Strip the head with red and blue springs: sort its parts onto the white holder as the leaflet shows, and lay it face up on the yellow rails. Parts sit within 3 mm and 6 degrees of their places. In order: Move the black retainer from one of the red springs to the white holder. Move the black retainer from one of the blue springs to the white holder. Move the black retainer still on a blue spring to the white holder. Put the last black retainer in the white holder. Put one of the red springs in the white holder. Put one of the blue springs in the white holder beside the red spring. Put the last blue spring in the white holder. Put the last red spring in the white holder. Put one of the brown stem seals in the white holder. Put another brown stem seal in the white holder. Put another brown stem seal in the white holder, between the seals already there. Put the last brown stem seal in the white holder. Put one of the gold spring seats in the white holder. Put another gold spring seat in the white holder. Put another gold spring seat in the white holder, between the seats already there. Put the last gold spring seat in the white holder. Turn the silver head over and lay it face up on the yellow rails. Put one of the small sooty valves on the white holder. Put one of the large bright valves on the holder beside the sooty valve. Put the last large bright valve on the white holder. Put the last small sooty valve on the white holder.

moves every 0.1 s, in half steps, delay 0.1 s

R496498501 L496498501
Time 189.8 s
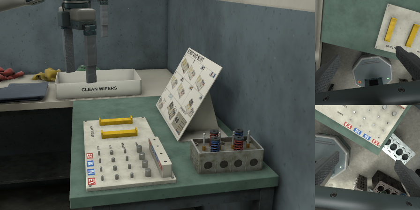C518 R451553491500600500556500417128e412484415 L442543621500600500556500417128e370502659

R496492501 L496492501
R496478501e502480504 L496478501e503482496
R498458500e502462504 L496460501e503464496
R496442501e502446504 L496444501e503450496
R496440501e502444504 L496440501e503446496
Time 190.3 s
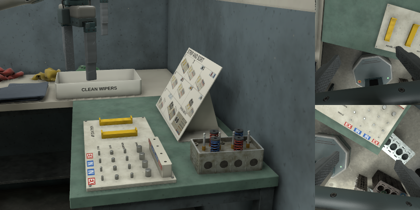C518 R451549491500600500556500417128e412479415 L442539621500600500556500417128e370497659

R496446501e504448501 L496446501e503450496
R498462500e506460501 L498462500e504462498
hold
hold
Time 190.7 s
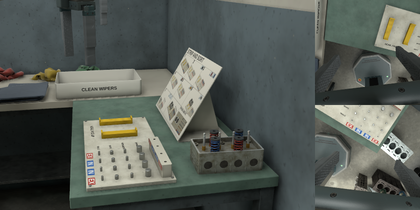C518 R451541491500600500556500417128e412473415 L442531621500600500556500417128e370490659

hold
L496498501
hold
hold
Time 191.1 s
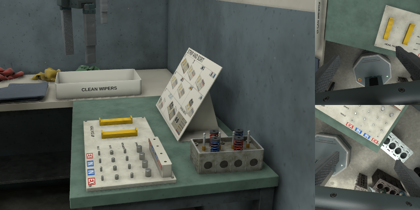C518 R451541491500600500556500417128e412472415 L442530621500600500556500417128e370490659

B503499497
B511497489
B523493477
B534488465
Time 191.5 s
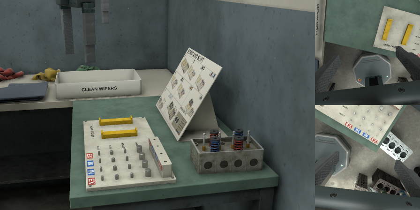C518 R451540489500600500555500416128e413472414 L445530619500600500555500416128e373490659

B543484455
B549482448
B553481445
R491496498 B552482446
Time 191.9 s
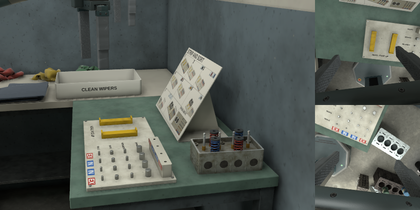C518 R466541473500600500541500409128e415472404 L479531602499600500542500409128e415490651

B548483450
B540486456
B532489466
B520493478
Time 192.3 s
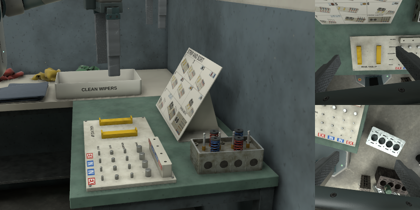C518 R474541458500600500530500405128e414472396 L504531584499600500530501405128e446490642

B509497491
hold
hold
hold
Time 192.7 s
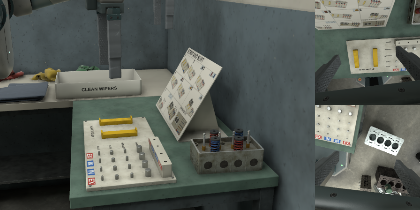C518 R474540456500600500528500404128e415472395 L506530582500600500528500404128e450490640

hold
hold
hold
hold
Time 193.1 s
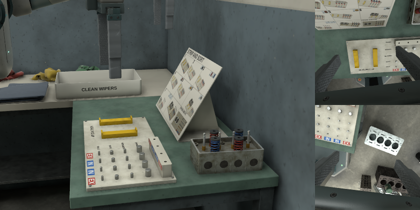C518 R475541455500600500528500404128e415472395 L506531582499600500528500404128e450490640

hold
hold
hold
hold
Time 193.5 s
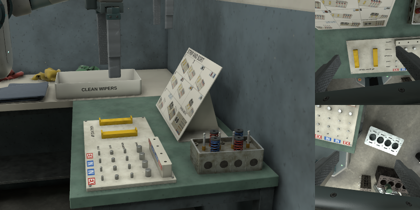C518 R474541456500600500528500404128e415472395 L506530582500600500528500404128e450490640

hold
R498498501
R504498503501498497500
R513502505504498494500
R525504506506496489500e503510496
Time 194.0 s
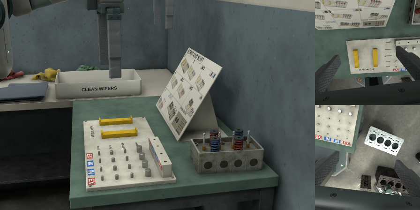C518 R475541456500600500529500404128e415473395 L506530582500600500528500404128e450490640

R534506506507494486500e503512496
R543506506507492481500e503512496
R553506508510490478500e504520494
R564506510510488473500e503522492
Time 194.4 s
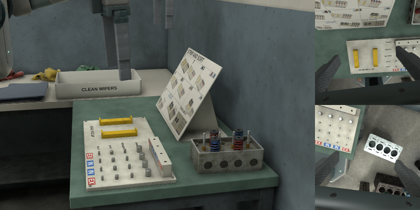C518 R482542457508600504532502405128e415475394 L506530582500600500528500404128e450490640

R574506512512486468500e502528490
R583504512511486466500e503534488
R590498513511484462500e506538489
R595494513511480457500e506542489
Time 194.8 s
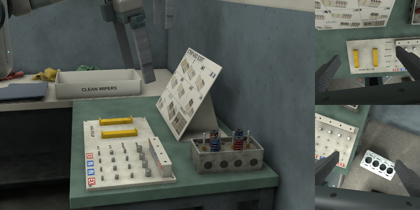C518 R495543458525596512540501408128e415480392 L506530582500600500528500404128e450490640

R600490515508478452500e503542488
R605484517508474447500e506548489
R608476518505474445500e510556489
R607468521503470441500e511558490
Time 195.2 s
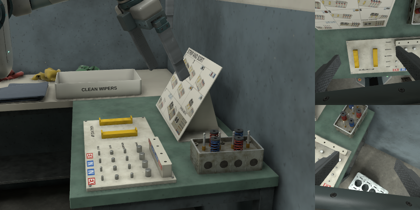C518 R510543460544587521550495413128e416485391 L506530582500600500528500404128e450490640

R604462524502470437500e511560490
R599454528500468434500e512560492
R593448534496466431500
R584442538492464426500
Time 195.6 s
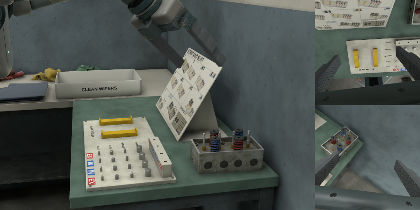C518 R531536465569564534561474425128e418497389 L506530582500600500528500404128e450490640

R574440545489462424500
R561436551484460419500
R547438558479460417500
R531440567474460413500
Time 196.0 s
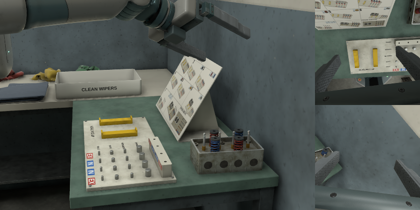C518 R542528471581538546559447439128e420504389 L506530582500600500528500404128e450490640

R515446575468460409500
R500454584464460404500
R485460591459460402500
R473466597457462403500
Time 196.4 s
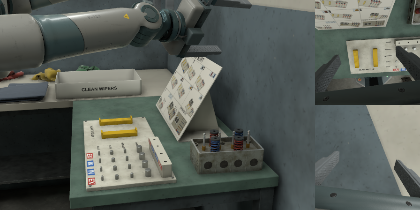C518 R547518484577501564528410468128e427522391 L506530582500600500528500404128e450490640

R460474598452464403500
R450486601451466404500
R443500604451468404500
R436516608451466404500
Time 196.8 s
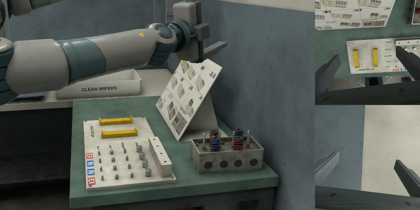C518 R542514499560484579483402493128e433527395 L506530582500600500528500404128e450490640

R431534607449464405500 L496498502
R428548605449462405500
R426566601448460407500
R428582596449458409500e563518550
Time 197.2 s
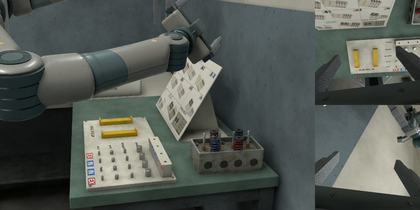C518 R530520519528485595427433511128e445536404 L506530582500600500528500404128e450490640

R432594585448456412500
R437604574449454414500
R446612559448452416500e564500556
R454620544447450421500e561494555
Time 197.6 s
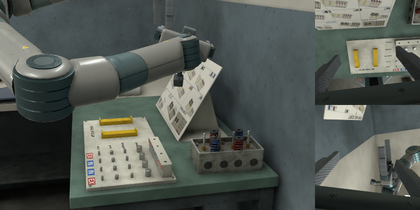C518 R519537533500507600402482502128e455538412 L506530582500600500528500404128e450490640

R466620527447450425500e559488554
R477618513447450430500e558488557
R488614499447450434500e555482556
R500606487447450439500e552478555
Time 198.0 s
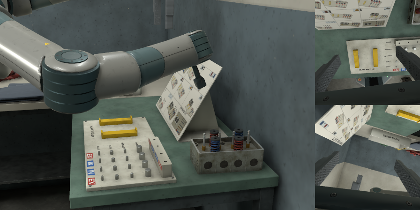C518 R514555538484536592405518476128e462536418 L506530582500600500528500404128e450490640

R512596474447450443500e550474554
R522584463449452447500
R530572455448454451500
R536560450451458457500
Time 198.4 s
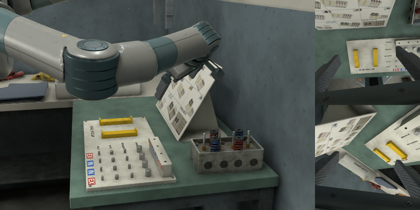C518 R515573534478568570427536442128e470532427 L506530582500600500528500404128e450490640

R540546448451462461500
R543534445453464467500
R543524445455468470500
R543514447459472473500
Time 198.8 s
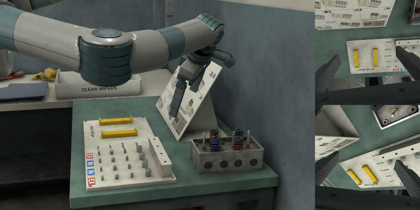C518 R523583524484590539455529415128e477527436 L506530582500600500528500404128e450490640

R541506450462474476500
R538498454466478479500
R535494457467480482500
R531490463473484484500
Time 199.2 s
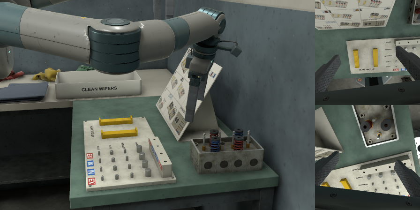C518 R531584515493598517472514405128e480522440 L506530582500600500528500404128e450490640

R526490470477486489500
R519488475482490491500
R514490482486492493500
R510492489489496494500
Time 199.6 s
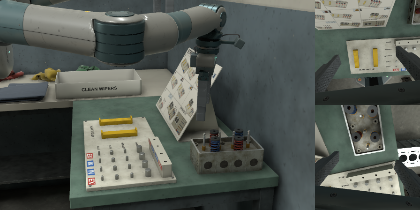C518 R535583510498600505480504402128e481520442 L506530582500600500528500404128e450490640

R504494494
R499496498497500499500
hold
hold
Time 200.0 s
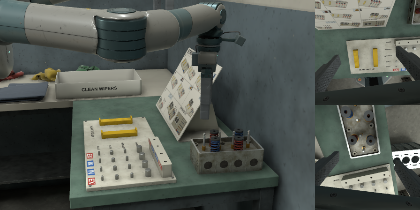C518 R537582508500600500482500402128e482519443 L506530582500600500528500404128e450490640

hold
hold
R495496503
hold
hold
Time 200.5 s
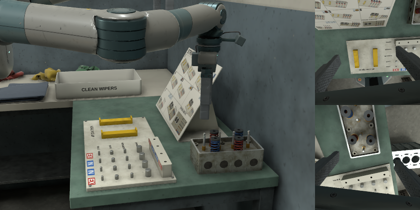C518 R537582508500600500482500402128e482519443 L506530582500600500528500404128e450490640

R496496502
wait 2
R511506519500504500460
R525518539500508500460
R540544556500512500460
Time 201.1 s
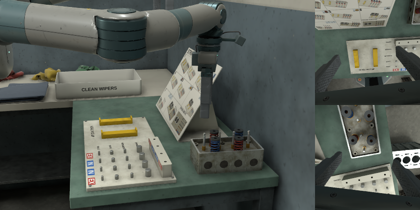C518 R537583510500600500481500402101e482519444 L506530582500600500528500404128e450490640

R543564559499514498460
R534576548499510498460
R522574532499506498487
R507552514
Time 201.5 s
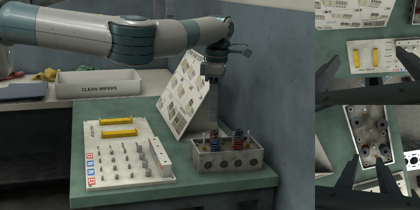C518 R544594519499600500474500403036e486523455 L506531582500600500528500404128e450490640

hold
R499504503
hold
hold
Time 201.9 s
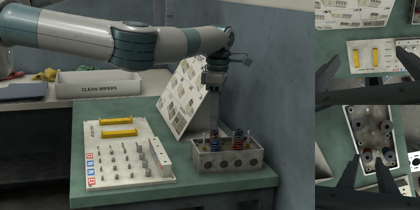C518 R545599520500600500474500404036e487527458 L506530582500600500528500404128e450490640

R498508501
R498518501
R498524501
R498520501
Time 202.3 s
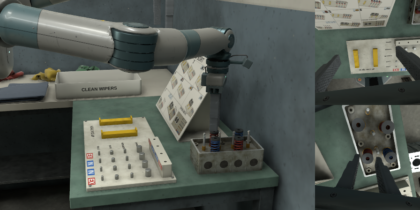C518 R545601520500600500474500404036e486528458 L506530582500600500528500404128e450490640

R498512501
hold
R496500502
hold
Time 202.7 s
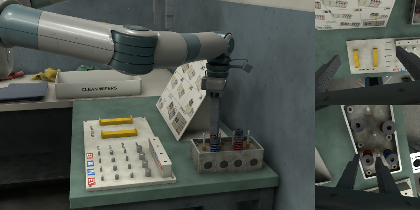C518 R545603520500600500474500404036e486529458 L506530582500600500528500404128e450490640

R496498502499500498486
hold
hold
hold
R496480500
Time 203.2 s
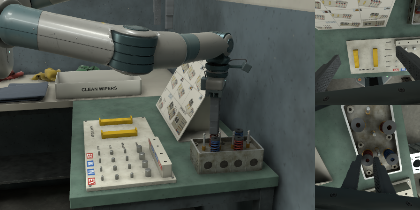C518 R545603520500600500474500404026e486529458 L506530582500600500528500404128e450490640

R492452502500500500496
R469444504
R429468509500496500500
R393502513
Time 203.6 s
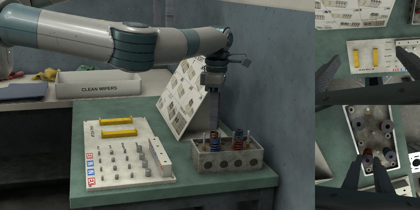C518 R543597520501600500474500404026e486526455 L506530582500600500528500404128e450490640

R376524514501494502500
R373530516501494502500
R371532516
R371534516499494503500
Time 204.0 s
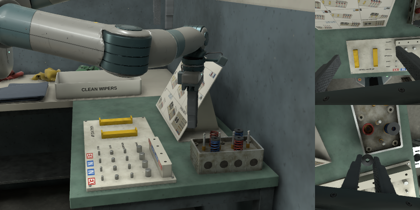C518 R523601522501600500477500403025e482529447 L506530582500600500528500404128e450490640

R371532516499494503500
R370534515
R370532515501494502500
R372534514501494502500
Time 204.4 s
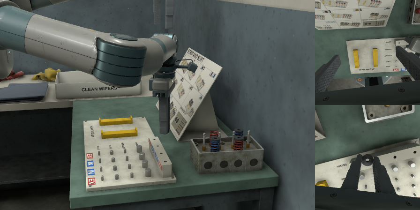C518 R502606525501600499480500402025e479534443 L506530582500600500528500404128e450490640

R374536515501492502500
R383544515
R402552513
R432546510e496532511
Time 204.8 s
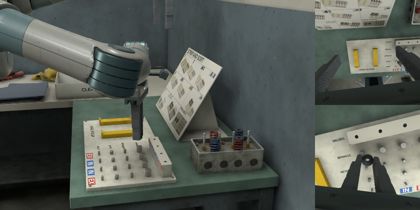C518 R481613527501600500484500401025e478540443 L506530582500600500528500404128e450490640

R462530504
hold
hold
hold
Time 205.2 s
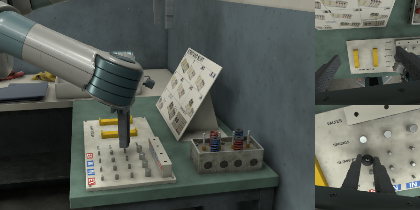C518 R475619528500600500484500401025e477543444 L506530582500600500528500404128e450490640

R498508501
R498518501
R498526501
R498524501
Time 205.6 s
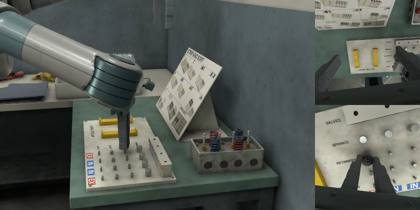C518 R475621528500600500484500401026e477544444 L506530582500600500528500404128e450490640

R498516501
hold
hold
hold
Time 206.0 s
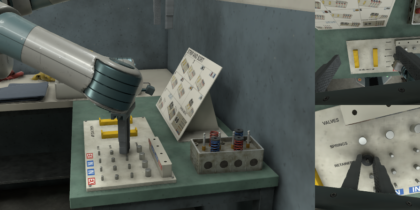C518 R475624528500600500484500401025e477545444 L506530582500600500528500404128e450490640

R496498502500500500510
R496498502500500500509
hold
hold
R501494502
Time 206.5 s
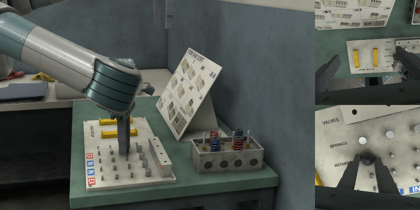C518 R475624528500600500484500401034e477545444 L506530582500600500528500404128e450490640

R518472500
R539450499
R573438496500498500500
R599442494500496500500
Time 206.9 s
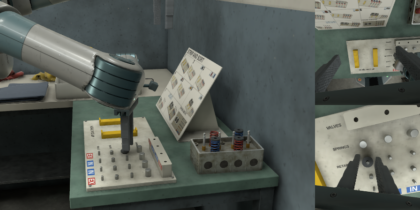C518 R481617528500600500484500401034e478541443 L506530582500600500528500404128e450490640

R616452494500494500500
R623458493500494500500
R625462494499494498500
R626462492499494498500
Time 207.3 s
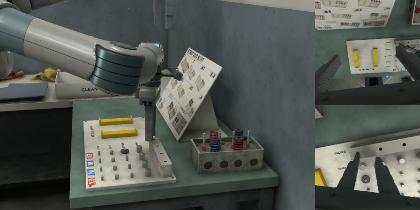C518 R499611526499600500487500401034e479536444 L506530582500600500528500404128e450490640

R627464493
R627464493499496498500
R625464494499496498500
R625464494499494498500
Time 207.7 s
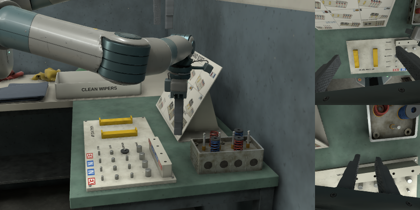C518 R523604525499600500490500400034e483531450 L506530582500600500528500404128e450490640

R625464494501494497500
R627468493501494497500
R627474493
R627482493498496496500
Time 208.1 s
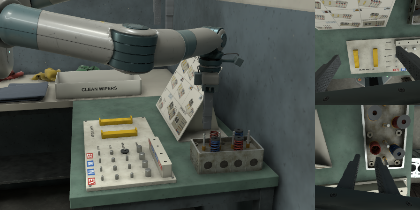C518 R545599524499600501494501400034e487527461 L506530582500600500528500404128e450490640

R618492493
R604500495
R566504495
hold
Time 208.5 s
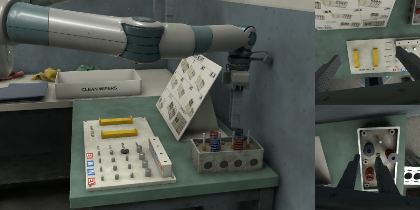C518 R564599523499600501495501400034e491526478 L506530582500600500528500404128e450490640

hold
hold
hold
R496508502
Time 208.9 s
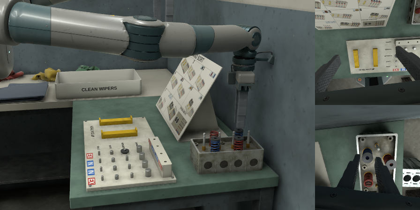C518 R565599522500600500495500400034e491526479 L506530582500600500528500404128e450490640

R496518502
R496524502
R497520499
R496512500500502500500
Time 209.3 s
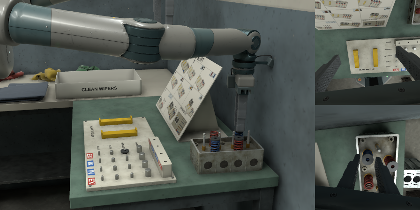C518 R565603522500600500495500400034e491527479 L506530582500600500528500404128e450490640

R496504500
hold
hold
R496496502500500500488
hold
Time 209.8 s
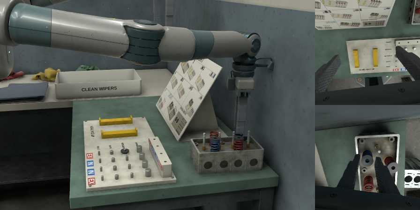C518 R565603522500600500494500400034e491528480 L506530582500600500528500404128e450490640

hold
hold
R496490502
R494462501499500498494
R487434500
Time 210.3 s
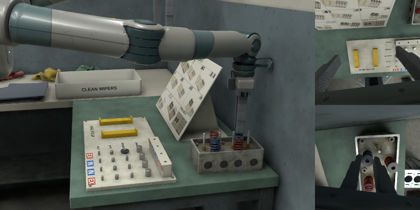C518 R565603522500600500494500400027e491527479 L506530582500600500528500404128e450490640

R459434497
R424454494500498500500
R394488490
R375512488
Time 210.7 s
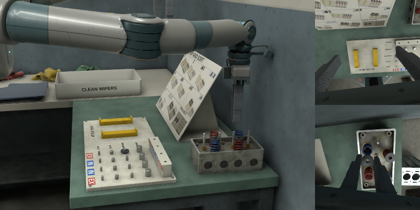C518 R560594522501600499494499400027e490524471 L506530582500600500528500404128e450490640

R364528489502498504500
R360534488
R358536489502496504500e469518424
R358536489
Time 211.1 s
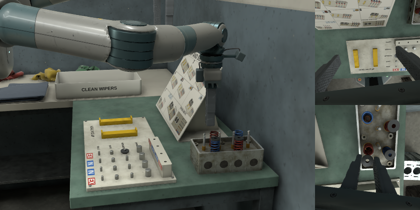C518 R536598519502600500495500400027e483527449 L506530582500600500528500404128e450490640

R358536489
R358536489499498503500
R361536490499498503500
R361536490
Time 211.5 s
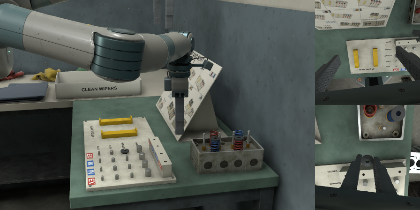C518 R513604517502600500497500400027e478530439 L506530582500600500528500404128e450490640

R361538490501496502500
R360542488
R373548489501496502500
R395556492
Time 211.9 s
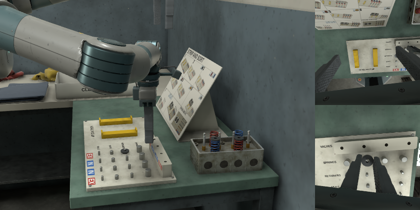C518 R489611515501600500499500400027e473535432 L506530582500600500528500404128e450490640

R427548495
R460530499
R485510501
hold
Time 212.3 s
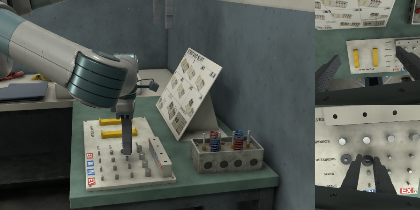C518 R478619514501600500500500400027e471539431 L506530582500600500528500404128e450490640

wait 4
R500498500
hold
R500498500
hold
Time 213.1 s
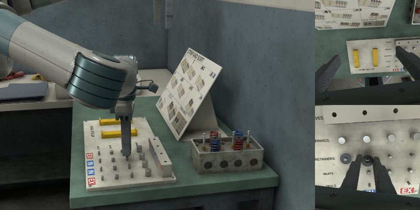C518 R478619514500600500500500400027e471539431 L506530582500600500528500404128e450490640

hold
R498506501
R498516501
R498524501
R498524501
R498516501
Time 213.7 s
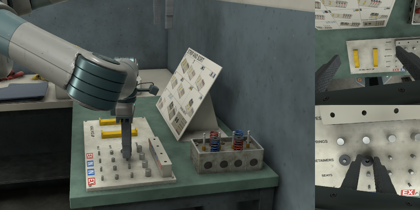C518 R478622514500600500500500400027e470541431 L506530582500600500528500404128e450490640

hold
hold
hold
R498498501500500500510
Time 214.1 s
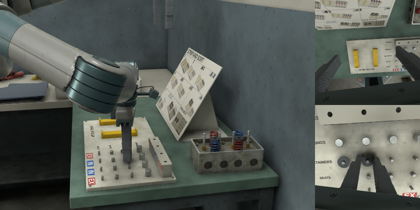C518 R478623514500600500500500400027e470542431 L506530582500600500528500404128e450490640

R498498501500500500507
hold
hold
R500494500
R519476498
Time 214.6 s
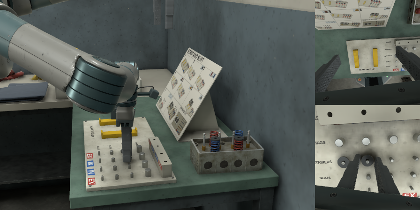C518 R478624514500600500500500400034e470542431 L506530582500600500528500404128e450490640

R542454496e512466501
R575440491
R597438490500498500500
R613440487498496501500
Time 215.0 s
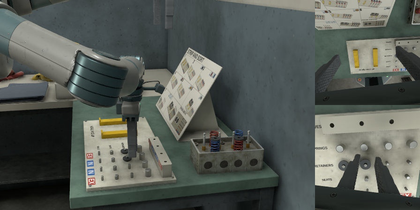C518 R487617513500600500500500400034e472535430 L506530582500600500528500404128e450490640

R618444487
R619446486500496500500
R619446484499496498503
R619448486
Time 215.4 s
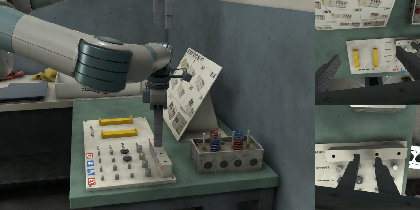C518 R507608511499600500502500400034e475530433 L506530582500600500528500404128e450490640

R619452486499496498500
R623458484
R623468484
R615482486
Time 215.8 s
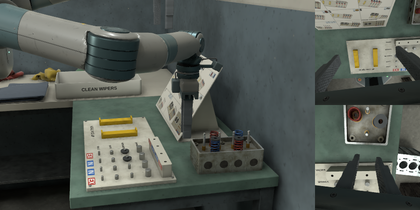C518 R525601508499600500504500400037e478527438 L506530582500600500528500404128e450490640

R601494488
R565500492
R533500495
hold
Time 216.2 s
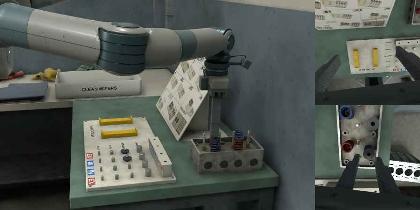C518 R544599506499600500504500400037e483526447 L506531582500600500528500404128e450490640

hold
hold
R496510502
R496520502
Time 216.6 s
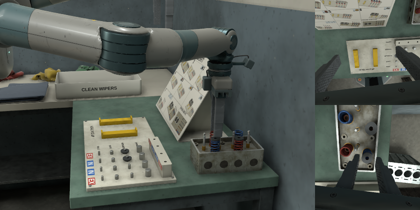C518 R545599506500600500504500400037e483526447 L506530582500600500528500404128e450490640

R496524502
R496520502
hold
hold
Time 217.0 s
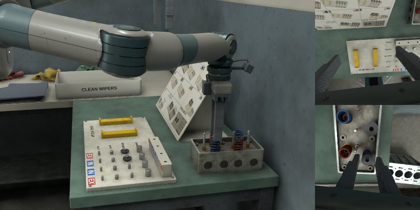C518 R544603506500600500504500400037e482528447 L506530582500600500528500404128e450490640

hold
R498498501500498500486
hold
hold
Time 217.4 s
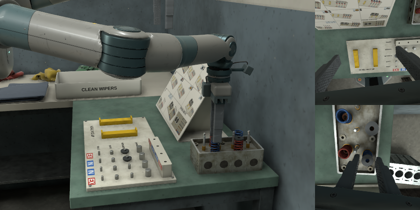C518 R544603506500600500505500400025e482528447 L506530582500600500528500404128e450490640

hold
R496492502
R495462503499500498496
R487434500499502498500e500464491
R453440498500504500500
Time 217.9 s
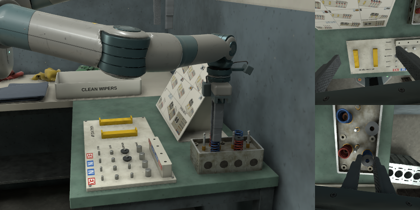C518 R544602506500600500505500400026e482528447 L506530582500600500528500404128e450490640

R413472494500508500500
R381514492501510502500
R371538490501512502500
R367552489501512502500
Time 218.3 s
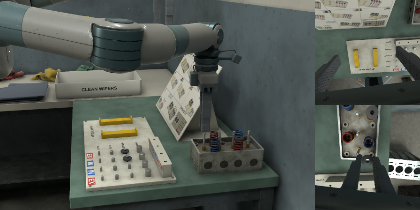C518 R531597505501600500500500400025e477525436 L506530582500600500528500404128e450490640

R366556492501512502500
R366556492501512502500
R366556492501514502500
R368556491501514502500
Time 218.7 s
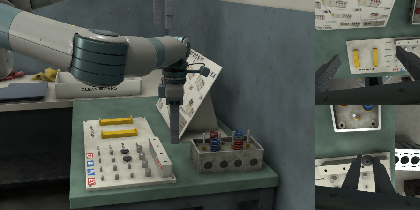C518 R509606503501600500493500400025e470530426 L506530582500600500528500404128e450490640

R370556490501512502500
R379552492501510502500
R393544493501510502500e477518480
R428528496e487514491
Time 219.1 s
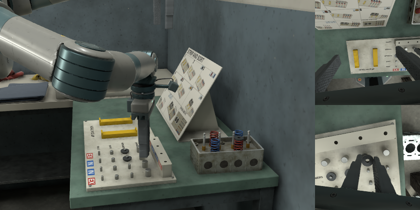C518 R490615501501600500487500401025e465534421 L506530582500600500528500404128e450490640

Re496502497
hold
hold
R498498501
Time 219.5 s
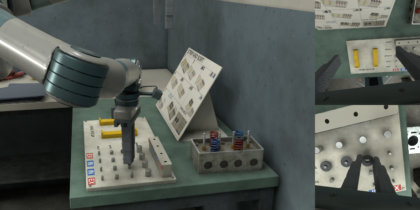C518 R481619501500600500484500401025e463535419 L506530582500600500528500404128e450490640

R498500501
R498508501
R498516501
R498522501
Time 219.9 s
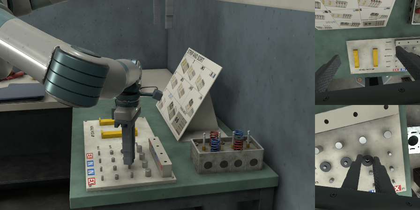C518 R481620501500600500484500401025e463535419 L506530582500600500528500404128e450490640

R498522501
R498514501
hold
R498500501
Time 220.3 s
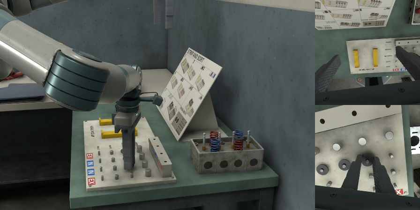C518 R481623501500600500484500401025e463537420 L506530582500600500528500404128e450490640

hold
hold
R498498501498500501510
R498498501498500501509
hold
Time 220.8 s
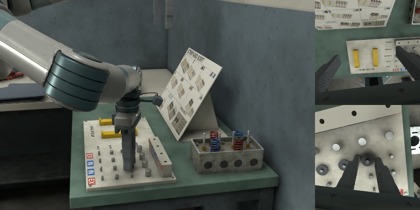C518 R481624501500600500484500401034e463537420 L506530582500600500528500404128e450490640

hold
R501478502
R508444503
R531416505
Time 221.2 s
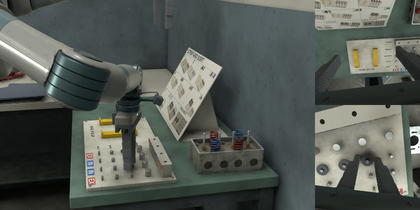C518 R481621501500600500484500401034e463536420 L506530582500600500528500404128e450490640

R562404506499504498500
R595416509500508500500
R620436510500512500500
R631456511500514500500
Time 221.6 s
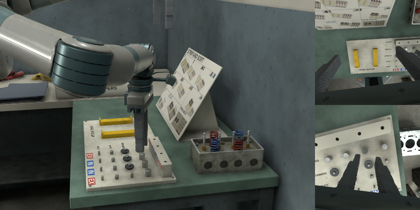C518 R495606502500600500480500402034e467529422 L506530582500600500528500404128e450490640

R637468513500514500500
R638472512499512498500
R640474512499512498500e548488570
R640476512499512498500e549486576
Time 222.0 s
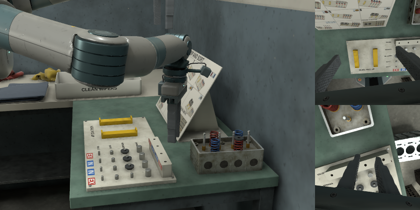C518 R519602504499600500473500404034e474528432 L506530582500600500528500404128e450490640

R640474512498514496500
R640480512498514496500
R640484512498512496500
R635494510
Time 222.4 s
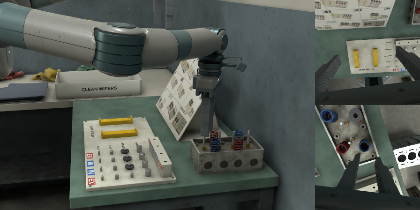C518 R543598505499600500465499406034e482526447 L506530582500600500528500404128e450490640

R626500509
R595506509
R555504505
hold
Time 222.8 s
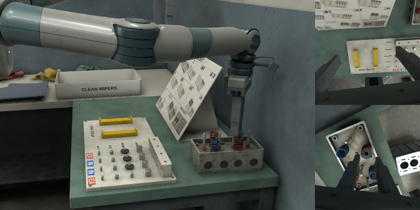C518 R561599507498600500464499407034e488525463 L506531582500600500528500404128e450490640

hold
hold
hold
hold
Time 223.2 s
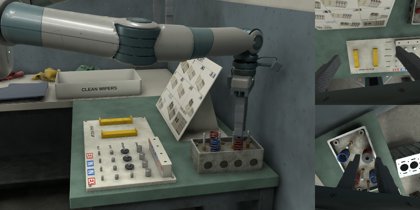C518 R562599507500600499464499407034e488525464 L506530582500600500528500404128e450490640

hold
R495498503
hold
hold
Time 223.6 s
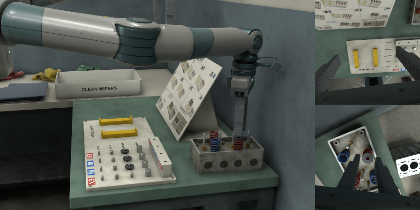C518 R562599507500600499464499407034e488525463 L506530582500600500528500404128e450490640

hold
hold
R496508502
R496518502
R496524502
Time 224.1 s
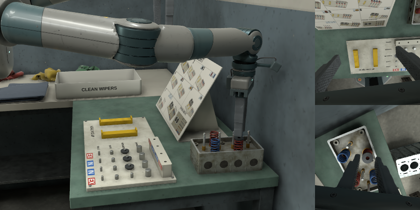C518 R562600507500600499464499407034e488526464 L506530582500600500528500404128e450490640

R498520501
hold
R496502502
hold
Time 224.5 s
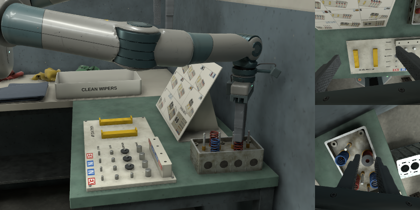C518 R562603507500600499464499407034e488528464 L506530582500600500528500404128e450490640

R496498502502500499488
hold
hold
hold
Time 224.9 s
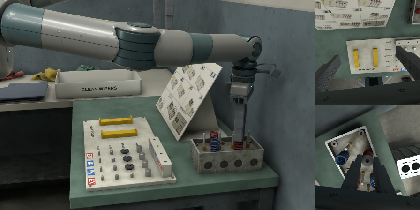C518 R562604507500600500464500407026e488528464 L506530582500600500528500404128e450490640

R496492500
R491466500500500500496
R481442498
R451444490
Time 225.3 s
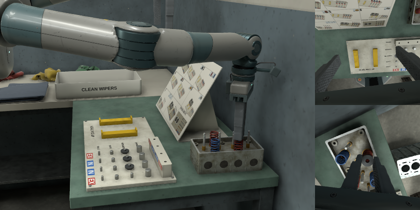C518 R562601507500600500464500407026e488527463 L506530582500600500528500404128e450490640

R416468480
R388498473
R377518469
R373528469
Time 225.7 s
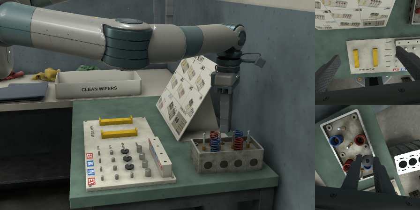C518 R546597503502600500464501407025e482525445 L506530582500600500528500404128e450490640

R374532471
R374532471
R374532471
R374532471
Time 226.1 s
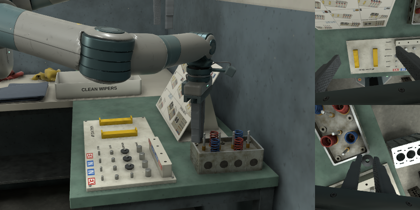C518 R528602498501600500464500407025e475527433 L506530582500600500528500404128e450490640

R374532471
R374532471e450506440
R374532471e450504444
R375536473e452502450
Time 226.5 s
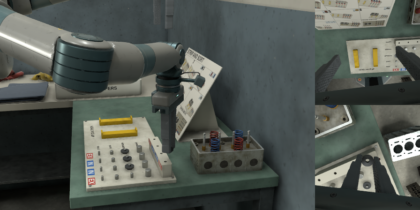C518 R504608492501600500464500407025e463529418 L506530582500600500528500404128e450490640

R379540473
R396548476
R418552481
R451538490
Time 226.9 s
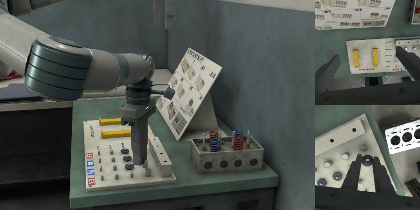C518 R486616488500600500464500407025e456530411 L506530582500600500528500404128e450490640

R476520496
hold
hold
hold
R498506501
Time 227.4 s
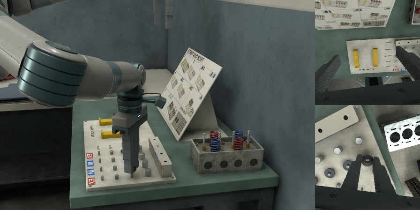C518 R483619487500600500464500407025e454531410 L506530582500600500528500404128e450490640

R498516501
R498524501
R496524502
hold
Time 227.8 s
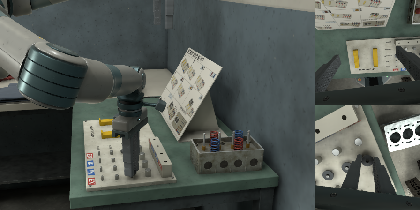C518 R483623487500600500464500407025e455533410 L506530582500600500528500404128e450490640

R496506502
hold
hold
R498498501500500500510
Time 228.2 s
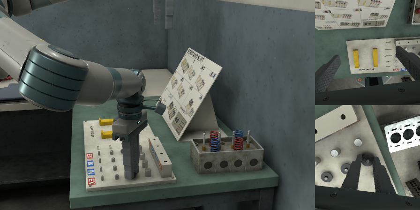C518 R483624487500600500464500407025e455533411 L506530582500600500528500404128e450490640

R498498501500500500509
R501492502
R510466507
R525434515
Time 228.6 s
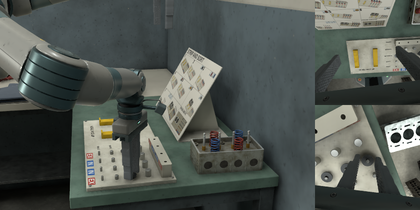C518 R484622487500600500464500407034e455533411 L506530582500600500528500404128e450490640

R552416531
R578418545
R601434556
R615448561e576486582
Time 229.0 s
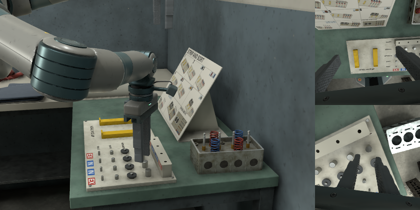C518 R495609494500600500464500407034e462530416 L506530582500600500528500404128e450490640

R618456564e574490587
R619458566e572490592
R619458566e566494595
R619462566e565492602
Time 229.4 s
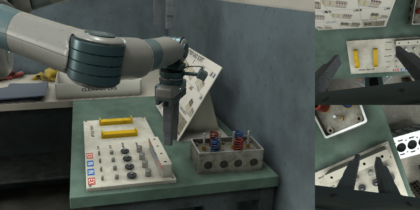C518 R514603503499600500464500407034e471528427 L506530582500600500528500404128e450490640

R621470565
R619478566
R612490560
R598498553
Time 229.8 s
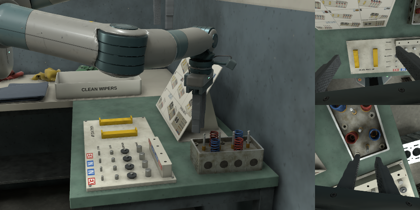C518 R537598515499600500464500407034e483527449 L506530582500600500528500404128e450490640

R565502536498502496500
hold
hold
hold
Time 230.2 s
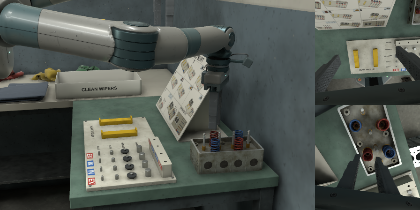C518 R545599520499600500463499407034e487527458 L506531582500600500528500404128e450490640

hold
R498522501
R498542501
R496550502
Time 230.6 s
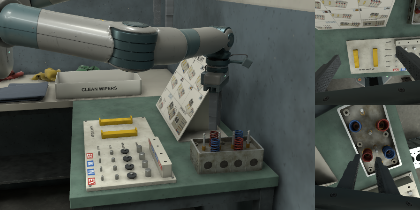C518 R545602520500600500463500407034e486528458 L506530582500600500528500404128e450490640

R496538502
R496520502
hold
hold
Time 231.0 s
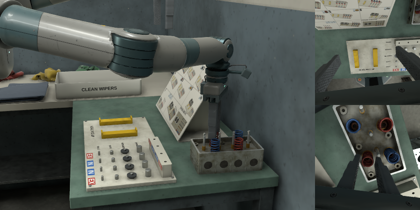C518 R545607520500600500463500407034e486531459 L506530582500600500528500404128e450490640

hold
R498498501500500500488
hold
hold
hold
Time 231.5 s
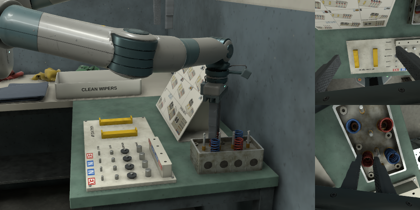C518 R545607520500600500463500407027e486531459 L506530582500600500528500404128e450490640

R497484499500500500495
R497460499
R490432502
R474410506
R446420512500496500500
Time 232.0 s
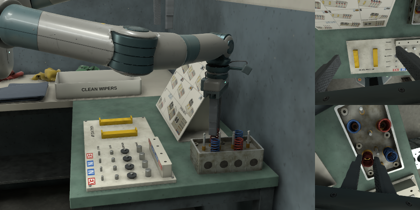C518 R545601520500600500463500407026e486527457 L506530582500600500528500404128e450490640

R413452517500492500500
R386490520500490500500
R373510522499490503500
R371518523499490503500
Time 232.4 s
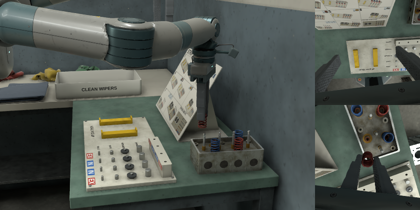C518 R531593522502600500467500406026e484525449 L506530582500600500528500404128e450490640

R371520523499490503500
R370520524501490502500
R370520524501490502500
R371530523501490502500e495520498
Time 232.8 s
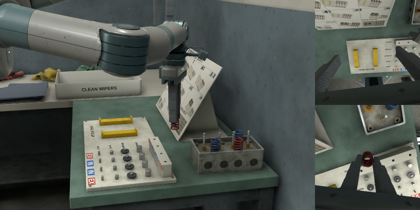C518 R512596526501600500472500404026e482527446 L506530582500600500528500404128e450490640

R379544524499490503500
R398560519499492503500
R425572515
R455564508501498502500
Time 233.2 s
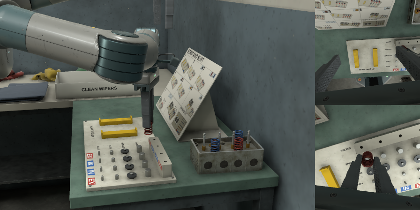C518 R490605529501600499478499403026e481534446 L506530582500600500528500404128e450490640

R478542504
hold
hold
hold
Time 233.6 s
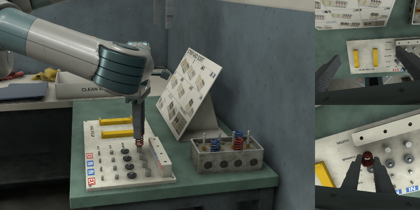C518 R487612530500600500478500402026e480537446 L506530582500600500528500404128e450490640

hold
R499510503
R497522504
R496532502
R496530502
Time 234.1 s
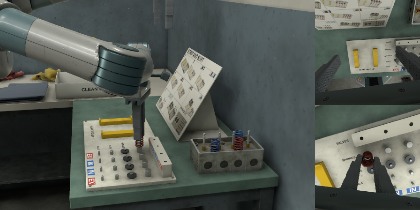C518 R486614530500600500478500402026e480539446 L506530582500600500528500404128e450490640

R498520501
R498508501
hold
hold
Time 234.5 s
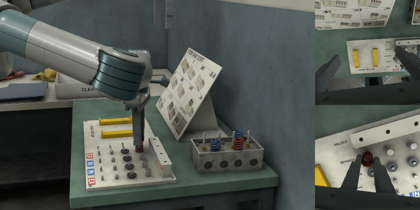C518 R486618530500600500478500402026e479540446 L506530582500600500528500404128e450490640

R498498501500500500510
R498498501500500500508
hold
hold
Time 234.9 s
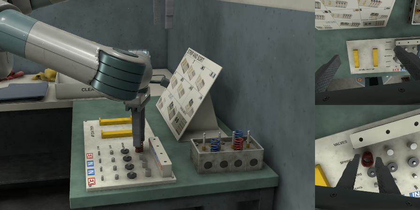C518 R486618530500600500478500402034e479540446 L506530582500600500528500404128e450490640

R498494501
R507468501
R522440499
R557430495500496500500
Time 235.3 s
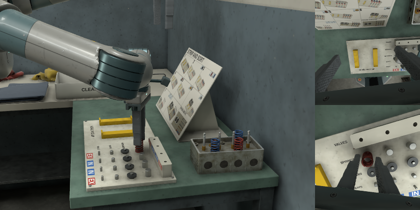C518 R488614530500600500478500402034e480538446 L506530582500600500528500404128e450490640

R591442491500492500500
R617458490500490500500
R627468489500490500500
R629472488499492498500
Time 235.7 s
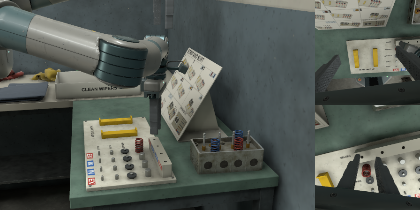C518 R503606529499600500482500402034e481533446 L506530582500600500528500404128e450490640

R629472488499492498500
R629472488499492498500
R629472488499490498500
R629474488499490498500
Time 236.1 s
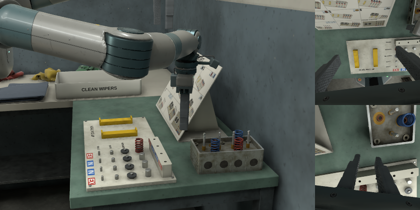C518 R528601526499600500488500401034e485529453 L506530582500600500528500404128e450490640

R631476487500488496500
R632482489
R629488488500494496500
R621496490
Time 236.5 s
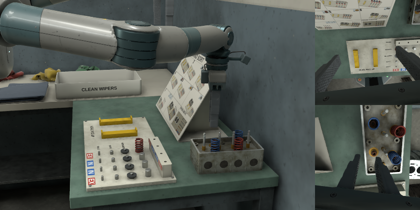C518 R551598524499600501493501400034e489526465 L506530582500600500528500404128e450489640

R604502491
R566504495
R532500498
hold
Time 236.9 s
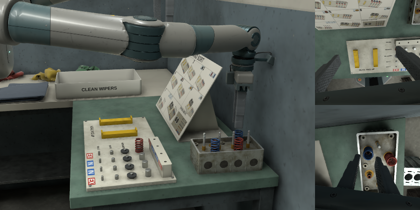C518 R565599523499600501494501400034e491525479 L506531582500600500528500404128e450489640

hold
hold
R496520502
R496540502
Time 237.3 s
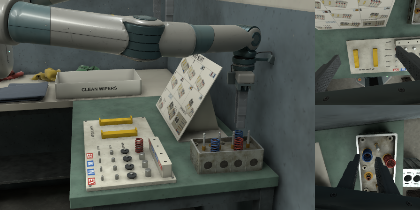C518 R565599522500600500494500400034e491525479 L506530582500600500528500404128e450489640

R496550502
R497538499
R497522499
hold
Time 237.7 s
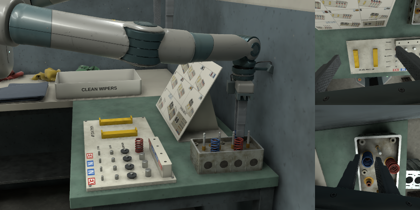C518 R565607522500600500494500400034e491529480 L506530582500600500528500404128e450489640

hold
hold
R496496502500500500488
hold
hold
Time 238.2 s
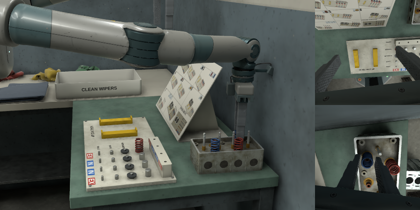C518 R565607522500600500494500400026e491530480 L506530582500600500528500404128e450489640

hold
R495496498
R497496493500500500495
hold
R497496495
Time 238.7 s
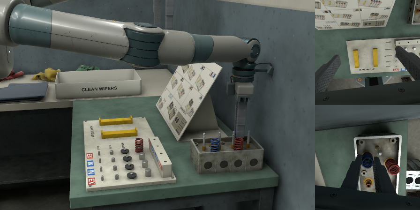C518 R565607522500600500494500400026e491530480 L506530582500600500528500404128e450489640

R496480497
R496454500
R494420501
R485390501
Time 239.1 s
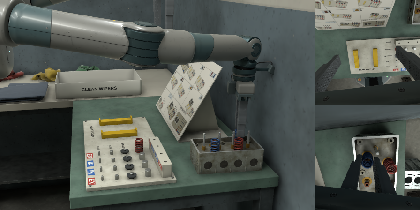C518 R565603521500600500494500400026e491527478 L506530582500600500528500404128e450489640

R462398500
R428434498498498501500
R395480494
R374510491499496503500
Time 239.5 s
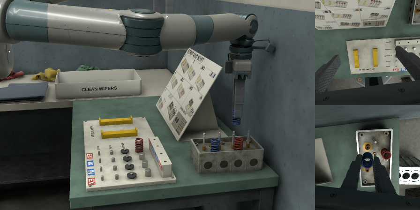C518 R559589521501600500494500400026e489521466 L506530582500600500528500404128e450489640

R363524491
R360530493e467520411
R359532496501498502500e468520422
R356532495e471516434
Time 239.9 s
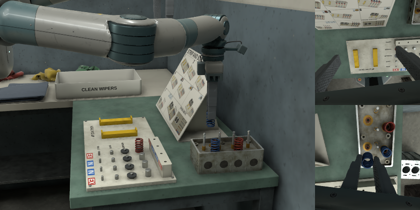C518 R537593519501600500496500400026e484524449 L506530582500600500528500404128e450489640

R356532495501496502500
R358532494
R360534493500496504500
R362540492
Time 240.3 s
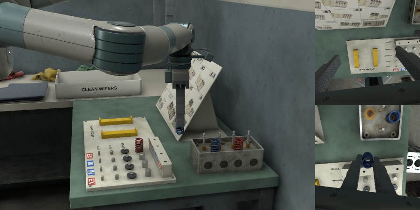C518 R513598518502600500498500400026e478527439 L506530582500600500528500404128e450490640

R370550495500496504500
R394564495
R422566499
R458548500
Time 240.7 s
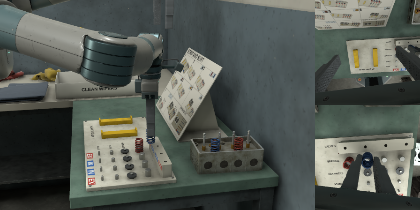C518 R493607517501600500499500400026e475533434 L506530582500600500528500404128e450490640

R480522500
hold
hold
hold
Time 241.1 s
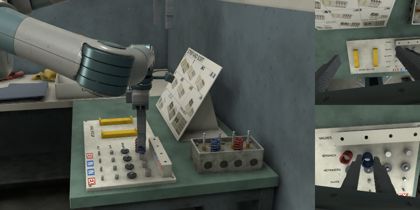C518 R489612517500600500499500400026e474534434 L506530582500600500528500404128e450490640

R498500501
R500502500
R500512500
R498522501
R498530501
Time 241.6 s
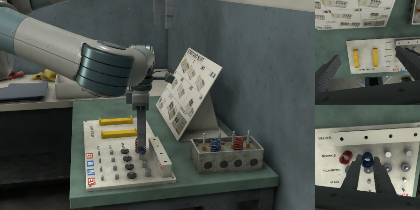C518 R490613516500600500499500400026e474535434 L506530582500600500528500404128e450490640

R496530502
R498520501
hold
hold
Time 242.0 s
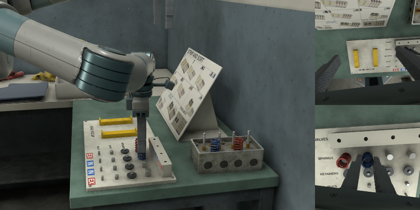C518 R490618516500600500499500400026e474537434 L506530582500600500528500404128e450490640

hold
R496498502500500500510
R496498502500500500508
hold
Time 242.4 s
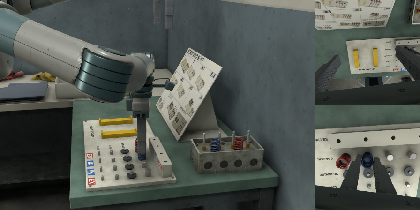C518 R490618516500600500499500400036e474537434 L506530582500600500528500404128e450490640

hold
R503480501
R509446500
R531418495
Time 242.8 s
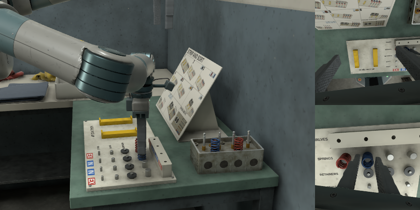C518 R490617516500600500499500400034e474536434 L506530582500600500528500404128e450490640

R560406487499498498500e510444498
R591418482
R614438480500496500500
R626462476500494500500
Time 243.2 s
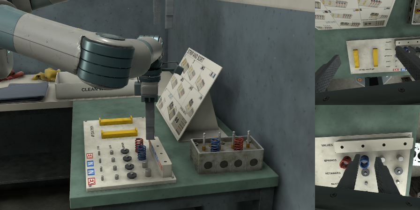C518 R501602514500600500500500400034e475527434 L506530582500600500528500404128e450489640

R634476475
R635482472499494498503
R636488474
R629496475
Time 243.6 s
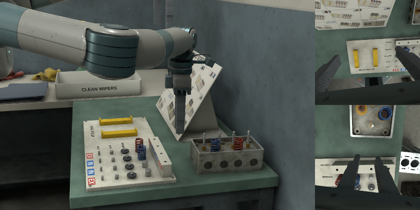C518 R521598510499600500503500400034e478526437 L506530582500600500528500404128e450490640

R620504477
R591506482
R552504489
hold
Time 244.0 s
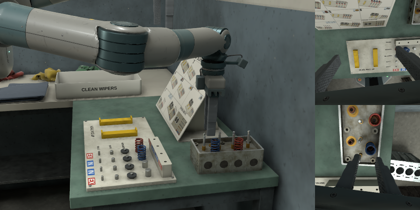C518 R543599506499600500504500400037e482526447 L506530582500600500528500404128e450489640

R502498499
hold
hold
R498520501500494500500
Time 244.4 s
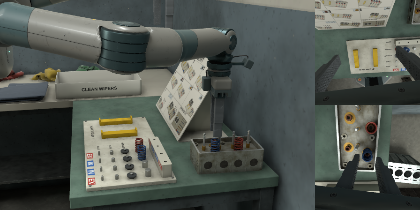C518 R544599506500600500504500400037e482526447 L506530582500600500528500404128e450489640

R498540501500490500500
R496548502500490500500
R496538502
R496520502
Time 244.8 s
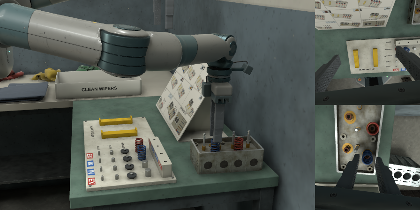C518 R544605506500600500509500400037e482529447 L506530582500600500528500404128e450489640

R498508501
hold
hold
hold
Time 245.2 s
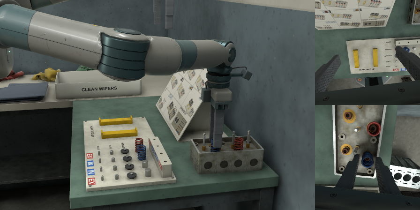C518 R544607506500600500509500400037e482529447 L506530582500600500528500404128e450489640

R496496502500498500486
hold
hold
hold
R498482501
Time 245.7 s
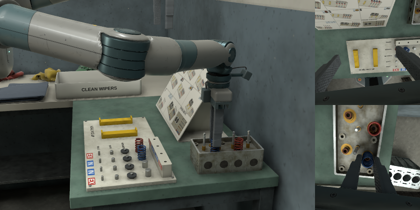C518 R544607506500600500510500401027e482529447 L506530582500600500528500404128e450489640

R498458501499500498494
R492426502
R478402501
R449414500500504500500
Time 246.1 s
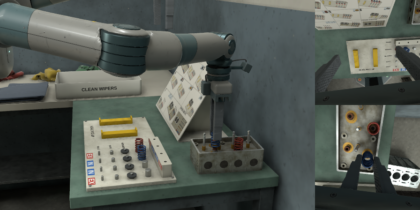C518 R543598506501600500510500401027e482525445 L506530582500600500528500404128e450489640

R412454497501510502500
R382500493499516503500e470496441
R369524493501518502500e464510437
R365534495501516502500e465512444
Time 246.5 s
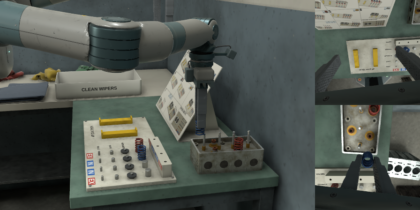C518 R527594505501600499503499400027e477523435 L506530582500600500528500404128e450490640

R363536496501516502500e464518446
R363542496501516502500e465522454
R366548497501518502500
R383558495502516504500
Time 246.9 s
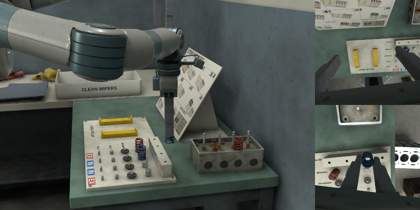C518 R505601504502600500493500400027e470526426 L506530582500600500528500404128e450490640

R408570497
R439564498
R467540500
hold
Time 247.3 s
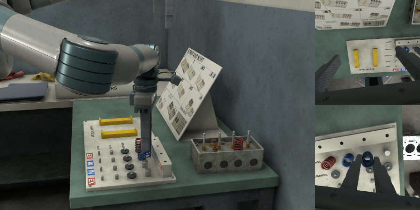C518 R492611503500600500489500401027e467531423 L506530582500600500528500404128e450490640

hold
R496498502
hold
R498506501
R498516501
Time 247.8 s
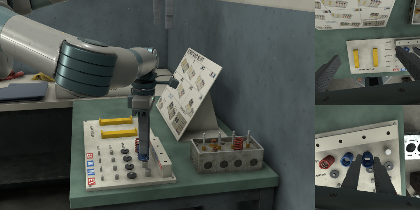C518 R492612503500600500489500401027e467531423 L506530582500600500528500404128e450490640

R498528501
R498532501
R498526501499500498500
hold
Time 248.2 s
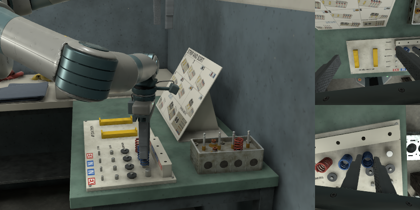C518 R492617503500600500489500401027e467534423 L506530582500600500528500404128e450490640

R496504502
hold
hold
hold
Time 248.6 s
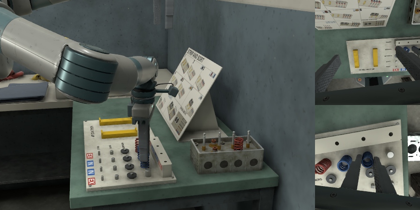C518 R492618503501600500489500401027e467534423 L506530582500600500528500404128e450490640

R498498501500500500510
R498498501500500500508
hold
hold
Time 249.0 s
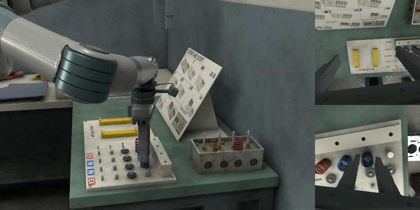C518 R492618503500600500489500401035e467534423 L506530582500600500528500404128e450490640

R503478501
R510444502
R533416504500502500500
R564408505500506500500
R598422507498510501500
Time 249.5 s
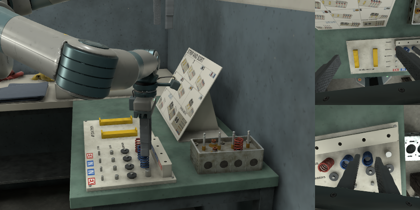C518 R494611503501600500489500401035e467531423 L506530582500600500528500404128e450490640

R622444507498514501500e540472548
R635466510500516500500
R638478508499516498500
R641482509499516498500
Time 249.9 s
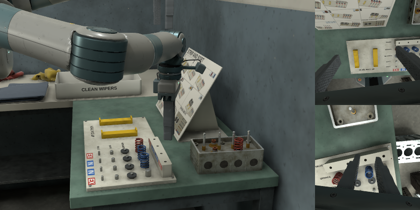C518 R516600504499600500480500402035e475526432 L506531582500600500528500404128e450490640

R641482509499516498500
R641488509499516498500
R641494509498514496500
R634500508
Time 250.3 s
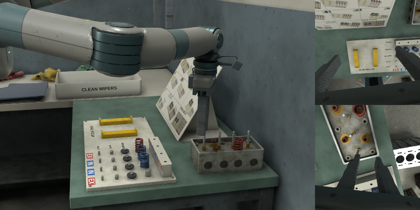C518 R540598506498600500471500404035e483525447 L506530582500600500528500404128e450490640

R625504508
R595506504
R554504503
hold
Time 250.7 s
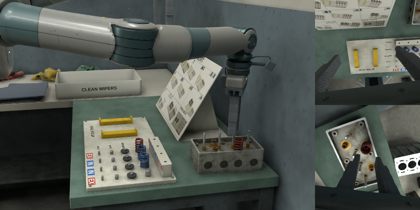C518 R560599507499600500469500405035e488525463 L506530582500600500528500404128e450490640

hold
hold
hold
R498522501500506500500
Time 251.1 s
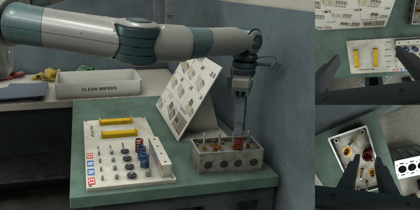C518 R562599507500600500469500405035e488525463 L506530582500600500528500404128e450490640

R498540501500512500500
R496548502
R496538500
R496520502
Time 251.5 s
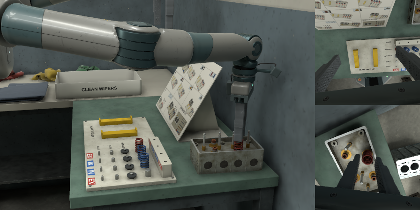C518 R562605507500600499464499407035e488529464 L506530582500600500528500404128e450490640

R496508502
hold
hold
R496498502500502500488
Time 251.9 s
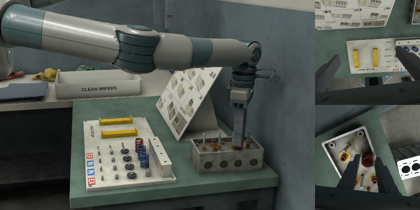C518 R562607507500600500464500407035e488530464 L506530582500600500528500404128e450490640

hold
hold
hold
R501496502500500500495
R507496506
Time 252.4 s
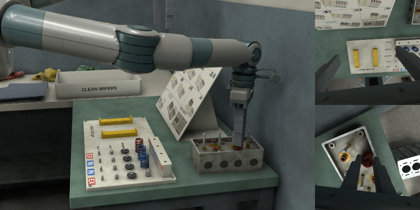C518 R562607507500600500463500407027e488530465 L506530582500600500528500404128e450490640

R511494508
hold
R502482504
R498458501
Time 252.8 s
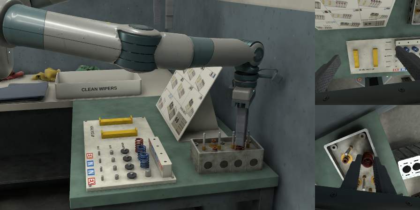C518 R564607508499600500463500407027e489529467 L506530582500600500528500404128e450490640

R493428499
R484402499
R458410491500504500500
R423442483500510500500
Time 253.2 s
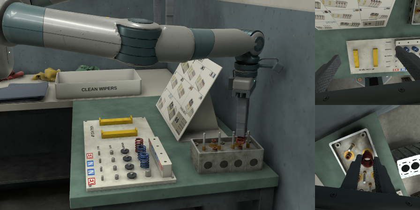C518 R563596507500600500463500407027e488523462 L506530582500600500528500404128e450490640

R394484472500516500500
R376510467501520502500
R372522467501520502500
R370526468502520504500e452512408
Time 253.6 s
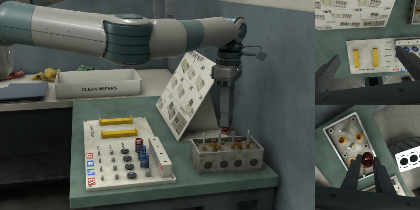C518 R546592503502600499455500411027e481523443 L506530582500600500528500404128e450490640

R371528470501518502500
R371528470502520504500
R370528468501520502500
R372526467500520504500
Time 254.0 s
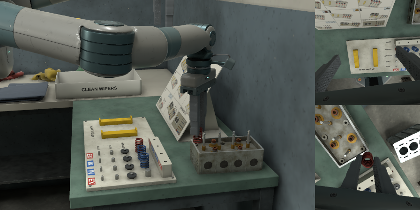C518 R525597498502600500445501416027e472525428 L506530582500600500528500404128e450490640

R372532467499520503500
R375538470501522502500
R389550475501520502500
R413562479
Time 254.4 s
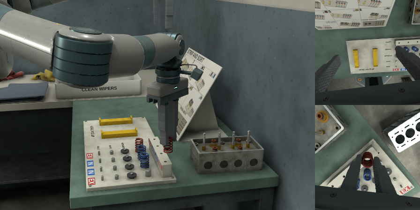C518 R506602493501600499437500423027e465526419 L506530582500600500528500404128e450490640

R444558489
R471538494
hold
hold
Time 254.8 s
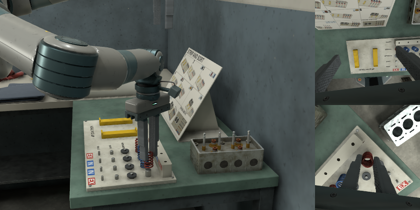C518 R495612490500600500432500426027e459530414 L506530582500600500528500404128e450490640

hold
R496510502
R498522501e505506506
R498534501e506508508
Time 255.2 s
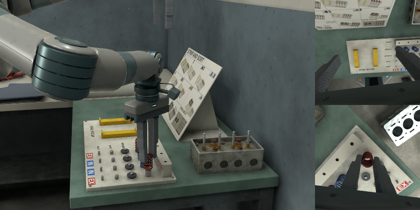C518 R495613490500600500432500426027e459530414 L506530582500600500528500404128e450490640

R498532501
R498520501
hold
R498500501
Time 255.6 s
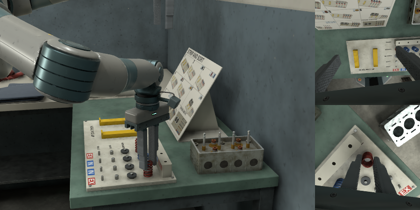C518 R495618490500600500432500426027e459531415 L506530582500600500528500404128e450490640

hold
hold
R498500501500500500510
R498500501500500500507
hold
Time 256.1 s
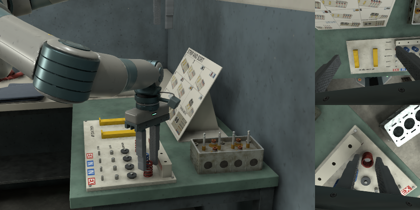C518 R495618490500600500432500426035e460531415 L506530582500600500528500404128e450490640

hold
R496480502
R498450501
R511424510500504500500
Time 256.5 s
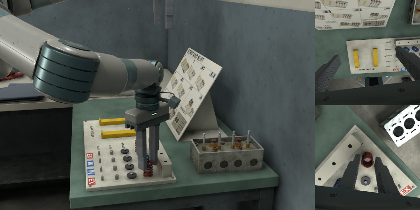C518 R495616490500600500432500426034e459530414 L506530582500600500528500404128e450490640

R535416523500510500500
R562428542500516500500
R585448555498522501500
R600464563500526500500
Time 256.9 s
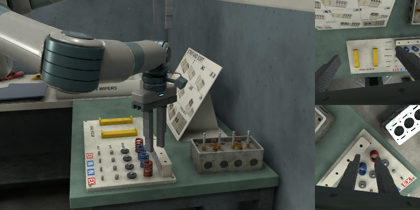C518 R502604494500600500428500430034e462528417 L506530582500600500528500404128e450490640

R606474565499528498500
R606476565499530498488e566494593
R606478565499534498500
R606480565499532498500
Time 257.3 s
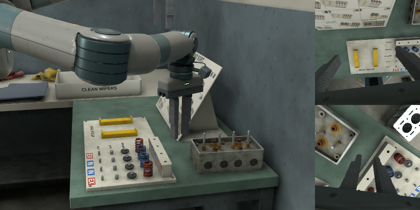C518 R522599506499600500416499446022e476527435 L506530582500600500528500404128e450490640

R607486567499524498500
R602494563
R593502558
R569506543500502496500
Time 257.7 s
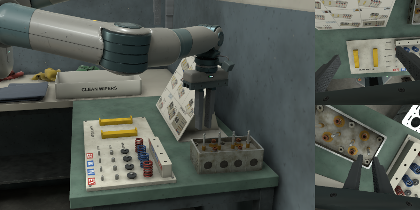C518 R538598515498600499411498455022e483527448 L506530582500600500528500404128e450490640

R539504526
hold
hold
hold
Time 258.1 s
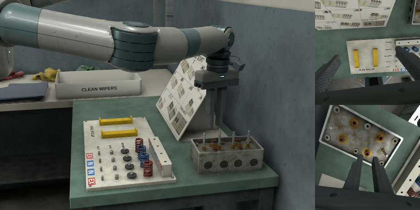C518 R545599520500600500411500455022e486527458 L506530582500600500528500404128e450489640

R498498501
R499510503
R499530503
R498550501
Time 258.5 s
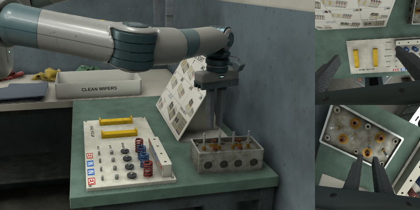C518 R545600520500600500411500455022e486527458 L506530582500600500528500404128e450490640

R497562499
R496556502
R496542502
R496524502
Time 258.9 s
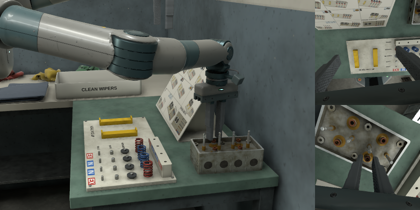C518 R545611520500600500411500455022e486533459 L506530582500600500528500404128e450490640

R497510499
hold
hold
R498498501500500500488
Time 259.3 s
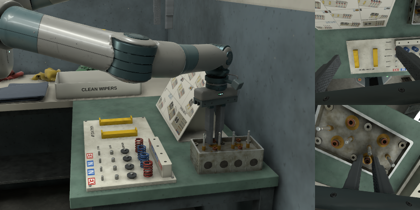C518 R545612520500600500411500455022e486534459 L506530582500600500528500404128e450490640

hold
hold
hold
R492494502500500500495
R475478503
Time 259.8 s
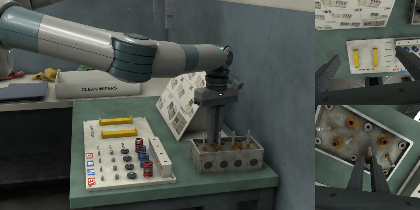C518 R545612520500600500411500455014e486534459 L506530582500600500528500404128e450490640

R451460503
R418460503
R390476505
R372496505
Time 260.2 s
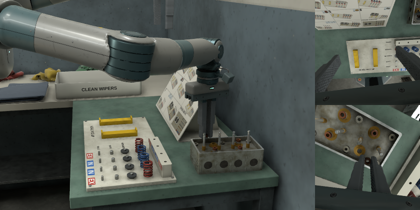C518 R537607520501600500411501455014e485532454 L506530582500600500528500404128e450490640

R366506506
R364510506
R362512507
R362514507
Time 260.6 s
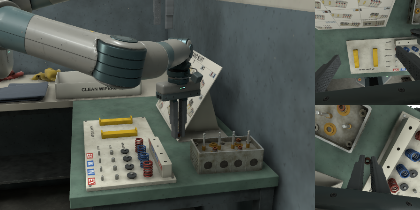C518 R512609521501600500411501455014e479534443 L506530582500600500528500404128e450490640

R364512506e484514476
R364514506e488514484
R364512506
R364512506
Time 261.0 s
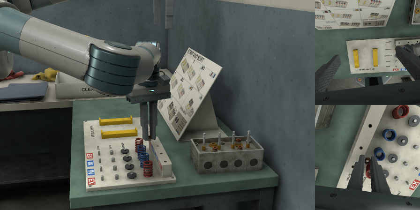C518 R489611522501600500411501455014e477536439 L506530582500600500528500404128e450490640

R363512509
R365514508
R368520507
R385532505
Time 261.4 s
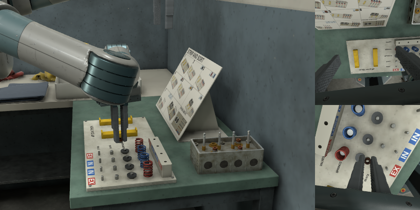C518 R469613523501600500411501455014e476540439 L506530582500600500528500404128e450490640

R407540504
R443532505
R470518503
R492504502
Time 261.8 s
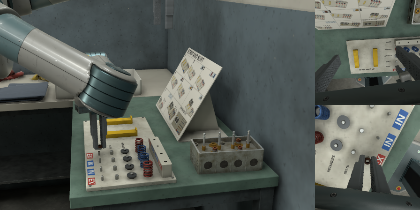C518 R455619524500600500411500455014e474548442 L506530582500600500528500404128e450490640

hold
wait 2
R498508501
R498518501
R498526501e497508499
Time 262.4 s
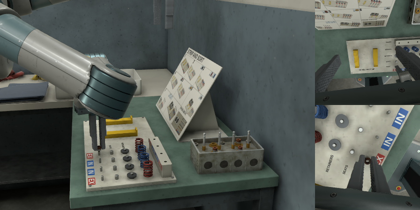C518 R455621523500600500411500455014e474549442 L506530582500600500528500404128e450490640

R498524501
R498516501
hold
hold
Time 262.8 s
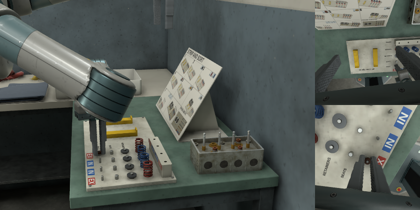C518 R455624523500600500411500455014e474550442 L506530582500600500528500404128e450490640

hold
R498498501500500500510
R498498501500500500507
hold
hold
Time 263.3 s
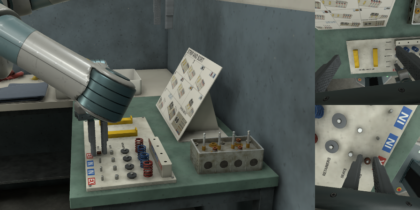C518 R455624523500600500411500455021e473550442 L506530582500600500528500404128e450490640

R498492501
R500462500
R508430498
R539414493
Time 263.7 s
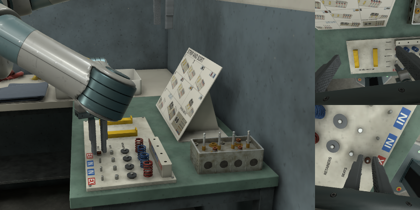C518 R455619523500600500411500455021e474548441 L506530582500600500528500404128e450490640

R573420486
R606440481
R624456477
R634468475e496454473
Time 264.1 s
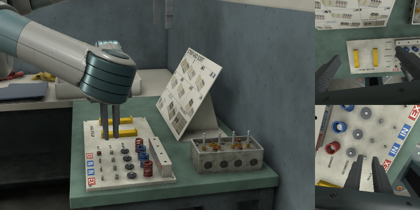C518 R471608520500600500411500455021e475537436 L506530582500600500528500404128e450490640

R635472472e498460481
R636472474e502464490
R634472475
R634472475
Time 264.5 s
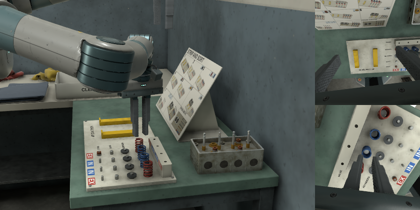C518 R494604516499600500411499455021e475531434 L506530582500600500528500404128e450490640

R636472474
R635474472
R635474472
R636480474
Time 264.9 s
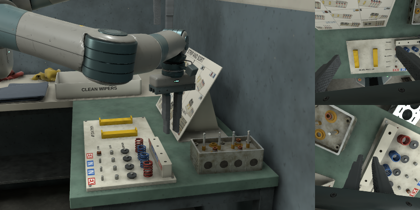C518 R518600511499600500411499455021e477528437 L506530582500600500528500404128e450490640

R634486475
R626496476
R608502480
R571504487
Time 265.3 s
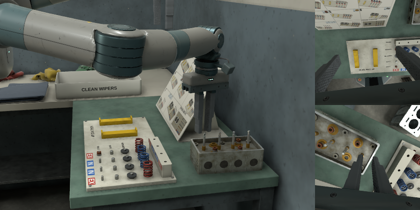C518 R540598507498600500411499455021e481527445 L506530582500600500528500404128e450490640

hold
hold
hold
hold
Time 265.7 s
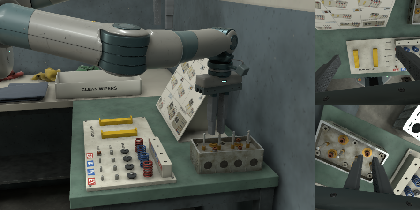C518 R544599506500600500411500455021e482527447 L506530582500600500528500404128e450490640

R499522503
R499544503
R496562502
R496560502
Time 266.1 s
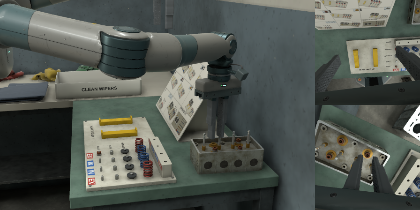C518 R544605506500600500411500455021e482530448 L506530582500600500528500404128e450490640

R496548502
R496534502
hold
R496506502
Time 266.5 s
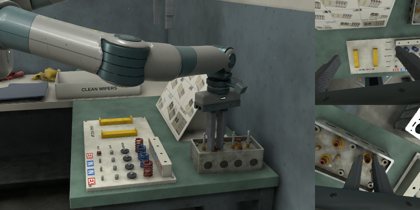C518 R544612506500600500411500455021e482533448 L506530582500600500528500404128e450490640

hold
R498498501499500498489
hold
hold
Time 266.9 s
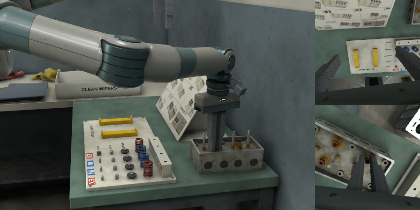C518 R544612506500600500411500455014e482533448 L506530582500600500528500404128e450490640

R498496501500500500500
R496490502500500500495
R492462502
R482430500
R456414496500496500500
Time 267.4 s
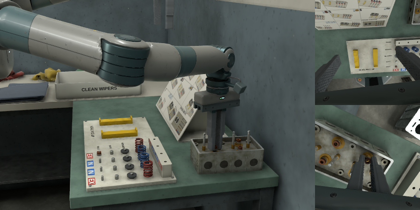C518 R544610506500600500411500455014e482533448 L506530582500600500528500404128e450490640

R424422494500490500500e483460450
R394454490501482502500
R377488487501474502500
R367514485500472504500
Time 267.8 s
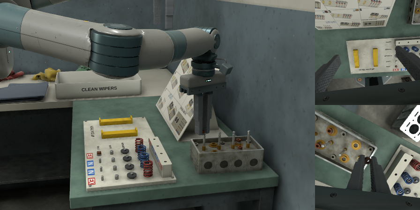C518 R529598504502600500415501448014e477526436 L506530582500600500528500404128e450490640

R363528485499472503500
R361532486499474503500
R359532487501474502500
R359532487501474502500
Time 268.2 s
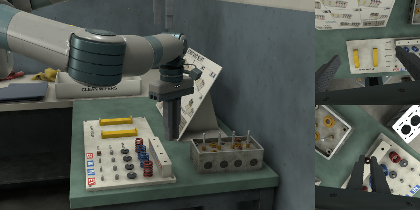C518 R506603502502600500424501435014e469528425 L506530582500600500528500404128e450490640

R359532487499474503500
R361534486499474503500
R362534488499474503500e469510466
R366534488501470502500
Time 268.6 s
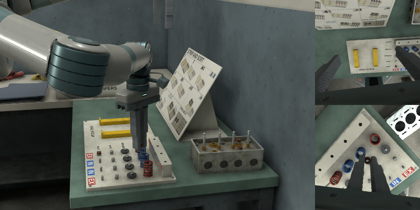C518 R483609499501600500435500424014e462531418 L506530582500600500528500404128e450490640

R372536487501468502500
R389544490501476502500
R410552491
R443540496
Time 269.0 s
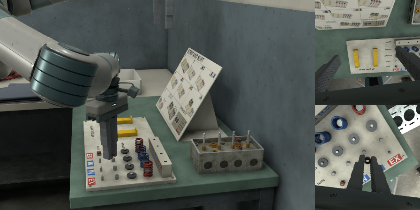C518 R464617497501600500447501415014e458534414 L506530582500600500528500404128e450490640

hold
hold
hold
R498498501
hold
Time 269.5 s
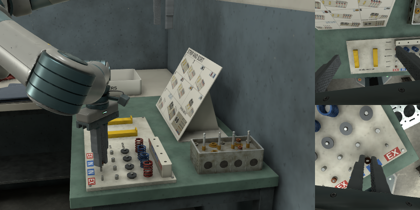C518 R460619496501600500447500415014e457536413 L506530582500600500528500404128e450490640

hold
hold
R498498501
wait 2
R498508501
R498518501
R498526501
R498524501
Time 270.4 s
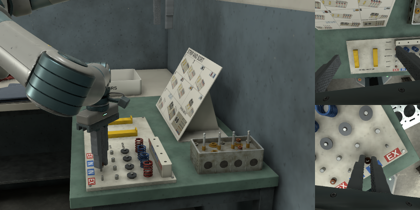C518 R460622496500600500447500415014e457537414 L506530582500600500528500404128e450490640

R496516502
hold
hold
hold
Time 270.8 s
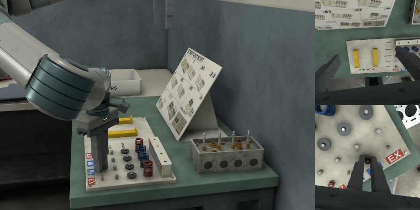C518 R460624497500600500447500415014e457538414 L506530582500600500528500404128e450490640

R498498501498500501510
R498498501498500501507
hold
R498498501
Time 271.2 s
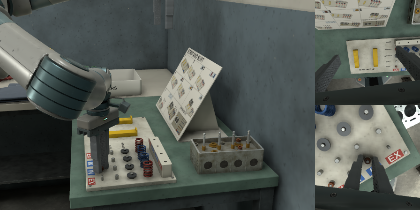C518 R460624497500600500447500415021e457539414 L506530582500600500528500404128e450490640

R498492501
R503466501
R511434504
R534408511
R559402517500498500500
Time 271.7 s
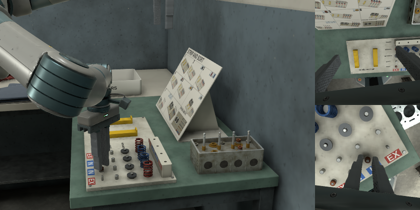C518 R461620497500600500447500415021e457537414 L506530582500600500528500404128e450490640

R586420524500488500500e533458524
R603444527500476500500e538464529
R617466529500472500500
R625478530500474500500
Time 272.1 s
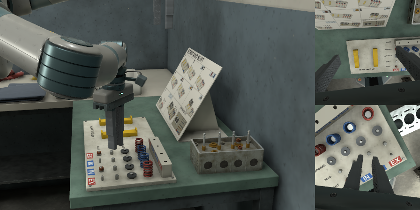C518 R476605500500600500454500411021e464528418 L506530582500600500528500404128e450490640

R627482531500476500500
R628482533499478498500
R628482533499478498500
R630484532501478497500
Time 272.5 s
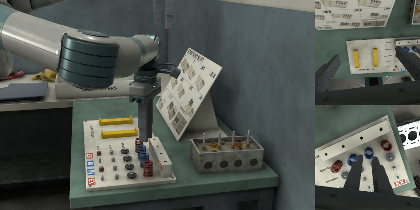C518 R498602505499600500467500405021e471527427 L506530582500600500528500404128e450490640

R630484532501478497500
R629484530501478497500e546490574
R629484530498478496500
R628484533498478496500
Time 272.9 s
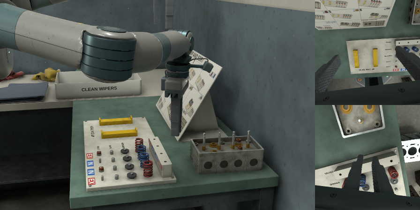C518 R518600510499600500478500402021e477527436 L506530582500600500528500404128e450490640

R628486533498474496500
R628486533500470496500
R627490531500476496500
R626496529
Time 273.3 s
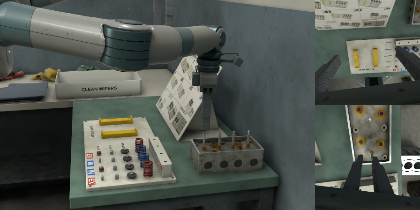C518 R540598515499600500493500400021e485525451 L506530582500600500528500404128e450490640

R617504529
R602508525
R566506518498500496500
hold
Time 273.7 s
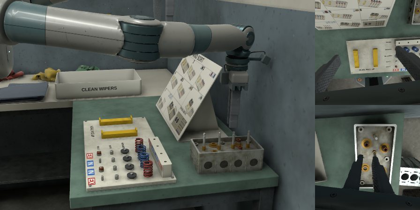C518 R561598520499600501499501400021e490524472 L506530582500600500528500404128e450489640

R507500501
hold
hold
R496520502500496500500
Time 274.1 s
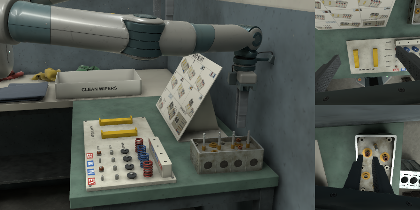C518 R565599521500600500499500400021e491524478 L506530582500600500528500404128e450489640

R496542502500492500500
R496560502500490500500
R496560500
R496550500
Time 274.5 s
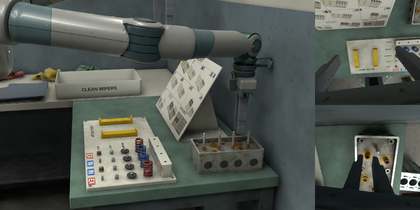C518 R565606521500600500504500400021e491529480 L506530582500600500528500404128e450489640

R496534500
R496516502
hold
hold
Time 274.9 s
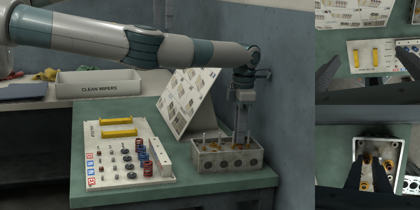C518 R565612521500600500504500400021e490531481 L506530582500600500528500404128e450489640

R496498500499500498489
hold
hold
R496496502
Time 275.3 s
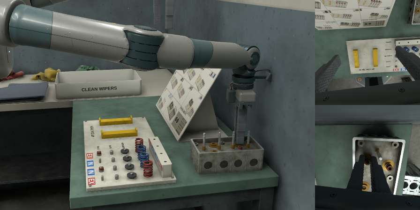C518 R565612521501600500504500400014e490531480 L506530582500600500528500404128e450489640

R496492502500500500495
R496464502
R494430501
R487398500
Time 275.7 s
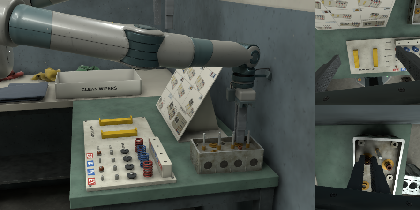C518 R565610521501600500504500400014e490531480 L506531582500600500528500404128e450489640

R470390497
R438422494501508502500
R407464491501516502500
R381504487501522502500
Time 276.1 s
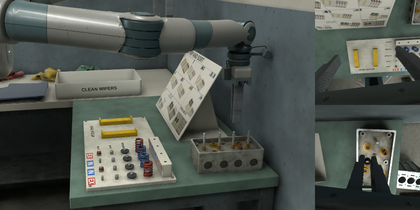C518 R560594521501600500502500400014e490523472 L506530582500600500528500404128e450489640

R371518488501522502500
R366526488502522504500
R364526489500522504500
R364526488500522504500
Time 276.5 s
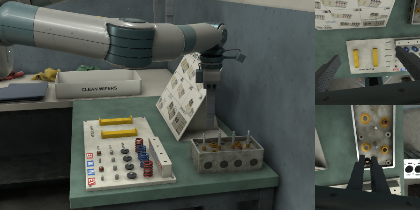C518 R539597518502600500489500401014e485524453 L506530582500600500528500404128e450489640

R364528489499522503500
R364528489501522502500
R364528489501522502500e470512446
R364528489502522504500e471514452
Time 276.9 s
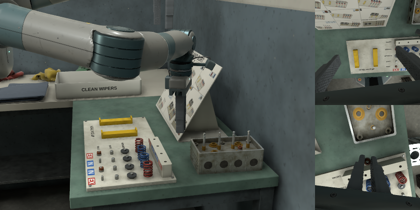C518 R516602516502600500477500403014e479528441 L506530582500600500528500404128e450490640

R366528488500522504500
R363528487500524504500
R365528486499524503500
R364526489501522502500
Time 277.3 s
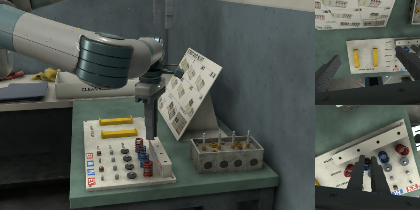C518 R491607513501600500462500408014e473531431 L506530582500600500528500404128e450490640

R366526488500522500500
R369528489501524502500
R375532488499526503500
R392542491501522502500e484536494
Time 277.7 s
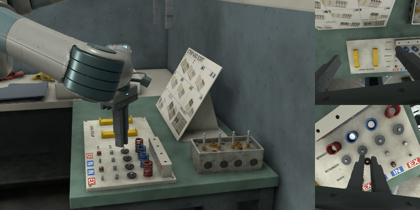C518 R469612511501600500449500414014e469537427 L506530582500600500528500404128e450490640

R411548493
R443540496500504500500
hold
hold
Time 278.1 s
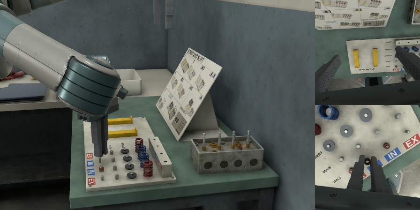C518 R458619510501600500445500417014e467541427 L506530582500600500528500404128e450490640

hold
R496498502
hold
R498500501
R500502500
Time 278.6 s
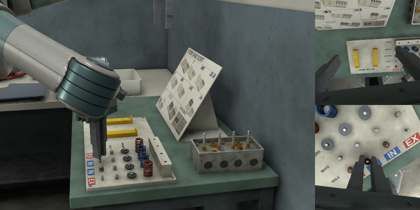C518 R458620510500600500445500417014e467542427 L506530582500600500528500404128e450490640

R500510500
R498516501
R498522501
R498522501
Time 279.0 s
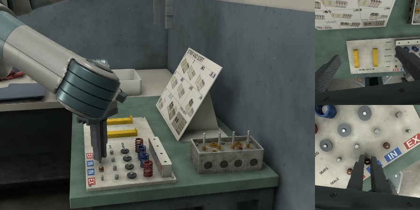C518 R458622510500600500445500417014e466543427 L506530582500600500528500404128e450490640

hold
R496508502
hold
hold
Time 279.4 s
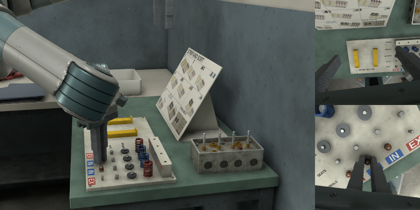C518 R458624510500600500445500417014e466544427 L506530582500600500528500404128e450490640

R498498501
R498498501500500500510
R498498501500500500507
hold
hold
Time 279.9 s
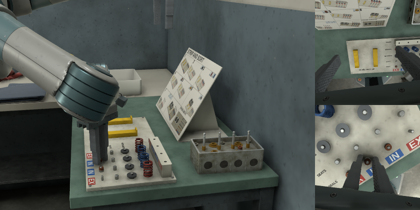C518 R458624510500600500445500417021e466544427 L506530582500600500528500404128e450490640

R498494501
R503470501
R513438500
R538416500500502500500
R562410500500504500500
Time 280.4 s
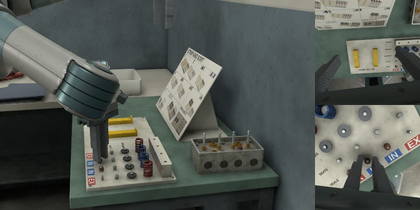C518 R459619510500600500445500417021e467540426 L506530582500600500528500404128e450490640

R588428499500514500500
R604448500500524500500
R616466498498530501500e514468507
R623476500500530500500
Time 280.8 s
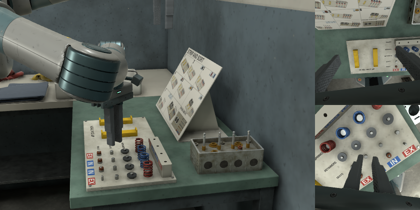C518 R472608509500600500439500420021e468534425 L506530582500600500528500404128e450490640

R628478500499528498500
R630480499499526498500
R630480499499526498500
R630480499499526498500
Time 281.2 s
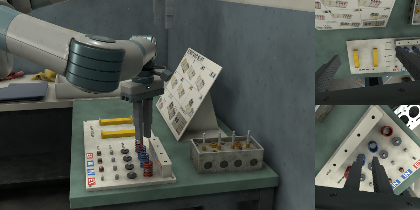C518 R496604509499600500425499433021e472530429 L506530582500600500528500404128e450490640

R629480497499526498500
R630480499499526498500
R629482497499524498500e535488556
R630482499500526496500
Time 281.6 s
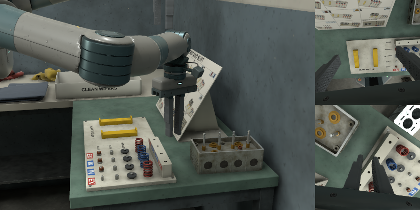C518 R519601509498600500416499446021e477529437 L506530582500600500528500404128e450490640

R627482498500530496500
R623484500498532496500
R625488499498526496500
R625494499
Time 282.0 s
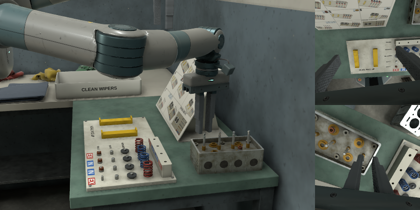C518 R541598508499600500408499461021e483527448 L506530582500600500528500404128e450490640

R618502498
R606506499
R571506500
R536502501
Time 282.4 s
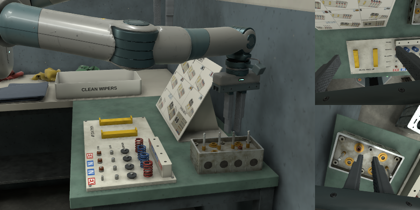C518 R561599508499600500406499465021e489526465 L506530582500600500528500404128e450490640

hold
R497498499499500498500
hold
hold
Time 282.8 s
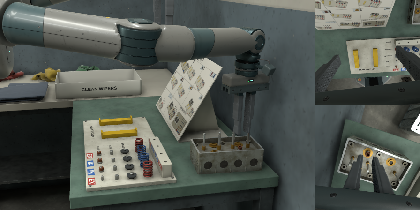C518 R564599507500600500406500465021e489526466 L506530582500600500528500404128e450490640

R496520502
R496542502
R495560503
R496560502
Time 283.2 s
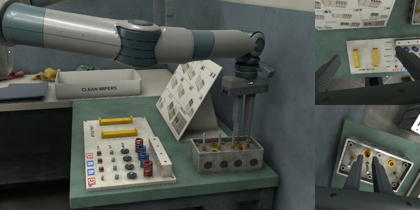C518 R564604508500600500406500465021e489529467 L506530582500600500528500404128e450490640

R496548502
R496534502
R496516502
hold
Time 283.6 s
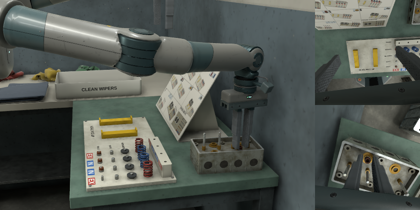C518 R564612508500600500406499465021e488533468 L506530582500600500528500404128e450490640

hold
hold
R496498500500500500489
hold
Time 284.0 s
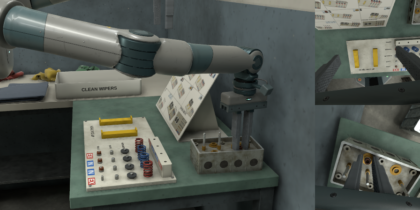C518 R564612508500600500406500465018e488533468 L506530582500600500528500404128e450490640

hold
hold
R488482499499500498495
R471458494
R443446487500502500500
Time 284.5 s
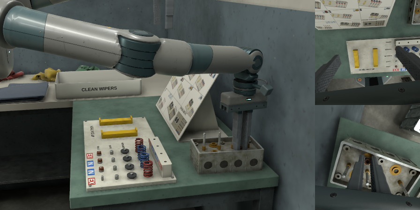C518 R563612508500600499406500465014e488532465 L506530582500600500528500404128e450490640

R408456479501508502500
R381478472501512502500
R368496469501514502500
R364506469501514502500
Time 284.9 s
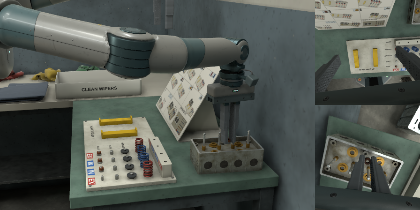C518 R548605504501600499405501469014e481530446 L506530582500600500528500404128e450490640

R364512469502512504500
R364512469502512504500
R364514469502512504500
R364512469499512503500e447498425
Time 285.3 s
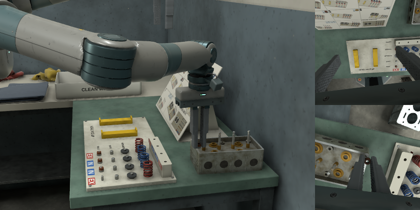C518 R529607499501600500403501475014e474531433 L506530582500600500528500404128e450490640

R362514470499512503500
R364512469499512503500
R364514469501512502500
R364514469501512502500
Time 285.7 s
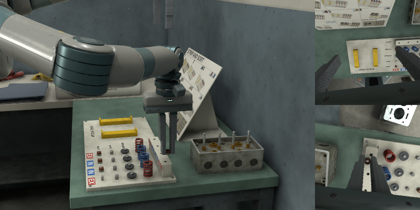C518 R503610493501600499402501483014e462531417 L506530582500600500528500404128e450490640

R364514469501512502500
R364514469501514502500
R366518468499516503500
R376526472499514503500
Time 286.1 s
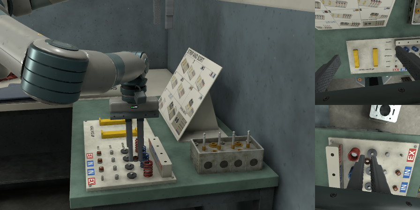C518 R481613487501600500400501490014e451531407 L506530582500600500528500404128e450490640

R396538476e462502471
R426538484501504502500
R458524491
hold
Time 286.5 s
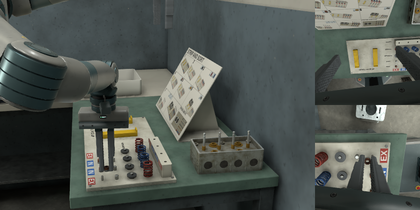C518 R465618483500600499400500495014e446531403 L506530582500600500528500404128e450490640

hold
hold
R498508501
R498518501
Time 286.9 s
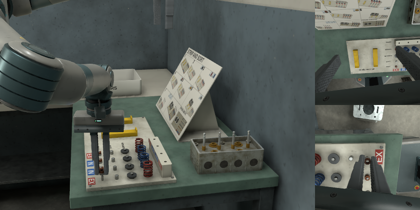C518 R463620483500600500400500496014e445531403 L506530582500600500528500404128e450490640

R496526502
R498524501
R498516501
hold
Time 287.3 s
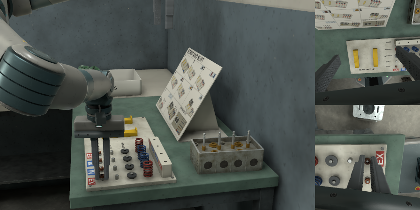C518 R463624483500600500400500496014e446533403 L506530582500600500528500404128e450490640

hold
R496498502
hold
R496498502500500500510
R498498501500500500507
hold
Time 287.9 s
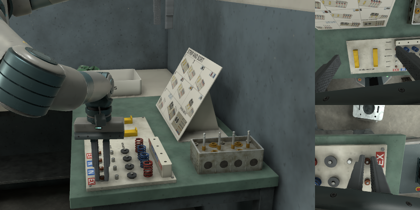C518 R463624483500600500400500496024e446533403 L506530582500600500528500404128e450490640

hold
R499492503
R502464504
R512434507
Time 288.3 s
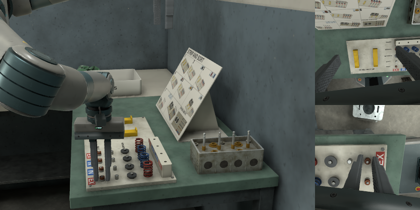C518 R463624483500600500400500496021e446533403 L506530582500600500528500404128e450490640

R542422520499506498500
R576428535500510500500
R603446549500514500500
R617458556498514501500e575500562
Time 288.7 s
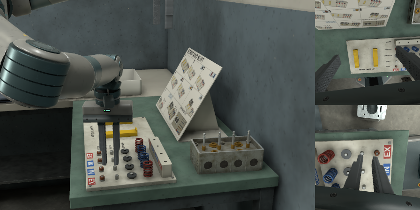C518 R474611488500600500400500500021e451530407 L506530582500600500528500404128e450490640

R621466556498516501500e577500570
R622468558499516498504
R621468556499516498500
R619468557501516497500
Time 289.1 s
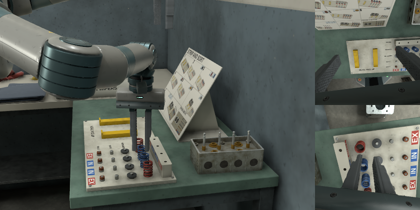C518 R492607496499600500400499508025e461530416 L506530582500600500528500404128e450490640

R620468554499516498500
R621468556499516498500
R621470556499518498500
R622472558501518497500e559488594
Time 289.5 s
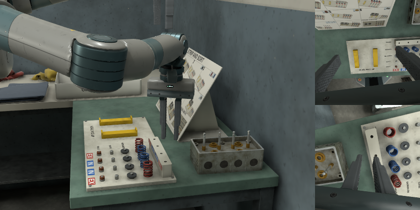C518 R516601506499600500402499519025e474530433 L506530582500600500528500404128e450489640

R623478555501516497500e555492598
R621484556e555490607
R612494551498506496500
R598502545498502496500
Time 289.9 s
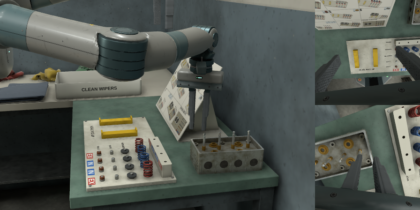C518 R534598515498600500403498526025e481529445 L506530582500600500528500404128e450489640

R565504529
hold
R508500503
hold
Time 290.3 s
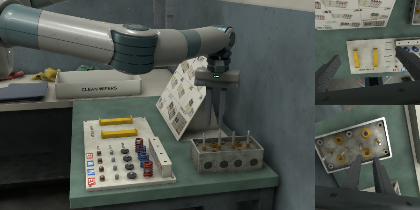C518 R545599519499600500404499527025e486528458 L506530582500600500528500404128e450490640

hold
R498524501
R498548501
R498570501
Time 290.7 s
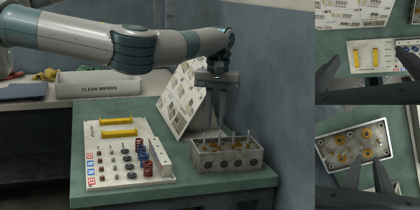C518 R545601519500600500404500527025e486529458 L506530582500600500528500404128e450490640

R498570501
R498558501
R498538501
R496518502
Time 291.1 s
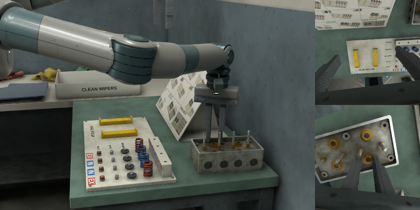C518 R545612519499600500404499527025e486534459 L506530582500600500528500404128e450490640

hold
hold
R497498499
R498498501500500500488
hold
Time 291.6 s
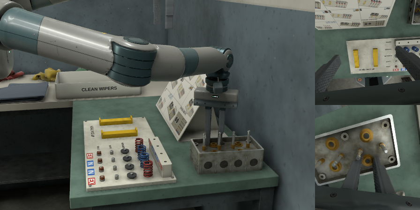C518 R545614519500600500404500527025e485536460 L506530582500600500528500404128e450490640

hold
hold
R496492500499500498495
R485466501
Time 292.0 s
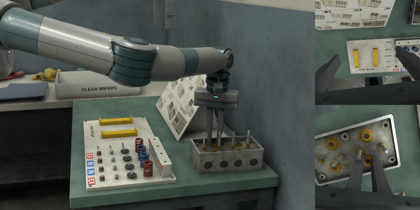C518 R545614519500600500404500527017e485536460 L506530582500600500528500404128e450490640

R468440502
R430442506500496500500
R392466509501492502500
R366494510501488502500
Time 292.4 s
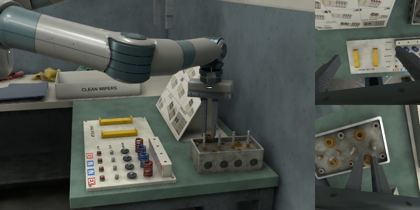C518 R536606520501600499403501525017e484533453 L506530582500600500528500404128e450490640

R355506511501488502500
R353512512501488502500
R354512513499490503500
R353512511500490504500
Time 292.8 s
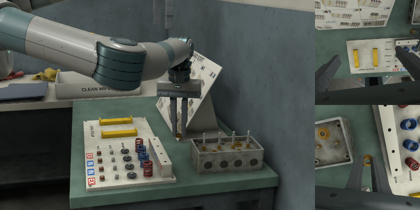C518 R512608522502600500402502518017e479535443 L506530582500600500528500404128e450490640

R353512511500490504500
R353512511499488503500
R353514511499488503500e492518493
R356518512499488503500
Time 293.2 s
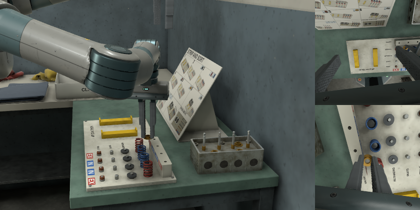C518 R491610523501600500401501513017e477537440 L506530582500600500528500404128e450490640

R361526510501488502500
R381546510501490502500
R410558507
R447548505
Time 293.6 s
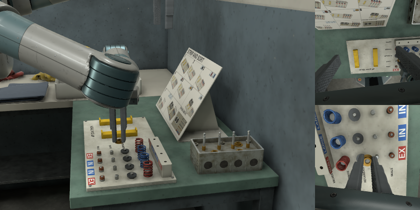C518 R469615525501600500400501506017e476542440 L506530582500600500528500404128e450490640

R475526503
hold
hold
hold
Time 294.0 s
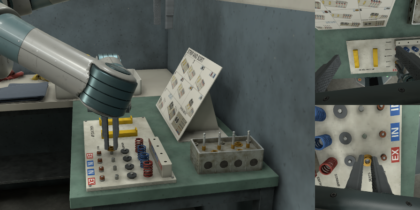C518 R465620525500600500400500506017e474547441 L506530582500600500528500404128e450490640

R498506501
R498514501
R498522501
R498522501
hold
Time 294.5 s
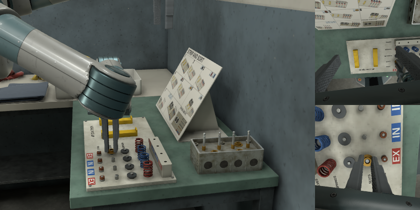C518 R465623525500600500400500506017e474549441 L506530582500600500528500404128e450490640

R496506502
hold
hold
hold
R498498501500500500510
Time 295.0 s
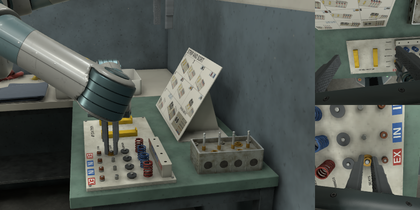C518 R464624525500600500400500506017e473550441 L506530582500600500528500404128e450490640

R498498501500500500508
hold
hold
R500494500
R508466498
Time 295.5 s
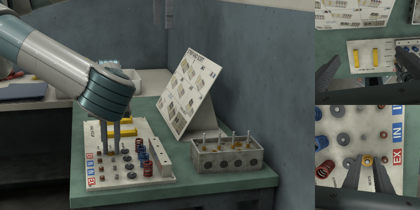C518 R464624525500600500400500506025e473550441 L506530582500600500528500404128e450490640

R524436495
R558424488
R592434479e508438479
R617448472
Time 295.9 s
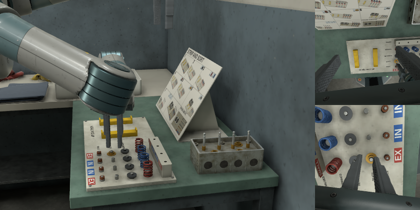C518 R470615524500600500400500506025e475542439 L506530582500600500528500404128e450490640

R629456468
R631460468
R631460468
R631460468
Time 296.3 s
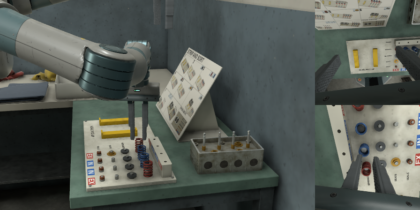C518 R492608518499600500400499506025e475534435 L506530582500600500528500404128e450490640

R631460469
R631462469
R631464469
R633470468
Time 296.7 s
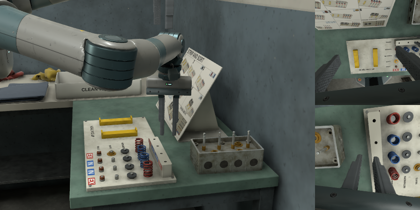C518 R515602513499600500400499506025e477530437 L506530582500600500528500404128e450490640

R631478468
R621490470
R607498474
R569502483
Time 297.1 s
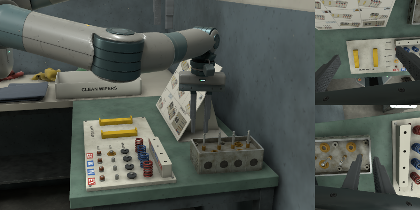C518 R537598507499600501400499506025e481528445 L506530582500600500528500404128e450490640

R534502493
R508498498
hold
hold
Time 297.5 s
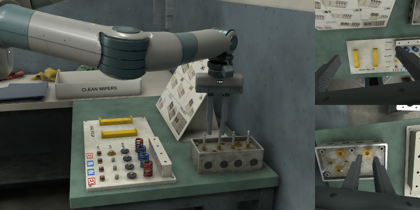C518 R544599506500600500400499506025e482528447 L506530582500600500528500404128e450490640

hold
hold
R497498504
hold
hold
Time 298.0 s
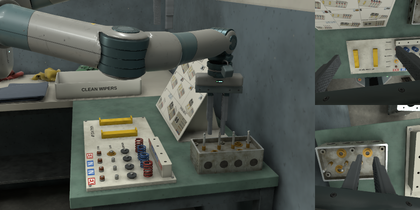C518 R544599505500600500400500506025e482528447 L506530582500600500528500404128e450490640

R496522502
R496546502
R496570502e503528516
R498572501
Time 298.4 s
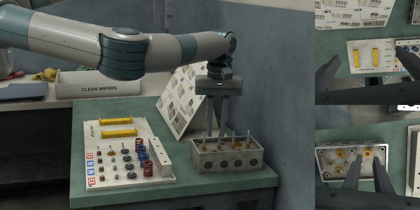C518 R544602506500600500400500506025e482530447 L506530582500600500528500404128e450490640

R498558501
R496538502
R496520502
hold
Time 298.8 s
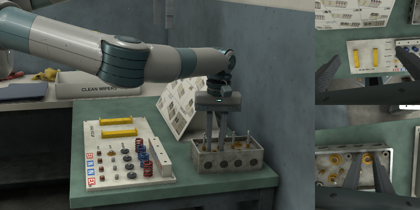C518 R544614506500600500400500506025e482534448 L506530582500600500528500404128e450490640

hold
hold
R498496501500500500488
hold
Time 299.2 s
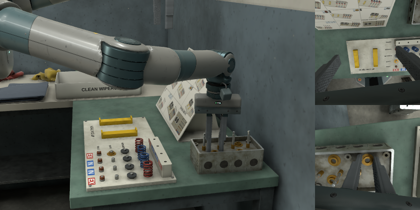C518 R544614506500600500400500506019e482535448 L506530582500600500528500404128e450490640

hold
hold
R487484501
R473460499500500500495
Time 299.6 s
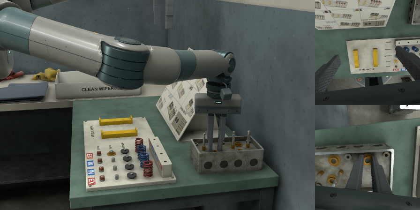C518 R544614506500600500400500506017e482534448 L506530582500600500528500404128e450490640

R452450496500492500500
R433462494500478500500
R413484492498464501500
R394500490498456501500
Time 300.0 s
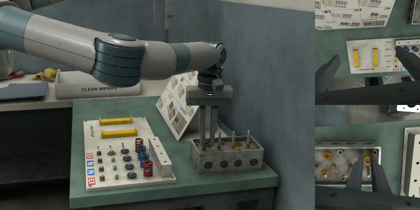C518 R535608505501600500400501496017e478531440 L506530582500600500528500404128e450490640

R380506490499452503500
R371508490501452502500
R369506489501452502500
R367506489501454502500
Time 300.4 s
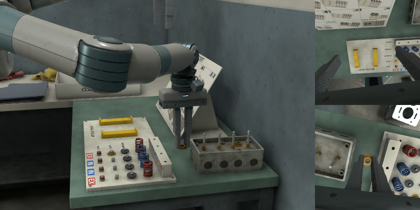C518 R514609503501600500405501468017e472532429 L506530582500600500528500404128e450490640

R367506489499454503500
R367508489499452503500
R373508489499452503500e470498463
R385508490499452503500e475496470
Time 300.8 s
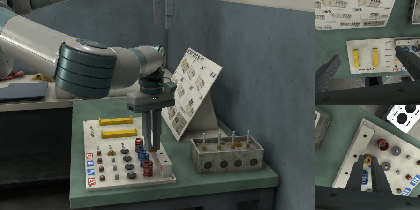C518 R492611501501600500418501443017e465532421 L506530582500600500528500404128e450490640

R399510492499456503500
R411514493499460503500
R422528494501468502500
R431546495
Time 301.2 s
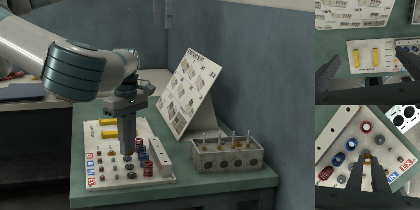C518 R477613499501600500434500425017e462533417 L506530582500600500528500404128e450490640

R447550496
R466534498
hold
hold
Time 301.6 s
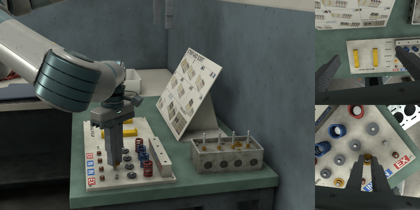C518 R470620499500600500436500423017e460536416 L506530582500600500528500404128e450490640

hold
R498500501
R498502501
R498508501
R496514502
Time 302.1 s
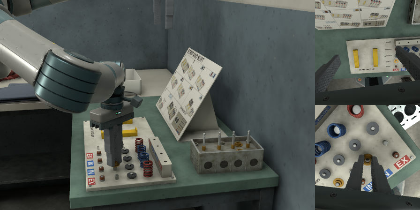C518 R470621499500600500436500423017e460536416 L506530582500600500528500404128e450490640

R496520502
R496520502
hold
hold
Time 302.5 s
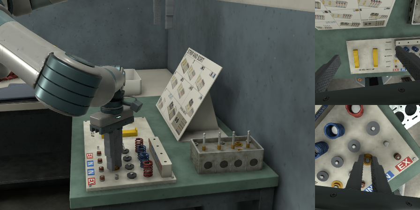C518 R470624499500600500436500423017e459538417 L506530582500600500528500404128e450490640

R498500501
hold
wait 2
R498498501500500500510
R498498501500500500508
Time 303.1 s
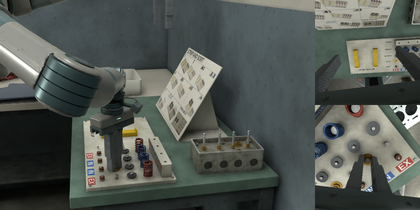C518 R470624499500600500436500423017e459538417 L506530582500600500528500404128e450490640

hold
hold
R499492503
R504462505
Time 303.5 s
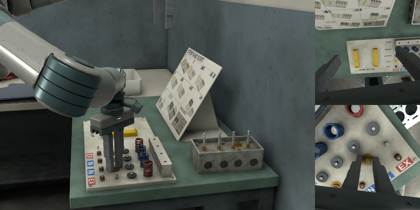C518 R470624499500600500436500423025e459538417 L506530582500600500528500404128e450490640

R516430506
R541410512499494498500
R565414516498488501500
R586432524498476501500e539464531
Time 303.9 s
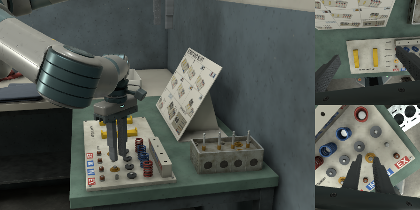C518 R476612500501600500438501421025e462533417 L506530582500600500528500404128e450490640

R599452527498464501500e541470536
R613468529500458500500
R623474531500458500500
R632476533499460498500
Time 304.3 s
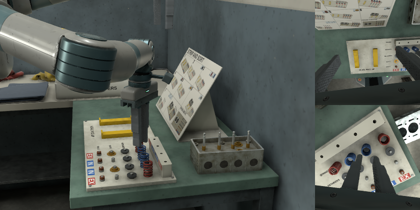C518 R492606504499600500454500411025e467529422 L506530582500600500528500404128e450490640

R635476534501460497500
R635478534501460497500
R637478533499460498500
R637478533499460498500
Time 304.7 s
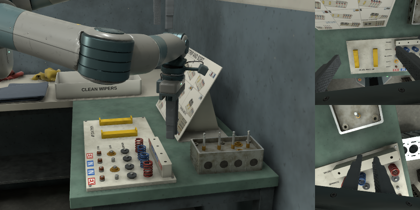C518 R518602510499600500480500402025e477527436 L506530582500600500528500404128e450490640

R635476534498460496500e548486592
R625478532500458496500e547484595
R617482529500456496500
R617488529500464496500
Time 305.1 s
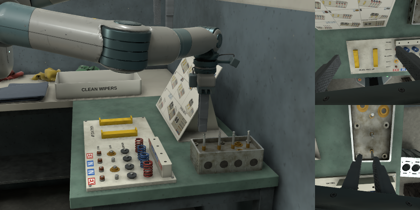C518 R538599515499600500501500400025e483525448 L506530582500600500528500404128e450490640

R619494528499476498500
R616500530
R605506526498496496500
R570506518
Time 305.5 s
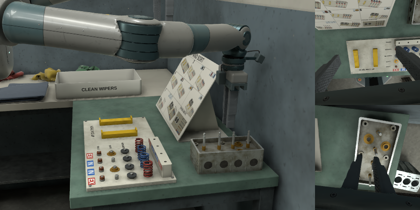C518 R560598520498600501515501401025e490524472 L506530582500600500528500404128e450490640

R535504508
hold
hold
hold
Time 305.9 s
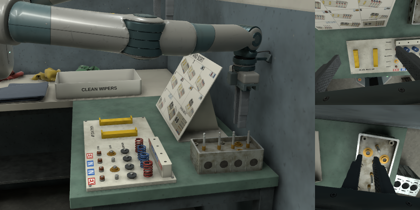C518 R565599521500600500515500401025e491524478 L506530582500600500528500404128e450490640

hold
hold
R496522502
R496546502
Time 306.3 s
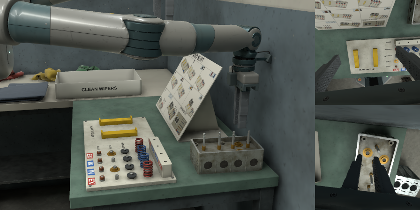C518 R565600521500600500515500401025e491524478 L506530582500600500528500404128e450490640

R496568500
R498572501
R497558499
R496540502
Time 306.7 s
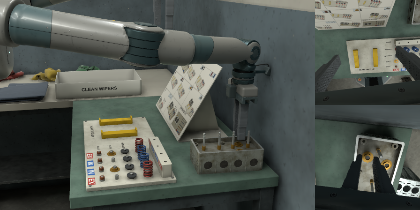C518 R565610521500600500515500401025e491529480 L506530582500600500528500404128e450490640

hold
R495506503
R496498500
hold
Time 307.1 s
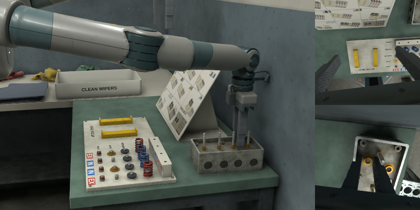C518 R565614521500600500515500401025e490532481 L506530582500600500528500404128e450490640

hold
R496496502500500500488
hold
hold
hold
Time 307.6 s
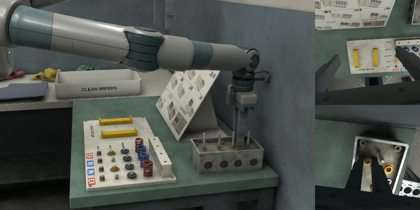C518 R565614521500600500515500401017e490532481 L506530582500600500528500404128e450490640

R496478500500500500494
R496444500
R491406500
R480380500
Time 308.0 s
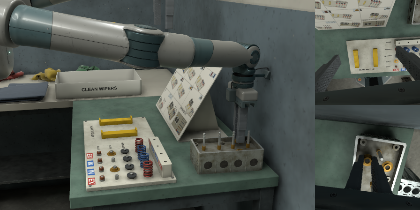C518 R565607521500600500515500401017e491529479 L506530582500600500528500404128e450490640

R454386497500506500500
R422414494500514500500
R391458489499522503500
R372496487501526502500
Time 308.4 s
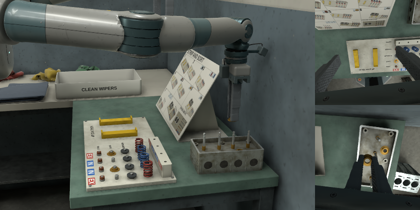C518 R555592521502600500509500400017e489521464 L506530582500600500528500404128e450490640

R363522487502528504500
R360534488502528504500
R360538488500528504500
R360538488500528504500
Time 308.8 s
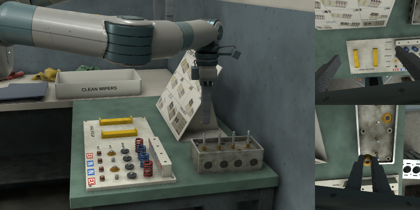C518 R535595519502600500494500400017e485523451 L506530582500600500528500404128e450490640

R360540488499528503500
R360540488501528502500
R360540488501528502500
R362540488501528502500e471522456
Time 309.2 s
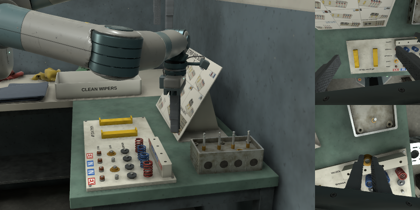C518 R512602516502600500478500402017e479527440 L506530582500600500528500404128e450490640

R362538488499528503500
R361538490499526503500
R365538490501528502500
R371540490501532502500
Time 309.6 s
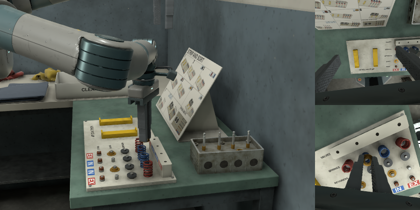C518 R486610514501600500461500408017e473532431 L506530582500600500528500404128e450490640

R387546489501528502500
R402554493501518502500
R429550496
R459532497
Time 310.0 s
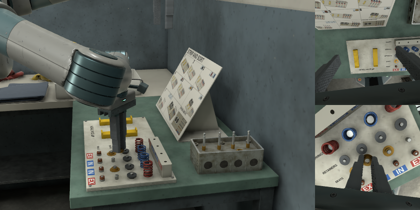C518 R469618512501600500449500414017e469540429 L506530582500600500528500404128e450490640

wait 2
R496498502
hold
R498502501
R498512501
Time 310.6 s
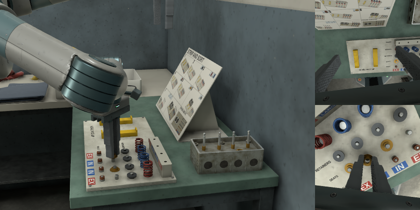C518 R467620512500600500449500414017e469541428 L506530582500600500528500404128e450490640

R498520501
R498522501
R498518501
hold
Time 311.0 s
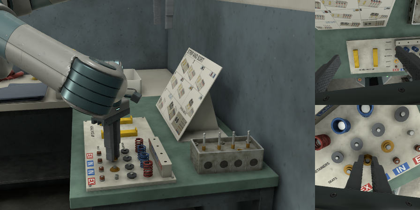C518 R467623512500600500449500414017e468543429 L506530582500600500528500404128e450490640

hold
hold
R498498501500500500510
R498498501500500500507
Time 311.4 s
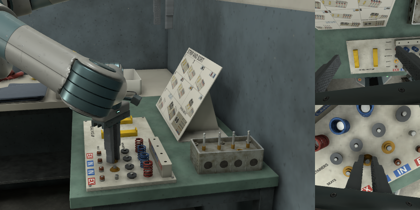C518 R467624512500600500450500414020e468543429 L506530582500600500528500404128e450490640

R498492501
R504464500e508474498
R516434501
R540412501500504500500
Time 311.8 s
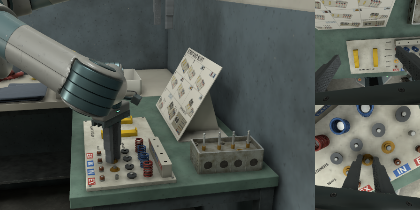C518 R468622512500600500450500414024e469540428 L506530582500600500528500404128e450490640

R565412498500510500500
R589430496498520501500
R604450495498530501500
R617466496500534500500
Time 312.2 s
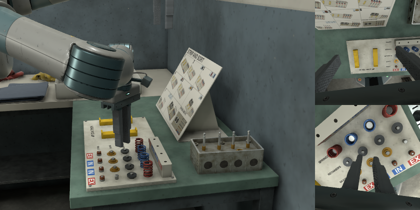C518 R480608511500600500443500418024e471532428 L506530582500600500528500404128e450490640

R626474496499536498500
R633476495499534498500
R633478495499532498500e526486536
R635476496499532498500e527486538
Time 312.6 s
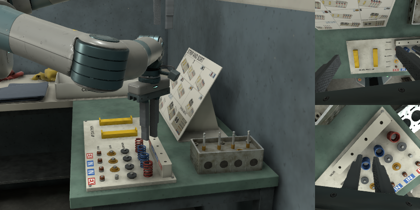C518 R501604511499600500428499431024e474530432 L506530582500600500528500404128e450490640

R634478494499532498500e530486545
R633478495499532498500e534488555
R633478495499532498500
R628480495498534496500
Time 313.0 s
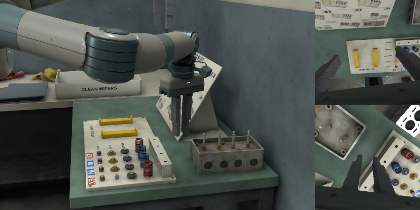C518 R522601510499600500417499444024e478528437 L506531582500600500528500404128e450490640

R624482495498536496500
R624488495498530496500
R626492496500520496500
R620500497
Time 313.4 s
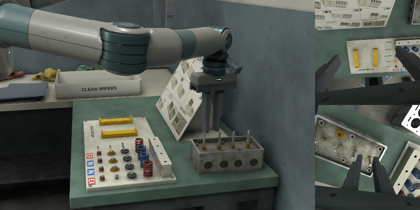C518 R546598509498600500407498463024e485526453 L506530582500600500528500404128e450490640

R605506497
R569506496
hold
hold
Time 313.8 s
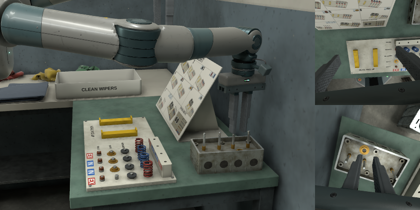C518 R563599508499600501406499465024e489526466 L506531582500600500528500404128e450490640

hold
hold
R498524501500504500500
R498548501500508500500
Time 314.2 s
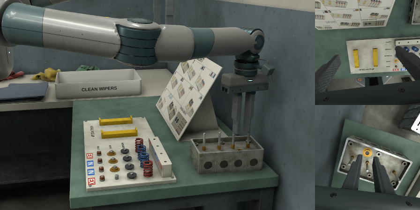C518 R563599508500600500406500465024e489526465 L506530582500600500528500404128e450490640

R496570502498510501500
R496570502
R496556502
R496540502
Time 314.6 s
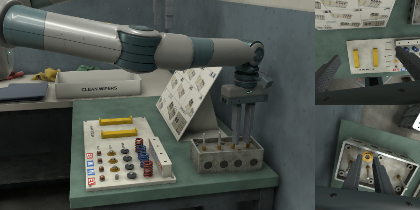C518 R564610508499600500405499470024e489532469 L506530582500600500528500404128e450490640

hold
hold
hold
R496498500500500500489
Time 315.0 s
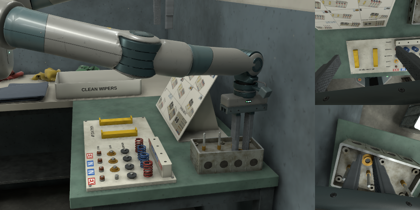C518 R564614508500600499405499470024e488533469 L506530582500600500528500404128e450490640

hold
hold
hold
R496492500499500498494
R488468499
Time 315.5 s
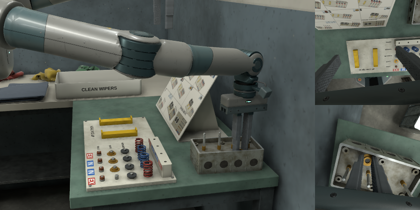C518 R563614508499600500405499469017e488533469 L506530582500600500528500404128e450490640

R474442497
R444442489502490499500
R414460481503480501500
R388486473501474502500
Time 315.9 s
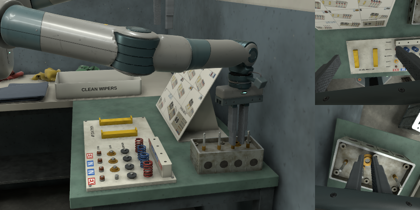C518 R556606506501600499406501465017e486530457 L506530582500600500528500404128e450490640

R375500470501472502500
R368508469499470503500
R367508470500470504500
R365508471500470504500
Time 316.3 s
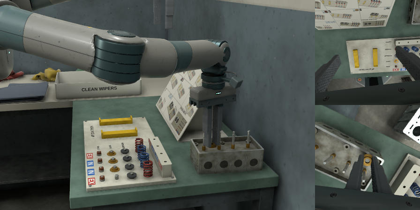C518 R535607501502600499414501450017e478530438 L506530582500600500528500404128e450490640

R367508470502472504500
R366510468501472502500
R366510468499472503500e447496430
R366510468499470503500e448494436
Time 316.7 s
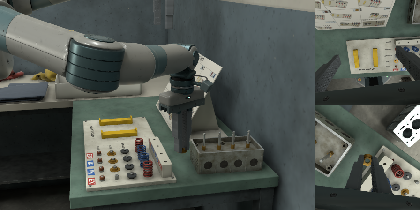C518 R513609495502600500423501436017e468530423 L506530582500600500528500404128e450490640

R367510470499470503500e447494439
R367510470502470504500e446492441
R369510471501468502500e445494444
R376516472499468503500
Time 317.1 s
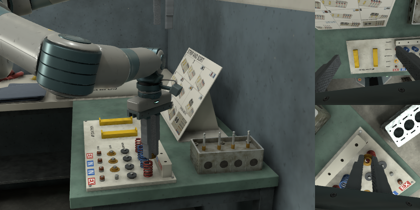C518 R494610490501600500434501425017e461529415 L506530582500600500528500404128e450490640

R389524475499470503500
R411542480499480503500
R431554486
R458544491
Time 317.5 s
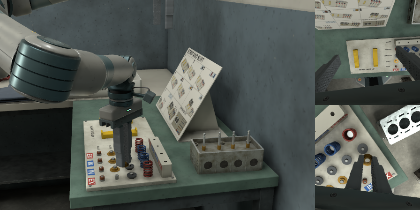C518 R475617486500600500446500416017e451530407 L506530582500600500528500404128e450490640

hold
hold
R496498502
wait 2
R498506501
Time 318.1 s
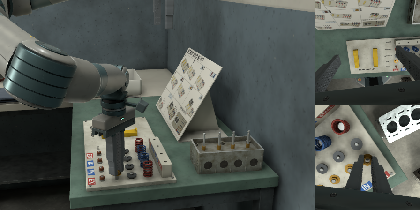C518 R473620485500600500447500415017e450531406 L506530582500600500528500404128e450490640

R498516501
R498522501
R498520501
R498512501
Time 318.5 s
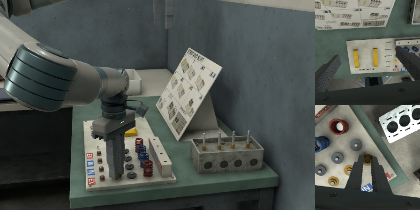C518 R473623485500600500447500415017e450532407 L506530582500600500528500404128e450490640

hold
hold
hold
R496498502500500500510
R496498502500500500507
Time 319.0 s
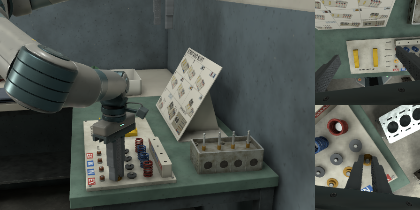C518 R473624485500600500447500415017e451533407 L506530582500600500528500404128e450490640

hold
R498498501
R501494502
R511466506
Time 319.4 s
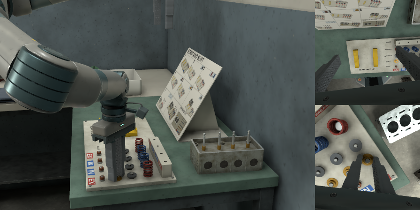C518 R473624485500600500447500415024e451533407 L506530582500600500528500404128e450490640

R527436511500498500500
R551422520500490500500
R573430528500480500500
R594446535500470500500e553482543
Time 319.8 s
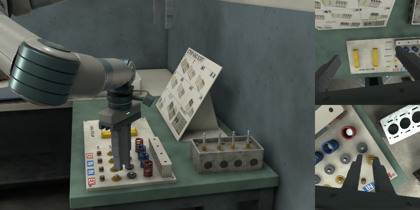C518 R480614488500600500451500413024e454530409 L506530582500600500528500404128e450490640

R612456540500464500500
R622462544500462500500
R626466547499462498540
R628468546499464498540
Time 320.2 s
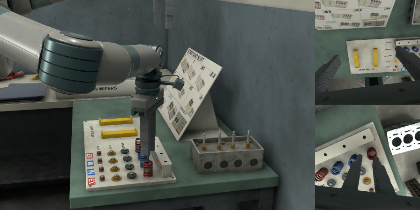C518 R498608494499600500468500405025e461528416 L506530582500600500528500404128e450490640

R629466548499464498540
R629466545499464498540
R628468546501464497540
R625470545501462497524e556488591
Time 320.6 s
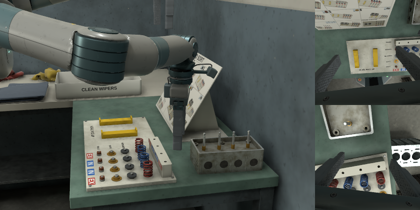C518 R523602502499600500492500400119e475527433 L506530582500600500528500404128e450490640

R620474543501460497500e553488594
R619478541498466496500e555490607
R619486541498476496500e552492615
R614494541
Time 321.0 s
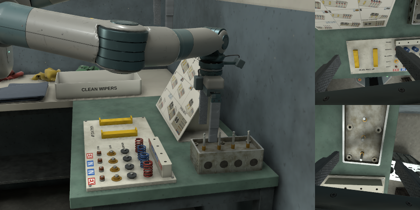C518 R541599509499600500511500401128e482525445 L506530582500600500528500404128e450490640

R602502538
R569504525
hold
hold
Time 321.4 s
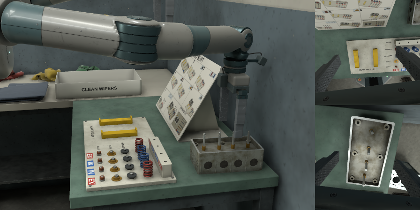C518 R558599515499600500514500401128e489524464 L506531582500600500528500404128e450490640

hold
hold
hold
hold
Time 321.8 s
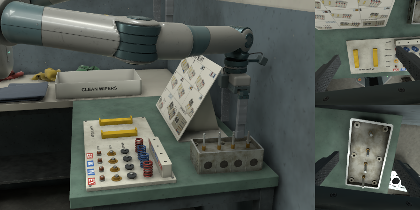C518 R558599514500600500514500401128e489524464 L506530582500600500528500404128e450490640

R496532502
R496566502
R496602500
R498612501
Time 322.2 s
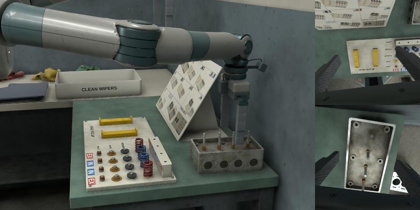C518 R557608515500600500514500401128e488529465 L506530582500600500528500404128e450490640

R498598501
R498572501
R496536502
hold
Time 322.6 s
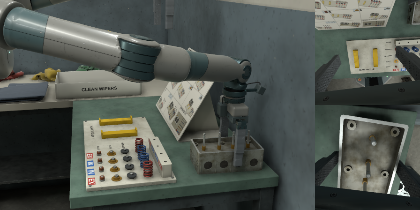C518 R558622515500600500514500401128e488535468 L506530582500600500528500404128e450490640

hold
hold
hold
R496498502500500500462
hold
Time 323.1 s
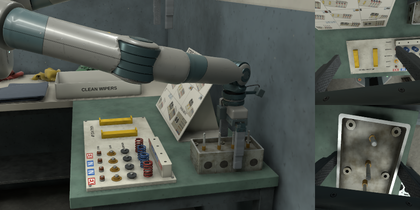C518 R558623515500600500514500401128e488537468 L506530582500600500528500404128e450490640

hold
hold
R498492501504504500500 L497498499498494501500
R498482501513510500500 L498500496493484503500e496488502
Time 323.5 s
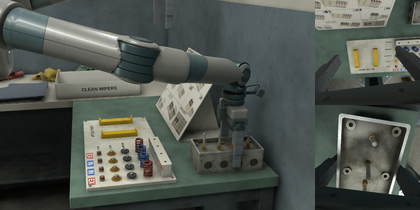C518 R558623515500600500514500401110e488537468 L506530582500600500528500404128e450490640

R497472499525518502500 L499500494489472505500e492478506
R497462499538524502500 L498500492485462505500e487472515
R495458498545528501500 L495498489483458506500e493486512
R493458499547528500500 L495500489481456507500e494502516
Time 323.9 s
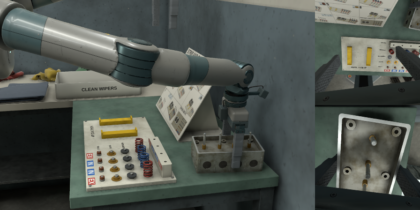C518 R558621514500599515503515401110e485537460 L507531580497600492547495412128e448485642

R495460498543528498500 L498500490481456507500
R495454498542528496500 L498500492481454507500
R494456496539528495500 L498500492480456509500
R492458493541526494500 L498500490482456513500
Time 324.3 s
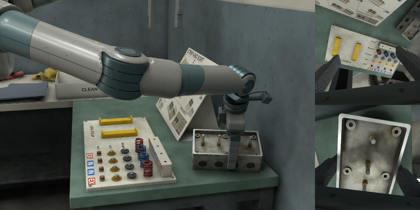C518 R557618513505593536490536407110e481540449 L508532578496598482566489426128e447487645

R489464490540524495500 L497500488483458515500
R488466488540524492500 L497500488483458517500
R488466488538524491500 L498500490483458517500
R487466491539524488500 L498500492483458517500
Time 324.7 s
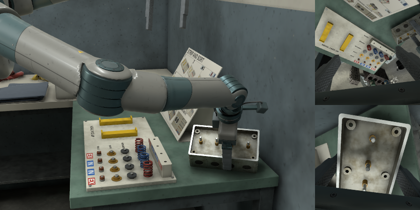C518 R556616511517581556478559422110e470545432 L508532576493595470585490449128e447490648

R485468492535522490500 L498500492483458517500
R486472493529518491500 L498500490483458517500
R486474493523516492500 L498498490482458517500
R489474494521514492500 L498498490483460521500
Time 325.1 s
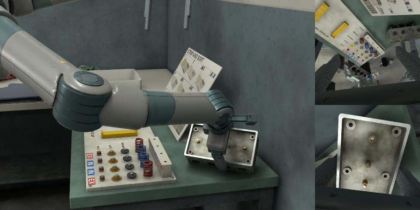C518 R554614510528571565473571435110e463548425 L509533574492592460595495470128e447493650

R488476497521512492500 L498498490484462523500
R487478495521510492500 L498498490485462525500
R487478495520512491500 L498498490485462525500
R485478496520512491500 L498498492483462526500e504534503
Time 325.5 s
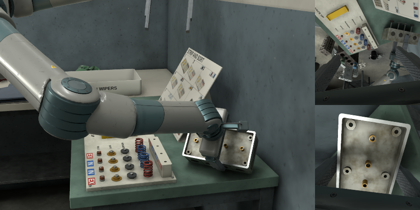C518 R553614510536562570472578444110e458550420 L510533572491586450600507493128e446496652

R486476498518512492500 L498498490483464526500
R487478500518510492500 L498498490483464526500
R488478497518510492500 L498498490486464526500
R487478495518510492500 L498498490485466529500
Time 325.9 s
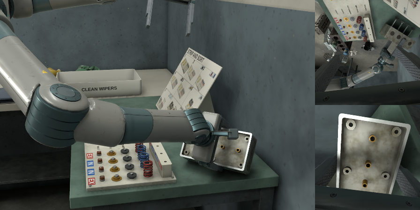C518 R552613509545553572473585454110e452553415 L511533570490579439596525516128e446502654

R483478497520512491500 L496498491486468531500
R482476500523514487500 L496496491485470534500
R480474500524516484500 L497496493487470533500
R478472501525516484500 L498496492487470533500
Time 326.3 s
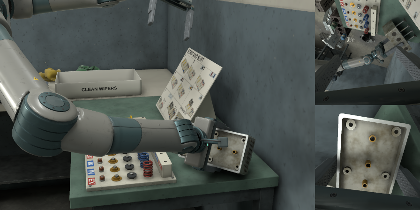C518 R549613508554542573476591465110e445557413 L511533568487571431585544530128e446505655

R480448500527510487500 L498496492487470533500
R483408506531500495500 L498498492487470533500
R485368511530490499500 L498498492487470533500
R486342518530486499500 L497496493487474535500
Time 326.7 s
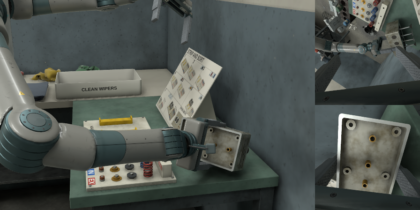C518 R546603509556530577478595479110e438562411 L512533566487563424568562540128e445509656

R479342525530484499500e502488495 L497496493487476535500
R469350532531482501500e504496500 L497496493487478537500
R460364541534480502500e503508507 L498496492487478537500
R450374548537478503500e501526515 L498496492488478536500
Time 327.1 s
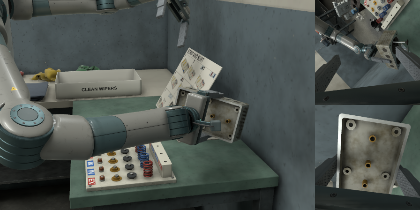C518 R542581513547519586478597491110e438559409 L512533565485554417546578542128e445513656

R441380554539476504500e499536522 L498494492487478535500
R435382559539476504500e502540528 L497496493488478536500
R433380560539476504500e505542531 L497496495488480536500
R431380561539476504500e507542534 L497494495488482536500
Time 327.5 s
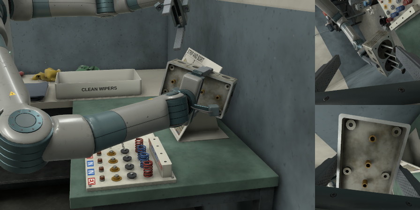C518 R533564522535502594476597507110e438563411 L513533563485545412522588541128e445516657

R431380559540474505500e512544539 L497496495488484536500
R431382559540474505500 L497496493488486536500
R436390552537476505500 L497496495488488536500
R446404545531480505500 L497494495488488536500
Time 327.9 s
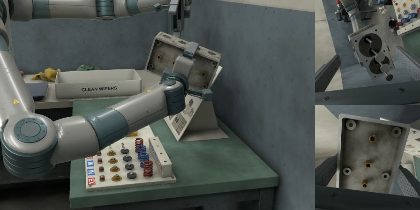C518 R522547532520484597470593522110e440569417 L514533562484535408499593536128e445520656

R461428529524486504500 L497494495490488536500
R477452517 L498496492490488536500
R488474508 L499496494491488533500
L497496495491490528500
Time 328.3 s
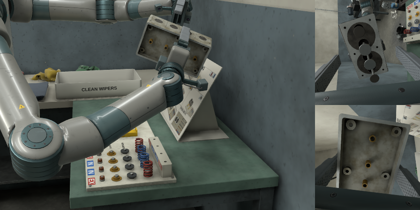C518 R517540535515476596467590527110e441572419 L515533561484526405476593530128e445523656

L496496497494494520500
hold
hold
hold
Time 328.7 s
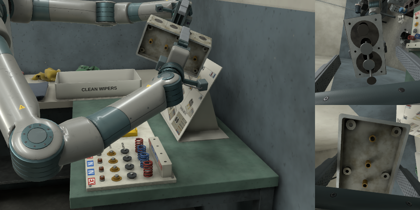C518 R518540535515476596467590527110e441572419 L515533560484523404467591527128e445524656

hold
hold
R495482503 L492494502
R493480503 L488492503
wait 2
R493484503
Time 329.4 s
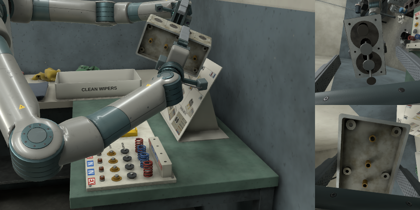C518 R517539535515476596467590527110e441572419 L514532560485523404467591527128e444524656

R495484503
hold
L492496502
L489498485500498500500
L485502454
L481508418502498499500
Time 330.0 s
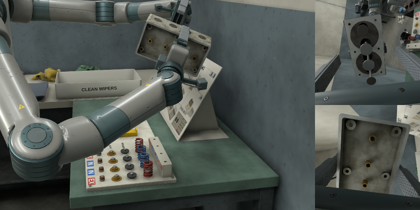C518 R517539535515476596467590527110e441572419 L514532559485523404467591526128e444525656

L478512391
L477516380
L475520381
L477520398
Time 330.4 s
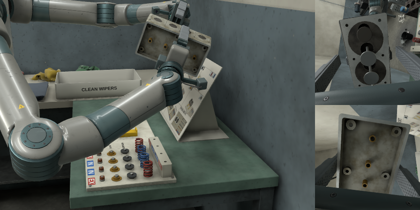C518 R517539535515476596467590527110e441572419 L512535544485523404467590527128e447526651

L480516425
L486508456
L490502478
hold
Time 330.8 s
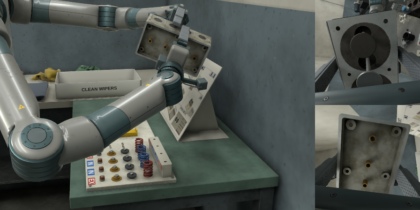C518 R517539535515476596467590527110e441572419 L509538528485523404467590527128e450528644

hold
hold
L495496503500500500462
hold
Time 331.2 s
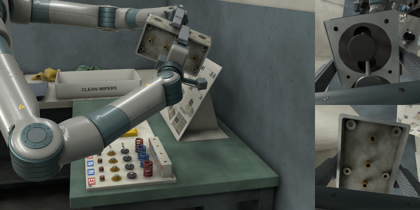C518 R517539535515476596467590527110e441572419 L509539528486523404467590527122e450528644

hold
hold
hold
R495484503507500501500
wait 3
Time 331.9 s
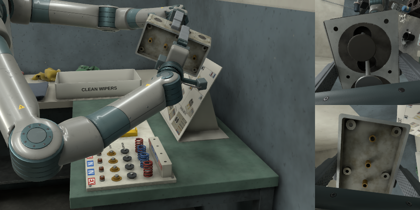C518 R517539535515476596467590528110e441572419 L509539528485524404467590528110e450528644

L494488501496498500500
R495494503500500500518 L492482502494498501500
hold
R495502503
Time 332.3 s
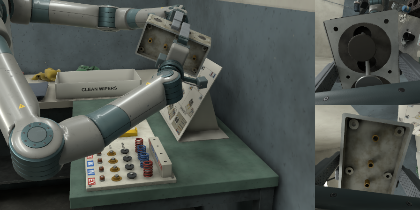C518 R517538535514477596467591527128e441570419 L509540528486523404465590526109e450529644

hold
R494504496 L494474507
R489510472 L499470536
R484516443498500501500 L501468568497502495500e494482525
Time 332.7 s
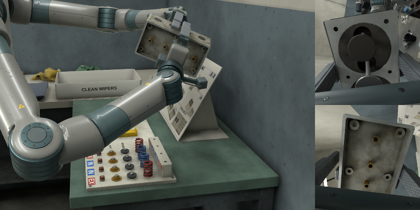C518 R517539534515476596467590528128e440571419 L509538529485522403465590526110e449529645

R478524424494500501500 L494480582503508488500
R472530422488502503500 L478490575509518481500
R468534446477502507500e462458447 L462510555514526474500
R467536471468504511500 L452524540517530470500
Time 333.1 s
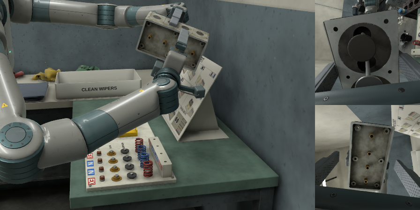C518 R514543523516480597466591524128e434569412 L508538540481526405472591530110e448527650

R468536493461504512500 L450536535520532468500
R469536504458506513500 L449540537520532468500
R468538506458504513500 L451538541520532468500
R467536505458506513500 L449538542520532466500
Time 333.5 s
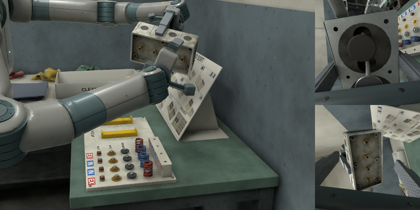C518 R509551521519507598458591502128e431550400 L499548547468543415497589546110e448523650

R466536503458504513500 L452538543520532466500
R464536499457506511500 L453538542520532467500
R464536499457504511500 L453538542519532469500
R466536498458506513500 L453538542519532469500
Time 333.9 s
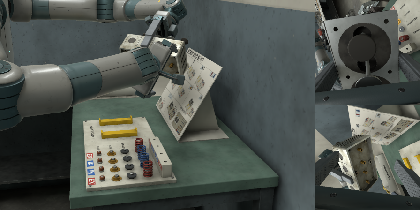C518 R504558521521532592451585481128e433533396 L491557553463560429523580555110e447520652

R466534498458504513500 L455536541519532469500
R468534497458506513500 L456536543520534468500
R466534498458506513500 L459536544520534468500
R466534498458506513500 L459536544519532469500
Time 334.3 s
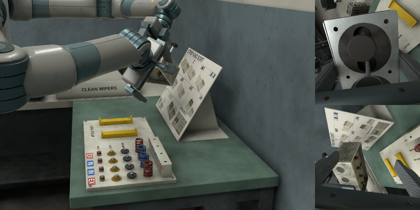C518 R499564521520555581444574463128e436529397 L484566560462574445548567557110e446517654

R465534496458506513500 L460534543519532469500
R467534496456506514500 L460534543519532469500
R467534496456506514500 L460534541519532469500
R467532496457506511500 L461532540517532470500
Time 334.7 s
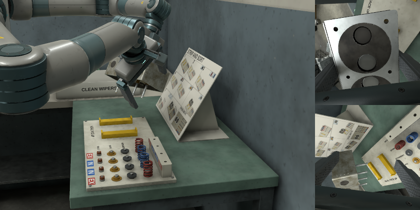C518 R494571520517575564437558448128e444532402 L477575567467587463569549553110e445514657

R465532496457506511500 L462530542517532470500
R463530495458506513500 L462530542518532472500e490476516
R463530495458504513500 L461530540518532472500
R463528493458504513500 L461530540518532472500
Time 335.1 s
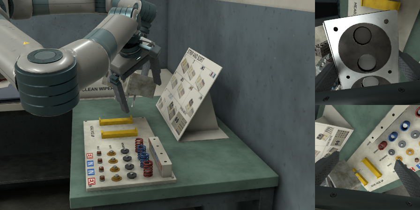C518 R489576520513588546432541440128e452535409 L472583572476594478584532545110e443512660

R463528493458504513500e572502574 L462528538517532470500
R463526493458506513500e571496577 L462528538519532469500
R464526495457506511500 L467524533518530472500
R463526493458506513500 L473524528515528475500
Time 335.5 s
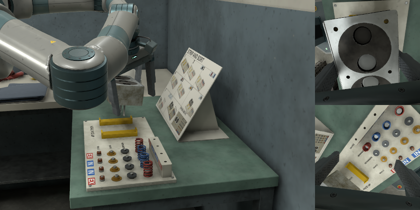C518 R483582518506598520427517434128e466535423 L465592580493600495596508528110e442509662

R469520495463504511500 L480532518508518483500
R475516494471502509500e540494556 L484542512
R483506497482502504500 L487530506498502496500
R490502498 L493508503
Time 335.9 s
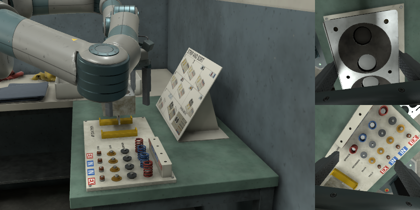C518 R479586517500600501425501433128e474535434 L463601582499600501598501520110e442513662

L496486500
hold
hold
L497482499496500500500
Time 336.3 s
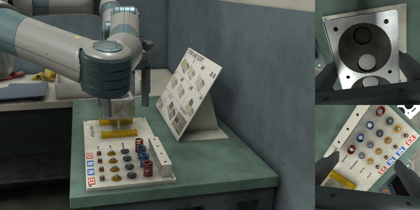C518 R479586517500600500425500434128e474535434 L462602582500600501598500520110e442514662

L498482501
R496500502
R498500501
hold
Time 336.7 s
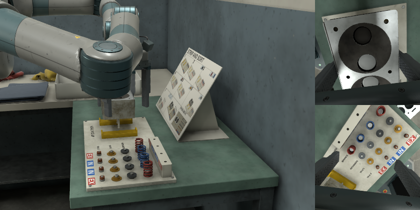C518 R479586517500600500425500434128e474535434 L463602583499600500598501520110e442514662

hold
hold
R496498502 L498500501496500497500
L499518503
L499536503
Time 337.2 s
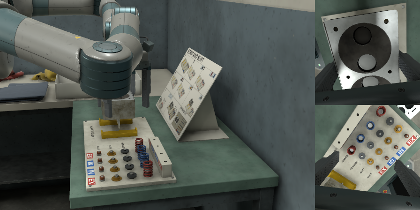C518 R479586517500600500425500434128e474535434 L463603583500600500598500520110e442514662

L498540501e499526498
L497536499
L496530500
L496520500
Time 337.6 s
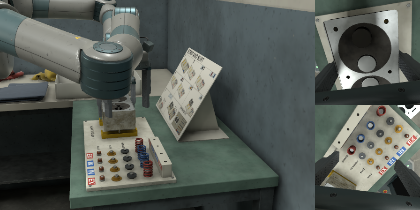C518 R479586517500600500425500434128e474535434 L463614583500600500598500520110e442521661

L496512500
L496502500
hold
hold
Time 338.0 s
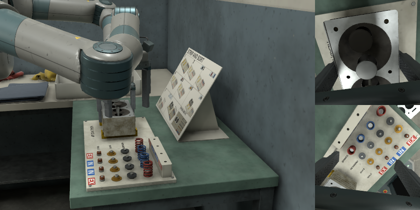C518 R479586517500600500425500434128e474535434 L463618583500600500598500520109e442524661

L497486499
hold
hold
hold
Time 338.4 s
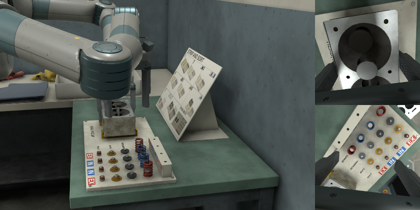C518 R479586517500600500425500434128e474535434 L463618583500600500598500520110e442524661

hold
L498500501499500498518
hold
L495506503
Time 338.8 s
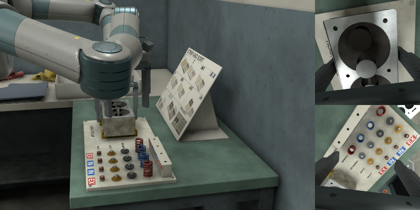C518 R479586517500600500425500434128e474535434 L463617583501600499598499520128e442524661

R498498501
L495498504
L493474519
R496496506500500500460 L489446538
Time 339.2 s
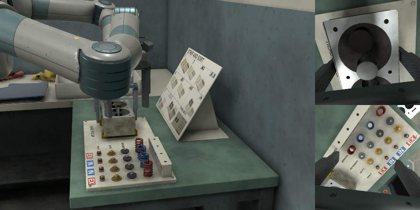C518 R479586517500600500425500434128e474535434 L463617583501600499598500520128e441524662

R489494529500500500460e519482526 L484420560
R481494558500500500460e534478555 L480408576
R474498590500498500460 L476404586
R469506607500498500460 L473408592
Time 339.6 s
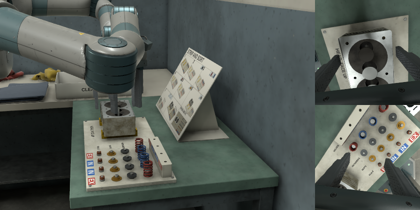C518 R477586524500600500425500434050e479533441 L460603595501600499598499520128e434514673

R467512617500498500487e552496619 L471414598
R466516620500500500500e547492624 L469418599
R467518619e539496625 L468420601
R466518615 L466422602
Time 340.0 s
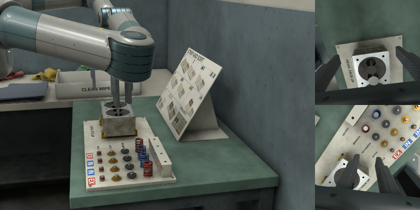C518 R472588542500600499425499433037e485533457 L456591609501600499598499520128e423506684

R468518606 L466422602
R472516591 L466422602e397462559
R482510559 L468422601e397464553
L468422601
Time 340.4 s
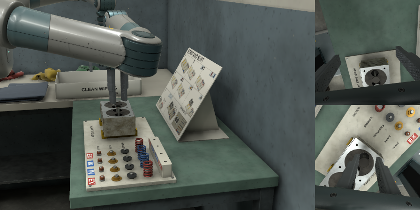C518 R467592561500600499425499434037e489536481 L450576629501600499598499520128e401498699

L467422599
L468422597
L471428589
R499498498 L475440578
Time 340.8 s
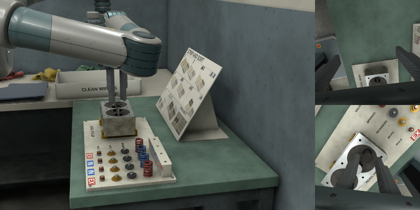C518 R467592562500600500425500434037e490536481 L445565644501600498598499520128e387495704

L483460552
hold
hold
hold
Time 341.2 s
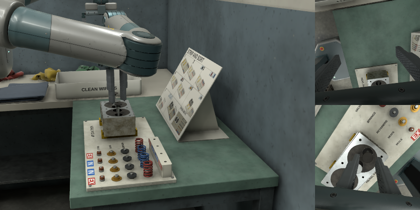C518 R467592562500600500425500434037e489536481 L443558653501600498598499520128e376495707

hold
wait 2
L500498496
R500498496 L504498494
hold
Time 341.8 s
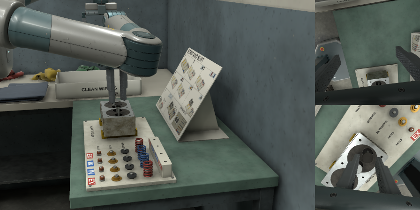C518 R467592562500600500425500434037e489536481 L443558653501600499598500520128e377495707

hold
R498498496
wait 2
R498508496
R498516496
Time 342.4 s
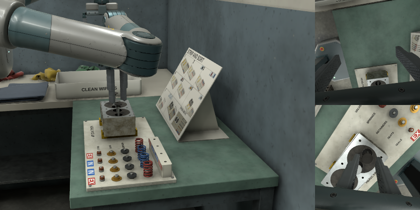C518 R467592562500600500425500434037e489536481 L444558653501600499598500520128e378495707

R498522496
R499520498
R499514498
hold
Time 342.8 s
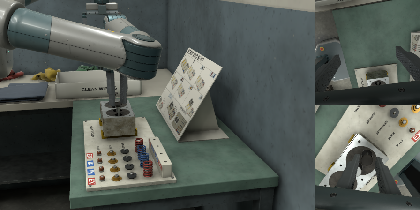C518 R467596562500600500425500434037e489538480 L444558653501600499598500520128e378495707

hold
hold
R499498498500500500484
hold
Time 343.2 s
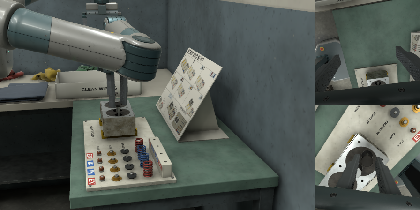C518 R467596562500600500425500434037e489538480 L444558653501600499598500520128e378495707

hold
hold
R497484499
R497458499502500499493
R499432498502500499504e512444501
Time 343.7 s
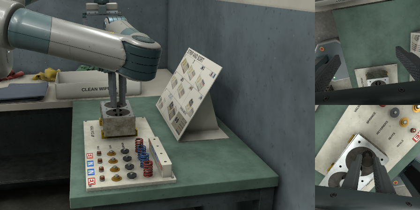C518 R467595562500600499425499434026e489537481 L444558653501600499598500520128e378495707

R499416498e515416499
R500406496e513408505
R500392496e511412504 Le504496498
R512406474
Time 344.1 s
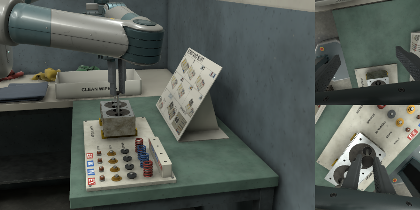C518 R467583562500600500425500434026e491526481 L444558653501600499598500520128e378495707

R532444436
R553492400
R565520379
R568530376
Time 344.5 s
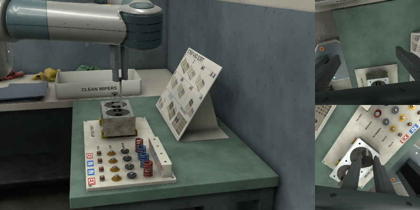C518 R473573551500600500425500433026e489520466 L443558653501600499598500520128e378494707

R568532377
R567530380
R567530378
R567532378e445504393
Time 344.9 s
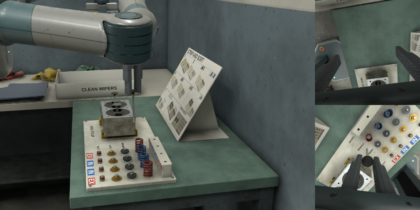C518 R485578531499600501425500433026e481523444 L444558653501600499598500520128e377494707

R567532378
R567532378
R568530377
R565528384
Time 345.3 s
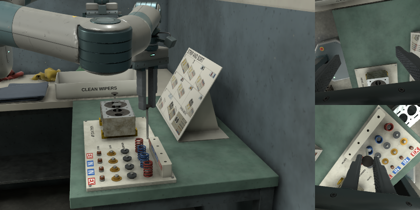C518 R497584510499600501425500433026e471523427 L444558652501600499598500520128e377494707

R560524392
R545516417
R525508451
hold
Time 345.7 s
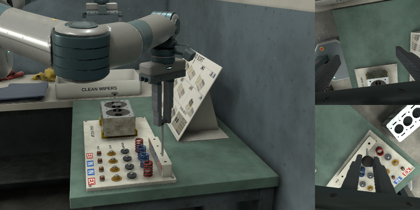C518 R506588493499600501425500433026e464524418 L444558652501600499598500520128e377494707

hold
hold
hold
hold
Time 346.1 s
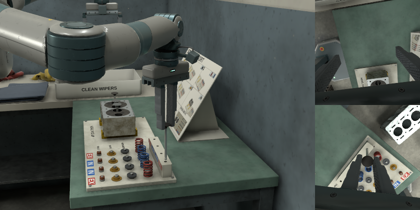C518 R507589492500600500425500434026e464524418 L444558652501600499598500520128e377494707

hold
R499498503
hold
hold
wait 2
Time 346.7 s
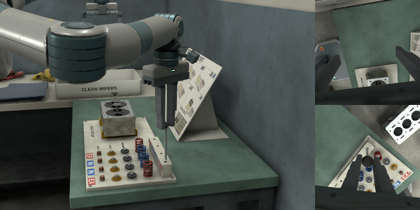C518 R507589492500600500425500434026e464524418 L444558652501600499598500520128e377494707

R496500500
R496502500
R496512500
R497518499
R497518499
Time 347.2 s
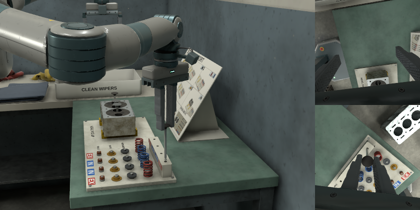C518 R507590492500600500425500434026e464524418 L444558652501600499598500520128e377494707

hold
hold
hold
hold
R497518499
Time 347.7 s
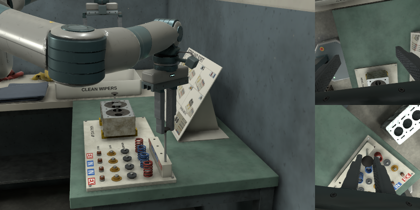C518 R507592492500600500425500434026e464525418 L444558652501600499598500520128e377494707

R497538499
R497548499
R500540500
R500522500
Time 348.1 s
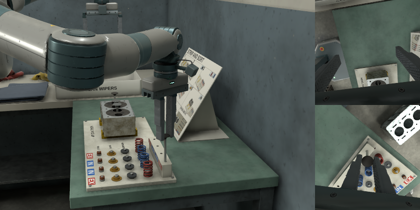C518 R507598492500600500425500434026e464527418 L444558652501600499598500520128e377494707

R498510501500500500510
R498500501500500500507
R497492499
R498464501e504480500
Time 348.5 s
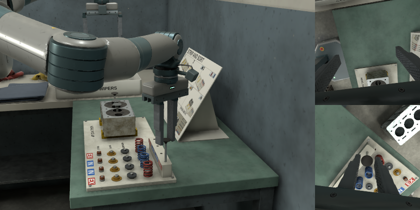C518 R507600492500600500425500434033e464528419 L444558652501600499598500520128e377494707

R494434507
R478430539
R458448575
R442474607
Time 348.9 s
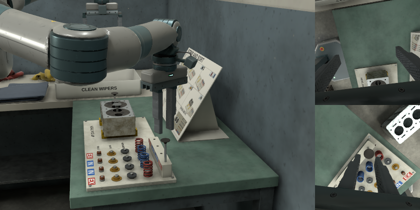C518 R504590497500600500425500434033e467524421 L444558652501600499598500520128e377494707

R437490620
R434498624500500500500
R434500624500500500509
R432500624e558512605
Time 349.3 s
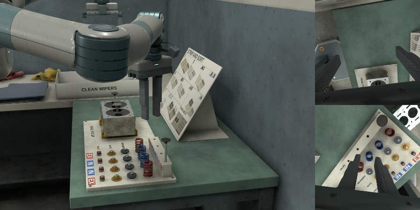C518 R494589518500600500425500434042e476527435 L444558653501600499598500520128e378494707

R432500624
R432498624
R434498624
R433500622
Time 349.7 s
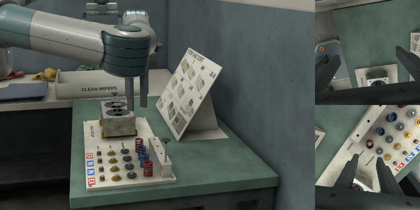C518 R484589537500600499425500434042e483528450 L444558653501600499598500520128e378494707

R433502622
R433504622
R435506621
R438510613
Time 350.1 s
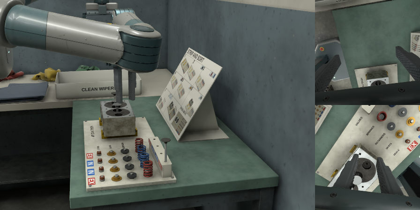C518 R472590560500600499425499434042e490532479 L444558653501600499598500520128e377494707

R446512596
R464508563 L498498496
hold
R494500505
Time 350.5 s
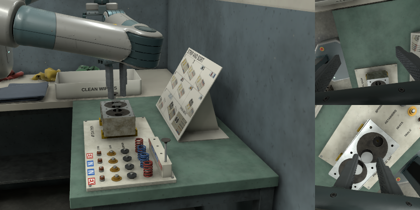C518 R465592574500600499425500434042e490534494 L444559653501600499598500520128e378494707

hold
hold
hold
hold
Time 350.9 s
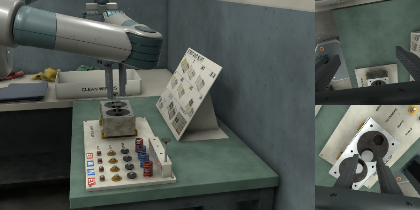C518 R465592574500600500425500434042e490534494 L444558652501600499598500520128e378494707

hold
R500498496
hold
hold
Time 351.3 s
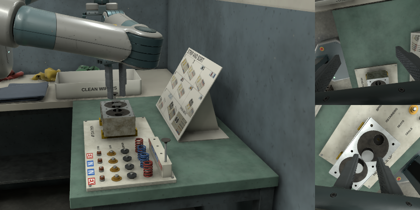C518 R465592573500600500425500434042e490534493 L444558653501600499598500520128e377494707

hold
R498520496
R498538496
R498548496
R501538497
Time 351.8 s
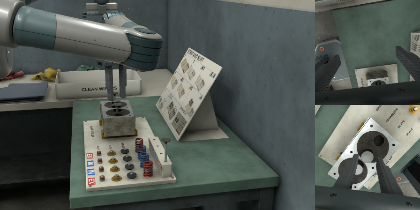C518 R465596573500600500425500434042e490537493 L444558653501600499598500520128e378494707

R499522498
hold
hold
hold
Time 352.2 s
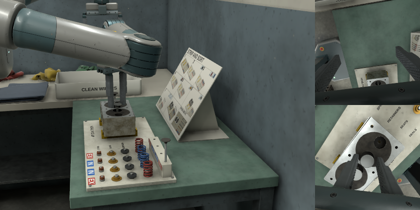C518 R465600573500600500425500434042e489539492 L444558653501600499598500520128e378494707

R499498498500500500484
hold
hold
hold
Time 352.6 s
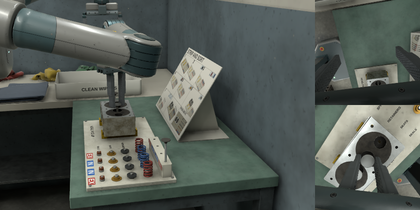C518 R465600573500600500425500434031e489539493 L444558653501600499598500520128e377494707

R498486496
R498460496502500499493
R499436498502500499504
R499420498
R499414498e511438508
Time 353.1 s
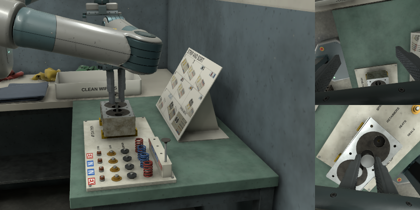C518 R465595573500600500425500434031e490536493 L444558653501600499598500520128e378494707

R499412498e512416503
R502404495e511402499
R505392487e507404492
R516410464e503430470
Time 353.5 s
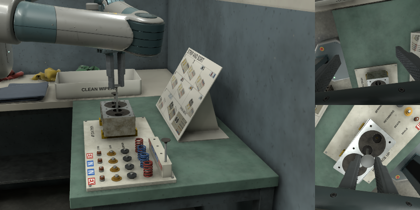C518 R465580573500600500425500434031e492523493 L444558653501600499598500520128e378494707

R536456430
R553504402
R566528385
R566534381
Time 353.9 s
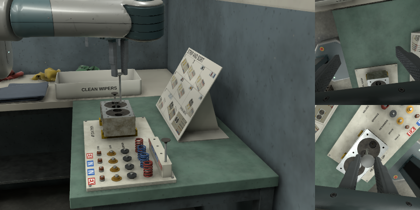C518 R470571564500600500425500434031e492515483 L443559653501600499598500520128e378494707

R565536384
R563536384
R563536384
R565536384e457512385
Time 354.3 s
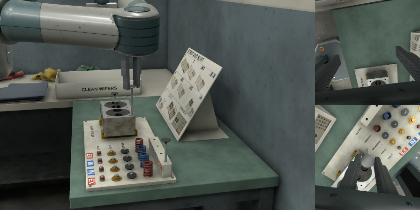C518 R483578542500600501425500434031e486521455 L444558653501600499598500520128e377494707

R567534383
R567532383
R565534384
R563530389
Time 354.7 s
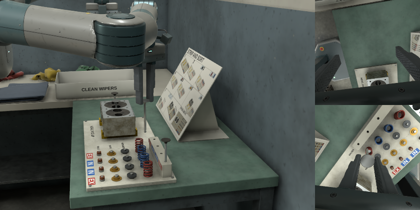C518 R494584523500600501425500434031e478523437 L444558652501600499598500520128e377494707

R556526399
R542518421
R524508453
hold
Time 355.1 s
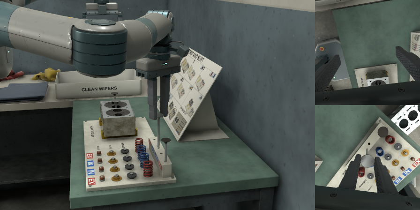C518 R504588506500600501425500434031e471524427 L444558652501600499598500520128e377494707

hold
hold
hold
hold
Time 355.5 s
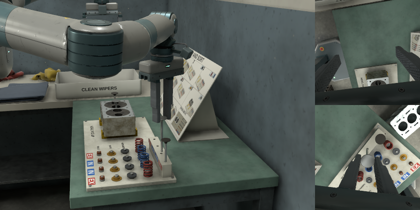C518 R504588505500600500425500434031e471523427 L444558652501600499598500520128e377494707

R497506499
R497512499
R497516499
R497516499
hold
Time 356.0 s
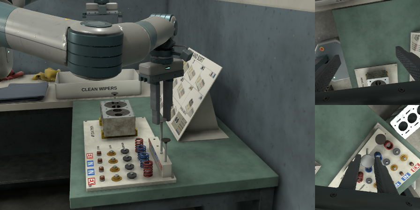C518 R504591505500600500425500434031e471525427 L444558652501600499598500520128e378494707

hold
hold
hold
R497518499
R498538501
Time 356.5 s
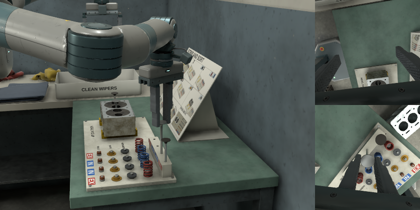C518 R504592505500600500425500434031e471525427 L444558652501600499598500520128e377494707

R498548501
R498540501
R499524498
R497510499500500500510
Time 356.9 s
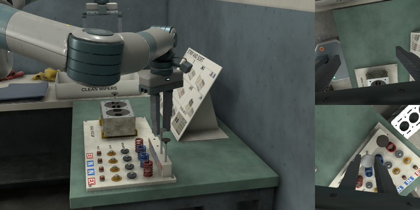C518 R504599505500600500425500434031e471529427 L444558652501600499598500520128e377494707

R497502499500500500507
hold
hold
R497494504
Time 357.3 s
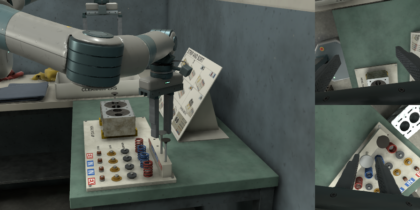C518 R504600505500600500425500434038e471529427 L444558652501600499598500520128e377494707

R492472515e512482512
R482450533e519478522
R466444560e532482545
R452454586e541494565
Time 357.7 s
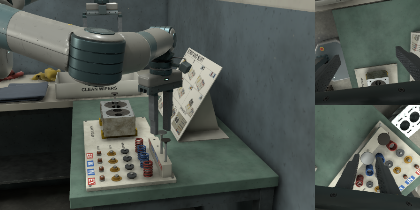C518 R503597507500600500425500434038e472527428 L444558652501600499598500520128e377494707

R443474604e549500581
R440484612
R438492613
R436496614500500500504
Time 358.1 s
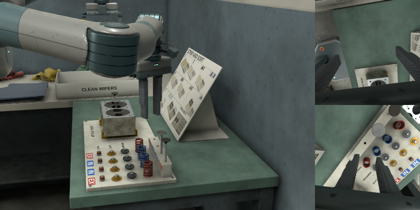C518 R495591523500600500425500434038e479526440 L444558652501600499598500520128e378494707

R435496612
R435496612
R436496614
R438496613
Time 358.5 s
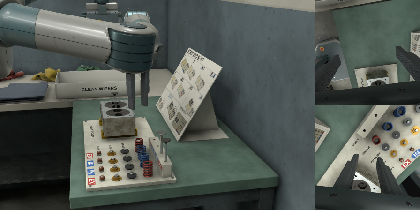C518 R483590545500600500425500434042e488528464 L444558652501600499598500520128e378494707

R438496613
R438498613
R438502613
R439506610e501506625
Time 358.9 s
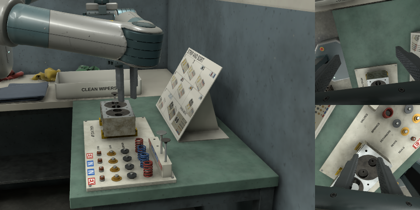C518 R474590563500600499425500434042e491530480 L444558653501600499598500520128e378494707

R444508601
R450508587
R466506556
hold
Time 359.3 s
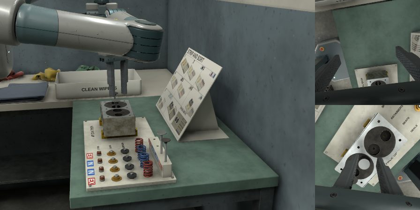C518 R465591581500600499425499434042e490531501 L444559653501600499598500520128e378494707

R495500504
hold
hold
R499518498
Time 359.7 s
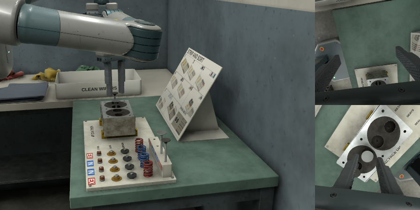C518 R463592584500600500425500434042e490531504 L444558652501600499598500520128e378494707

R499536498
R498546496
R498540496
R498524496
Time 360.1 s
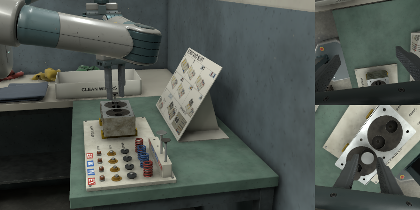C518 R463598584500600500425500434042e489535504 L444558653501600499598500520128e378494707

hold
hold
hold
R499498498500500500484
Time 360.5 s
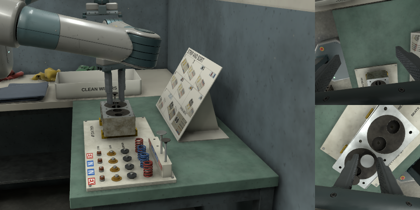C518 R463600584500600500425500434042e489536504 L444558653501600499598500520128e378494707

hold
hold
hold
R499484498502500499493
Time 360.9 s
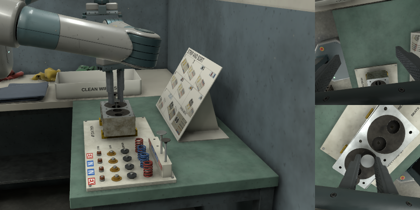C518 R463600584500600500425500434031e489536504 L444558653501600499598500520128e378494707

R499458498502500499504
R499432498
R499416498
R499410498
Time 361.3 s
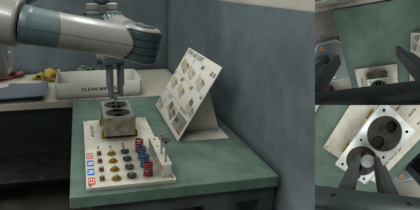C518 R463593584500600500425500434031e489533504 L444558653501600499598500520128e378494707

R499404498
R508406483
R523414456e511418453
R543442422e511432415
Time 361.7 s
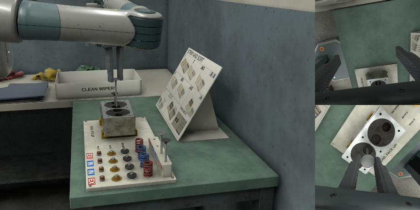C518 R463578583500600500425500434031e491523504 L444558653501600499598500520128e378494707

R559476395e507458384
R567508380
R572518376
R572524376
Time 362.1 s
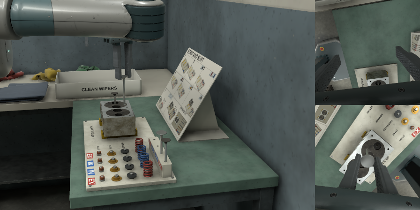C518 R475574564500600501425501434031e492516481 L444558652501600499598500520128e378494707

R570524377
R569524375
R570524377
R572524376
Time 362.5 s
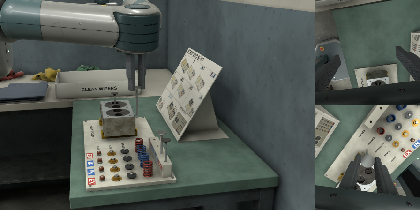C518 R487579543500600501425500434031e487519458 L444558653501600499598500520128e377494707

R570528377
R564536386
R554546404
R538544431
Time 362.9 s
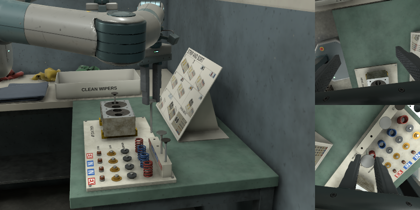C518 R499585524500600501425500434031e480522440 L444558652501600499598500520128e377494707

R522530461
hold
hold
hold
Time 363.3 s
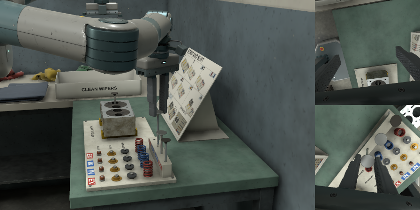C518 R502589519500600500425500434031e478523437 L444558652501600499598500520128e377494707

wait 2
R496498497
R496502497e502498504
R497512499e503502505
R497520499e503504505
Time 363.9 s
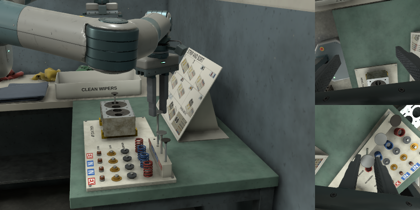C518 R502589519500600500425500434031e478523437 L444558652501600499598500520128e377494707

R497518499
hold
hold
R497498499
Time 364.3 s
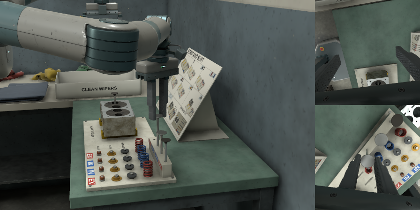C518 R502592519500600500425500434031e478524437 L444558652501600499598500520128e377494707

hold
R497502499
R498518501
R498538501
R498544501
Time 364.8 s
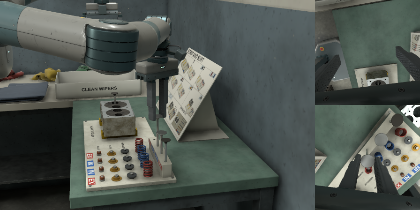C518 R501593519500600500425500434031e478525437 L444558652501600499598500520128e377494707

R499540498
R499524498
R499510498500500500510
R497500499500500500507
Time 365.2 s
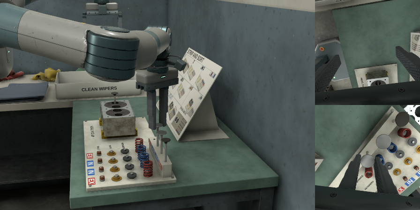C518 R502600519500600500425500434034e477528437 L444558652501600499598500520128e377494707

R496494502
R491472513
R481450531
R464450565
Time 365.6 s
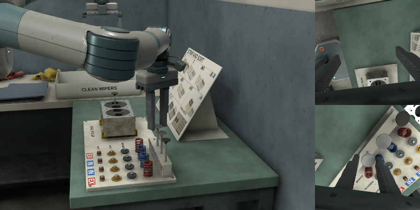C518 R501598520500600500425500434038e478527439 L444558652501600499598500520128e377494707

R446466596
R434484619
R431490625
R430490628e541504625
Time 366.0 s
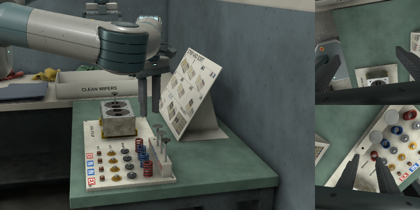C518 R494593533500600500425500434038e483526449 L444558652501600499598500520128e377494707

R429492626
R429490626
R428492624
R431492625
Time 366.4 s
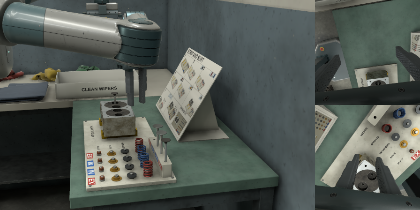C518 R481591558500600500425500434038e491527477 L444558653501600499598500520128e378494707

R431492625
R431496625
R430500623
R434506615
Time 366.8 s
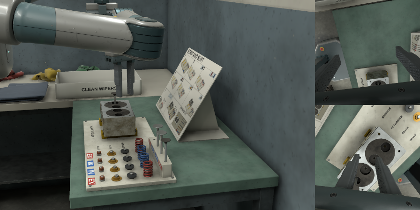C518 R469590580500600500425500434038e491528501 L444558653501600499598500520128e378494707

R443510600
R464508563
R481504531
hold
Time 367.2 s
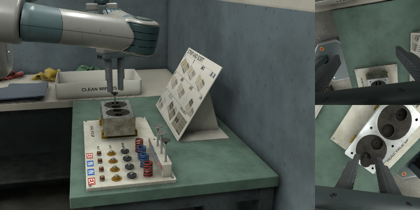C518 R460592596500600499425499434038e488530516 L443559653501600499598500520128e378494707

hold
hold
R498506496
R498516496
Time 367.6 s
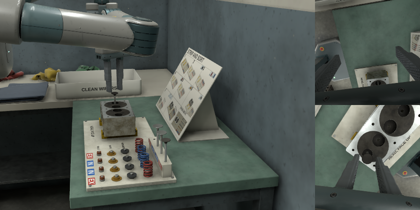C518 R460592596500600500425500434038e488530516 L444558652501600499598500520128e378494707

R498522496
R499520498
R499512498
hold
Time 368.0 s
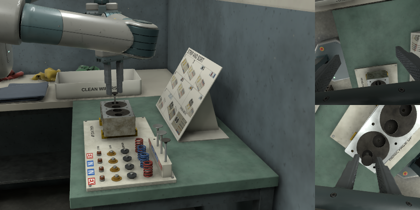C518 R460596596500600500425500434038e487532515 L444558653501600499598500520128e378494707

hold
hold
R498498496500500500483
hold
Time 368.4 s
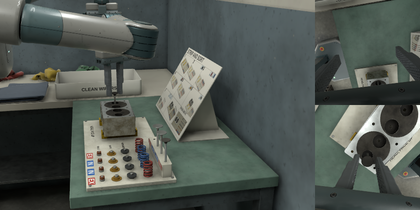C518 R460596596500600500425500434032e487532515 L444558653501600499598500520128e378494707

hold
R499498498
R499484498
R499460498500500500493
R499434498500500500504
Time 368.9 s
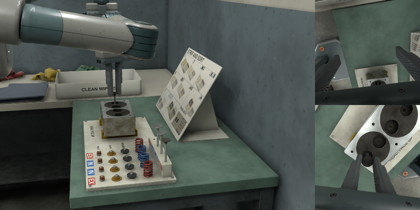C518 R460595596500600500425500434026e488531516 L444558653501600499598500520128e378494707

R497420499
R498408496
R500396496
R511402477
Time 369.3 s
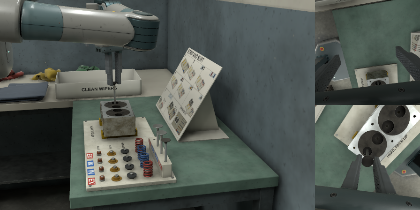C518 R460584596500600500425500434026e488525516 L444558653501600499598500520128e378494707

R529426444
R550464413
R562496392
R567516384
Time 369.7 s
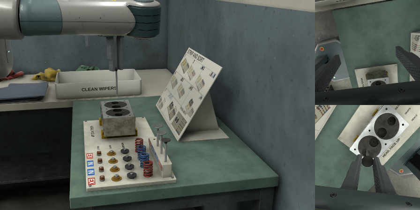C518 R466571587500600500425500434026e491517504 L443558653501600499598500520128e378494707

R568526382
R568528382
R568528382
R568526382
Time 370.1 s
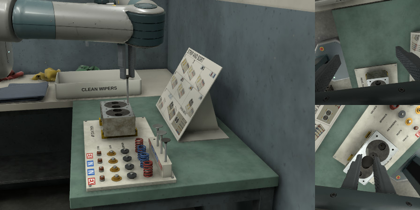C518 R478575567499600500425500434026e492520481 L444558653501600499598500520128e377494707

R568526382499500498500
R567528383
R567532385
R563540393e469512402
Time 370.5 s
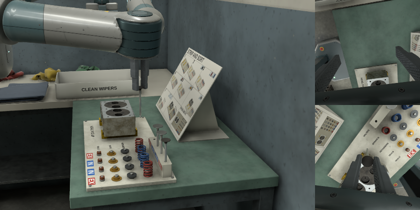C518 R490580548500600500425500433026e488523461 L444558653501600499598500520128e377494707

R552550409
R536546435
R519530465
hold
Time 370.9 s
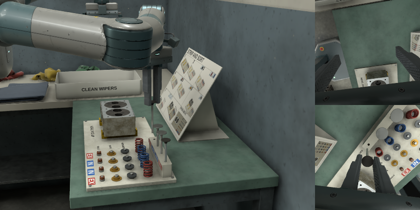C518 R498588533500600500425500434026e483526449 L444558652501600499598500520128e377494707

hold
hold
hold
hold
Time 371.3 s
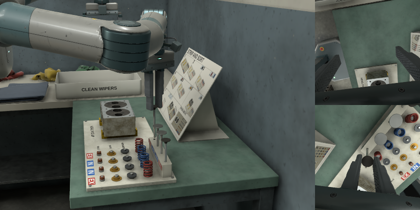C518 R499589532500600500425500434026e483526449 L444558653501600499598500520128e377494707

R497504499
R497510499
R497516499
R497516499
hold
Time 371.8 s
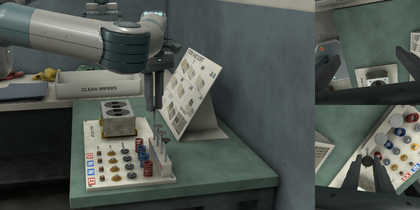C518 R499591532500600500425500434026e483527449 L444558652501600499598500520128e377494707

hold
hold
hold
R499520498
R499540498
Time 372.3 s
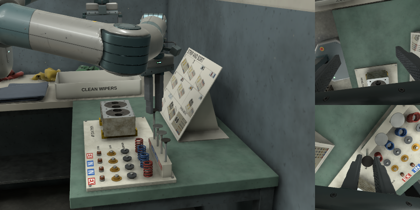C518 R499592532500600500425500434026e483528449 L444558652501600499598500520128e377494707

R499550498
R499540498
R497524499
R497510499500500500510
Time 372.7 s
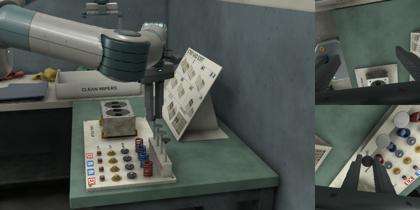C518 R499599532500600500425500434026e482532449 L444558652501600499598500520128e377494707

R497500499500500500507
hold
hold
R499494498
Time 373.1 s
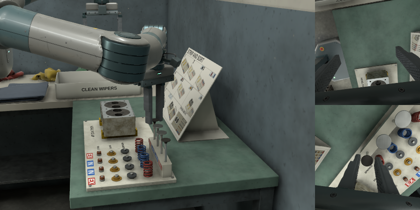C518 R499600532500600500425500434033e482532449 L444558652501600499598500520128e377494707

R496472497
R496444495
R489416490
R480402485
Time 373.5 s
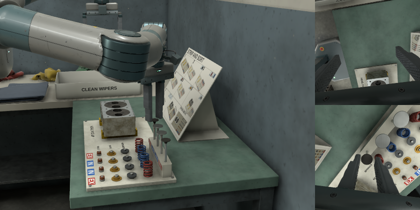C518 R499595532500600500425500434033e483528448 L444558652501600499598500520128e377494707

R467396478
R459400473
R456412468
R457430469
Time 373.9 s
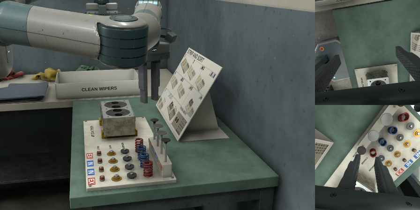C518 R493578529501600500425501434033e482520444 L444558652501600499598500520128e377494707

R469456477
hold
hold
R497498499
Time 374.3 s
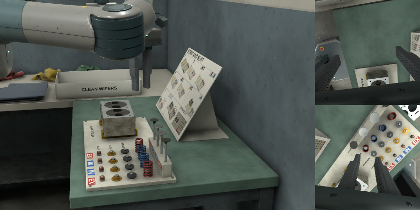C518 R489571525500600500425500434033e481517442 L444558652501600499598500520128e377494707

hold
hold
hold
hold
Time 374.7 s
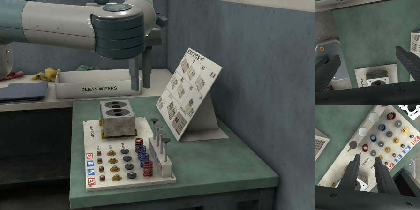C518 R489571525500600500425500434033e481517442 L444558652501600499598500520128e377494707

hold
hold
hold
hold
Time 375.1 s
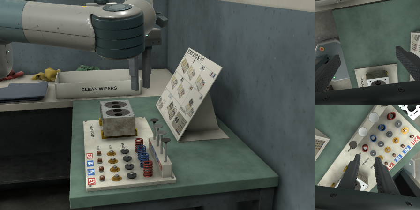C518 R489571525500600500425500434033e481517442 L444558652501600499598500520128e377494707

hold
hold
hold
hold
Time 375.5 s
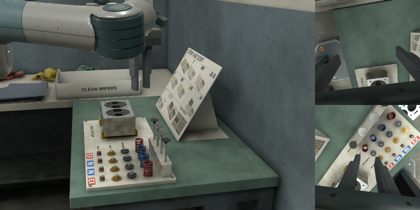C518 R489571525500600500425500434033e481517442 L444558652501600499598500520128e377494707

done
